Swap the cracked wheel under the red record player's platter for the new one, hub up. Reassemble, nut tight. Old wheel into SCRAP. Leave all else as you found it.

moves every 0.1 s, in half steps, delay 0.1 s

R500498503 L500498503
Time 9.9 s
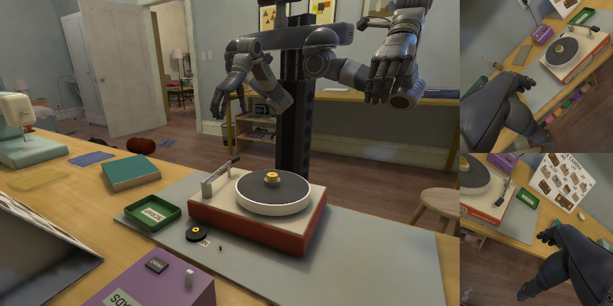C520 R501541459500600501430500428096t515488623i521606624m504606625r487607622l472604602e553543521 L590523401500600500570500572096t515512623i521394624m504394625r487393622l472396602e642530454

hold
Ri501500500r500489501l500498501
Ri502500500m501500500r500458494l502476507
Ri502500500m502500500r502437467l506446496
Rm502500500r503450448l507439468
Rl505462455
Rl501489465
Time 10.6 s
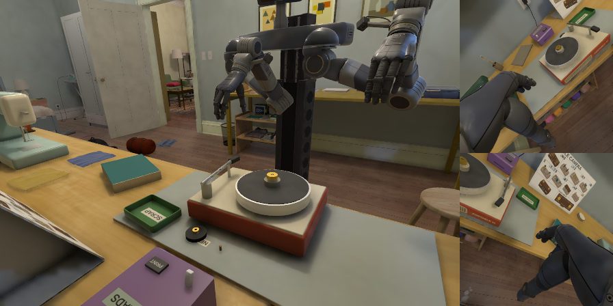C520 R501541459500600501430500428096t515488623i523606624m506606625r490540580l478541586e553543521 L590523401500600500570500571096t515512623i521394624m504394625r487393622l472396602e642530454

Rl500500486
Rr500501495l501500495
Rl501501497
Rl500501497 Li501500500r500511501l500502501
Rr500500499l500501499 Li502500500m501500500r500542494l502524507
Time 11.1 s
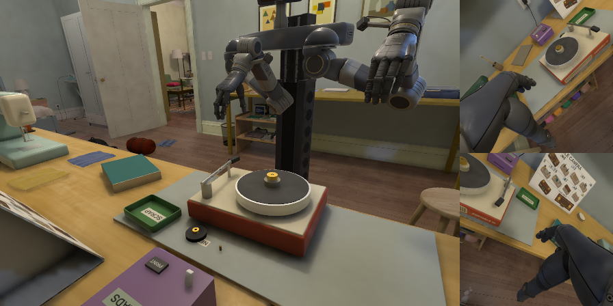C520 R501541459500600501430500428096t515488623i523606624m506606625r490540567l479538561e553543521 L590523401500600500570500571096t515512623i521394624m504394625r487394622l472396602e642530454

Li502500500m502500500r502563467l506554496
Lr503550448l507561468
Ll505538455
Ll501511465
Ll500500486
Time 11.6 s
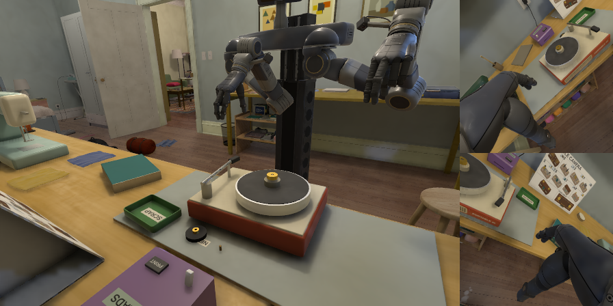C520 R501541459500600501430500428096t515488623i523606624m506606625r490540566l479539560e553543521 L590523401500600500570500572096t515512623i523394624m506394625r490460572l479463570e642530454

Lr500500495l501500495
Ll501499497 B503503500
Ll500499497 B510509500
Ll500499499 B519518500
B529526500
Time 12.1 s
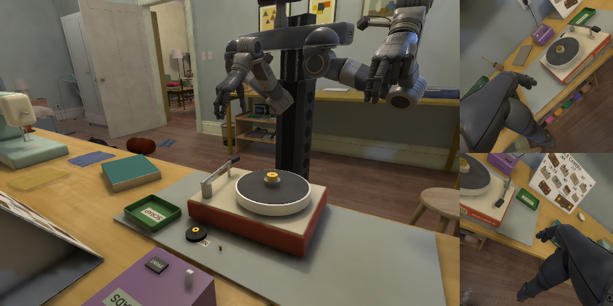C520 R501541456499600500430500428096t515488623i523606624m506606625r490540566l479539560e553543515 L590522399500600499570500571096t515512623i523394624m506394625r490460566l479461560e642531448

B537534500
B542539501
B544541501
B545541500
B544540500
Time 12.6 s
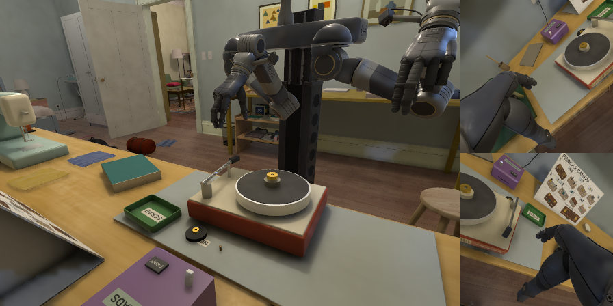C520 R500542425499600501430500428096t515488623i523606624m506606625r490540566l479539560e552543484 L589523368500600500570500572096t515512623i523394624m506394625r490460566l479461560e641531418

B540537500
B534532500
B527525500
B518517500
B509508500
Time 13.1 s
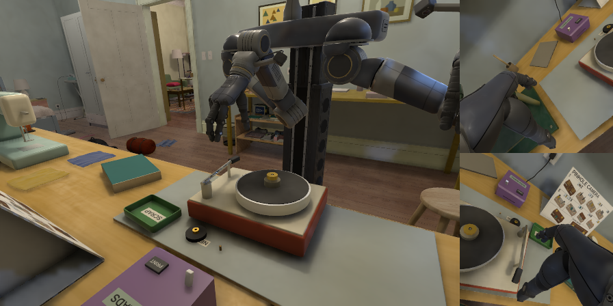C520 R499542399500600501430500428096t515488623i523606624m506606625r490540566l479539560e551544461 L588523342500600500570500572096t515512623i523394624m506394625r490460566l479461560e641530394

hold
hold
hold
hold
hold
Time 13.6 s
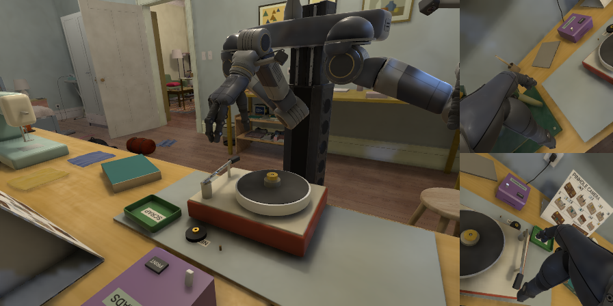C520 R499541398499600501430500428096t515488623i523606624m506606625r490540566l479539560e551543460 L588522341500600500570500572096t515512623i523394624m506394625r490460566l479461560e640530394

hold
hold
hold
hold
R489498503500486500500t500502501i500497501m500498500 L492502506500516500500t500498501i500503501m500502500
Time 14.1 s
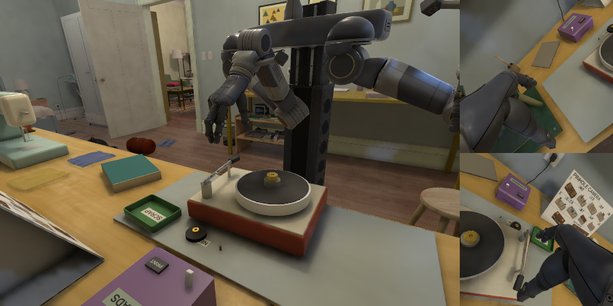C520 R499541398500600501430500428096t515488623i523606624m506606625r490540566l479539560e551543460 L588523341500600500570500572096t515512623i523394624m506394625r490460566l479461560e640530393

R476498502499470499500t500510501i500487501m500490500 L485506510500532500500t500490501i500513501m500510500
R465500503497466500500t500511501i500486501m500488500 L476508514499536501500t500489501i501514501m500512500
R459500503497466500500t500514501i501489500m500488500 L471510517499536501500t500486501i501511500m500512500
R452498505500466500500t500512500i501497500m500488500 L467514521500536500500t500488500i500510500m500512500
R445498503500466500500t500505500i500496500m500495500 L463516523500536500500t500488500i500511500m500512500e487510491
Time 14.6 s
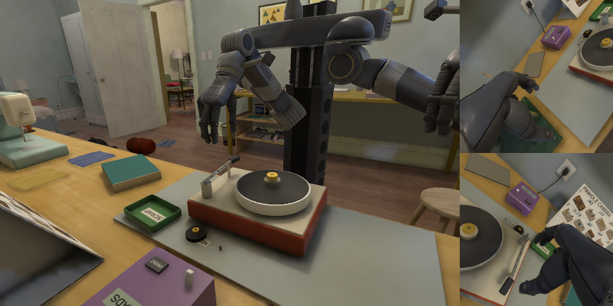C520 R491541398500600500452500412075t515502625i524590626m506593625r490540566l479539560e545542454 L582525343500600499587500549075t515498625i524410626m506407625r490460566l479461560e637533390

R441500502500466500500t500504500i500496500m500495500 L458516524500538500500t500488500i500511500m500512500e495498493
R439500504500466500500 L457518526500538500500t500489500i500511500m500512500e500492494
R439498504500466500500t500503500i500501500m500498500l500500499 L457518526500536500500t500490500i500505500m500510500e491498489
R441498502500466500500t500512499i499496500m500495499r500500498l500500498 L456518527500536500500t500498500i500505500m500505500e490496488
R442500504497466500500t500503500i500498500m500498500r500500499l500500499 L454518526500536500500t500498500m500503500e494490489
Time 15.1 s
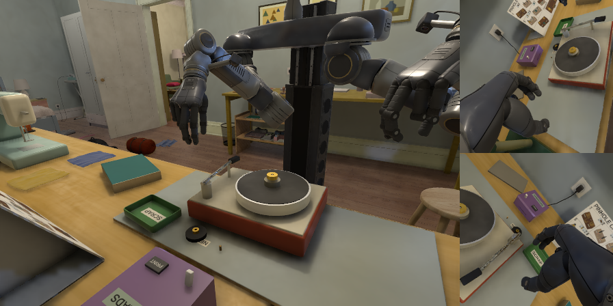C520 R474541398500600500483500401063t515508625i524587626m506586625r490540566l479539560e529536443 L571531350500600500599500515041t515481625i524425626m506426625r490460566l479461560e635533388

R446500505497466500500t500498500m500501500r500500501l500500501 L456518524500536500500t500498499i500503499e490494485
R455498505500466500500m500502500r500500501l500500501 L457518526501536501500t500489498i499506499m500506499r500499498l500500498e487494482
R463498504500466500500 L457518526501536501500t500498500i500502500m500501500r500499500l500500499e487492482
R473498502500468500500 L457518526499536501500t500493499i500503500m500504499r500500498l500500498e481492479
R480498504500470500500 L456518527499536501500t500504501i500497500m501497500r500500501l500500501e482488478
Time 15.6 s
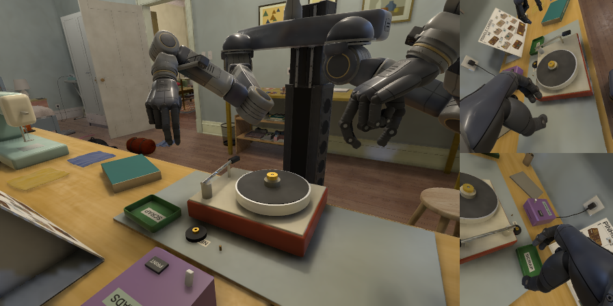C520 R462541398500600500516500401061t515509624i524585626m506585625r490540566l479539560e514531438 L558536356500600500598500480031t515476624i523430625m506430625r490459565l479461559e632530383

R489498503499480501500 L456518527500536500500i500497500e482480475
L456518524500536500500e474488473
L457518526501536501500e464500472
L457518526501536501500e456504470
L456518524499536501500e454504471
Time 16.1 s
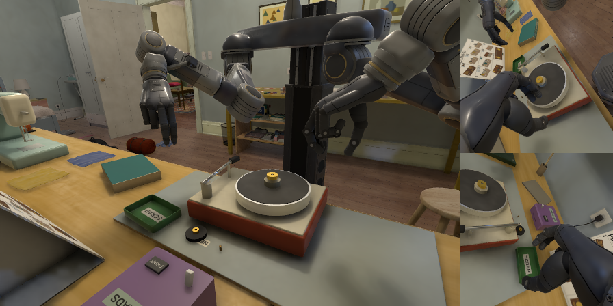C520 R460541398500600500527500404061t515509624i524585626m506585625r490540566l479539560e511530437 L546542362500600501585500448036t515479624i524428625m507427625r490460566l479461560e624528376

R500500503 L454518526499536501500e452502472
L456518527500536500500e451500474
L456518527500536500500e448496474
L457520526500536500500e458482475
L458518524499536501500e455476475
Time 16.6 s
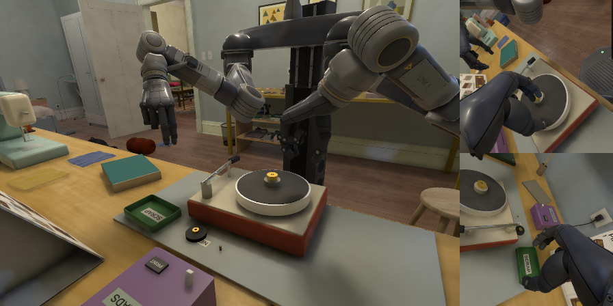C520 R460542398500600500527500404061t515509624i524585626m506585625r490540566l479539560e511530438 L534547369500600500562500421036t515479624i524428625m507427625r490460566l479461560e611526369

L461516521499536501500e450486478
L464514521500536500500e447492481
L470512518500536500500e451482482
L475508515500536500500e456472483
L482506513500536500500e458472486
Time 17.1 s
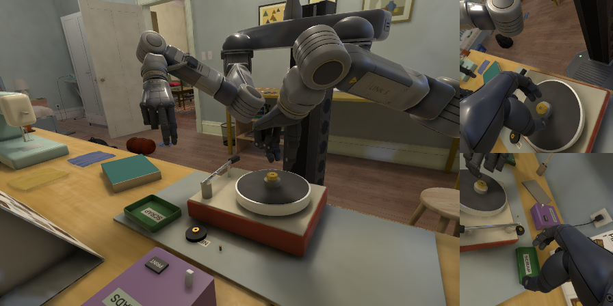C520 R460542398500600500527500404061t515509624i524585626m506585625r490540566l479539560e511530438 L524552373500600500531500405036t515479624i524428625m507427625r490460566l479461560e598521363

L486504512499534501500e463464487
L492502506499522501500e480472492
L497500503
hold
hold
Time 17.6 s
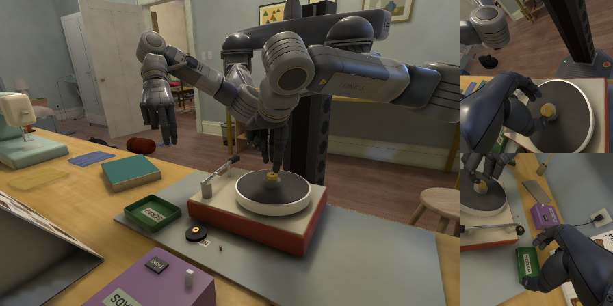C520 R460542398500600500527500404061t515509624i524585626m506585625r490540566l479539560e511530438 L521553375500600500511500401036t515479624i524428625m507427625r490460566l479461560e593516362

hold
hold
R500498506 L500498506
hold
hold
hold
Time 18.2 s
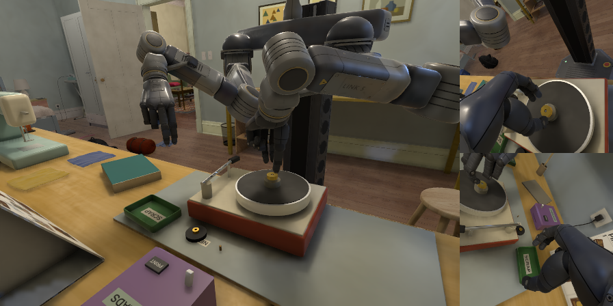C520 R460541398500600500527500404061t515509624i524585626m506585625r490540566l479539560e511530438 L521553375500600500511500401036t515479624i524428625m507427625r490460566l479461560e593516362

L500508503i500501500m500501500
L499518501
L499522501
L500520503t500495500i500503500m500503500
L500518503i500504500m500504500
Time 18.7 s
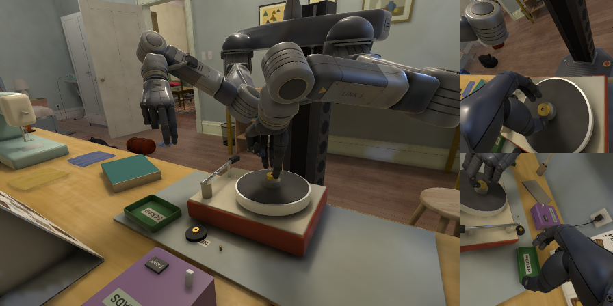C520 R460541398500600500527500404061t515509624i524585626m506585625r490540566l479539560e511530438 L521557375500600500511500401034t515478624i523429625m507429625r490460566l479461560e594519362

L500514503t500495500i500504500m500504500
Lt500495500i500504500m500504500
L500500503i500504500m500504500
Lt500501500i500504500m500504500
L500500503i500504500m500504500
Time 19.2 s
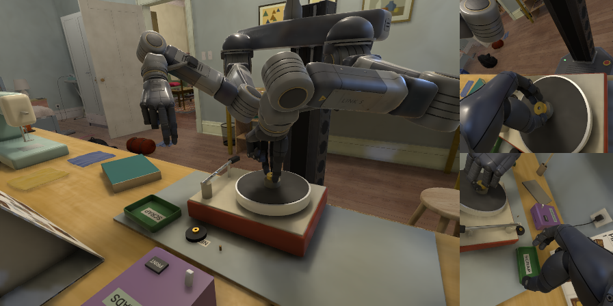C520 R460541398500600500527500404061t515509624i524585626m506585625r490540566l479539560e511530438 L521559375500600500511500401023t515473625i523436625m507436625r490460566l479461560e594520362

Li500504500m500504500
Li500504500m500504500
L500498503i500505500m500505500
Lt500492498i500502499m499502499
Lt501481495i499507497m499506497r500500497l500500498
Lt503472491i498511495m499511494l501500497
Lt503473490i497513495m499512494r500500497
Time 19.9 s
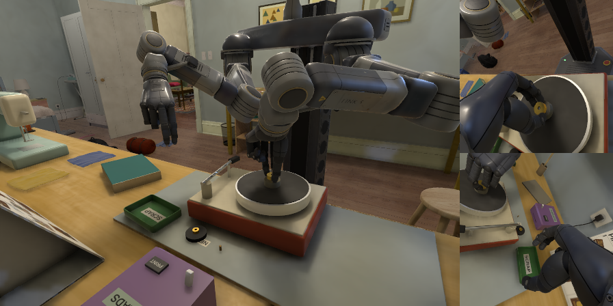C520 R460541398500600500527500404061t515509624i524585626m506585625r490540566l479539560e511530438 L521560375500600500511500401016t514471624i524440625m506440625r490460564l479461558e594520362

Lt504473490i497514495m499513494r500500497l501499497
hold
Li498515494m500513494r500500497l500500498
Lr500500497l500500498
L500498503500494500500
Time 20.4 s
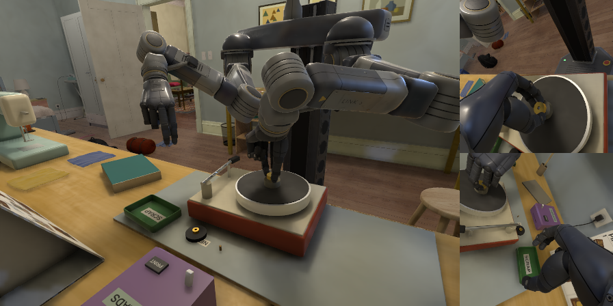C520 R460541398500600500527500404061t515509624i524585626m506585625r490540566l479539560e511530438 L521560375500600500511500401016t514471624i524440625m506440625r491460560l479460554e594520362

L500498503500472500500i498514495r500499497l500499498e521500503
L500498503500448500500
L500498503500434500500e561510516
L500498503500430500500t508473490r499499499l500499499
L499498501500432500500
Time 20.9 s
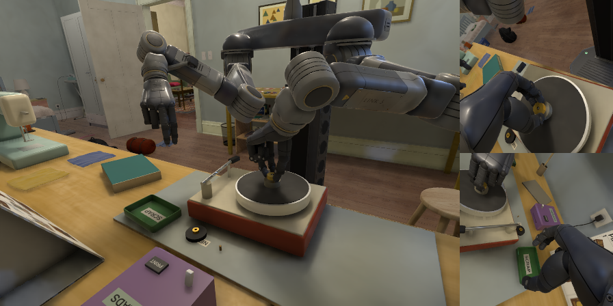C520 R460541398500600500527500404061t515509624i524585626m506585625r490540566l479539560e511530438 L522560375500600500555500416015t510470624i524443624m506438625r490459557l479459552e606522366

R497500503 L497498500500438500500t510473490i497510496m499516492r499499499l500499499e552506521
L497498500500446500500
L497498500500454500500t514474490m499517492r500499499
L497498500499462501500t517474491
L497496497497468500500e520492508
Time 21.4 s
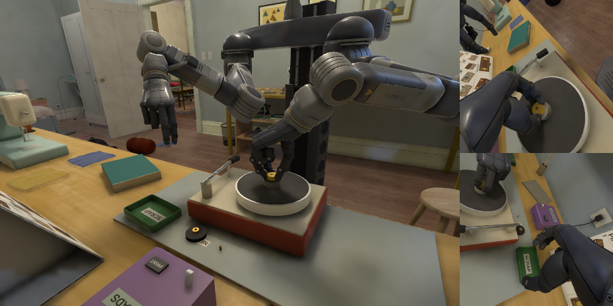C520 R460541398500600500527500404061t515509624i524585626m506585625r490540566l479539560e511530438 L521560376500600501587501450013t506469623i524445624m506438625r490457556l478458551e617523371

L497496497499474499500t519474491
L497498497500480500500
L500498500499488501500
L502498504t506473489i497514494m500514493
Lt501474490m500512494
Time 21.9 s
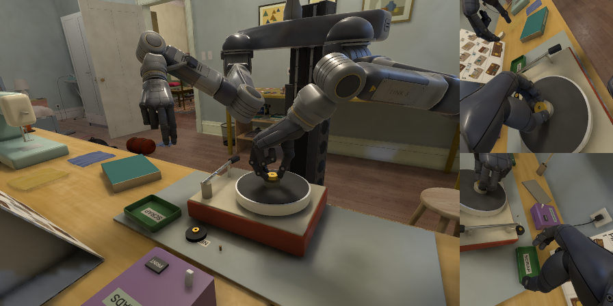C520 R460542398500600500527500404061t515509624i524585626m506585625r490540566l479539560e511530437 L521559374499600500593501464014t522470624i524440625m505442624r490457556l478458551e620522372

hold
L503498506499498499500t498476491m501510495
L503498506500480497500t498478492i498514494
L503500506500460497500t497480493i498513495m501509495e520484508
L503500506500440500500t497481494
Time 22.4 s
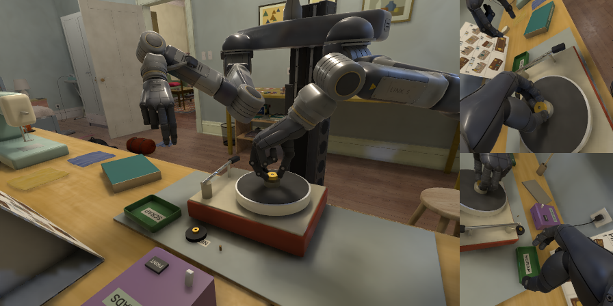C520 R460541398500600500527500404061t515509624i524585626m506585625r490540566l479539560e511530438 L521559375500600500598500479015t519470624i524440625m506440625r490457556l478458551e622521373

L503500506499424499500t499481494i497511496m500510495e517488508
L502500504500416497500t501482494
L503500503500416497500t503483495i498510497
L503500503499416499500
L503502503499410499500t502484495
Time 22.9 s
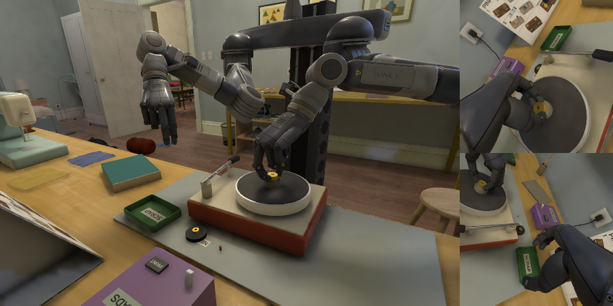C520 R460542398500600500527500404061t515509624i524585626m506585625r490540566l479539560e511530438 L521559375500600500585500552016t516470624i524440625m506439625r490457556l478458551e620518371

L502502504500402497500
L502500504500396497500e371502454
L503502506500392497500e357486463
L503502506498390496500e360452471
L503500506500390494500e372420485
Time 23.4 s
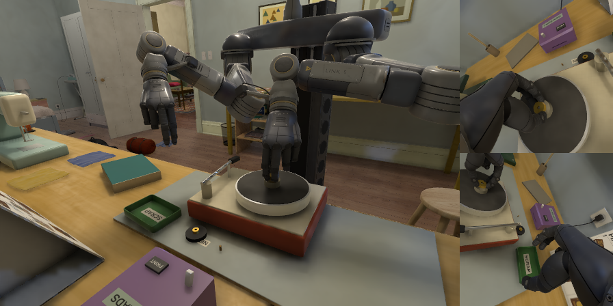C520 R460542398500600500527500404061t515509624i524585626m506585625r490540566l479539560e511530438 L521559374498600501505499600015t516470624i524440625m506439625r490457556l478458551e589514361

Re500498500 L502500507500390494500e388402500
L502500507498390496500t500485496i498509497m500510496e407402512
L502500507500390497500t500493498i499505498m500505498e427416520
L502500507501392499500t500500499i500499500m499500500e444422525
L499498507501432499500t500501500i500498500m500498500e460430526
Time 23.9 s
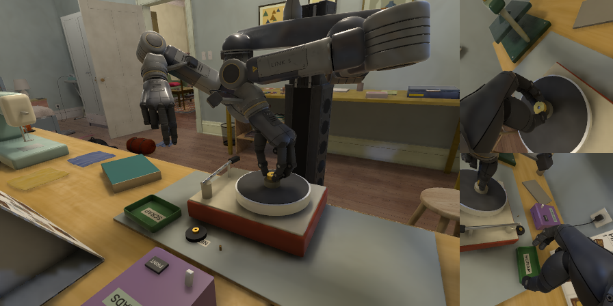C520 R460541398500600500527500404061t515509624i524585626m506585625r490540566l479539560e511530437 L521559374499600499417500555017t516471624i525440625m506438625r490457556l478458551e567489364

L499498507501494499500t500502500i500497500m500497500e480442522
L502498504501548499500t500504500i499497500m500497500e502460513
L502498504500582500500i499494500m500496500r500501502l500501502e527488498
L501500501500596500500t499502500i499494500r500501504l500502503e548518484
L501500501500600500500r500503505l501502506e567534478
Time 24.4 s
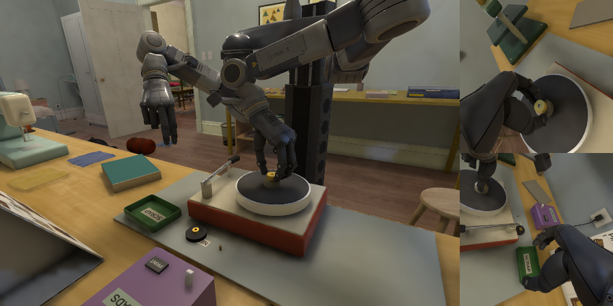C520 R460541399500600500527500404061t515509624i524585626m506585625r490540566l479539560e511530438 L521559375500600500448500586028t516475624i524432625m506433625r490458558l478459553e571482365

L500498500500600500500i500499500m500499500r500501506l500501504e586542478
L501498501500600500500i500501500r500500504l500500503e604546485
L500498503499600501500r500499503l500500502e623546494
L500498503500602503500r500500502
L501498501499600501500r500500502l501500501
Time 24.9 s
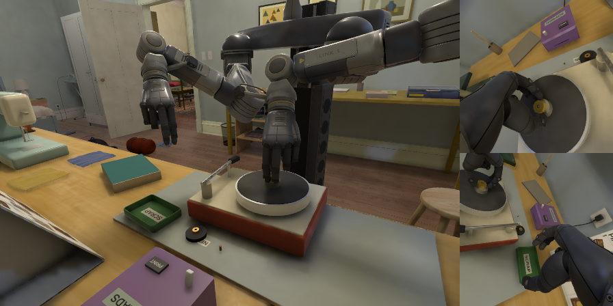C520 R460541398500600500527500404061t515509624i524585626m506585625r490540566l479539560e511530437 L521559375500600501541499591029t515475624i524431625m506432625r490459564l478460558e600493363

L500498500499594501500l501500501e613500540
L499500501500586500500r500500501
L499498501501576501500l500501501
L500498500501568501500
L500498500501566501500
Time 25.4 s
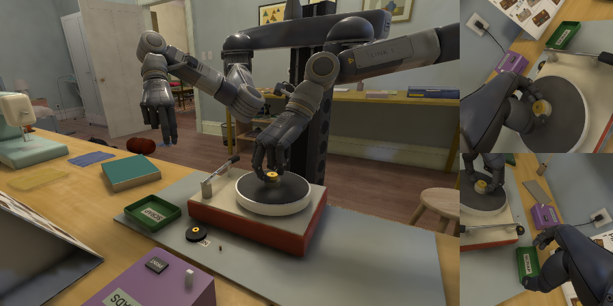C520 R460541398500600500527500404061t515509624i524585626m506585625r490540566l479539560e511530437 L521559375501600500593500536029t515475624i524431625m506432625r490460566l479461560e622492372

L500498500501566501500
L499498501499564501500e507566495
L499498501499568501500e494604489
L500500503500582500500
L503500503500594500500
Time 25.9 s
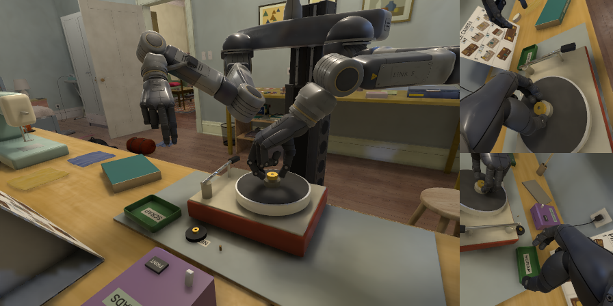C520 R460541398500600500527500404061t515509624i524585626m506585625r490540566l479539560e511530438 L521559375500600501596500471029t515475624i524431625m506432625r490460566l478461560e622510371

L500498503499600501500
L499498504499602501500e415522465
L499500504499602501500e407500465
L500500503499596501500t500496500i500505500m500505500e413480471
L501498501499572499500
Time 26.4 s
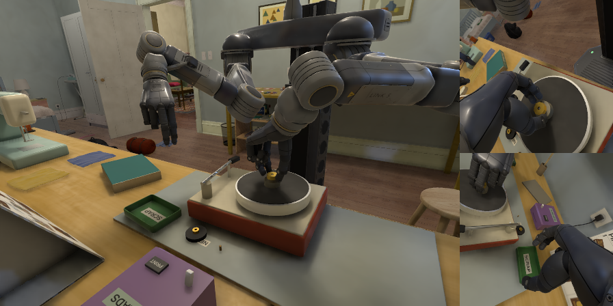C520 R460542398500600500527500404061t515509624i524585626m506585625r490540566l479539560e511530437 L521559375499600501527501404025t516474624i524434626m506434625r490460566l478461560e601514363

L501498501499544499500t500496500i500505500m500505500
L500498503500522500500t499502500i500505500m500505500
L500498503500504500500t499502500i500505500m500505500
L500500503499480499500i500506500m500505500e514496502
L500500503499456499500t500499500i500501500m500501500
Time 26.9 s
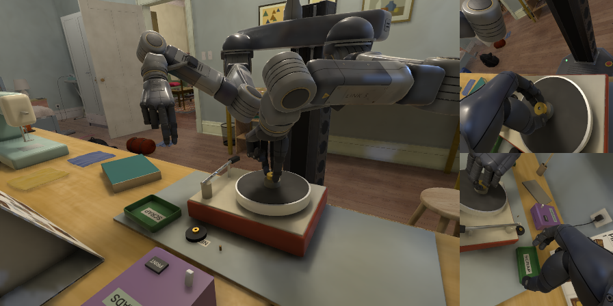C520 R460541398500600500527500404061t515509624i524585626m506585625r490540566l479539560e511530437 L521559375500600501519501402020t515475624i524440626m506439626r490460566l478461560e597513362

L501500501499428499500t500491498i499503498m500504498r500500499l501500499e571502517
L500500500499404501500t501484496i498506497m500507496r500500497l501500497
L500498500500394500500t502481495i498508497m499510495e592492533
L500498500500396500500t502484495r500500497l501500497
L500498500500404500500t502484495i499509497m499511495r500500497l501499497e562456530
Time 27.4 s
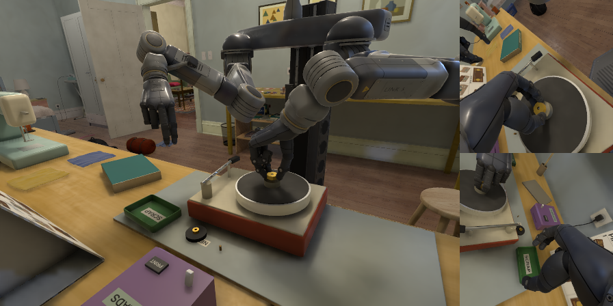C520 R460541398500600500527500404061t515509624i524585626m506585625r490540566l479539560e511530438 L521559375500600500586500449016t515471624i523441625m506439626r490460563l479461557e618511369

L501498501500410500500e545428525
L501498501499418499500t501485496r500500497l500500498
L501498501497428500500l500500498e508422512
L503500503500434500500r500499497l500500498e495444506
L504500504500434500500e490484496
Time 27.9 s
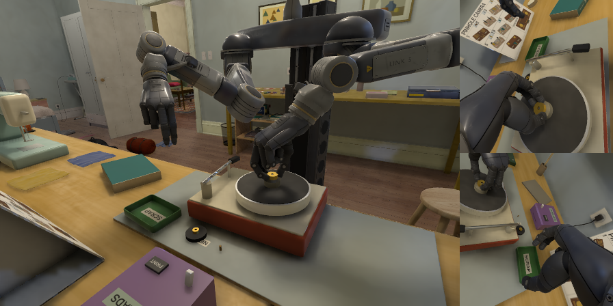C520 R460541398500600500527500404061t515509624i524585626m506585625r490540566l479539560e511530437 L521559375500600500598500519016t515471624i524441625m506439625r490460559l479460553e623493373

L503500503499432499500
L503500503499430499500m500512495r499499498l500499499
L504500504499424499500
L504500504499412499500
L504500504500402497500
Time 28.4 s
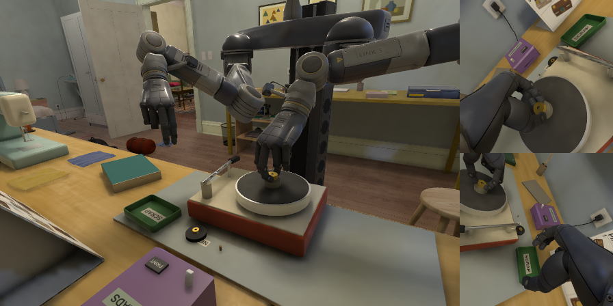C520 R460541398500600500527500404061t515509624i524585626m506585625r490540566l479539560e511530437 L521559375500600500562500578016t515470624i524441625m506438626r490458556l479459551e610494366

L503500506500396497500r500498499l500499499e361506464
L503500506500394497500e361492480
L505500507500394497500e373458499
L503500508500394497500e382432519
L503500508498394496500e399436526
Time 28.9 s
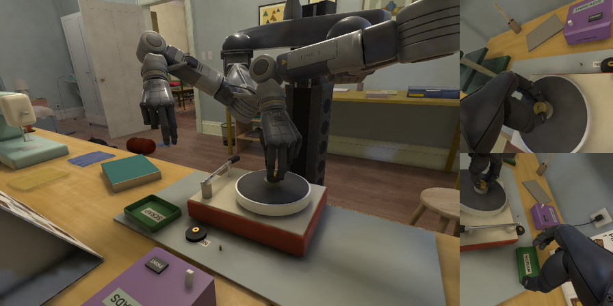C520 R460542398500600500527500404061t515509624i524585626m506585625r490540566l479539560e511530437 L521559374499600500469499595016t516471624i524441625m506439626r490457555l478458550e577487363

L503498508500394497500t500490497i498506498m500508497e422460526
L502498507501394499500t500498500i500501500m500502500e440470523
L500498508501406499500t500501500i500499500m500499500e454478520
L500498508500446500500t500502500i500498500m500498500
Lt500503499i500497499m500497499
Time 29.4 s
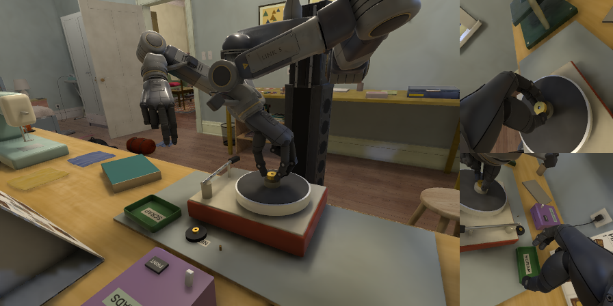C520 R460542398500600500527500404061t515509624i524585626m506585625r490540566l479539560e511530438 L521559374500600499409500541021t516473624i525438625m507436626r490457555l478458550e563478368

L500500506501498499500t500505500i500494500m500494500r500501501l500500501
Lt499502500i499493500m500495499r500502504l500501503
Li499494500l501503504
L500498503500506500500i499498500r500502506l500501504
L500498503500522500500r500501504l500501502
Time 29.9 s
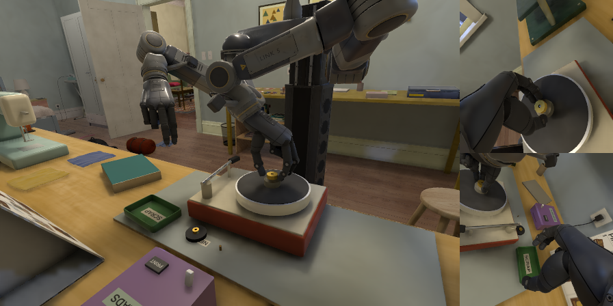C520 R460541398500600500527500404061t515509624i524585626m506585625r490540566l479539560e511530438 L521559375500600500409500542030t515475624i524431625m507431625r490459560l478461554e563479368

L501498501499546501500i500501500m500501500l501500502e514506494
L501500501499574501500r500500502l501500502e529518486
L501500501500592500500r500500502e546524480
L501498501500598500500r500500502l500500502e559534478
L501500501500600500500r500500502e578538477
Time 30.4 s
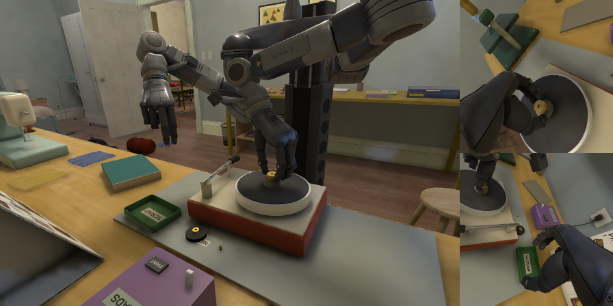C520 R460541398500600500527500404061t515509624i524585626m506585625r490540566l479539560e511530438 L521559375501600500458500591029t515475624i524431625m507432625r490460564l479460557e573483364

L500500503500600503500l500500502e598546482
L500498503500600503500e613546493
L500498500499602501500
L500498500499600501500
L500498503499594501500
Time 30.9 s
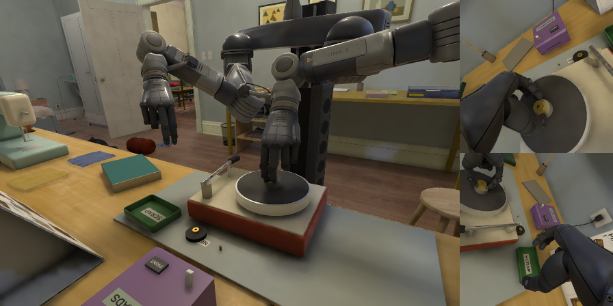C520 R460541398500600500527500404061t515509624i524585626m506585625r490540566l479539560e511530437 L521559375500600500550499586029t515475624i524431625m507432625r490460566l478461559e604492364

L500498503500588500500
L499498501500580500500e571490536
L499498501501570501500
L500500500501566501500
L500500500500566503500
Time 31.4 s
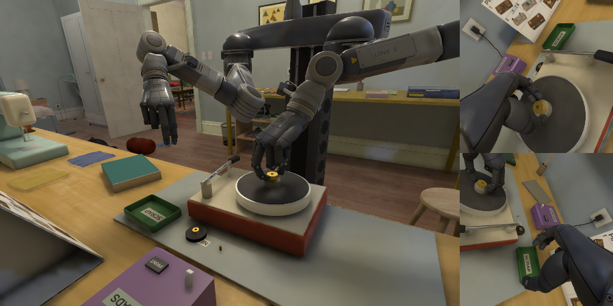C520 R460541398500600500527500404061t515509624i524585626m506585625r490540566l479539560e511530438 L521559375501600500595499530029t515475624i524431625m507432625r490460566l478461559e622491373

L500498500500564503500
L500496500499566501500e504588493
L499498501500576500500e482618484
L500500503500588500500
L500500503500598500500
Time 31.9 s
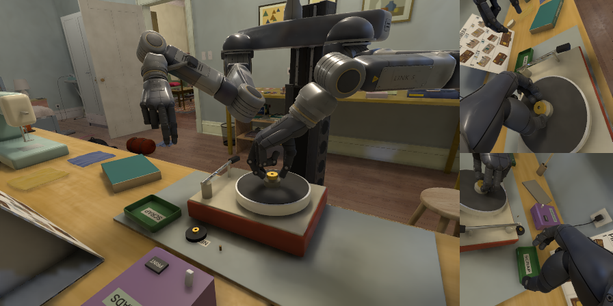C520 R460541398500600500527500404061t515509624i524585626m506585625r490540566l479539560e511530438 L521559375500600501593500463029t515475624i524431625m507432625r490460566l478461559e621512371

L499500504499602501500e424520465
L499498504499602501500
L500498503497602500500t500501500e407494468
L500500503499584499500t500496500i500504500m500504500e421478476
L500498503499556499500
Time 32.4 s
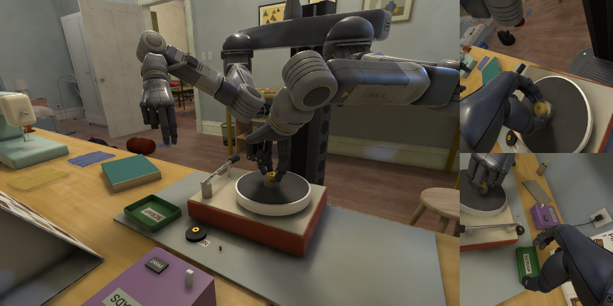C520 R460541398500600500527500404061t515509624i524585626m506585625r490540566l479539560e511530438 L521559375500600501527501404027t515475624i524432625m507433625r490460566l478461559e599513362

L501498501500532500500i500504500m500504500
L501498501499514501500t500502500i500505500m500504500
L500500503497492500500m500504500
L500498503499470499500i500505500m500504500e526498505
L500498503500442500500i500505500m500502500
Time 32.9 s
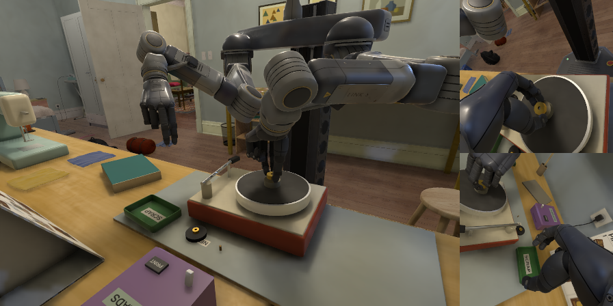C520 R460541398500600500527500404061t515509624i524585626m506585625r490540566l479539560e511530438 L521559375500600500523500403022t515475624i524439625m507438625r490460566l478461559e598513362

L501500501500414500500i500503500m500499500e579500521
L500500500500398500500t500493499i499502499m499504499
L500498500500394500500t501486497i498505498m499507497r500500497l501500498e588486535
L500498500500400500500t501481495i498507497m499511496
L500498500500408500500t501484496i498508497r500500497l501500497e551442528
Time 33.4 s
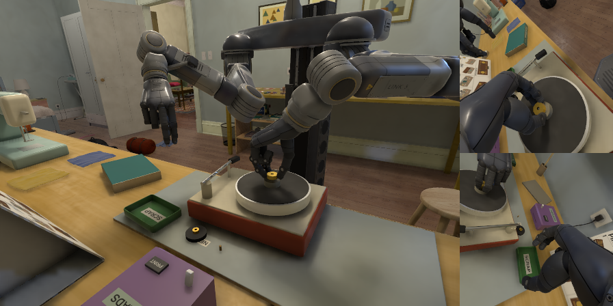C520 R460541398500600500527500404061t515509624i524585626m506585625r490540566l479539560e511530438 L521559375500600500590500456017t515471624i524441625m506438626r490460564l479460558e620510370

L500500500500414500500t501486496r500500497
L500500500497424500500l500500498e513416515
L503500500499432499500r500500497l500500498
L503500500499434499500l500499498e490468499
L504500501499432499500i499508497m500510495r500499497l500499498
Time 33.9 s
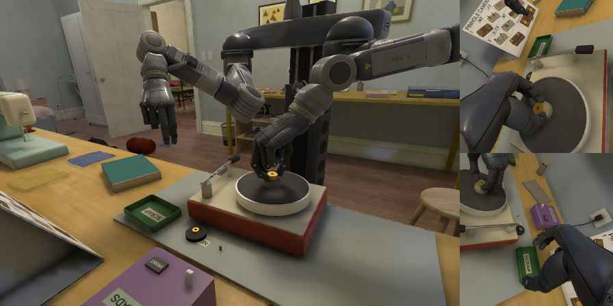C520 R460542398500600500527500404061t515509624i524585626m506585625r490540566l479539560e511530438 L521559375500600500597500525016t515471624i523441625m506438626r490460560l479460554e623492373

L504500501500430500500
L504500501499428499500r500499498l500499498
L503500503499418499500
L503500503500406497500
L503500503500400497500t500487496m499511496r499499499l500499499e371506460
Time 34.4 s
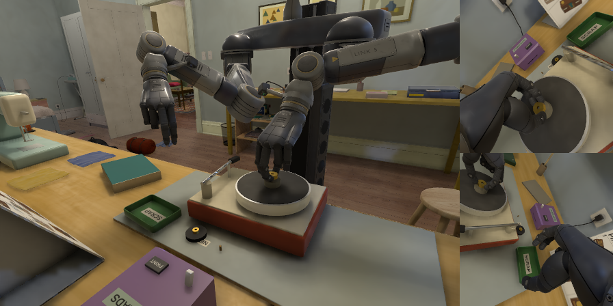C520 R460541398500600500527500404061t515509624i524585626m506585625r490540566l479539560e511530437 L521559375499600501554500584016t516470623i524441625m507437625r490459557l478459552e607494365

L504500504500396497500
L504500504498394496500e362482490
L505502507498394496500e373432510
L505500507498394496500e392432522
L505498507501394496500t500488496i498507497m500509496r500499499e415456524
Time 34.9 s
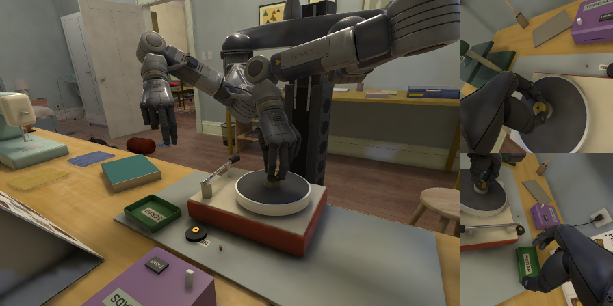C520 R460542398500600500527500404061t515509624i524585626m506585625r490540566l479539560e511530437 L521559374499600499460500592016t516470623i524441625m506438625r490458556l478458551e574485364

L503500508503394497500t500495499i499503499m500504499e432466524
L503500508501396499500t500501500i500499500m500499500r500501500e448478520
L502498510501440499500t500502500i500499500m500498500r500501501e472488512
L500498508501502499500t499503500i500497500m500497500
L502500507501552499500t499504500i500497500m500497500e514504494
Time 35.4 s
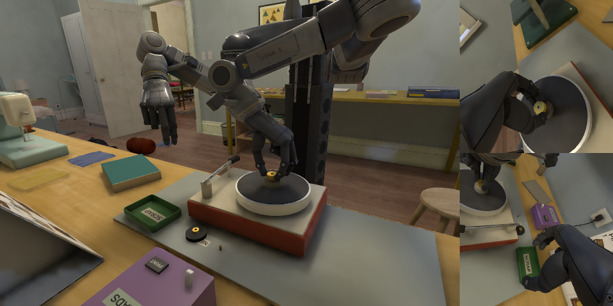C520 R460541398500600500527500404061t515509624i524585626m506585625r490540566l479539560e511530438 L521559375500600500414500551021t516473624i525438625m506436626r490458557l478458551e564479368

L502500504501584499500t500501500e532524483
L500500503500600500500e554532477
L500500503501602501500e574534476
L500500503500602500500t500499500e588542478
L500498503499600501500i499501499e607542485
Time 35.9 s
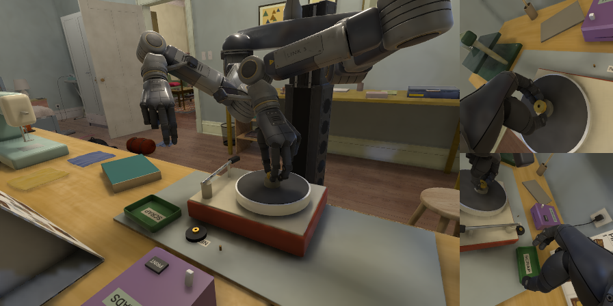C520 R460541398500600500527500404061t515509624i524585626m506585625r490540566l479539560e511530438 L521559375501600501486499599024t516474624i525435625m506433626r490458557l478458551e581487363

L500498503499600501500e623540497
L500498503499600501500
L500498503499598501500i500501500e627506531
L501498501500592500500
L501498501500584500500e586494539
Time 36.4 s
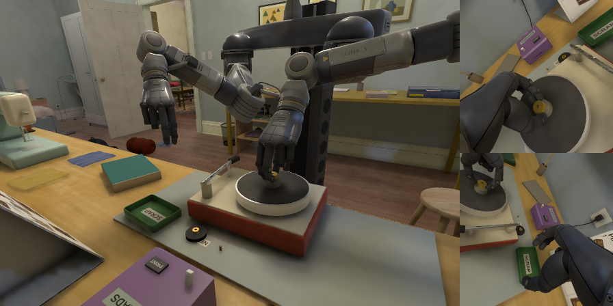C520 R460541398500600500527500404061t515509624i524585626m506585625r490540566l479539560e511530437 L521559375501600500571500571024t516473624i524435625m506433626r490458557l478458551e613492368

L499500501501574501500
L499500501501568501500
L500498500501566501500
L500498500501564501500i500497500m500498499r500500502l500501501
L499498501500564503500t499501500i500496500r500502503l500502503e511568497
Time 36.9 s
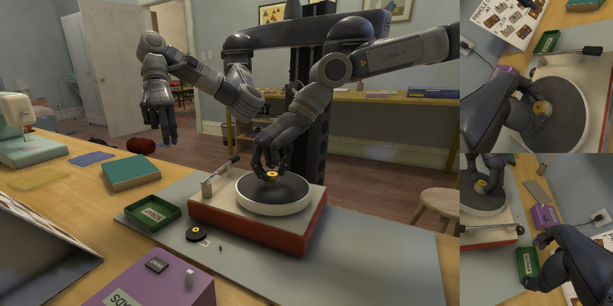C520 R460541398500600500527500404061t515509624i524585626m506585625r490540566l479539560e511530438 L521559375500600500599500513024t516473624i524435625m506433625r490458557l478458551e624493373

L499498501499570501500t499501501m500499500r500501506l501502506e497614489
L501500501500584500500r500501504l500501504
L502500504500594500500l500500503
L499498504499600501500r500500502l500500502
L499498504499602501500e414516464
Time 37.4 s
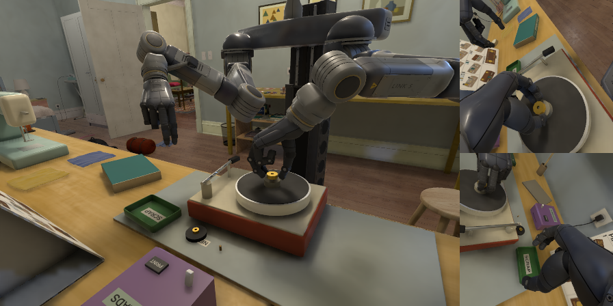C520 R460541398500600500527500404061t515509624i524585626m506585625r490540566l479539560e511530438 L521559375500600501578501438028t515474625i524432625m506432625r490460563l478460557e615515368

L500500503497602500500r500500502
L501498501497594500500t500494500i500504501m500505500r500500502l501501502e410484471
L500498503500570500500r500500502e431476480
L500498503500544500500t500494500i500505500m500505500
L500498503500522500500t500500499i500507500m500505500
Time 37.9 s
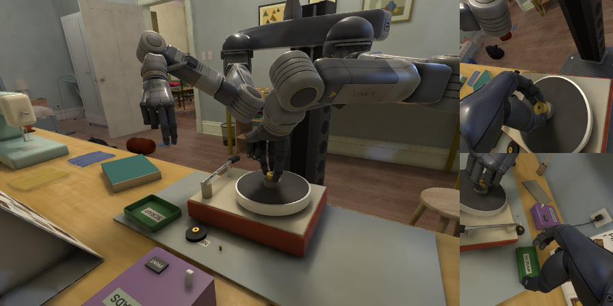C520 R460541398500600500527500404061t515509624i524585626m506585625r490540566l479539560e511530437 L521559375500600501516501401021t516472625i524436626m506437625r490460566l479461560e596512362

L499500504497510500500i500507500m500505500
L499500504t499500499i500506499m500501499
Lt499496499i499502499m500501499
Lt499488497i499503498m500504498r500500499l500500498
Lt500482495i498506497m500507497r500500497l501500497
L499498501500494500500t500485496i499507498m500506498
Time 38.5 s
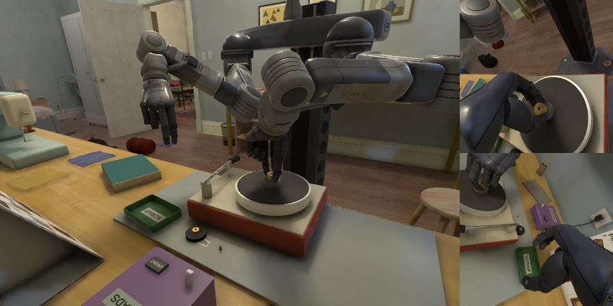C520 R460541398500600500527500404061t515509624i524585626m506585625r490540566l479539560e511530437 L521559375500600500512500401017t517472624i524441625m506439625r490460565l479461559e595512361

L499498501500478500500r500500497l501499497
L500498503500456500500t499486496m499507497r500500497e541500508
L500498503500428500500t500484496i498508498m499509497l500500498
L500498503499406499500t500483495i498508497m499509496r500500497l500500498e583500525
L499498501500396500500t501482495l500500498e588490532
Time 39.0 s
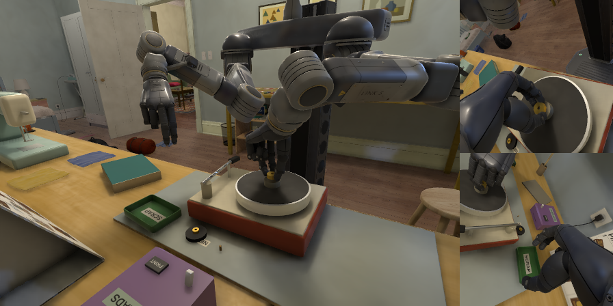C520 R460541398500600500527500404061t515509624i524585626m506585625r490540566l479539560e511530438 L521559375500600500552500415016t516471624i524441626m506439625r490460561l479460555e609513365

L499498501500396500500i498508497r500499497l500499498
L500498500500404500500t502481494m500510496l500499498e566462531
L500498500500412500500i498509497r500499498l500499498e545428525
L501500501500420500500r500499498
L501500501499430499500
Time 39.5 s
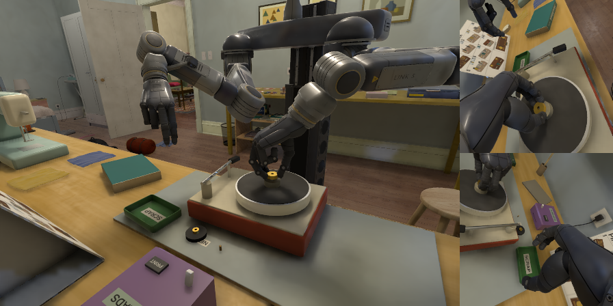C520 R460541398500600500527500404061t515509624i524585626m506585625r490540566l479539560e511530437 L521559375500600500599500488015t516470624i524441626m506439625r490459557l478459552e624499373

L501500501499434499500e492442503
L503500503500434497500r500498499l500499499e486482492
L503500503501432499500
L503502503500430500500
L503500503499424499500
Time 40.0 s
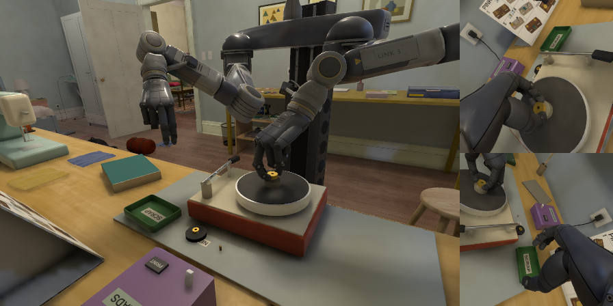C520 R460542398500600500527500404061t515509624i524585626m506585625r490540566l479539560e511530438 L521559375499600501587500549015t516470624i524441626m506438626r490457556l478458550e619493371

L503500503500412497500
L503502503500402497500e375498458
L503500503500396497500
L503500506500394494500e356496478
L503502506500394494500e364458499
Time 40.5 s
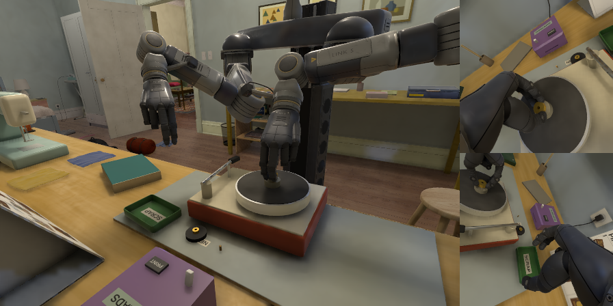C520 R460541398500600500527500404061t515509624i524585626m506585625r490540566l479539560e511530437 L521559375498600500518500598015t516470624i524441626m506438626r490457556l478458550e589493361

L503500506501394496500e383438517
L505500507501394496500e403448525
L503500508500394497500t500489497i499507498m500507497e420466524
L502500507500394497500t500497499i500502499m500502499e439474522
L502500507503412497500t500501500i500499500m500499500e458480519
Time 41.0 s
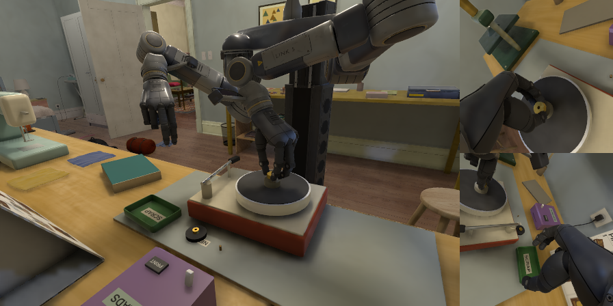C520 R460541398500600500527500404061t515509624i524585626m506585625r490540566l479539560e511530438 L521559374499600499427500569016t517470624i525440626m506438625r490457556l478458550e566480367

L500498508501470499500t500502500i499497500m500498500
L500500506501530499500t500503500i499496500m500497500e506504497
L500500506503572500500t499505500i500494500m500495500r500501501l500500501e528518485
L502500504503594500500t499504500i500493499m500495500r500502504l500502504e546526480
L501498501500600500500t499501500m500497500l501503504e563534476
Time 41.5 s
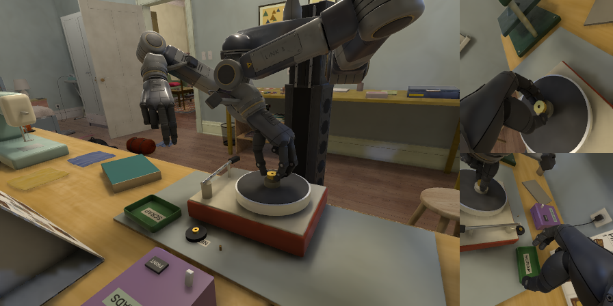C520 R460541398500600500527500404061t515509624i524585626m506585625r490540566l479539560e511530438 L521559375500600500434500575026t516475624i524434626m506433625r490458556l478458551e570481366

L501500501499600501500t499499500i499498500r500501507l501501503e578544477
L500500503499600501500r500501505l500500502e593546482
L500498503499600501500i500501500r500500504l500500502e614540491
L499498501500602500500i500501500e630550504
L499498501500600500500r500500502l500500502
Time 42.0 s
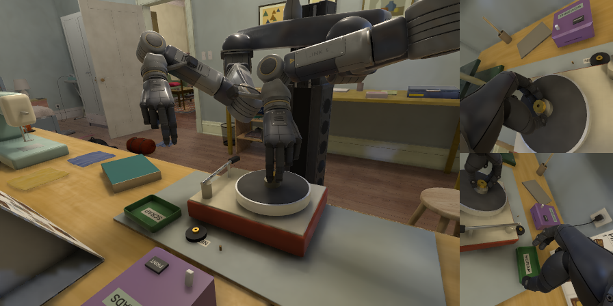C520 R460541398500600500527500404061t515509624i524585626m506585625r490540566l479539560e511530437 L521559375500600500524500597029t515475624i524431625m506431625r490459564l478460556e597493363

L500498500499594501500
L501498501500590503500l500500502
L500498503501582501500l501501502e576496538
L499498501501572501500
L500498500501568501500
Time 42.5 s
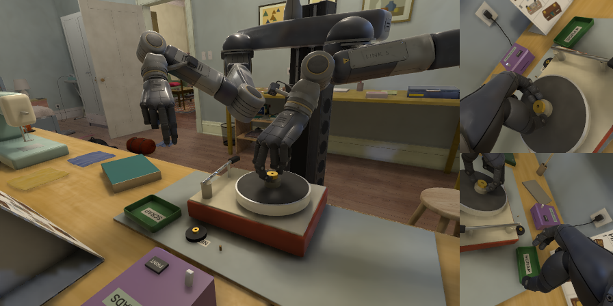C520 R460541398500600500527500404061t515509624i524585626m506585625r490540566l479539560e511530437 L521559375501600500589499546028t515475624i524432625m506431625r490460566l479461559e622495372

L500498500500568503500
L499498501500568503500
L499498501500572500500e495584490
L499500501499584499500e471600481
L500500503500596500500
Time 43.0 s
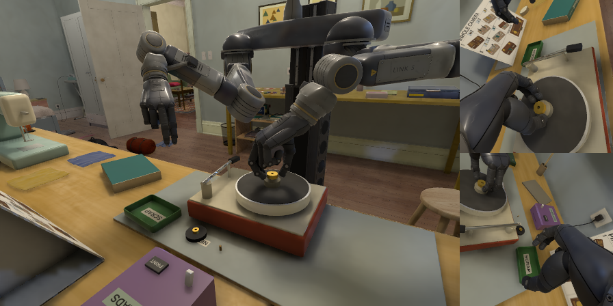C520 R460541398500600500527500404061t515509624i524585626m506585625r490540566l479539560e511530438 L521559375500600500598500482028t515475624i524432625m506431625r490460566l479461559e622511371

L500500503499602501500e431538469
L499498504499602501500
L499498504499602501500e410498465
L500498503500598500500t500496500i500504500m500505500
L501498501500574500500i500505500
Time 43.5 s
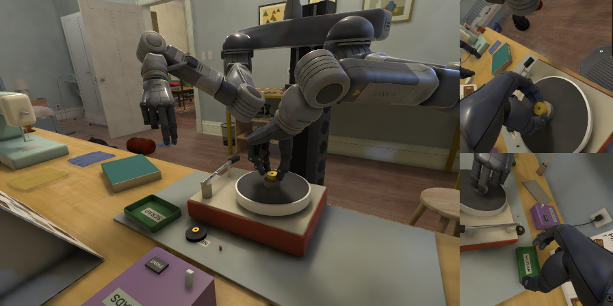C520 R460542398500600500527500404061t515509624i524585626m506585625r490540566l479539560e511530437 L521559375500600500543501410028t515475624i524432625m506432625r490460566l479461559e601515363

L500498503499546501500t500496500i500505500m500505500
L502500504497522500500t499501500i500505500m500506500e477490495
L502500504499504499500i500505500m500505500
L500500503499476499500i500506500m500506500
L499500501499448499500i500506500m500500499
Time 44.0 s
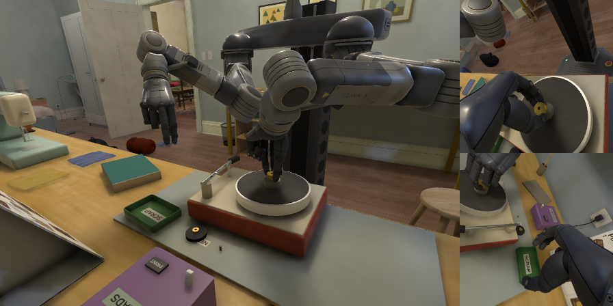C520 R460541398500600500527500404061t515509624i524585626m506585625r490540566l479539560e511530438 L521559375500600501516501401020t516474625i524440626m506440626r490460566l479461559e597515362

L500498500499420499500t500497500i500501500m500502499e573506519
L501498499500400500500t501490498i499503498m500506497r500500499l500500499
L501498499500390500500t501484496i498507497m500509497r500500497l500500498e595494536
L500498500500390500500t502481494i498510496m499512495l501500497
L501498501499402501500t501483495r500500497e562454530
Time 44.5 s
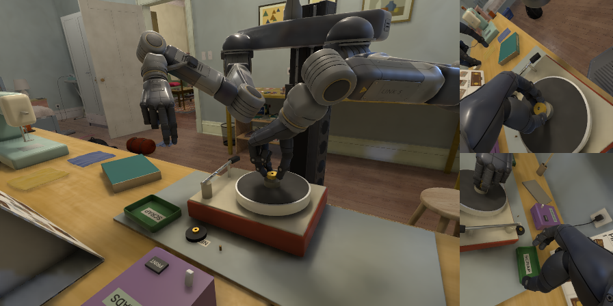C520 R460541398500600500527500404061t515509624i524585626m506585625r490540566l479539560e511530438 L521559375501600500584500446016t515471624i524441626m507438626r491460564l479461558e619514370

L501498501499414501500r499500497l501499497e543430521
L501498501499422499500
L501498501499428499500i498509497r500500497l500500498e503430506
L504498501500432500500r500499497l500500498e492428503
L503498503500434500500
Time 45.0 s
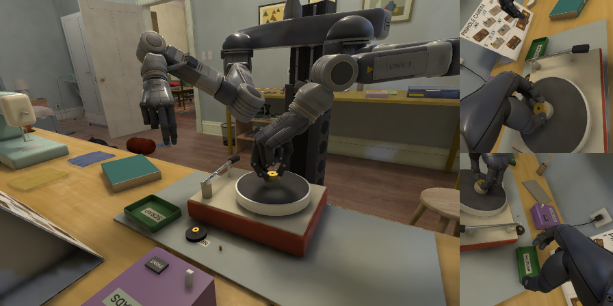C520 R460542398500600500527500404061t515509624i524585626m506585625r490540566l479539560e511530438 L521559375500600500598500519016t515471624i524442625m506439626r490460560l479461554e624495373

L503498503499430499500
L503500503499424499500m500513494r500499498l500499499
L503498503499418499500
L504498504499408499500e397498459
L503498506499396499500t500484495r499499499l500499499
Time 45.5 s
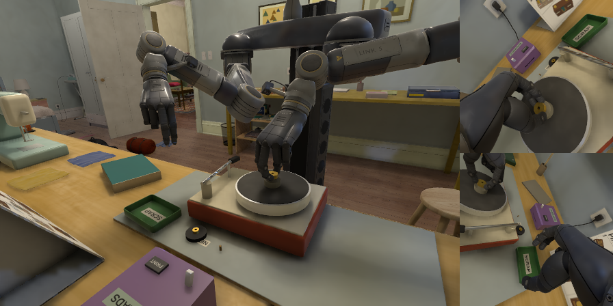C520 R460541398500600500527500404061t515509624i524585626m506585625r490540566l479539560e511530437 L521558375500600501562500578016t516471624i524441626m507439626r490458557l478459552e607492365

L503498506500390497500e359504470
L505498507500390497500e364476491
L503498508498390496500e370438513
L502496507498390496500e392442522
L502496507500390497500e417458524
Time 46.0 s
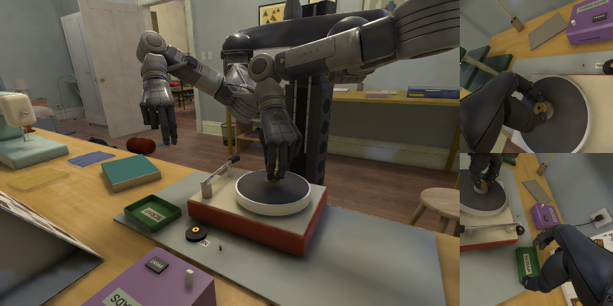C520 R460542398500600500527500404061t515509624i524585626m506585625r490540566l479539560e511530437 L521558374500600500465500594016t516471624i524441626m507439626r489457556l478459551e573484364

L502496507501398499500e437468524
L500494508500436500500
L500496508500476500500
hold
Lt498484495
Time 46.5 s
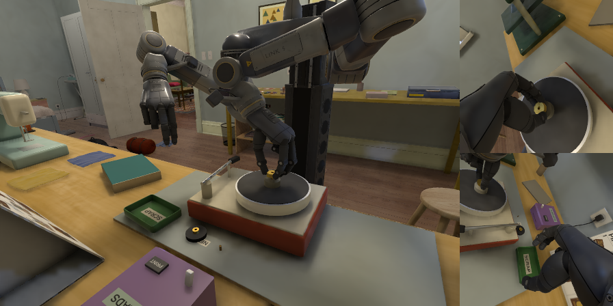C520 R460541398500600500527500404061t515509624i524585626m506585625r490540566l479539560e511530438 L521558374500600500418500557016t516471624i524441626m507439626r489457556l478459551e566480367

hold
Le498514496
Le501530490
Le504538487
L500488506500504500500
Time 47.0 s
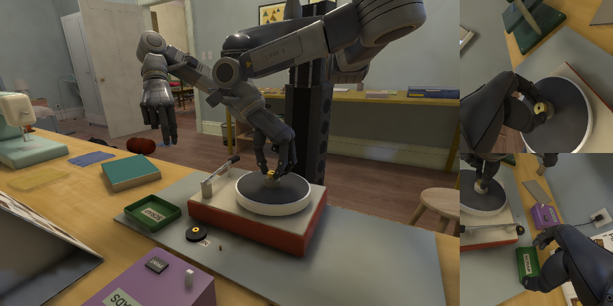C520 R460541398500600500527500404061t515509624i524585626m506585625r490540566l479539560e511530438 L521558374500600500418500557016t516471624i524441626m507439626r489457556l478459551e567485365

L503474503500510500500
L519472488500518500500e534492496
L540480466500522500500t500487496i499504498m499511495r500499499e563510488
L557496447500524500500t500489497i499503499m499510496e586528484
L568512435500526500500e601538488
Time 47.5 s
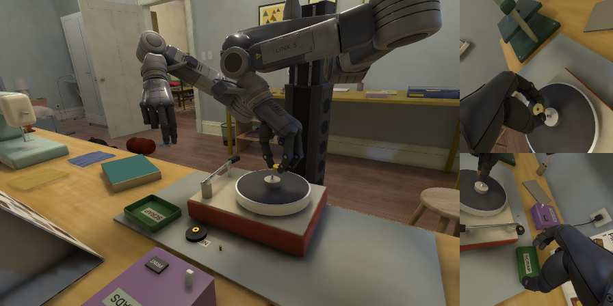C520 R460541399500600500527500404061t515509624i524585626m506585625r490540566l479539560e511530438 L527553369500600500427500568016t514472624i524443625m507440626r490457556l478459551e580487363

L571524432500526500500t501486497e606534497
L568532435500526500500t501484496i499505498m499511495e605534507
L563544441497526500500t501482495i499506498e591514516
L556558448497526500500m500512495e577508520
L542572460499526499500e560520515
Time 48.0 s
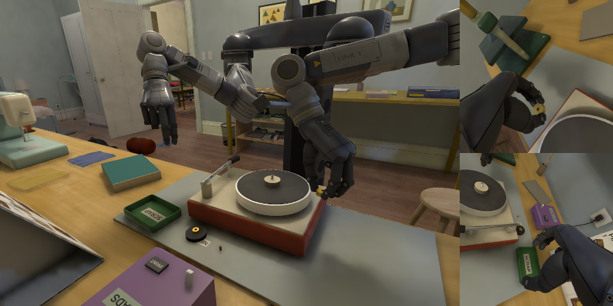C520 R460541398500600500527500404061t515509624i524585626m506585625r490540566l479539560e511530437 L545563351500600500446500584015t514472624i523443625m506440626r490457556l478459551e607493365

L530582473500526500500m500512494e547544511
L518574484499526501500
L508556494499526501500
L501536501499520499500
L500520503499514499500t502484495i499504498m499511495
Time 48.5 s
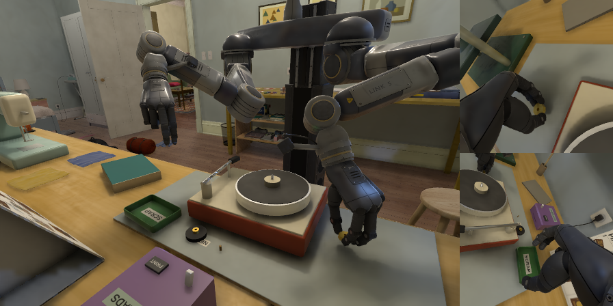C520 R460541398500600500527500404061t515509624i524585626m506585625r490540566l479539560e511530437 L552582345500600500469500595015t514472624i524444625m507440626r490457556l478459551e616502368

L500510503t501493498i500502499m499505498
L500504503t500501500i500499500m500499500
Lt499502500i500498500m500498500
Lt499502500i500497500m501497500
Lt500503500i500496500m500496500
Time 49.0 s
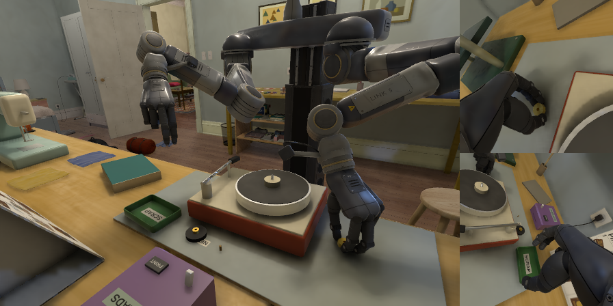C520 R460541398500600500527500404061t515509624i524585626m506585625r490540566l479539560e511530437 L552584345501600500473500596019t514474624i524442625m507438626r490457556l478459551e616502368

Lt500509500i500487501m500488500r500501502l500501502
Lt501510500m499487500r500502506l501503503
L500494503499502501500t501507500i500492500m499491500r500501505l501502505
L500476503499510501500t501509500i500486500m500489500r500501502
L499454504500518500500t500504500i500490500m500494500r500502504e516458512
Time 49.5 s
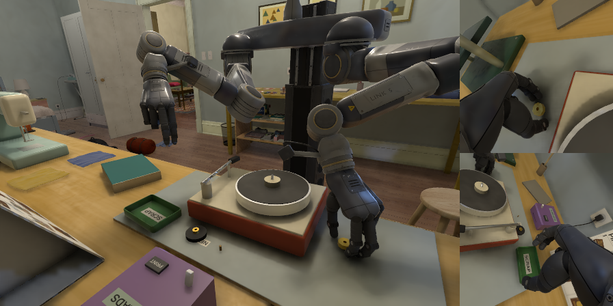C520 R460542398500600500527500404061t515509624i524585626m506585625r490540566l479539560e511530437 L551583345500600500474500597042t515483624i524429625m506425625r490458561l479461555e618501369

L493432510500526500500t500501500i500494500m500497500r500501505l500500502e521444519
L481418521501532501500m500501500e522444523
L465416535501532501500r500500502l500500502e516472515
L452426548500532500500r500500501e499490501
L441444560500534500500l501500502e478500488
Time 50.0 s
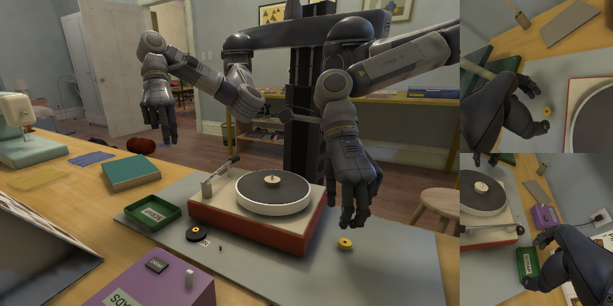C520 R460541398500600500527500404061t515509624i524585626m506585625r490540566l479539560e511530438 L546563351500600500500500600051t515486624i524420625m506420625r490460566l478461558e621490373

L430460569500534500500e459520473
L426474574500534500500
L429488573500534500500
L436500566500532500500
L448510553501530501500e450506483
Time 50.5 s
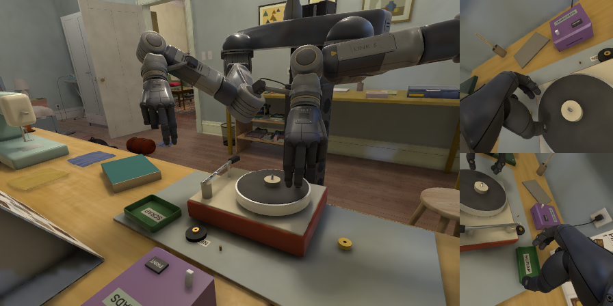C520 R460542398500600500527500404061t515509624i524585626m506585625r490540566l479539560e511530438 L527556369500600500533500595050t515486624i524420625m506420625r490460566l479461560e606493365

L469522534501526501500
L488528516500520500500t500495500i500505500m500505500
L497526506
L500522503499504501500t500495500i500505500m500505500
L500512503t500496500i500505500m500505500
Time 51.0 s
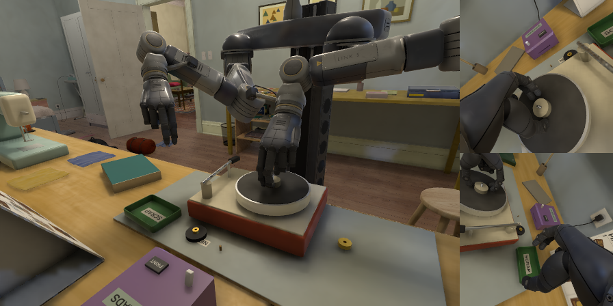C520 R460541398500600500527500404061t515509624i524585626m506585625r490540566l479539560e511530438 L521562375500600500549500587042t515482624i524425626m506425625r490460566l479461560e604497363

Lt500496500i500506500m500505500
Lt500496500i500505500m500505500
Lt500496500i500506500m500505500
Lt500496500i500506500m500505500
Lt500498499i500502499m500502499
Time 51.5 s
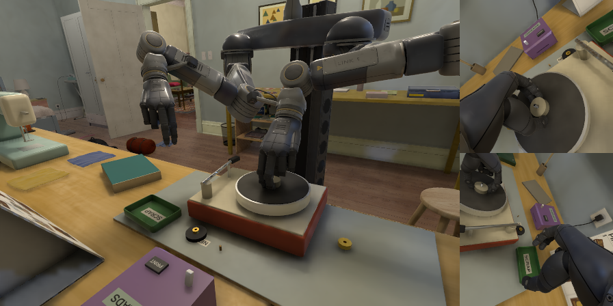C520 R460541398500600500527500404061t515509624i524585626m506585625r490540566l479539560e511530438 L521563375500600500549500587031t515477624i524432626m506431626r490460566l479461560e604497364

Lt501485496i499506497m500506497r500500498l500500498
Lt502474492i498512496m500511495r500500497
Lt503469490i498515496m499514495l501500497
Lt503471490m499514495r500500497
Lt503471490i498515496m499515495r500500497l501499497
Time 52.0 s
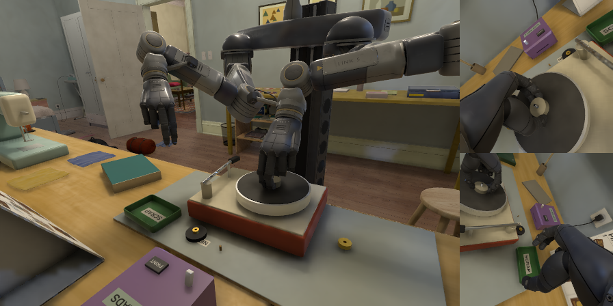C520 R460541398500600500527500404061t515509624i524585626m506585625r490540566l479539560e511530438 L521563375500600500549500587027t515475624i524433625m506432625r490460563l479461557e604497364

Lt502476492i498513496m500512495r500500497
Lt502480494i498511497m500511496r500500497l500500498
L500498500r500499497l500500498
Lm500510496l500500498
Lr500499497l500499498
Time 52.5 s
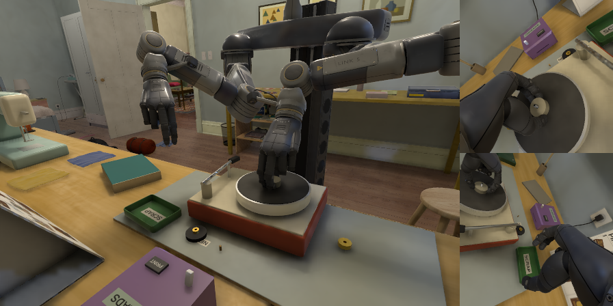C520 R460541398500600500527500404061t515509624i524585626m506585625r490540566l479539560e511530438 L521563375500600500549500587027t516475624i524433625m506433625r490460559l479460553e604497364

hold
Rt500501500i500499500m500499501
Rt500504500m500498500 L500484503t501479494r500499499l500499499
Rt500501500m500499500 L500468503
Rm500499500 L500458503t501478494r500498499
L500454503t502476493i498512497m499511496
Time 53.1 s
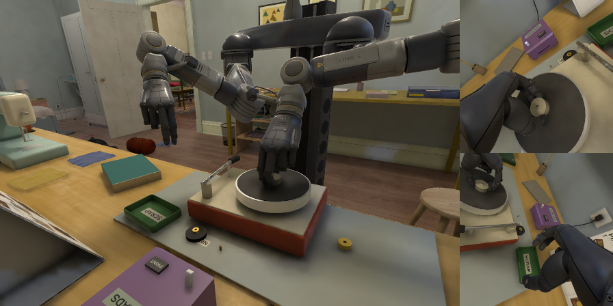C520 R460542398500600500527500404058t515511624i524584626m506584625r490540566l479539560e511530438 L521559375500600500549500587028t515475624i524433625m506433625r490458556l478459551e605495364

L500454503t502473491i498513496m499513495e507502501
L500456503t503470489i498515495m499514494e506508500
R514502494500492500500 L505456494
R530506482501478499500 L512456481m500515494
R550510470501470499500 L527464459t503471490
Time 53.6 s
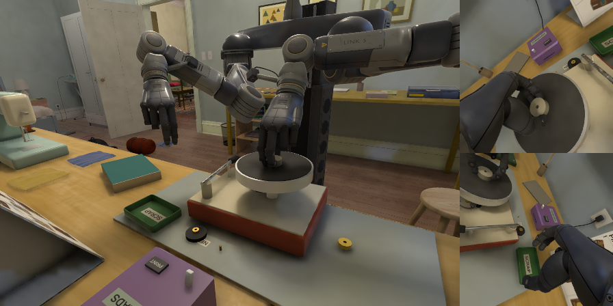C520 R462542397500600500532500405059t515510624i524584626m506583625r490540566l479539560e512530438 L522548373500600500549500587027t515475624i525434625m505433625r490457556l478459551e609493366

R565514459500470500500e528498502 L541476435e572506531
R576518450499470501500e535498503 L551488419e578514537
R582518447499470499500 L552496415e569522537
R580520449499470499500 L551500416e555520535
R577518449499470499500 L548500419500500500500e544522530
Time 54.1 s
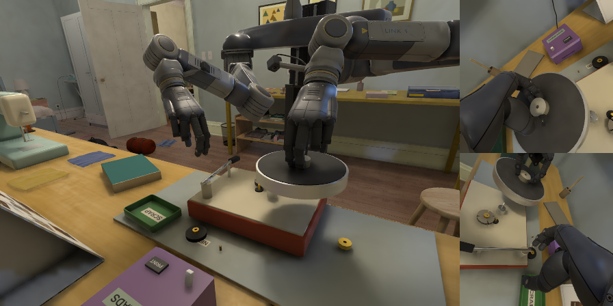C520 R482547384500600501558500418059t515510624i524584626m506583625r490540566l479539560e520530438 L534544353500600500549500587027t515475624i525434625m506433625r490457556l478459551e628497375

R577516449500470500500 L541500432e529518522
R575516452499470501500 L532498448e519510515
R564514461497470500500 L520498470
R548510471499472499500
R528506485499480499500 L500496503
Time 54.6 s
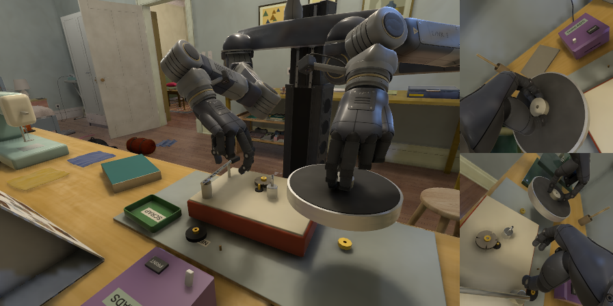C520 R501552370500600501579501438059t515510624i524584626m506583625r490540566l479539560e522527438 L543545338500600500549500587027t515475624i525434625m506433625r490457556l478459551e633500379

R510502495
R501498501
hold
hold
hold
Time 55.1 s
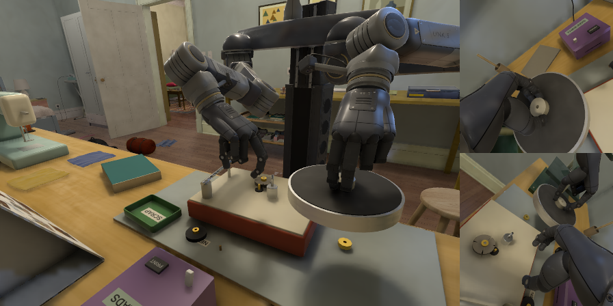C520 R503552369500600500582500443059t515510624i524584626m506583625r490540566l479539560e521526438 L543545338500600500549500587027t515475624i525434625m506433625r490457556l478459551e633500379

hold
L499496504
hold
L499496504t504470489i497515495
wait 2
R514496521
R530492541
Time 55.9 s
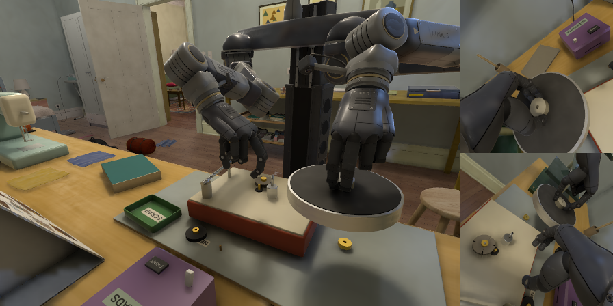C520 R504552370500600500582500443059t515510624i524584626m506583625r490540566l479539560e523527438 L543545338500600500549500587027t515475624i524434625m506433625r490457556l478459551e633500379

R545492561
R554496572e563532532
R551524569e558542540
R540552557e544552544
R523562535e524546536
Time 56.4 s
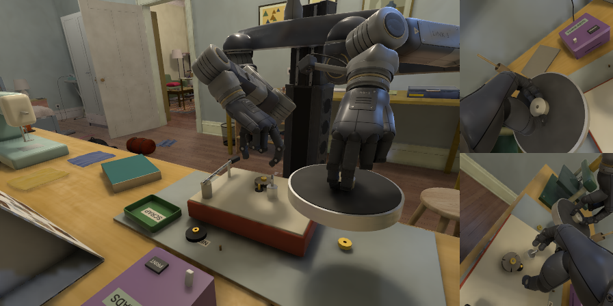C520 R517557386500600500582500443059t515510624i524584626m506583625r490540566l479539560e538539448 L543545338500600500549500587027t515475624i524434625m506433625r490457556l478459551e633500379

R509558514e509534525
R503544506
R502530504t500504500i500496500m500496500
R500522503t500505500m500495500
R500520503i500495500m500495500
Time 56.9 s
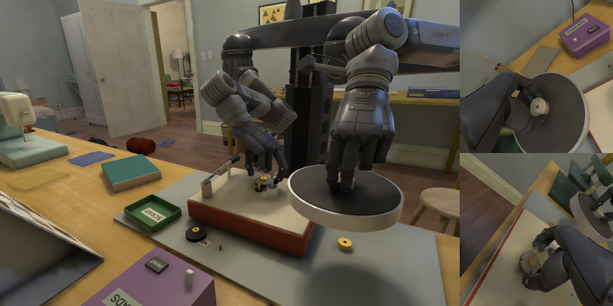C520 R518568388500600500582500443053t515513624i524581626m506580625r490540566l479539560e539545453 L543545338500600500549500587027t515475624i524434625m506433625r490457556l478459551e633500379

R500512503t500504500i500495500m500495500
Rt500504500i500495500m500495500
Rt500504500i500494500m500495500
Rt500504500i500494500m500495500
Rt500504500i500494500m500495500
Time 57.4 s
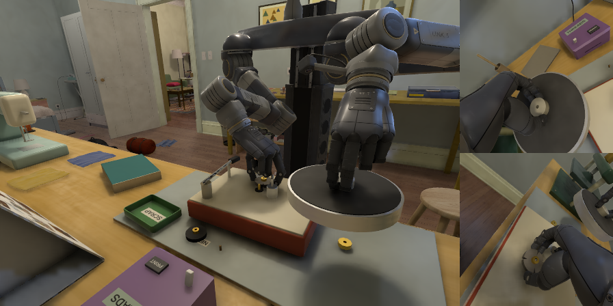C520 R518570388500600500582500443040t515518625i524572626m506573626r490540566l479539560e539546453 L543545338500600500549500587027t515475624i524434625m506433625r490457556l478459551e633500379

Rt500501500i500499500m500499500
Rt500506499i500497499m500498499r500500499
Rt500511498i499495499m500496498r500500497l500500497
R499496504t501514498i499493499m500494498l501500497
R500486503t501513498r500500497
R500474503t501513497i499492498m500492498r500500497l501501497
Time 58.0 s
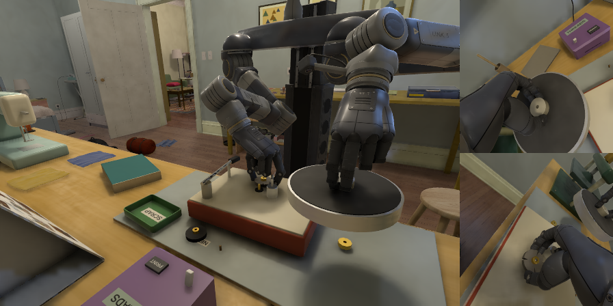C520 R518569388500600500582500443038t515519624i524572626m506573625r490540563l479539557e539546453 L543545338500600500549500587027t515475624i524434625m506433625r490457556l478459551e633500379

R499466504500502500500
R494460503500506500500r500500497l500500498
R479450499500510500500t501514498r500500497l500500498
R456440497500512500500e483460468
R429446494500514500500i499494499r500501497l500501498
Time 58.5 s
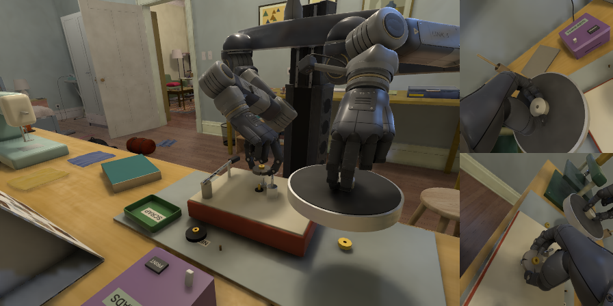C520 R515558388500600500579500439037t515519624i524570625m506572625r491540559l479540553e537539448 L543545338500600500549500587027t515475624i524434625m506433625r490457556l478459551e633500379

R406462492500514500500
R395478490500512500500
R392488490500512500500r499501499l500501499
R392498490499514501500e427478476
R392506490499514501500e427478481
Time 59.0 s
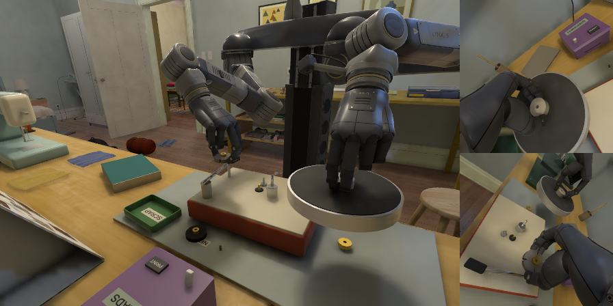C520 R488551384500600501571500429037t515519624i524571625m506572625r490542557l478541551e519532439 L543545338500600500549500587027t515475624i524434625m506433625r490457556l478459551e633500379

R392512490499514501500r500502499e425482487
R394520491499514501500
R399532491500512500500
R406546492500512500500
R422562493497514500500
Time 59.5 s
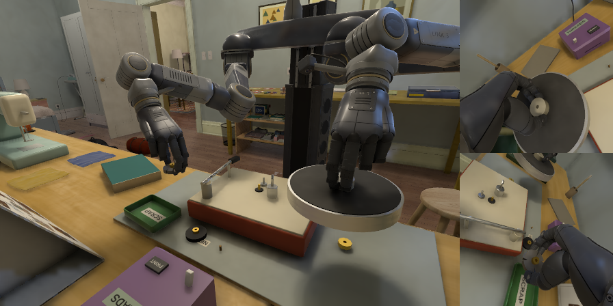C520 R459558381500600501562501421037t515519624i524571625m506572625r490543556l478542551e498529438 L543545338500600500549500587027t515475624i524434625m506433625r490457556l478459551e633500379

R442574495497514500500
R467570500499514501500
R486554501499512501500
R497528503499508501500e506510503
hold
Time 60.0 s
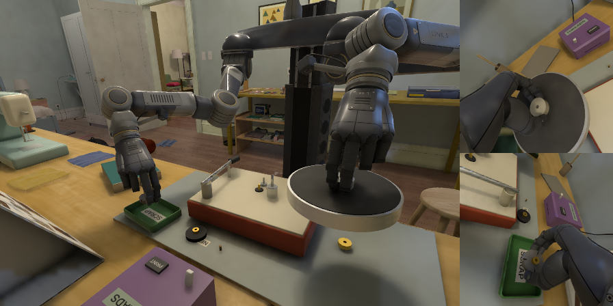C520 R448575379501600501552500414037t515519624i524571625m506572625r490543556l478542551e493535441 L543545338500600500549500587027t515475624i524434625m506433625r490457556l478459551e633500379

hold
hold
R501512501
R501524501
R500526503
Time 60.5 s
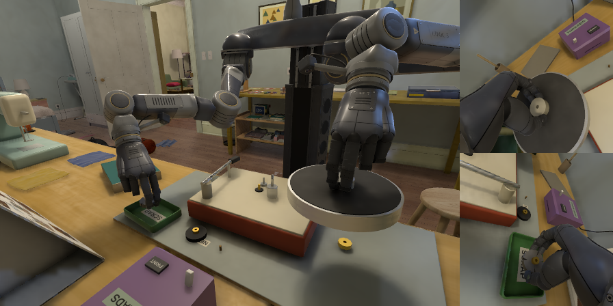C520 R448577379500600500551500414037t515519624i524571625m506572625r490543556l478542551e494536441 L543545338500600500549500587027t515475624i524434625m506433625r490457556l478459551e633500379

R500522503
R502518504
R500514503t501511498i499495499m500495499
R500508503t500504500i500498500m500498500
R500504503t500499500i500501500m500501500
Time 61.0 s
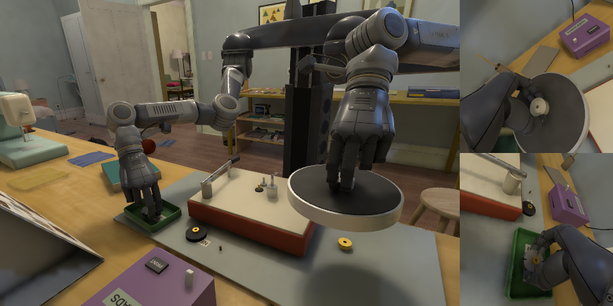C520 R448582379500600500551500414038t515519624i524571625m506572625r490543556l478542551e493538442 L543545338500600500549500587027t515475624i524434625m506433625r490457556l478459551e633500379

Rt500498500i500502500m500502500
Rt500497500i500503500m500503500
Rt500496500i500504500m500504500
Rt500495500i500508500m500507500r500498504l500499501
Rt500502500i500503500m500502500r500499503l501498505
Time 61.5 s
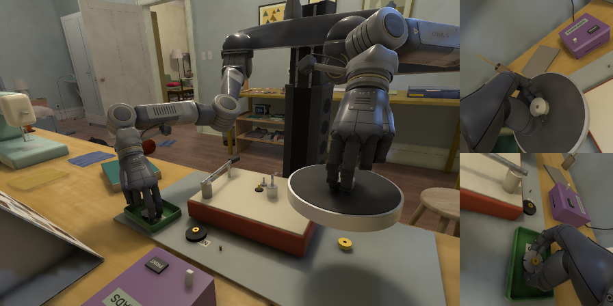C520 R448583379500600500551500414047t515514625i524575626m506576626r490543556l478542551e493538442 L543545338500600500549500587027t515475624i524434625m506433625r490457556l478459551e633500379

R500490503t500496500i500507500m500506500r500498507l500499504
R500476503r500499504l500499503
R506460500r500500504l500500502
R514450494r500500502
R533450482r500500502l500500502
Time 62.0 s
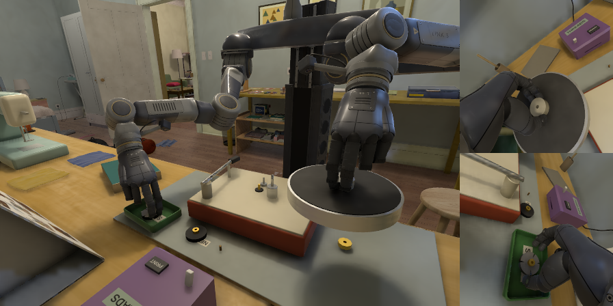C520 R449577379500600500551500414058t515510625i524583626m506583626r490541563l478540556e494535441 L543545338500600500549500587027t515475624i524434625m506433625r490457556l478459551e633500379

R557460465r500500502e533478485
R573474453r500500502l500500502
R580492449r500499501
R577506449r500499501l501500501
R573516453
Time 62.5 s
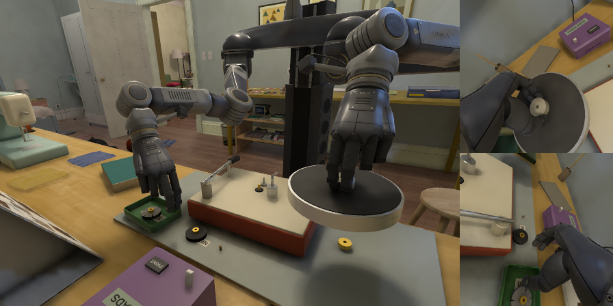C520 R466570367500600501551500414059t515510625i524584626m506583626r490541566l478540559e505532438 L543545338500600500549500587027t515475624i524434625m506433625r490457556l478459551e633500379

R558524464
R539532479
R519526491
hold
R500500503
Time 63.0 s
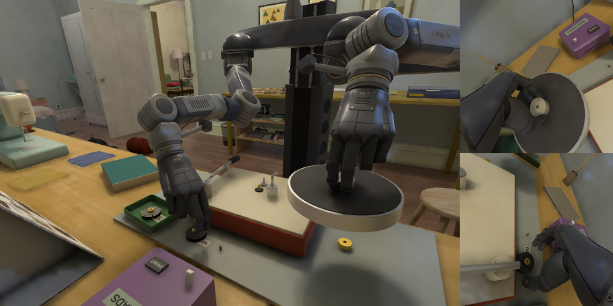C520 R477577359500600501551500414059t515510625i524584626m506584626r490540566l479540559e508534439 L543545338500600500549500587027t515475624i524434625m506433625r490457556l478459551e633500379

R500498503
hold
R502506504
R502516504
R502522504e500502500
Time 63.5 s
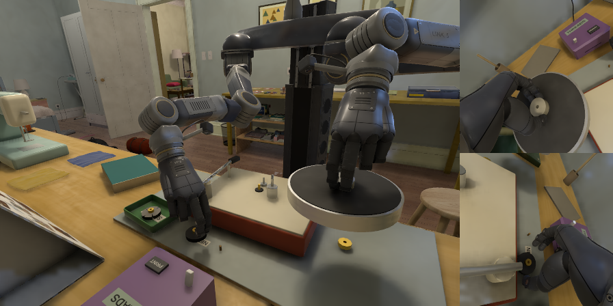C520 R478579359500600500551500414059t515510625i524584626m506584626r490540566l479540559e508535439 L543545338500600500549500587027t515475624i524434625m506433625r490457556l478459551e633500379

R499522504i500499500m500499500
R500520503t500504500i500495500m500495500
R500518503
R502510504t500505500i500495500m500494500
Rt500504500i500495500m500494500
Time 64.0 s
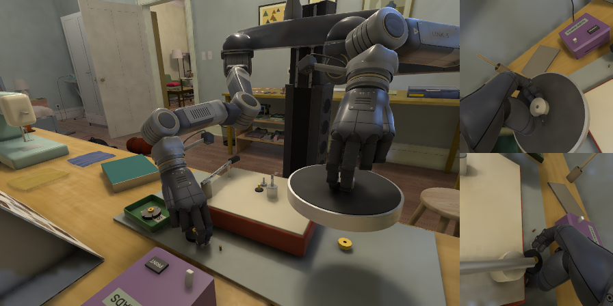C520 R478584359500600500551500414050t515513625i524579626m506579626r490540566l479540559e508536440 L543545338500600500549500587027t515475624i524434625m506433625r490457556l478459551e633500379

Rt500504500i500494500m500494500
Rt500504500i500494500m500494500
Rt500504500i500494500m500494500
R500498503t500505500i500494500m500494500
Rt500501500i500498500m500499500
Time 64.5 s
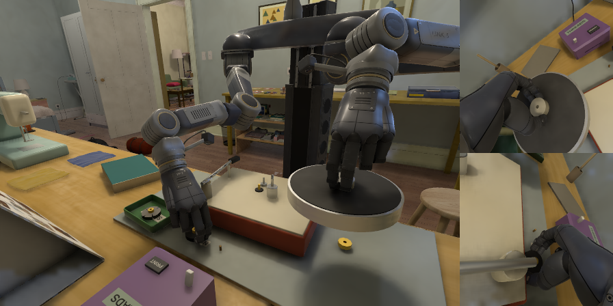C520 R478584359500600500551500414039t515517625i524571626m506571626r490540566l479540559e508536440 L543545338500600500549500587027t515475624i524434625m506433625r490457556l478459551e633500379

R500496503t501506499i499498499m500498499r500500499
Rt501511498i499496499m500496498r500500497l500500498
Rt501513498i499494499m500494498
Rr500500497l501500497
Rt500513498i499493498m500493498r500500497
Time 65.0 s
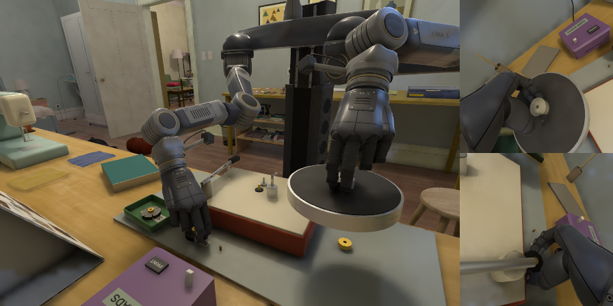C520 R478584359500600500551500414037t515518624i524570626m506571626r490540563l479540557e508536440 L543545338500600500549500587027t515475624i524434625m506433625r490457556l478459551e633500379

Rr500500497l501501498
Rr500500497l500500498
R500496503
R500482503t501513498r500500497l500500498
R499466504500498500500
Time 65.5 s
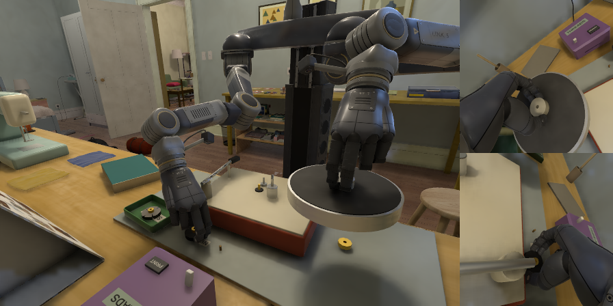C520 R478582359500600500551500414037t515518625i524570625m506571625r490540559l479540554e508536440 L543545338500600500549500587027t515475624i524434625m506433625r490457556l478459551e633500379

R502450504500492500500
R503436506500488500500r499501499l500501498
R507416510500486500500
R512402514500486500500
R525398520500486500500r500501499l500501499e512456487
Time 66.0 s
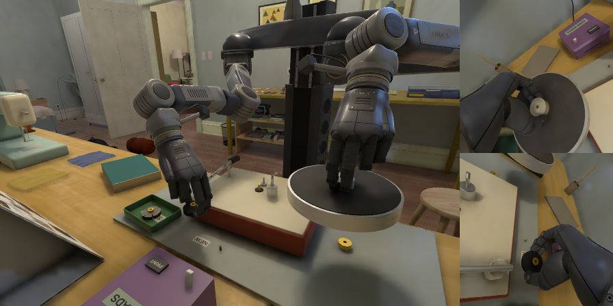C520 R480560361500600500561500421037t515518625i524570625m506571625r490541557l478541551e508528437 L543545338500600500549500587027t515475624i524434625m506433625r490457556l478459551e633500379

R538406530500486500500e528462490
R557426542500486500500e547480497
R573450554500484500500r500502499
R583482561501484499500
R586508563501486499500
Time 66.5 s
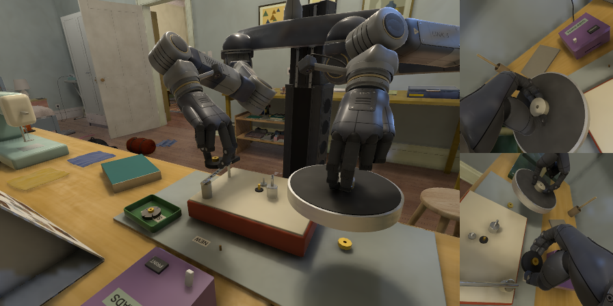C520 R496546372500600499570500429037t515518625i524570625m506571625r490543556l478542551e522526438 L543545338500600500549500587027t515475624i524434625m506433625r490457556l478459551e633500379

R584528562501486499500
R581540559501486499500e567548540
R573552554500486500500e558546543
R558556543500486500500 Lt505470489i497516495m500514494
R536552528501486499500
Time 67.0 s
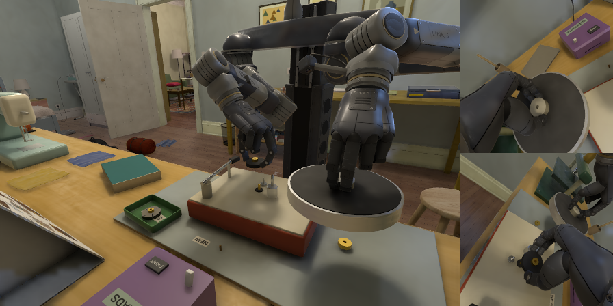C520 R516558386500600499579500439037t515518625i524570625m506571625r490543556l478542551e539539449 L543545338500600500549500587027t515475624i524434625m506433625r490457556l478459551e633500379

R516544515503488500500
R505524507500492500500
hold
R500498503500500500500
hold
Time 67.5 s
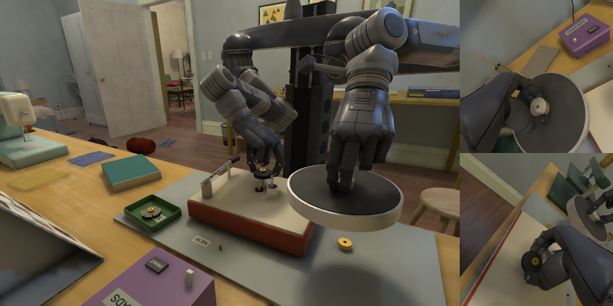C520 R518564388500600500583500444037t515518625i524570625m506571625r490543556l478542551e539543451 L543545338500600500549500587027t517475624i524433625m507433625r490457556l478459551e633500379

R500498503
R503500503
R504504501
R503506503
R500508503 Lt502470490
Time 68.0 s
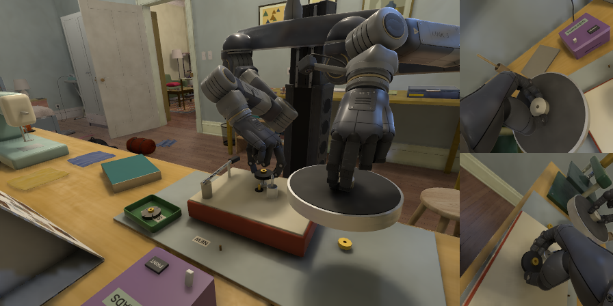C520 R519565388500600500583500444037t515518625i524570625m506571625r490543556l478542551e540543452 L543545338500600500549500587027t517475624i524433625m507433625r490457556l478459551e633500379

R500508503
R500508503
R500508503
R500508503
R500508503
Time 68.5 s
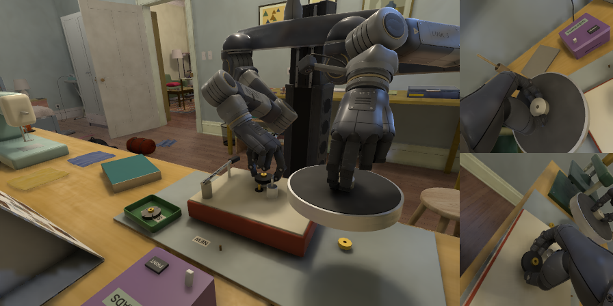C520 R519567388500600500582500443037t515518625i524570625m506571625r490543556l478542551e539545453 L543545338500600500549500587027t516475624i524433625m507433625r490457556l478459551e633500379

R500506503
R500506503
R500504503t500509499i500496500m500495499
R500502503t500503500i500499500m500499500
R500502503t500499500i500501500m500501500
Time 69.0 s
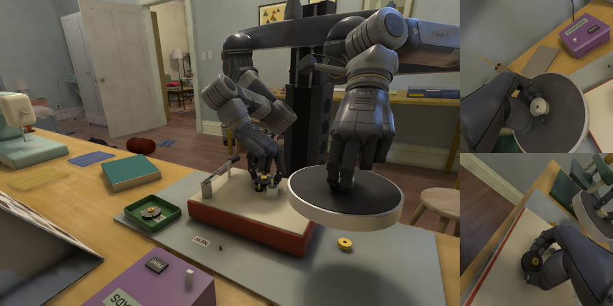C520 R519569388500600500583500444038t515518625i524570626m506571626r490543556l478542551e539546453 L543545338500600500549500587027t516475624i524433625m507433625r490457556l478459551e633500379

Rt500498500i500502500m500502500
Rt500497500i500503500m500503500
Rt500496500i500505500m500505500
Rt500494500i500510500m500510500r500499502l500499501
Rt500496500r500498506l501498505
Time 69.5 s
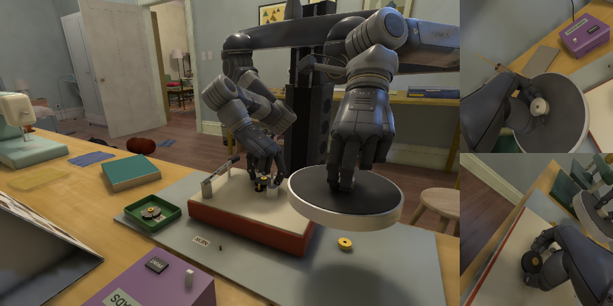C520 R519569388500600500583500444050t515512625i524577626m506578626r490543556l478542551e539546453 L543545338500600500549500587027t516475624i524433625m507433625r490457556l478459551e633500379

Rt500502500i500502500m500501500r500498505l501497505
R500488503500502500500t500499500i500503500m500502500r500497504l501499506
R499474504500504500500r500498503
R492460506500512500500r500499503l500500503e507480490
R480450506500520500500e507474487
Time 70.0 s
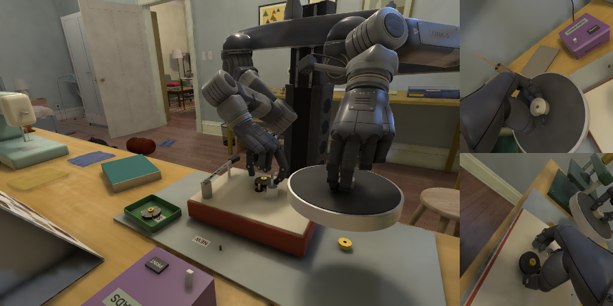C520 R518564388500600500580500440058t514510625i524583626m506583626r490539563l479539558e540544452 L543545338500600500549500587027t516475624i524433625m507433625r490457556l478459551e633500379

R458446510500524500500l500500501 L492496517
R433446514500524500500r500501501 L480498536
R417452519500524500500r500501501 L467498556
R409460519500526500500r500501501 L457498572e469486477
R406468519500526500500r500500501e461472469 L452500584e456482468
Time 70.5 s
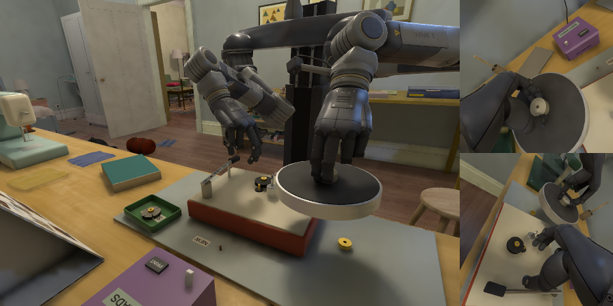C520 R497550391500600500561500421058t514510625i524583626m506583626r490540565l479539559e533538446 L535545351500600500549500587027t516475624i524433625m507433625r490457556l478459551e628499376

R405472521500524500500e462464470 L451502591t502470489i498516495m499514495e445482465
R405474521500524500500e458466472 L451502588e434482463
R405476521500526500500e450472475 L452504584e425484463
R406478519500526500500e445478479 L462508571e428490469
R410478518500524503500e444480484 L472510553e441496478
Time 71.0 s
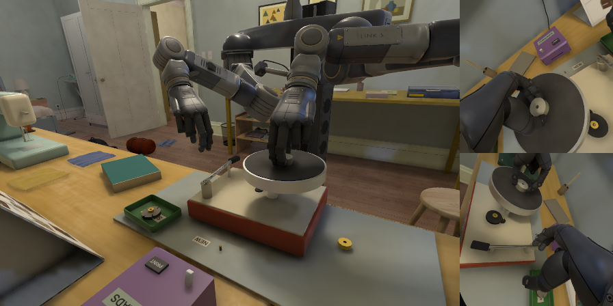C520 R473545396501600500543500410058t514510625i524583626m506583626r490540566l479539559e520529438 L523547371500600500549500587027t514475624i524434625m506432625r490457556l478459551e610494366

R426480516500524503500 L484516532
R444484513500524500500 L495520514
R466490510500518500500 L500520506
L500520503
L500514503
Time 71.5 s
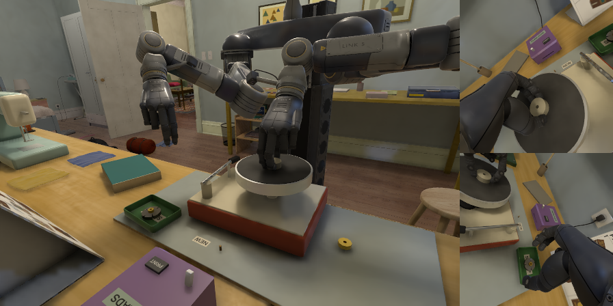C520 R460541398500600500527500404058t514510625i524583626m506583626r490540566l479539559e513527437 L521553375500600500549500587027t514475624i524434625m506432625r490457556l478459551e606497364

hold
hold
hold
R500498503 L500498503
L497502503
L497504503
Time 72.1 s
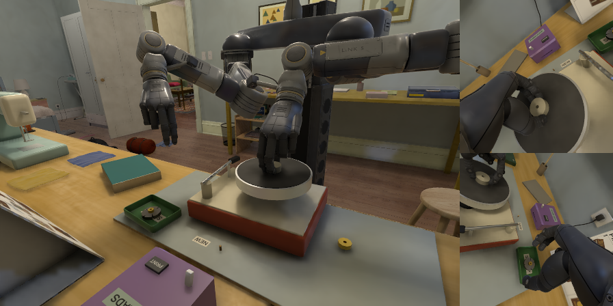C520 R460541398500600500527500404058t514510625i524583626m506583626r490540566l479539559e513527437 L521554375500600500549500587027t514475624i524434625m506432625r490457556l478459551e605498364

L500506503
L500508503
L500508503t505470489m500515494
L500508503
L500508503
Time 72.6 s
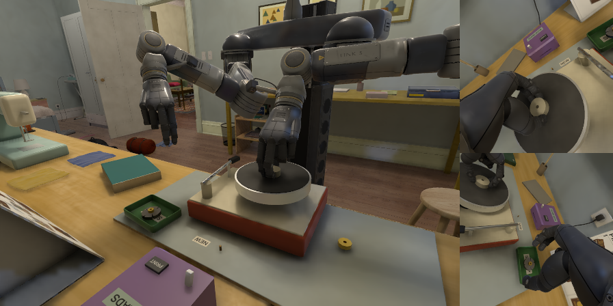C520 R460541398500600500527500404058t514510625i524583626m506583626r490540566l479539559e513527437 L521557375500600500549500587027t515475624i524433625m507432625r490457556l478459551e605500364

L500508503e497498500
L500508503
L500508503
L502512504
L500508503
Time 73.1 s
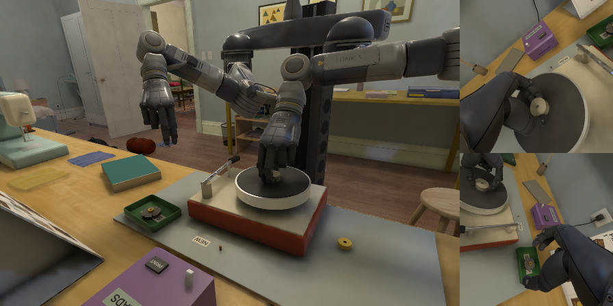C520 R460541398500600500527500404058t514510625i524583626m506583626r490540566l479539559e513527437 L521561375500600500549500587027t516475624i524433625m507432625r490457556l478459551e605500363

L499506504
L499506504
L500508503t503473490i497514495m499513495
L500506503t501487497i498507498m500506498
L500502503t500501500i501500500m500499500
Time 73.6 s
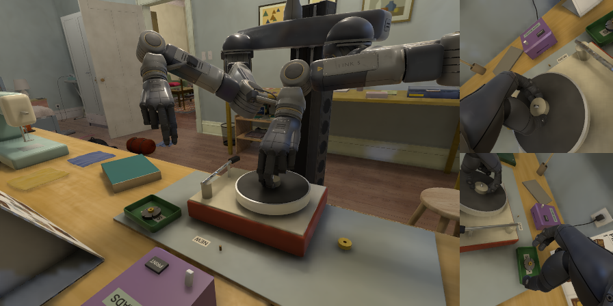C520 R460541398500600500527500404058t514510625i524583626m506583626r490540566l479539559e513527437 L521563375500600500549500587027t515475624i524433625m506432625r490457556l478459551e604502363

Lt500502500i501498500m500498500
Lt500502500i500497500m500497500
Lt500503500i500496500m500496500
Lt500508500i500491500m500491500r500501502l500501501
Li500492500m500493500r500502506l501502505
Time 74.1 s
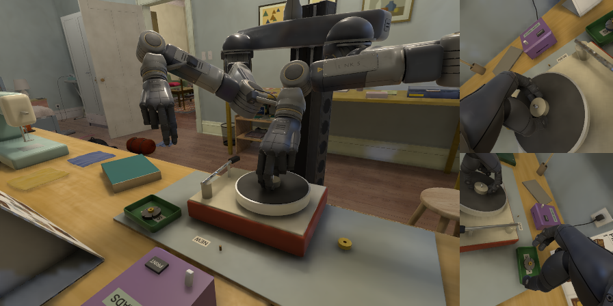C520 R460541398500600500527500404058t514510625i524583626m506583626r490540566l479539559e513527437 L521563375500600500549500587039t515480624i525427626m506426626r490457556l478459551e604502363

L500494503500498500500t500498500i499501500m500502500r500501505l500501504
L500480503500496500500t500495500r500500504l500500503
L504468498499492499500r499500503l500500503
L521466484499480499500l500500503e507478504
L537472466500470500500r500500502l500500502e526482510
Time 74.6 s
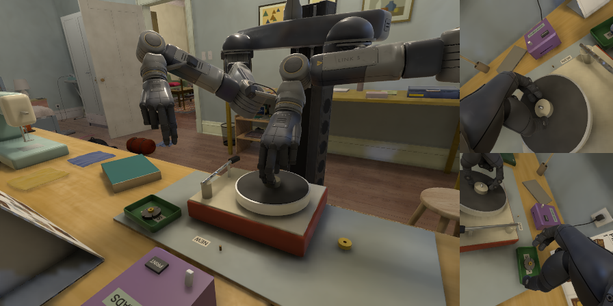C520 R460541398500600500527500404058t514510625i524583626m506583626r490540566l479539559e513527437 L523558373500600500542500591036t515479624i524428625m506428626r490459563l478460557e605499364

L555486450500468500500r500500502l500500502e547492519
L566502441500468500500l501500501e560498526
L568512435500466500500r500501501e562504527
L568520435500466500500r500501501l501501501e556510528
L564532440499468499500e542518522
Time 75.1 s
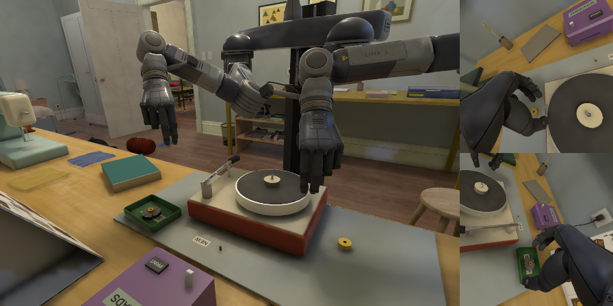C520 R460541398500600500527500404058t514510625i524583626m506583626r490540566l479539559e513527436 L540559357500600501511500599036t515479624i524428625m506428626r490459565l479460559e621499371

L559544445499466499500e532528516
L546558456500466500500e516532506
L534564469500468500500
L518558484499468499500
L506544497499472499500
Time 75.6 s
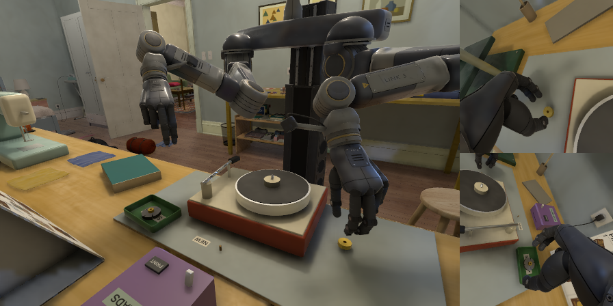C520 R460541398500600500527500404058t514510625i524583626m506583626r490540566l479539559e513527437 L551574345500600501480499598036t515479624i524428625m506428626r490460566l479461560e623508372

L501522501499484499500
hold
hold
L503512506
L505526507t500496500i500505500m500505500
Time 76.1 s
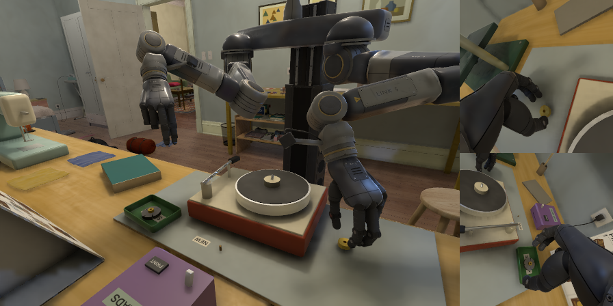C520 R460541398500600500527500404058t514510625i524583626m506583626r490540566l479539559e513527437 L552579345500600500473500596036t515479624i524428625m506428626r490460566l479461560e621512371

L503528506t500495500e497512500
L502522504i500506500m500506500e496508499
L500512503t500496500i500506500m500506500e496506499
Lt500496500i500506500m500506500e499500499
Lt500496500i500506500m500506500
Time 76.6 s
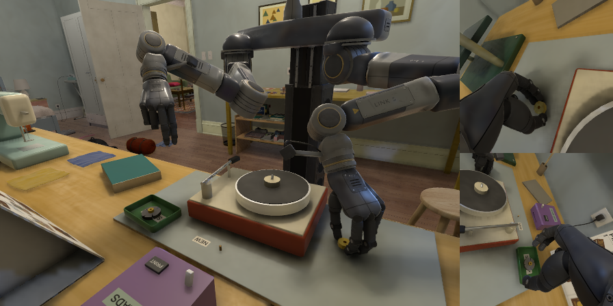C520 R460541398500600500527500404058t514510625i524583626m506583626r490540566l479539559e513527437 L552584346500600500473500596021t515472624i524437626m506437626r490460566l479461560e621514371

Lt499500500i500506500m500501500
L500500503t500498499i500502499m500502499
Lt500491498i499503499m500504498r500500499l500500499
Lt502484496i499505498m499507497r500500497l500500497
Lt501486496l501500497
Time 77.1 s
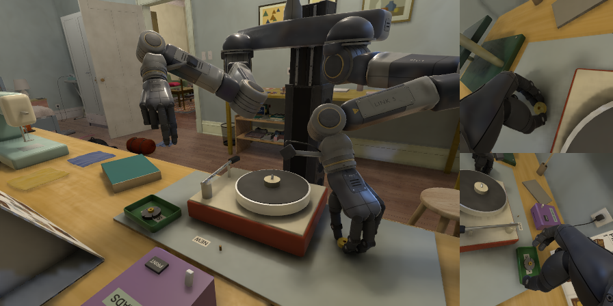C520 R460541398500600500527500404058t514510625i524583626m506583626r490540566l479539559e513527437 L552584346500600500473500596017t515471624i524440626m506438625r490460565l479461558e621514371

L500496503500498500500t502485496i499507498m500507497r500500497
L500482503500490500500m500508497r500500497l501499497
L499462504500482500500i498507497
L492438509500474500500t501485496i498508497r500500497l500500498
L486422515500468500500r500499497l500500498e458474478
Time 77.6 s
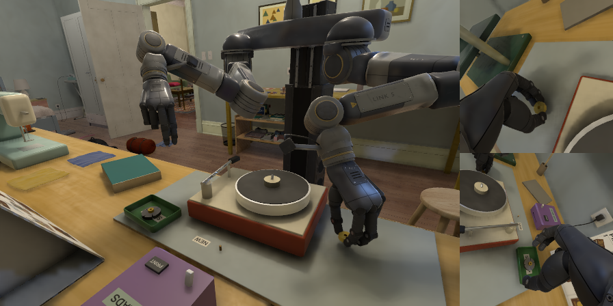C520 R460541398500600500527500404058t514510625i524583626m506583626r490540566l479539559e513527437 L552576347500600500461500592017t516471624i524440625m506439625r490460560l479460554e618513369

L473416526500466500500t501484495l500500498e437444468
L458418540499466499500t501483495r500499498l500499498e419420466
L445430553499466499500r500499498e400412473
L437446562500464500500m500508496l500499499e390422483
L430460566501464499500e385442492
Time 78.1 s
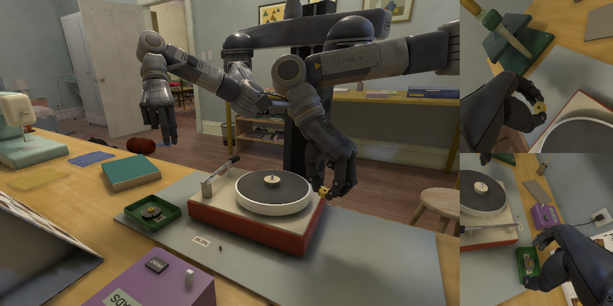C520 R460542398500600500527500404058t514510625i524583626m506583626r490540566l479539559e513527437 L540557358500600500433500575016t515470624i524440625m506439625r490458557l478459552e596493362

L429468568501466499500r499499499l500499499e383448503
L430480566500466500500e387458513
L437492562500466500500e400456522
L455506546500466500500e422470523
L471516528500468500500e448488515
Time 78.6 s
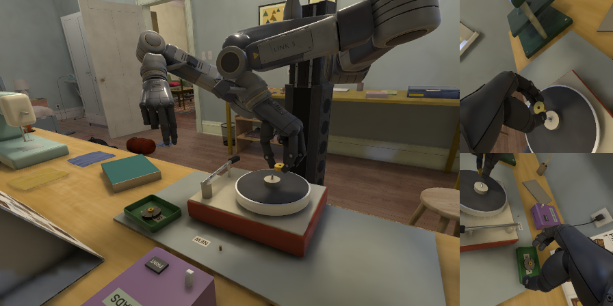C520 R460541398500600500527500404058t514510625i524583626m506583626r490540566l479539559e513527437 L523553373501600499413501549016t515471624i524440625m506439625r490458556l478458551e568482366

L488514513501480501500e475498507
hold
hold
L502498504500500500500
L500498503
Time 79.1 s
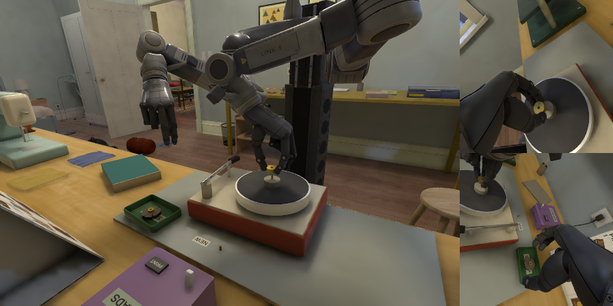C520 R460541398500600500527500404058t514510625i524583626m506583626r490540566l479539559e513527437 L521555375500600500409500541016t515471624i524440625m506439625r490458556l478458551e565481367

hold
L501502501e497496503
L501504501e495490506
L500506503e495488506
L499506501e492490506
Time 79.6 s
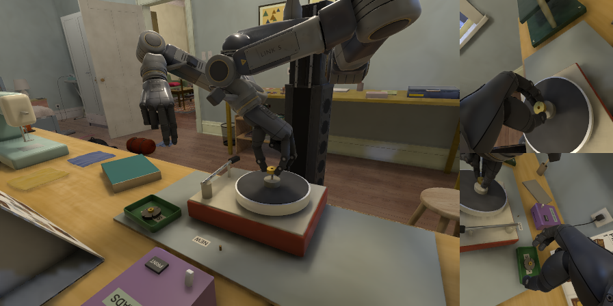C520 R460541398500600500527500404058t514510625i524583626m506583626r490540566l479539559e513527437 L521556375500600500409500541016t515471624i524440625m506439625r490458556l478458551e564479368

L501506501
L500508503
L500510503
L501498501
hold
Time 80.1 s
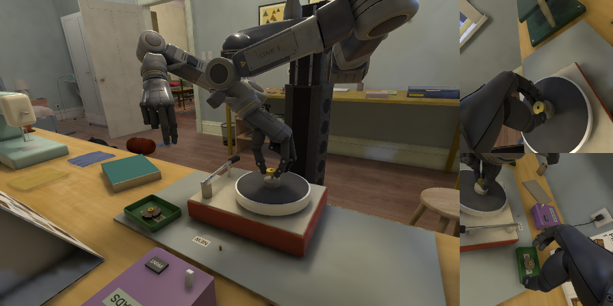C520 R460541398500600500527500404058t514510625i524583626m506583626r490540566l479539559e513527437 L521557375500600500409500541016t515471624i524440625m506439625r490458556l478458551e564479368

hold
L500500503
hold
hold
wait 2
L499502501
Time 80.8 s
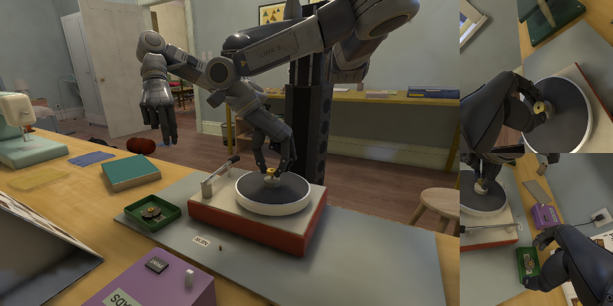C520 R460541398500600500527500404058t514510625i524583626m506583626r490540566l479539559e513527437 L521557375500600500409500541016t515471624i524440625m506439625r490458556l478458551e564479368

L500502500
L503502500
hold
L502502504
hold
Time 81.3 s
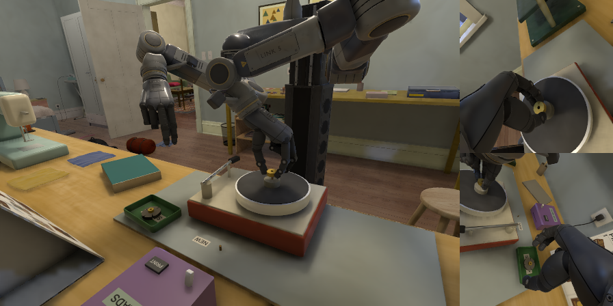C520 R460542398500600500527500404058t514510625i524583626m506583626r490540566l479539559e513527437 L521558374500600500409500541016t515471624i524440625m506439625r490458556l478458551e564479368

L499498507
hold
L496498504
L497498503
L499498501
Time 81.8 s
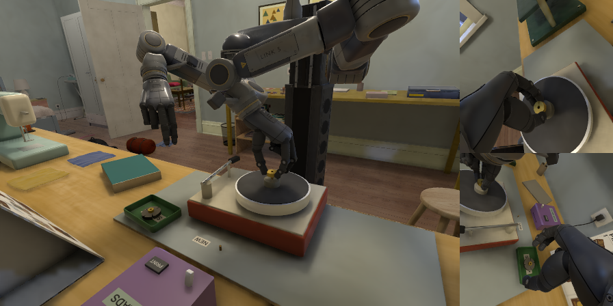C520 R460541398500600500527500404058t514510625i524583626m506583626r490540566l479539559e513527437 L521558375500600500409500541016t515470624i524439625m506438625r490458556l478458551e563479368

hold
L500500503
L500502503
L500504503
L500504503
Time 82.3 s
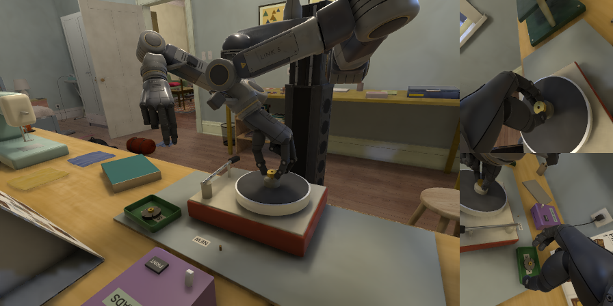C520 R460541398500600500527500404058t514510625i524583626m506583626r490540566l479539559e513527437 L521558374500600500409500541016t515470624i524439625m506438625r490458556l478458551e563480368

L500504503e493492505
Le492492506
L499502504
hold
hold
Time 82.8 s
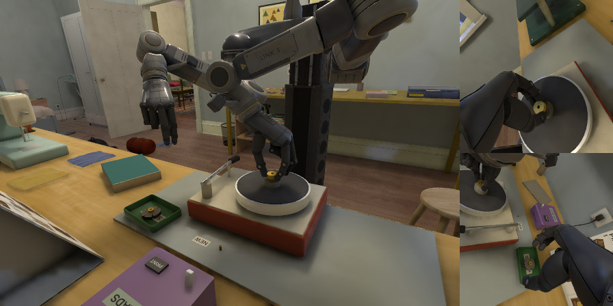C520 R460541398500600500527500404058t514510625i524583626m506583626r490540566l479539559e513527437 L521559374500600500409500541016t515470624i524439625m506438625r490458556l478458551e563478368

L500500503500520500500t502483494i498510496m499509497r500499500
L500500503500542500500t502482494e511506494
L500502503500570500500e528518485
L500502503500594500500e543526480
L500502503500604500500e559532478
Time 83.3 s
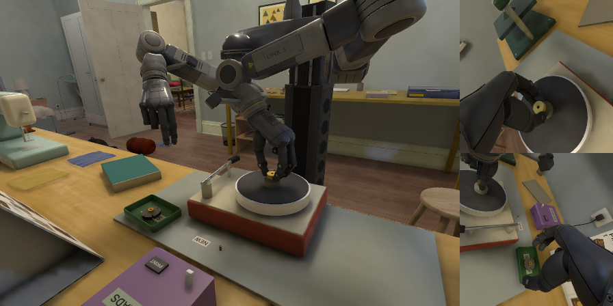C520 R460541398500600500527500404058t514510625i524583626m506583626r490540566l479539559e513527437 L521559374500600500440500580016t516469624i524439625m505438625r490457556l478458551e569481366

L500502503500606500500e580542476
L500502503501606501500e603546481
L500502503501606501500e620546491
L500502503499606501500
L500500503499604501500
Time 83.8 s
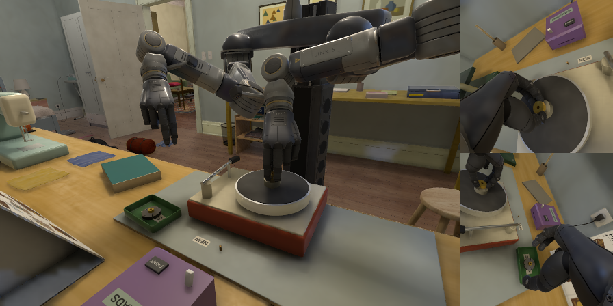C520 R460541398500600500527500404058t514510625i524583626m506583626r490540566l479539559e513527437 L521559375500600500534500594016t516470624i524440625m505439625r490457556l478458551e597491363

L500500503500598500500
L500502503500592500500e601502539
L500502503501584501500
L501500501501572501500
L501500501500566503500t501481494
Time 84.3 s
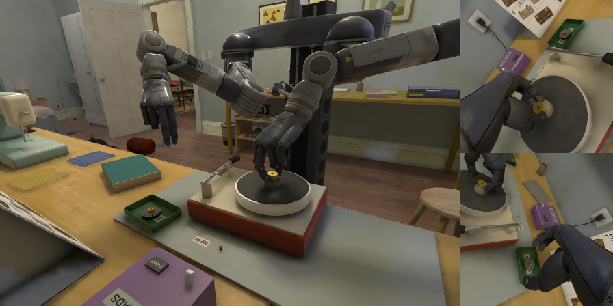C520 R460541398500600500527500404058t514510625i524583626m506583626r490540566l479539559e513527437 L521559375501600500592499539016t516470624i524439625m505439625r490457556l478458551e621490372

L501500501500564503500
L501500501501564501500
L499500501500566500500e504574490
L499500501499570501500e484606485
L500500503500584500500
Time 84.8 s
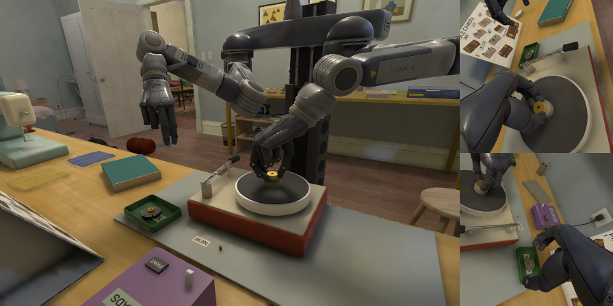C520 R460541398500600500527500404058t514510625i524583626m506583626r490540566l479539559e513527437 L521559375500600500598500478016t515470624i524439625m505439625r490457556l478458551e623506372

L500500503500600500500
L500500503500606500500
L500500503499606501500t500487496i499507498m500506498e407514465
L500500503497606500500t500496499i500502499m500502499
L500500503499592499500t500501500i500499500m500499500e410492476
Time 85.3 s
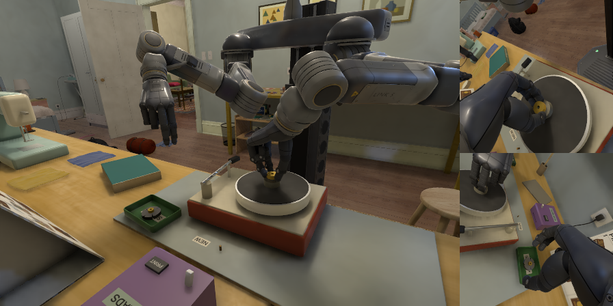C520 R460541398500600500527500404058t514510625i524583626m506583626r490540566l479539559e513527437 L521559375499600500537500407017t515470624i524439625m505438625r490457556l478458551e602515363

L499500501500536500500t500502500i500498500m500498500
L499498501499476499500t500502500i500496500m500496500e519498504
L501498501499432499500t500503500i500496500m500496500
L501498501499408499500e582500524
L500498503499400499500t500501500i500498500m500497500r500501502l500501502
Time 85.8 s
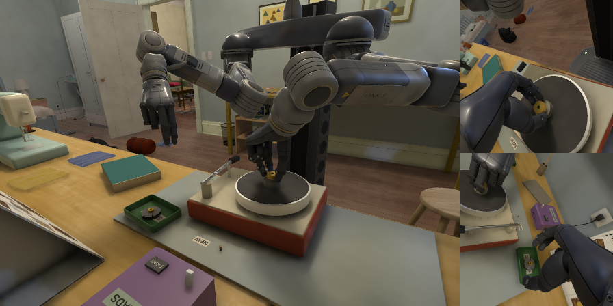C520 R460541398500600500527500404058t514510625i524583626m506583626r490540566l479539559e513527437 L521559374500600500559500419025t516474624i524434625m505434625r490457556l478458551e608515365

L500498503500400500500i500498500r500502504l500501503e583482534
L500498503499400501500m501498500r500502507l501503504
L500498503499404501500l501501505e552440526
L500498503500416500500
L500498503500428500500r500500502l500500503e506428508
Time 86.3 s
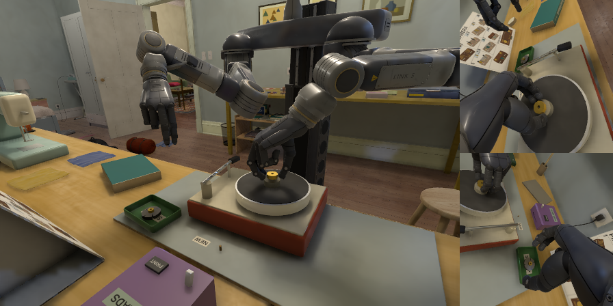C520 R460541398500600500527500404058t514510625i524583626m506583626r490540566l479539559e513527437 L521559375501600499600499496028t516475624i524432625m506431625r490459563l478461557e624503372

L499500501500434500500r500500502e490426502
L500500503500434500500i500499500l500500502
L500500503500432500500
L500498503500430500500r500501501l501500501
L499498501500422500500
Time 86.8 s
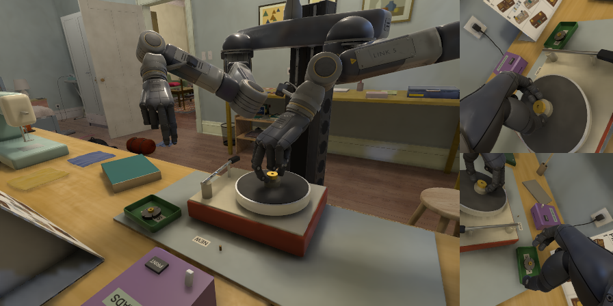C520 R460541398500600500527500404058t514510625i524583626m506583626r490540566l479539559e513527437 L521559375501600500583499555028t516475624i524431625m506431625r490459566l478461559e618492370

L499498501500412500500e405504461
L497498503500404500500
L499498501499400499500e373504467
L500500503499398499500e368500481
L502500504500398497500e375466499
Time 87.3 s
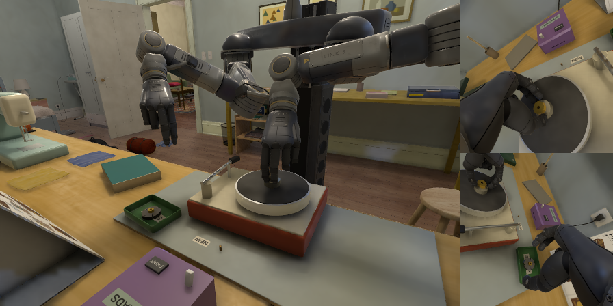C520 R460541398500600500527500404058t514510625i524583626m506583626r490540566l479539559e513527437 L521559374500600500509500600028t516475624i524431625m506431625r490460566l479461560e589493361

L502500504500398497500e387440516
L499498504499398499500e406448522
L499496504500398500500e425460525
L500496503501398499500t499499500m500502500e444472522
L500498503501418499500t499496500i500504500m500505500e462488514
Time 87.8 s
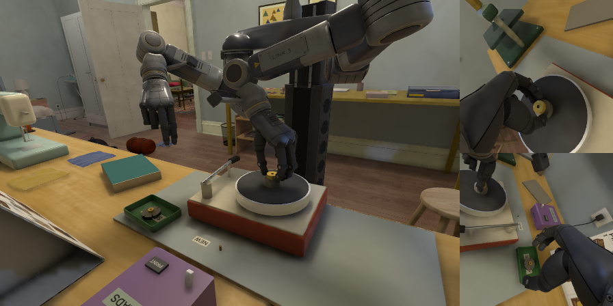C520 R460541398500600500527500404058t514510625i524583626m506583626r490540566l479539559e513527437 L521559375500600500423500564028t515474624i524431625m506432625r490460566l479461560e566480367

L500500503500448500500t500496500m500505500e479492508
L500498503500472500500t500496500i500504500m500505500
L500498503500488500500t500496500i500504500m500506500
L500500503500510500500t500499500i500504500m500501499
L500500503500532500500t500499500i499500500m500502499
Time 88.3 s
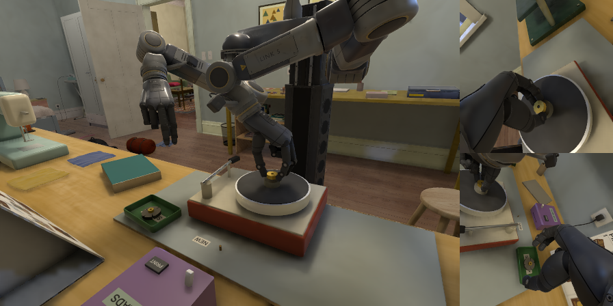C520 R460541398500600500527500404058t514510625i524583626m506583626r490540566l479539559e513527437 L521559375500600500410500544019t515471625i524437625m506437626r490460566l479461560e563479368

L500500503500562500500t501491497i499503499m500505497r500499498l500500499e520504494
L501500501500588500500t502483495i498506498m500509497r500500497l500500497e539516484
L501500501500600500500t502481493i499509497m499510496r500500497l501500497e557530477
L501498501500604500500t501482494r500500497e575540475
L500498500501604501500t501481494m500510496r500500497l501499497e595542479
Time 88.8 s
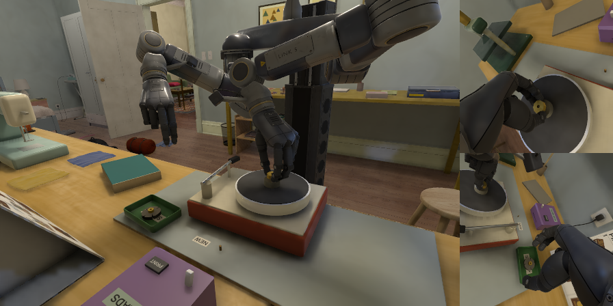C520 R460541398500600500527500404058t514510625i524583626m506583626r490540566l479539559e513527437 L521559375501600500470500595016t516468624i524437625m506438625r490460563l479461557e576485363

L500500500500604503500t501482494m500510496r500500497e614544489
L500498503499604501500r500500497l500500498e630552498
L499498501499602501500r500499497l500500498e636548515
L499498501499598501500
L500498503499592501500e608506540
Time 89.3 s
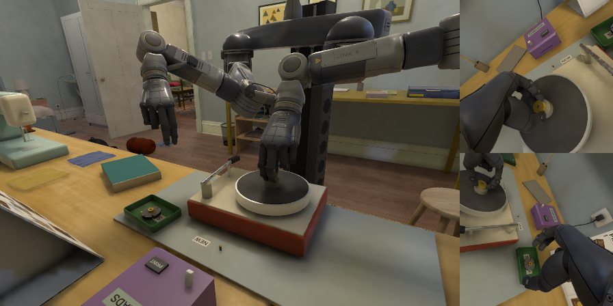C520 R460541398500600500527500404058t514510625i524583626m506583626r490540566l479539559e513527437 L521559375500600500561500579016t515469624i524438625m506439625r490459558l479460553e609496366

L500498503500586500500m500509497r500499498l500499498
L499498501500578500500
L499498501500572500500e535492521
L497498503501568501500m500509496r500499499l500499499
L497498503500568503500
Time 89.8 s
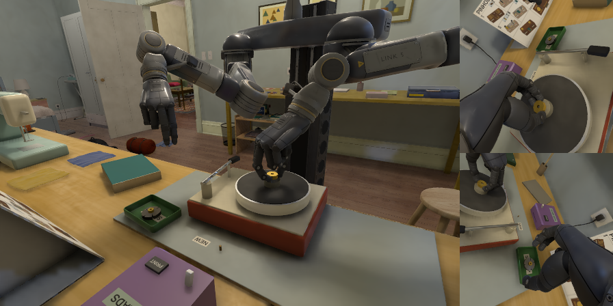C520 R460541398500600500527500404058t514510625i524583626m506583626r490540566l479539559e513527437 L521560375501600500598499519016t515469624i524438625m506439625r490458556l478459551e623495373

L497496503500568503500e503584494
L499496504500572500500e483606487
L499498504499586499500
L499498504499600499500
L500498506500606500500
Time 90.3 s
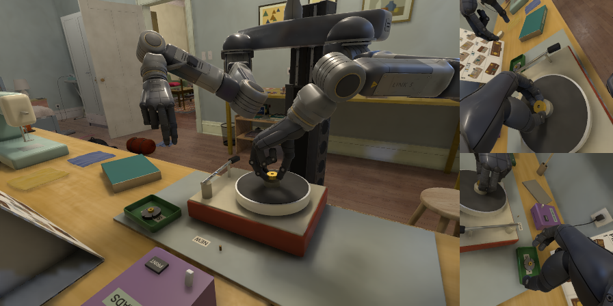C520 R460541398500600500527500404058t514510625i524583626m506583626r490540566l479539559e513527437 L521560374500600499578499438016t516469624i524438625m506439625r490458556l478458551e617515369

L500498506500606500500t500486495i499506498m500507497e405508464
L500498506500606500500t500495499i499502500m500502499
L500496506499600499500t500501500i500499500m500499500e400484473
L502496504499564499500t500502500i500498500m500498500
L502498504500524497500t500503500i500497500m500497500
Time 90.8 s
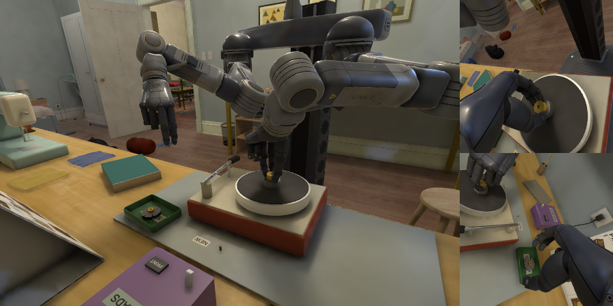C520 R460542398500600500527500404058t514510625i524583626m506583626r490540566l479539559e513527437 L521559375499600500513500401021t516472624i524436625m506437626r490458556l478458551e596515362

Lt500503500i500496500m500496500
Li500498500
Lt500501500m500496500r500501502l500501501
Lr500503503
Lt499500500i500499500r500501506l500501504
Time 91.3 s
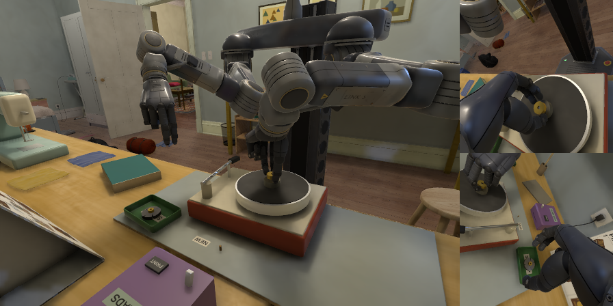C520 R460541398500600500527500404058t514510625i524583626m506583626r490540566l479539559e513527437 L521559375500600500512500401027t516474624i524433625m506432626r490459558l478459551e595515362

L501500501r500501504l501501503
Li499499500r500500503l501501506
Lr500500502
Lr500500502l500501504
Lr500500502l500500502
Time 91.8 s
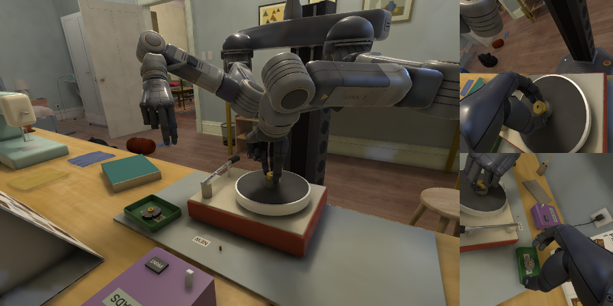C520 R460541398500600500527500404058t514510625i524583626m506583626r490540566l479539559e513527437 L521560374500600500512500401028t515474624i523432625m506431626r490460563l479461558e595515362

L500498503499490501500r500500502
L500498503500472500500r500500502
L500498503500446500500e547508511
L500498503500420500500
L500498503500404500500e589500528
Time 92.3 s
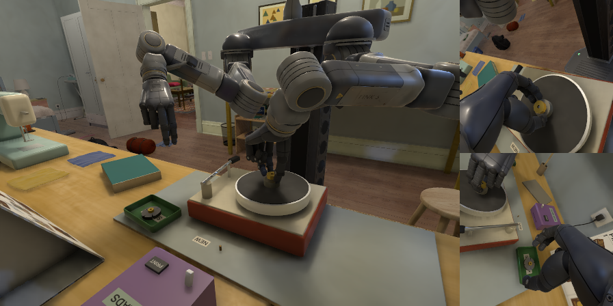C520 R460541398500600500527500404058t514510625i524583626m506583626r490540566l479539559e513527437 L521560374500600500549500413028t515474624i523432625m506431626r490460566l479461559e605517364

L500498503500398500500
L500498503500400500500
L500498503500406500500t500501500e561470529
L500498503500410500500
L500498503500416500500
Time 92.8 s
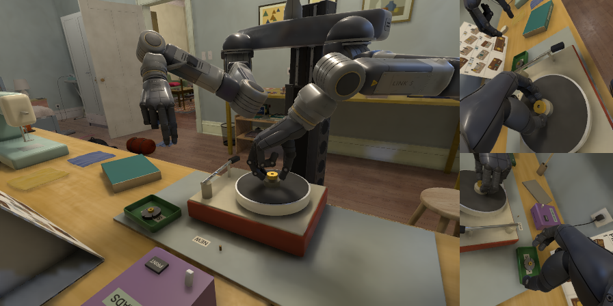C520 R460541398500600500527500404058t514510625i524583626m506583626r490540566l479539559e513526437 L521560374501600499599499486028t515475624i523432625m506431626r490460566l479461559e624510372

L499498504500422500500
L500500503500424500500e490484493
L500500503500426500500
L499498501500424500500
L499498501500416500500
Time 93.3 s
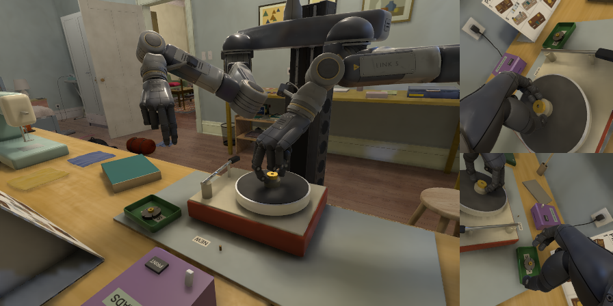C520 R460541398500600500527500404058t514510625i524583626m506583626r490540566l479539559e513527437 L521560375501600500584499555029t515475624i523432625m506431626r490460566l479461559e620505370

L499498501500410500500e405498458
L499498501499404499500
L499500501499400499500e367504464
L500502503500398497500e366472480
L502500504500398497500e372432496
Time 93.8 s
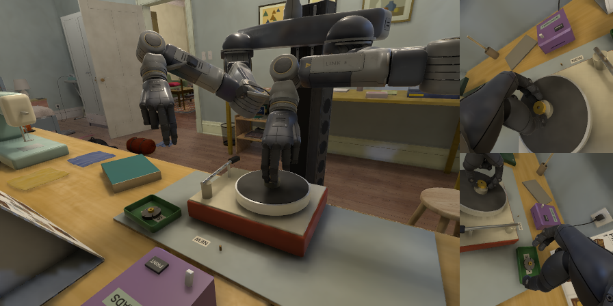C520 R460542398500600500527500404058t514510625i524583626m506583626r490540566l479539559e513527437 L521560374500600501509499600029t515475624i523432625m506431626r490460566l479461559e590503360

L502496504500398497500e389414511
L500496503500398497500e405412523
L500498503500398497500e419418531
L500498503500398500500t500498500m500502500e435436532
L497496503500418500500t500495500i500504500m500506500e457464523
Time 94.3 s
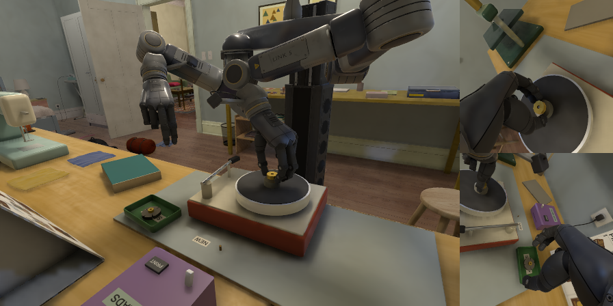C520 R460541398500600500527500404058t514510625i524583626m506583626r490540566l479539559e513527437 L521560374500600500423500564028t515475624i523432625m506431626r490460566l479461559e566481366

L500496503500446500500e476484514
L503498503500472500500t500495500m500506499
L501498501500488500500t500496500i500504500m500506499
L500500503500510500500t500501500m500501500
L500500503500532500500i500504500
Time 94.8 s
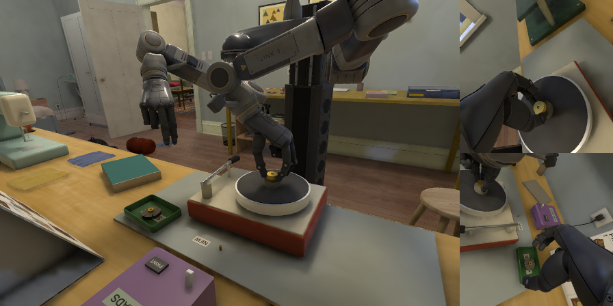C520 R460541398500600500527500404058t514510625i524583626m506583626r490540566l479539559e513527437 L521559374500600500410500544019t515471625i524437625m506438626r490460566l479461559e563479368

L500500503500562500500t501492498i500501499m500503498e519510491
L500500503500588500500t501485496i499504498m500507497r500500498l500500498e540522480
L500500503500602500500t502482495i499506498m499508497r500500497l501500497e557530477
L501500501500604500500t502482495i499508498m499509497e574538476
L500500500500604500500t502480493i499509497m499509496r500500497l501499498e594544478
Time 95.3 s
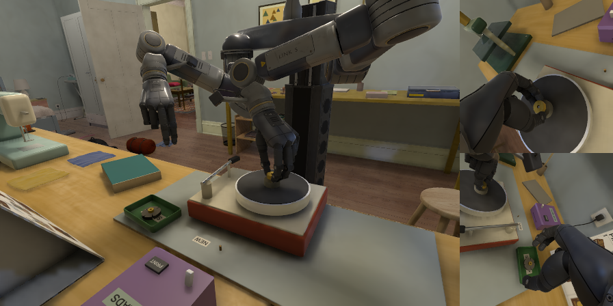C520 R460541398500600500527500404058t514510625i524583626m506583626r490540566l479539559e513527437 L521560375501600500470500595016t515469624i524437625m506439625r491460563l479461557e576485364

L500500500500604503500m500509496r500500497l500500498e614546489
L500500500500604503500t501480493l500500498e633552501
L499498501500604500500r500500497l500500498
L499498501497600500500
L499498501499594501500r499499497l500499498
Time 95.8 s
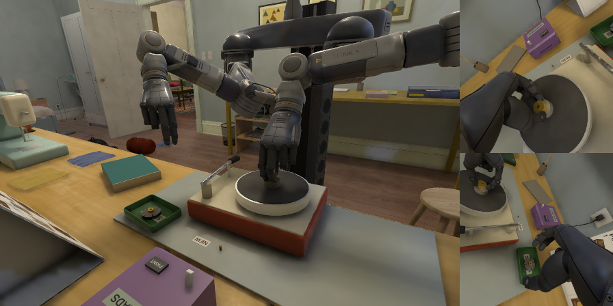C520 R460541398500600500527500404058t514510625i524583626m506583626r490540566l479539559e513527437 L521560375501600500562500578016t515469624i524437625m506439625r491460559l479460554e609494366

L500498503500586500500e582494538
L500498503500576500500
L499498501501568501500r500499499l500499498
L499498501501566501500
L499498501499568501500
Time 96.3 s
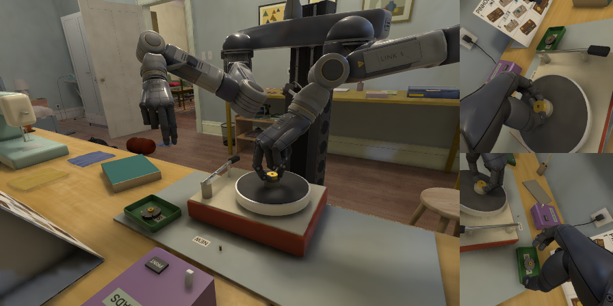C520 R460541398500600500527500404058t514510625i524583626m506583626r490540566l479539559e513527437 L521560374501600500598499519016t515469624i524437625m506439625r490459557l478458551e623494373

L497496503499568501500t500481494r500498499e501580493
L499496504500572500500e487612488
L500498503500584500500
L500498503500596500500
L499498504500602500500t500483495i498508498m500508497e421524465
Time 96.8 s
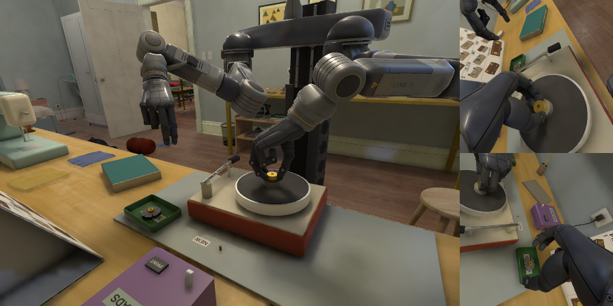C520 R460541398500600500527500404058t514510625i524583626m506583626r490540566l479539559e513527437 L521560374500600500585500447016t515469624i524437625m506439625r490457556l478458551e617515369

L499498504500606500500t500486495i498507498m500507497
L502498504500608500500t500494498i500503499m500503499e398494466
L502498504499600499500t500501500i501500500m500499500
L502496504499548499500t500502500i501498500m500498500
L502496504499488499500t500502500i500497500m500497500
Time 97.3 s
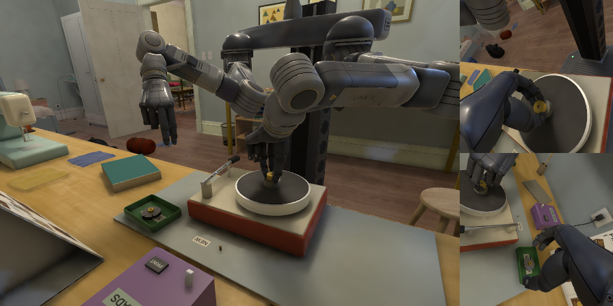C520 R460542398500600500527500404058t514510625i524583626m506583626r490540566l479539559e513527437 L521560374500600500520500402020t515471624i525436625m506437625r490457556l478458551e597515362

L503498503499440499500t500503500i500496500m500496500e554500512
L501500501499412499500i500498500
L500500503500400500500t500502500m500497500e589500531
L500498503500398500500i499500500r500501502l500501501
L500498503500402500500r500502506l500502505e569474531
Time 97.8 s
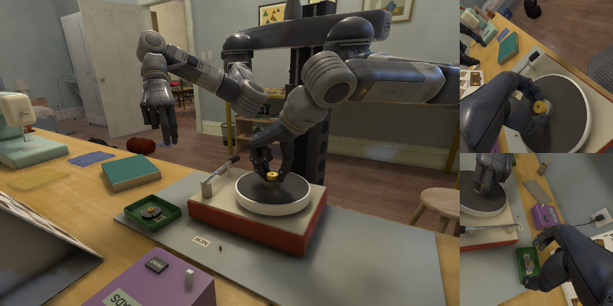C520 R460541398500600500527500404058t514510625i524583626m506583626r490540566l479539559e513527437 L521560374501600500583499444027t515474624i524433625m506433625r490457556l478458551e616515368

L500498503499406501500i499499500m500499500r500502505l500502504
L500500503500414500500r500503504l501501506
L499498504500422500500r500502503
L500498503500426500500r500501503l501500504e497470500
L500500503500426500500l500500502
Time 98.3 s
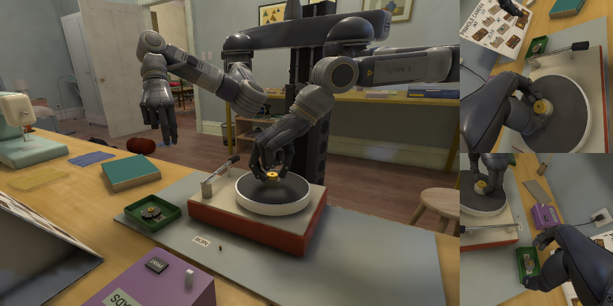C520 R460541398500600500527500404058t514510625i524583626m506583626r490540566l479539559e513527437 L521560374501600499598499520028t515475624i523432625m506432625r490461563l479461558e625503373

L500500503500424500500
L499498501500422500500r500499501
L497498500500416500500r500499501
L499498501500408500500r500499501
L499498501499402499500e374506459
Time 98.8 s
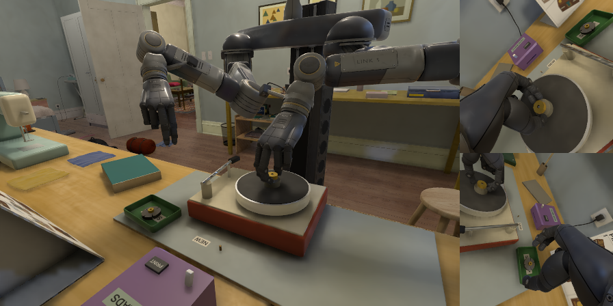C520 R460541398500600500527500404058t514510625i524583626m506583626r490540566l479539559e513527437 L521560375500600501557499582028t515475624i523432625m506432625r490460565l478461559e609504365

L499500501499400499500r500500501e367500470
L502500504499398499500e371464484
L502498504500398497500e376426502
L500496503500398497500e389410517
L500498503500398497500e405412529
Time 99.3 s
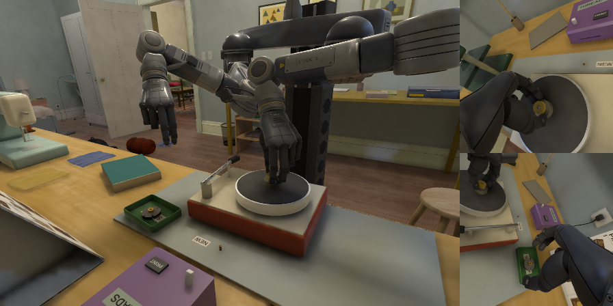C520 R460541398500600500527500404058t514510625i524583626m506583626r490540566l479539559e513527437 L521560374500600500466500594028t515475624i523432625m506432625r490460566l479461559e576491362

L500498503500396500500e425424534
L500496503500402500500t500496500i500503500m500504500e444452528
L500496503500426500500t500495500i500504500m500505500e464474518
L500498503500454500500t500495500m500505500e479482514
L500498503500478500500t500496500i500504500m500505500
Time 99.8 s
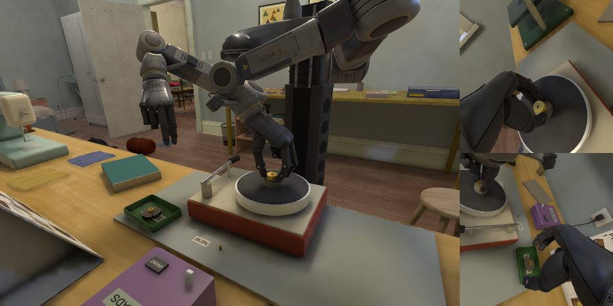C520 R460542398500600500527500404058t514510625i524583626m506583626r490540566l479539559e513527437 L521560374500600500410500544021t515471625i523435625m506436625r490460566l479461559e563478368

L500498503500492500500t500501500i500504500m500505500
Lm500501500
Lt501492498i500502499m500504498r500500499
Lt502483495i499504498m499506496r500500497l500500498
L500500503500500500500t503477493i499507498m499509496l501500497
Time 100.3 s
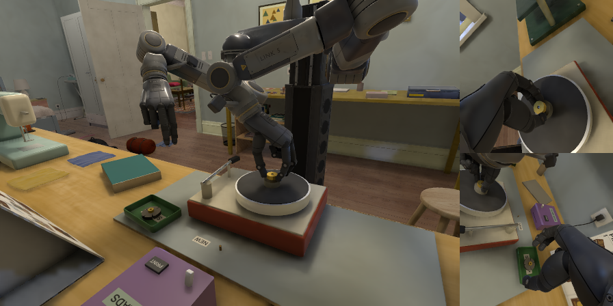C520 R460541398500600500527500404058t514510625i524583626m506583626r490540566l479539559e513527437 L521560375500600500409500541017t515470624i524437625m506438625r490460565l478461559e563478368

L501498501500502500500t502479493i499508497r500500497
L501498501500518500500i499509497m500509496r500500497l501499498
L501498501500540500500t502481494r500500497l500500498e507506495
L501498501500570500500r500500497l500500498e526514486
L501500501500594500500e544528479
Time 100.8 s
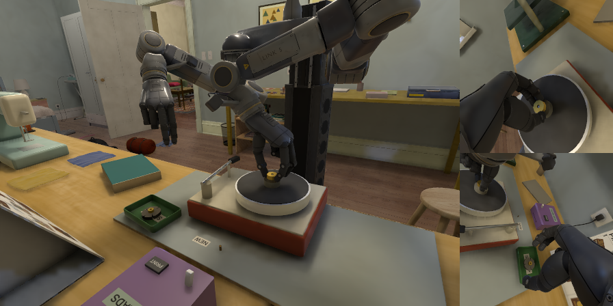C520 R460541398500600500527500404058t514510625i524583626m506583626r490540566l479539559e513527437 L521560375500600500425500567016t515469624i524437625m506439625r491460560l479460555e566479367

L501500501500604500500r500499497l500499498e564534475
L500500500500604500500e580540476
L500500500499604501500e600548481
L500500500499604501500m500508497r499499498l500499498e619548490
L500498500500602500500e633546504
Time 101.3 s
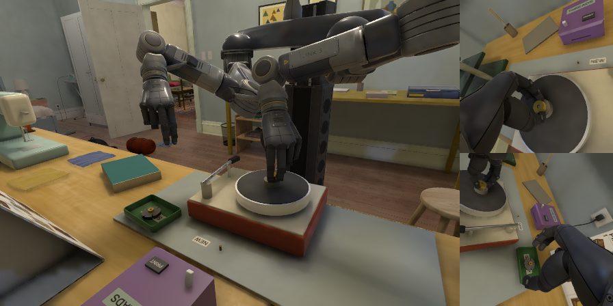C520 R460541398500600500527500404058t514510625i524583626m506583626r490540566l479539559e513527437 L521560375500600500515500599016t515469624i524437625m506439625r490459557l479459552e590490362

L499498501500600500500e635544519
L499500501499596501500r500498499
L499500501499592501500e602502540
L499500501500584500500
L499498501501574501500
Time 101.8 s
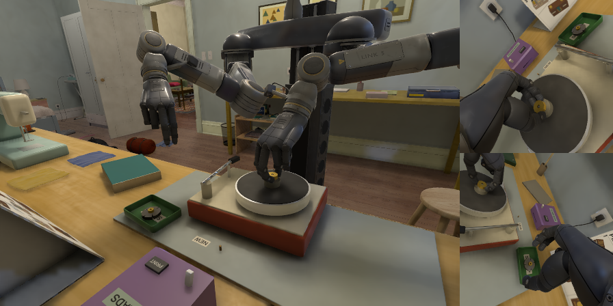C520 R460541398500600500527500404058t514510625i524583626m506583626r490540566l479539559e513527437 L521560375501600499586499551016t515469624i524437625m507439625r490457556l478458551e619495370

L500498503501570501500
L499498501499568501500
L497498503499568501500
L499498504500570503500e495590493
L499498504500574500500e480608487
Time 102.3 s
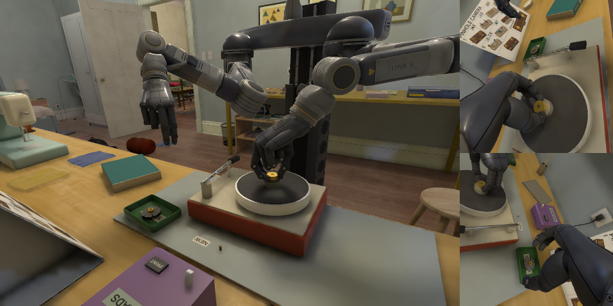C520 R460541398500600500527500404058t514510625i524583626m506583626r490540566l479539559e513527437 L521560374500600499599500489016t515469624i524437625m507439625r490457556l478458551e624505372

L499498504500586500500
L499498504500598500500
L500498506500606500500e417518463
L500498506499608499500t501487496i499506498m499506498
L500498506499608499500t500497500i500501500m500501500e397492467
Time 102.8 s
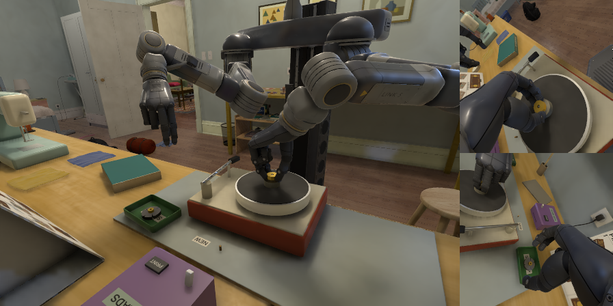C520 R460542398500600500527500404058t514510625i524583626m506583626r490540566l479539559e513527437 L521560374499600500553500415016t515469624i524437625m506439625r490457556l478458551e607517365

L502498504500588500500t500501500i500499500m500499500
L502498504500530497500t500502500i500498500m501497500
L502498504500472497500t500503500i500497500m500496500e523502505
L503498503499430499500t500503500i500496500m500496500
L503498503499408499500i500499500e583502525
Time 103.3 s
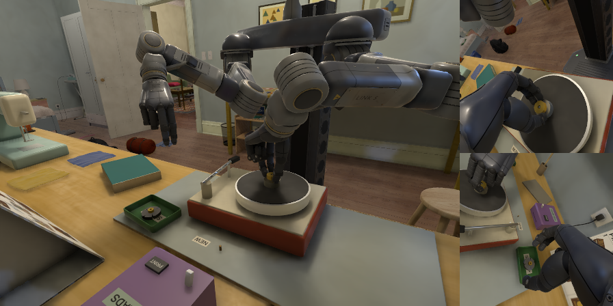C520 R460542398500600500527500404058t514510625i524583626m506583626r490540566l479539559e513527437 L521560374500600500545500411025t515473625i524433625m507434626r490457556l478458551e604516364

L500498503499400499500t500502500m500497500r500501501l500500501
L500498503500400500500i499500500r500502504e576486533
L500498503500402500500l501502505
L500498503500408500500r500501507l500501503e549454524
L500498503500416500500l501503504
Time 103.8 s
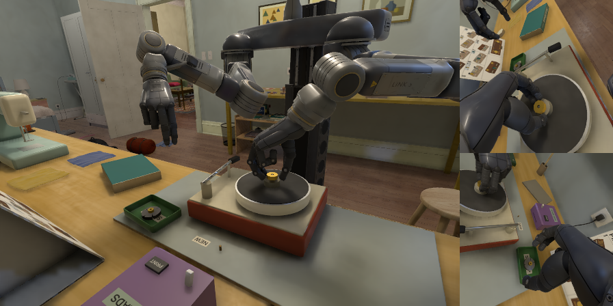C520 R460541398500600500527500404058t514510625i524583626m506583626r490540566l479539559e513527437 L521560374501600499598499481028t515475625i523433625m507431626r490459561l478460555e623510372

L500500503500422500500i500499501r500500504l501502503e512464505
L499500504500424500500r500500502l501501503
L497500503500424500500r500500502
L499498501500424500500
L500498500499418501500l500500501
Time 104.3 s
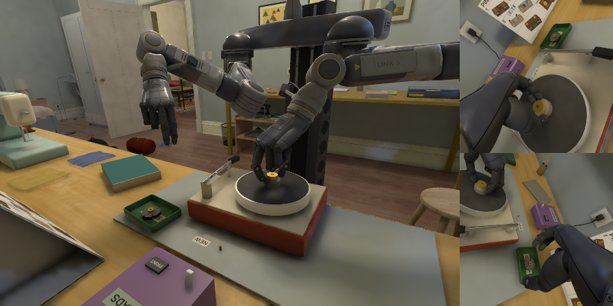C520 R460541398500600500527500404058t514510625i524583626m506583626r490540566l479539559e513527437 L521560375501600500586499551029t515475625i523432626m507431626r490459566l479461558e620503370

L499498501499412501500
L499498501500406500500
L499498501499400499500l500499501e373510461
L500500503500398497500e366486474
L500500503500398497500e369442491
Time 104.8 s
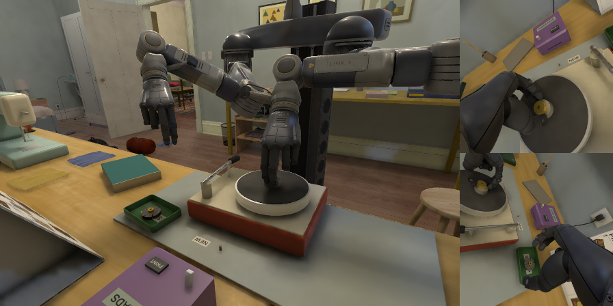C520 R460542398500600500527500404058t514510625i524583626m506583626r490540566l479539559e513527437 L521560374499600500515500599029t515475625i523432626m507431626r490459566l479461560e592504361

L500498503500398497500e381416507
L502496504500398497500e400412519
L502498504500398497500e416416529
L500498503499398499500e429432532
L497496503500410500500t500494500i500507500m500506500e451456526
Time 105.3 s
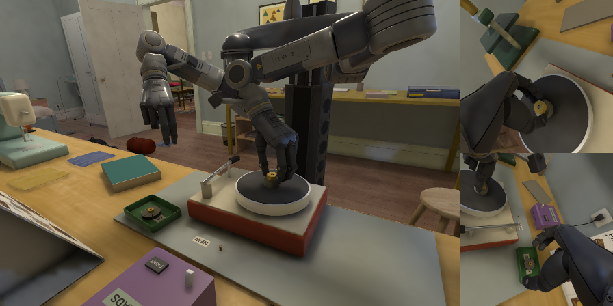C520 R460541398500600500527500404058t514510625i524583626m506583626r490540566l479539559e513527437 L521560374501600500427501569029t515475625i523432626m507431626r490459566l479461560e566482366

L497496503501438501500e472480515
L500498503500464500500t500494500i500507500m500506500e488490508
L501500501500484500500t500499499i500503499m500501499
L501500501500508500500t501491497i499505498m499503498r500500499l500500499
L500500503500544500500t502483495i499508497m499506497r500500497l500500497e510502495
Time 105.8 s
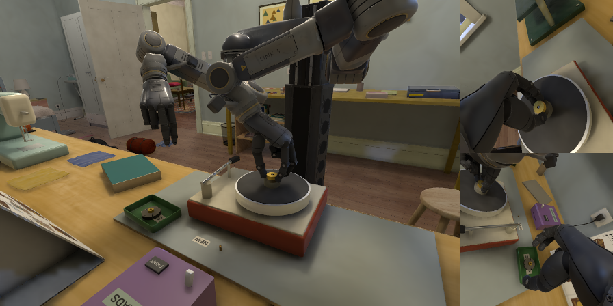C520 R460541398500600500527500404058t514510625i524583626m506583626r490540566l479539559e513527437 L521560374500600500410500544019t515471624i524438626m506437625r490459566l479461560e563479368

L500498503500576500500t503478493i498511497m499509497l501500497e525512488
L503498503500596500500t502482495i499510497m500507498r500500497e546526480
L501500501500604500500t501485495i499510497m500505498r500500497l501499498e566530476
L501500501501608501500l500500498e586536478
L500500500501608501500t499483494i498511496r500500497l500500498e608548480
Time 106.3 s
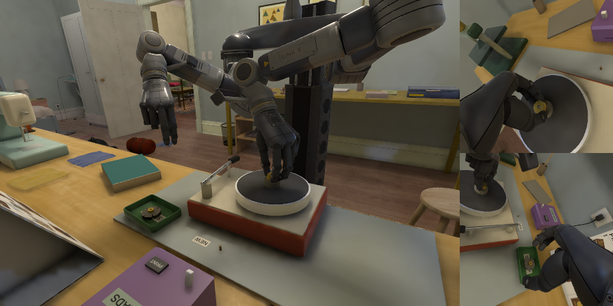C520 R460541398500600500527500404058t514510625i524583626m506583626r490540566l479539559e513527437 L521560375500600501477499597016t518469624i524438626m506439624r490459561l479460556e578485363

L500500500499606501500t498482494i498512496m500505498l500500498e620556491
L499498501499588501500t495481493i498512496r500499497l500499498e610556502
L497498503499548501500t491481494l500499498
L497498503499516499500t488482494r500499498l500499498
hold
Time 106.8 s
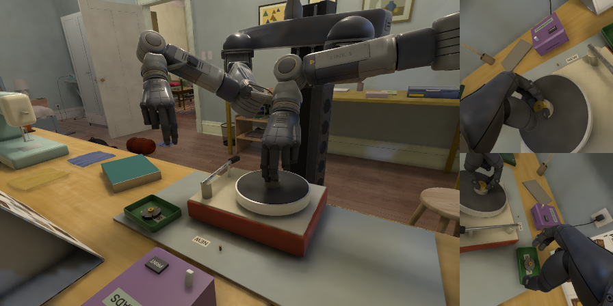C520 R460541398500600500527500404058t514510625i524583626m506583626r490540566l479539559e513527437 L521560374501600500537500593013t524467624i524438626m505441624r490459558l479459552e599495363

Lt486483494r499499498l500499499
L501498501500506500500t486482493m501505498l500499499
L501498501500524500500r499499499
L501498501500538500500t486481492i498512496
L501498501499542501500r500499500
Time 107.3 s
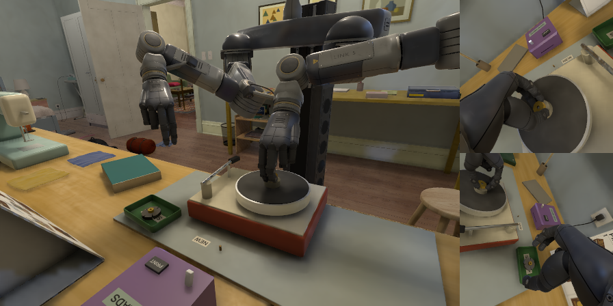C520 R460541398500600500527500404058t514510625i524583626m506583626r490540566l479539559e513527437 L521560375501600500551500586013t523467624i524439626m505440624r490458556l478458551e604495364

L501498501499536501500
L503498500500520500500
hold
hold
Lt486484493i499506497m501509496
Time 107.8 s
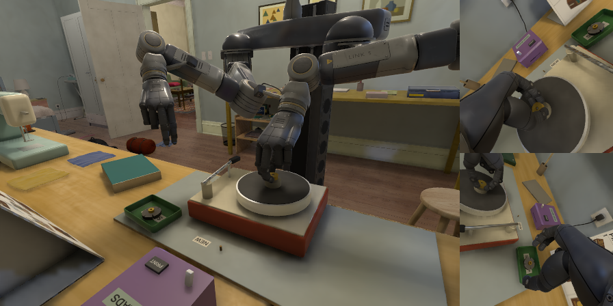C520 R460542398500600500527500404058t514510625i524583626m506583626r490540566l479539559e513527437 L520560375500600499564500577010t519465623i523444624m506437625r490457556l478458551e610496366

Li500503499m500510496
L501498501
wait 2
Lt490485494i499500500
Lt494488496m500509497
L503498500500504500500t497495499i500501500m500504499
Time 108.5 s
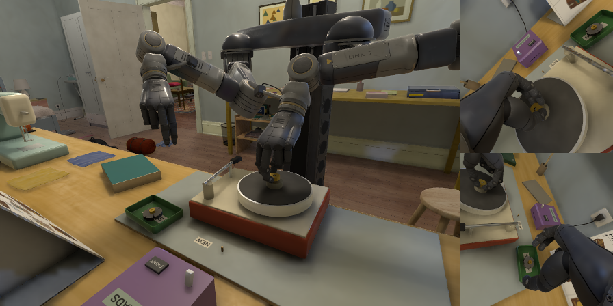C520 R460541398500600500527500404058t514510625i524583626m506583626r490540566l479539559e513527437 L521560375500600499564500577009t519465623i523445624m506437625r490457556l478458551e610496366

L504498498500510500500t500501500i501500500m500499500
L504498498500520500500t499502500i501498500m500498500
L503498500501530499500t498503500i500497500m500497500
L503500500501546499500t498504500i500496500m500496500e543494521
L503500500500558500500t494503501i500499502m500504500r500503510l501503509
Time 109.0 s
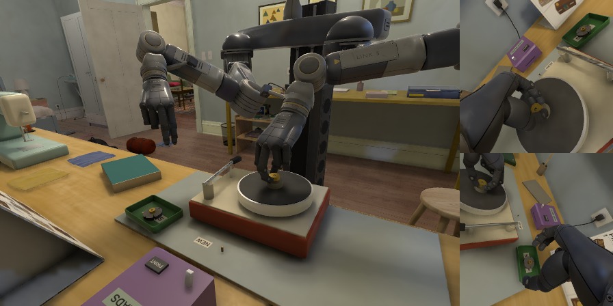C520 R460541398500600500527500404058t514510625i524583626m506583626r490540566l479539559e513527437 L521560375500600500578500563015t521468624i524442624m506434625r490457556l478458551e617495369

L503498500500554500500e533490520
L501498501501540501500i500502501
L499498501501524501500t497500500i500506500m500500499l500500502
L500500500500514500500i500506499
L500500500500522500500i500506500e506500503
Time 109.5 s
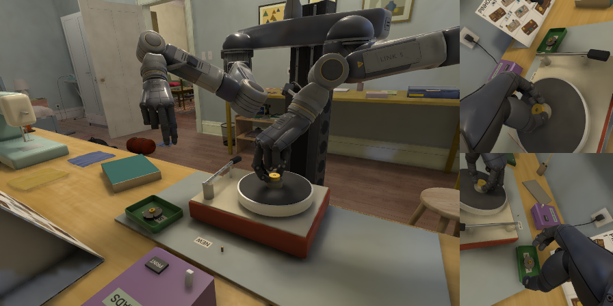C520 R460541398500600500527500404058t514510625i524583626m506583626r490540566l479539559e513526437 L521560375500600500595500530017t518472625i524445626m506437625r490460566l479461560e623494372

L501500501500536500500t498490498i499502499m500504499l500500499
L501500499499552499500t498483495i498505497m500509497r500500497l501500497
L501498499500564500500t499476492i497508495m500511496e498572493
L500498497500574500500t497479493i498509496r500500497l501499497
L498498496500584503500t496480493r500500497l501500497
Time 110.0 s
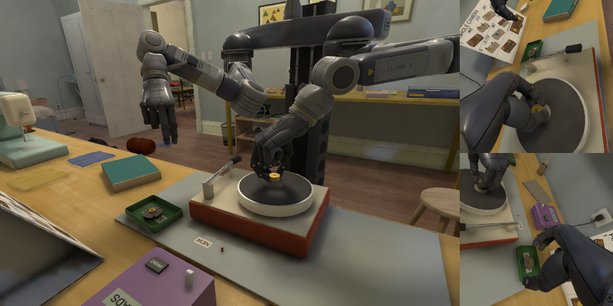C520 R460541398500600500527500404058t514510625i524583626m506583626r490540566l479539559e513526437 L521560375501600500599499486007t522466624i523449624m506440624r490460563l479461557e623506372

L497498497500576503500m500508497l500500498
L497496497500544500500t492483494i498508497r500500497l500500498
Li498507497m499507497r500499497l500500498
L500498503500502500500i498508497l500499498
Lt494489496m500506498r500499498l500499498
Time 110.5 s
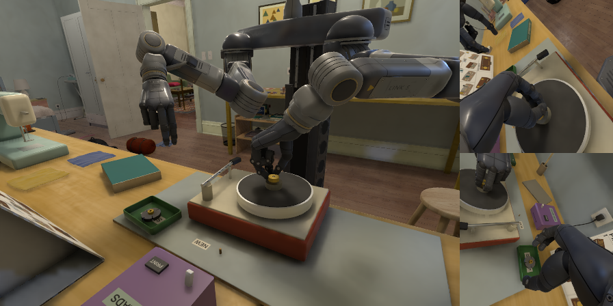C520 R460542398500600500527500404058t514510625i524583626m506583626r490540566l479539559e513526437 L521560375500600500584500445000t524457621i523449624m506444623r490460559l479460554e617512369

Lt494488495m500506498r500499498
L500498500t495490496i498509497m500505498
Lt493499499i499500499m500499500r500500502l500500502
Lt492513502i501488500m500490501r500501506l501501506
Lt492519503i500484500m500486502l500501504
Lt491521503i500486500m500488501
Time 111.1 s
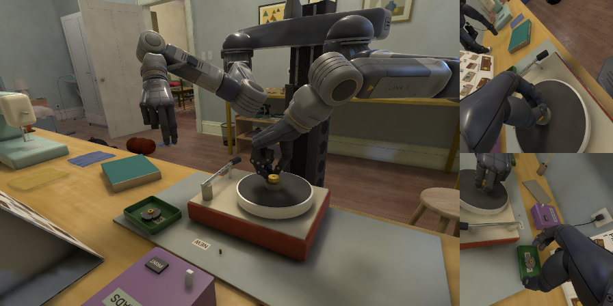C520 R460541398500600500527500404058t514510625i524583626m506583626r490540566l479539559e513526437 L521560375500600500584500445005t522460622i524442625m506439624r490460561l479460556e617512369

Lt490522503i499491500m500494501r500500502l500500502
Lt490521502r500500502
Lt491518501r500500502
Lt493513500r500500502l500500501
Lt497504500l500500501
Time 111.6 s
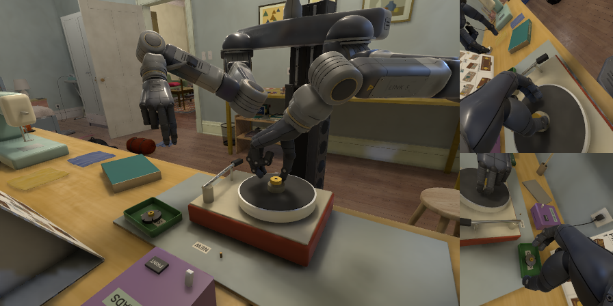C520 R460541398500600500527500404058t514510625i524583626m506583626r490540566l479539559e513526437 L521560374500600500584500446040t512484624i524429625m506430626r490460565l478461558e617512369

Lt503493500
Lt505490500
hold
L503498500t502495500
L504498498t501496500
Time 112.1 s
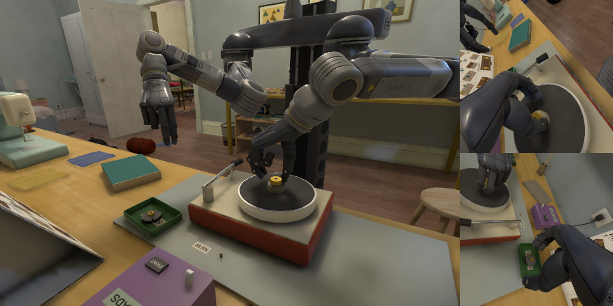C520 R460541398500600500527500404058t514510625i524583626m506583626r490540566l479539559e513526437 L521560374500600500584500445035t515479624i524429625m506430626r490460566l478461559e617512369

L506498500t501496500
L504498498t500498500
L503498497t500500499
L501498496t500501500
L497498494
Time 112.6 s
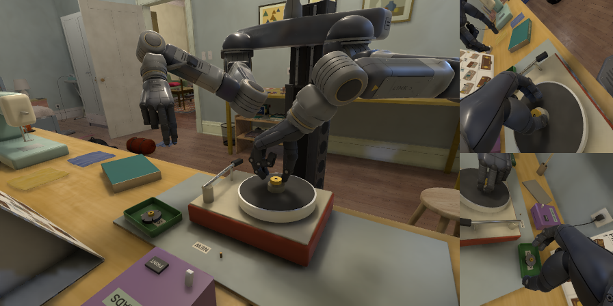C520 R460541398500600500527500404058t514510625i524583626m506583626r490540566l479539559e513526437 L522560373500600500584500446031t515476624i524429625m506430626r490460566l478461559e618513369

L494498495
hold
hold
L504500501t498500500
L508500500t497500500
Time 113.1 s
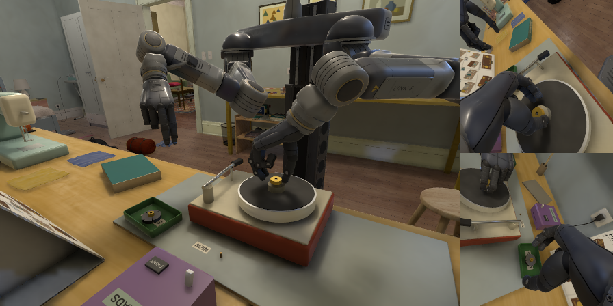C520 R460541398500600500527500404058t514510625i524583626m506583626r490540566l479539559e513526437 L522560372500600500584500446033t517477625i524429625m506430626r490460566l478461559e618513369

L510498498
L505498494t499500500
L498498490t501500500
L491498489e490496493
Le490490493
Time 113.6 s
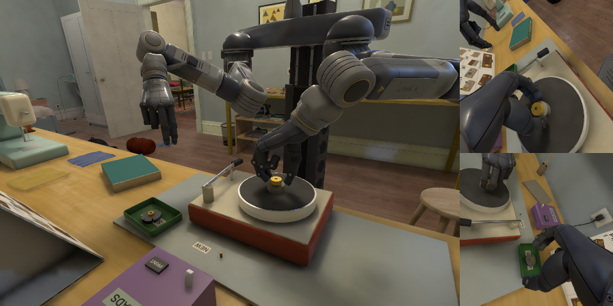C520 R460541398500600500527500404058t514510625i524583626m506583626r490540566l479539559e513527437 L523560370500600500584500446033t515477625i524429625m506430626r490460566l478461559e617513369

L497500500
hold
L500498503
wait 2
L500498503t500494500i500505500m500505500
L502496504
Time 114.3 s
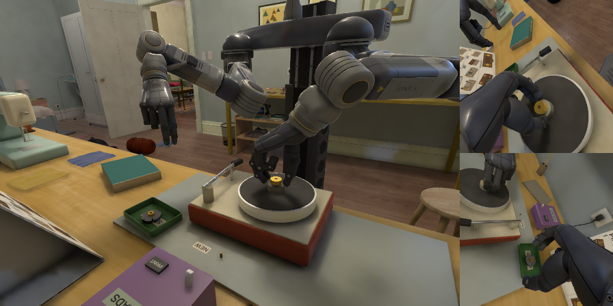C520 R460541398500600500527500404058t514510625i524583626m506583626r490540566l479539559e513527437 L522560369500600500584500446031t515476625i524430625m506431626r490460566l478461559e617512369

Li500505500m500506500
Lt500495500i500505500m500506500
Lt500495500i500505500m500506500
Lt500500499i500505500m500503500
Lt500494498i500502499m500503498
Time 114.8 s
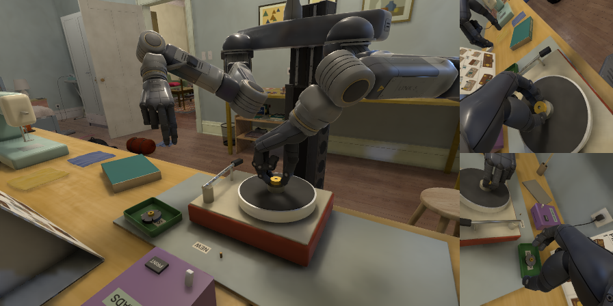C520 R460541398500600500527500404058t514510625i524583626m506583626r490540566l479539559e513527437 L522559369500600500584500446019t515472624i524438626m506438626r490460566l478461559e617512369

Lt501485496i499505498m500507497r500500498l501500498
Lt502476492i498509496m500510495r500500497
L500498503500502500500t503474491i498511497m500512495l501500497
L500498503500520500500i498511496r500500497
L499498504500538500500r500500497l500500498
L500498506500548500500t501476491r500500497l500500498
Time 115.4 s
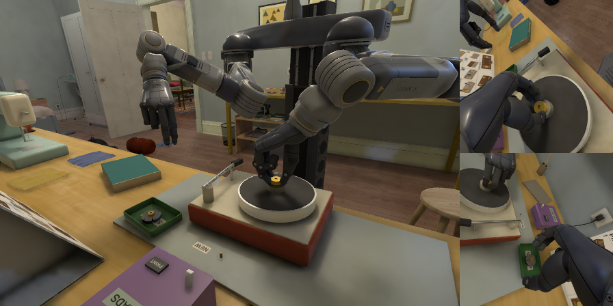C520 R460541398500600500527500404058t514510625i524583626m506583626r490540566l479539559e513527437 L522559369500600500578500437016t517469624i524438625m507439625r490460562l479461556e614513367

L500498506500552500500m499511495r500500497l500499498e454500482
L503498506500546500500
L503498506499536499500t495476491r500499497l500499498
L503498506499522499500
hold
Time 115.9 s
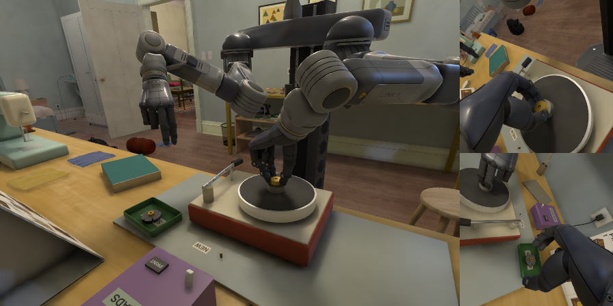C520 R460541398500600500527500404058t514510625i524583626m506583626r490540566l479539559e513527437 L522559369500600500548500413015t521469624i523438625m505441625r491459558l479459553e605514364

L502498504t492477491m500509496r499499499l500499498
hold
L502498504500500500500t495483494i499509497m500507497l500500499
L502498504500498500500t497494498i500503499m500502499r501500500l500501501
L502498504500496500500t500501500i500499500m500499500
L502498504500492500500t500502500i500498500m500498500
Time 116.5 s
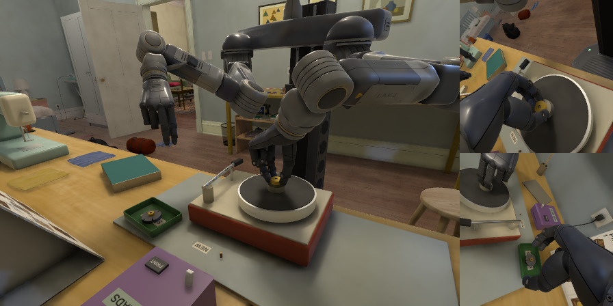C520 R460541398500600500527500404058t514510625i524583626m506583626r490540566l479539559e513527437 L522559369500600500548500412016t522469624i523437625m505440625r490459557l478459552e605514364

L502496504499490499500t500503500i500497500m500497500
L502484504499492499500t500504500i500496500m500496500
L502472504500492500500t497511500i500488500m501486500r499500503l501501502e506480500
L507464510500484500500t495518500i500480500m501479500r499501504l501501505
L515462516500472500500t495515500i500485500r499501507
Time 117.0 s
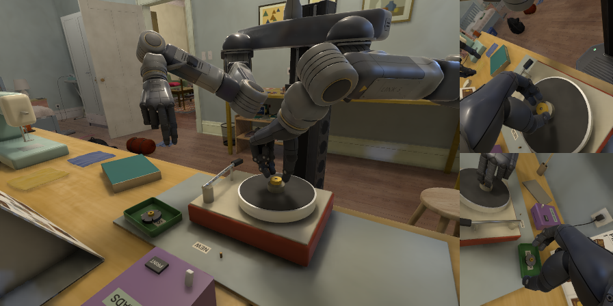C520 R460542398500600500527500404058t514510625i524583626m506583626r490540566l479539559e513527437 L522555369500600500556500417035t520478624i523428625m505429625r490459558l478460553e609510365

L524458527500468500500t496509500r500501505l500501503
L532452536500466500500r500500504l500501502
L534450540500466500500r500500502l500500502e561470529
L533454538500468500500r500500502e556468533
L528462534500468500500l500500501e552470535
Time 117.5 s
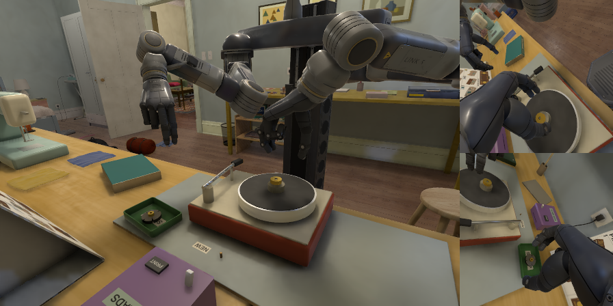C520 R460541398500600500527500404058t514510625i524583626m506583626r490540566l479539559e513526437 L530543377500600499578500438060t516491624i523416625m506416625r490460565l478461558e624504372

L522472526500468500500
L510484515503480500500
hold
L500500503500500500500
L500500503
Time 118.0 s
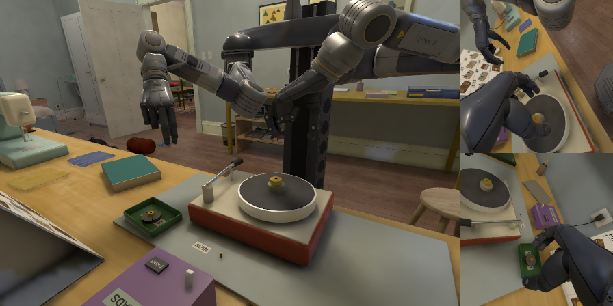C520 R460541398500600500527500404058t514510625i524583626m506583626r490540566l479539559e513527437 L534538382500600500589500453060t515491624i523416625m506416625r490460566l478461559e630501377

L500498503
hold
hold
hold
hold
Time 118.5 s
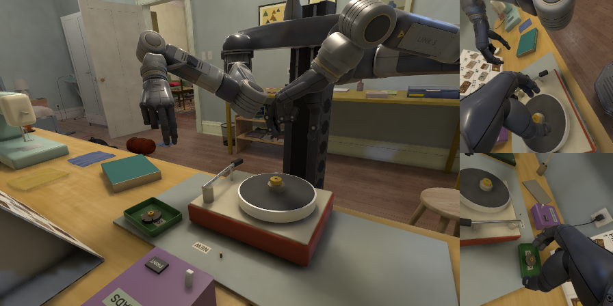C520 R460541398500600500527500404058t514510625i524583626m506583626r490540566l479539559e513527437 L534538382500600500588500453060t515491624i523416625m506416625r490460566l478461559e630501377

hold
hold
hold
hold
hold
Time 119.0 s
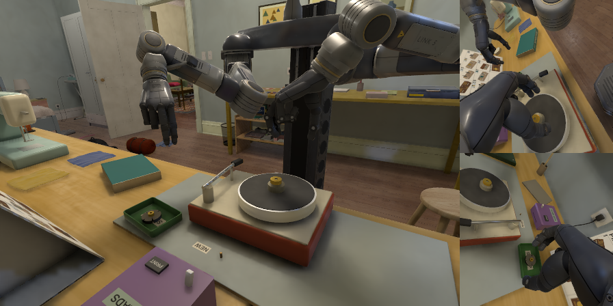C520 R460541398500600500527500404058t514510625i524583626m506583626r490540566l479539559e513527437 L534538381500600500588500453060t515491624i523416625m506416625r490460566l478461559e630501377

done
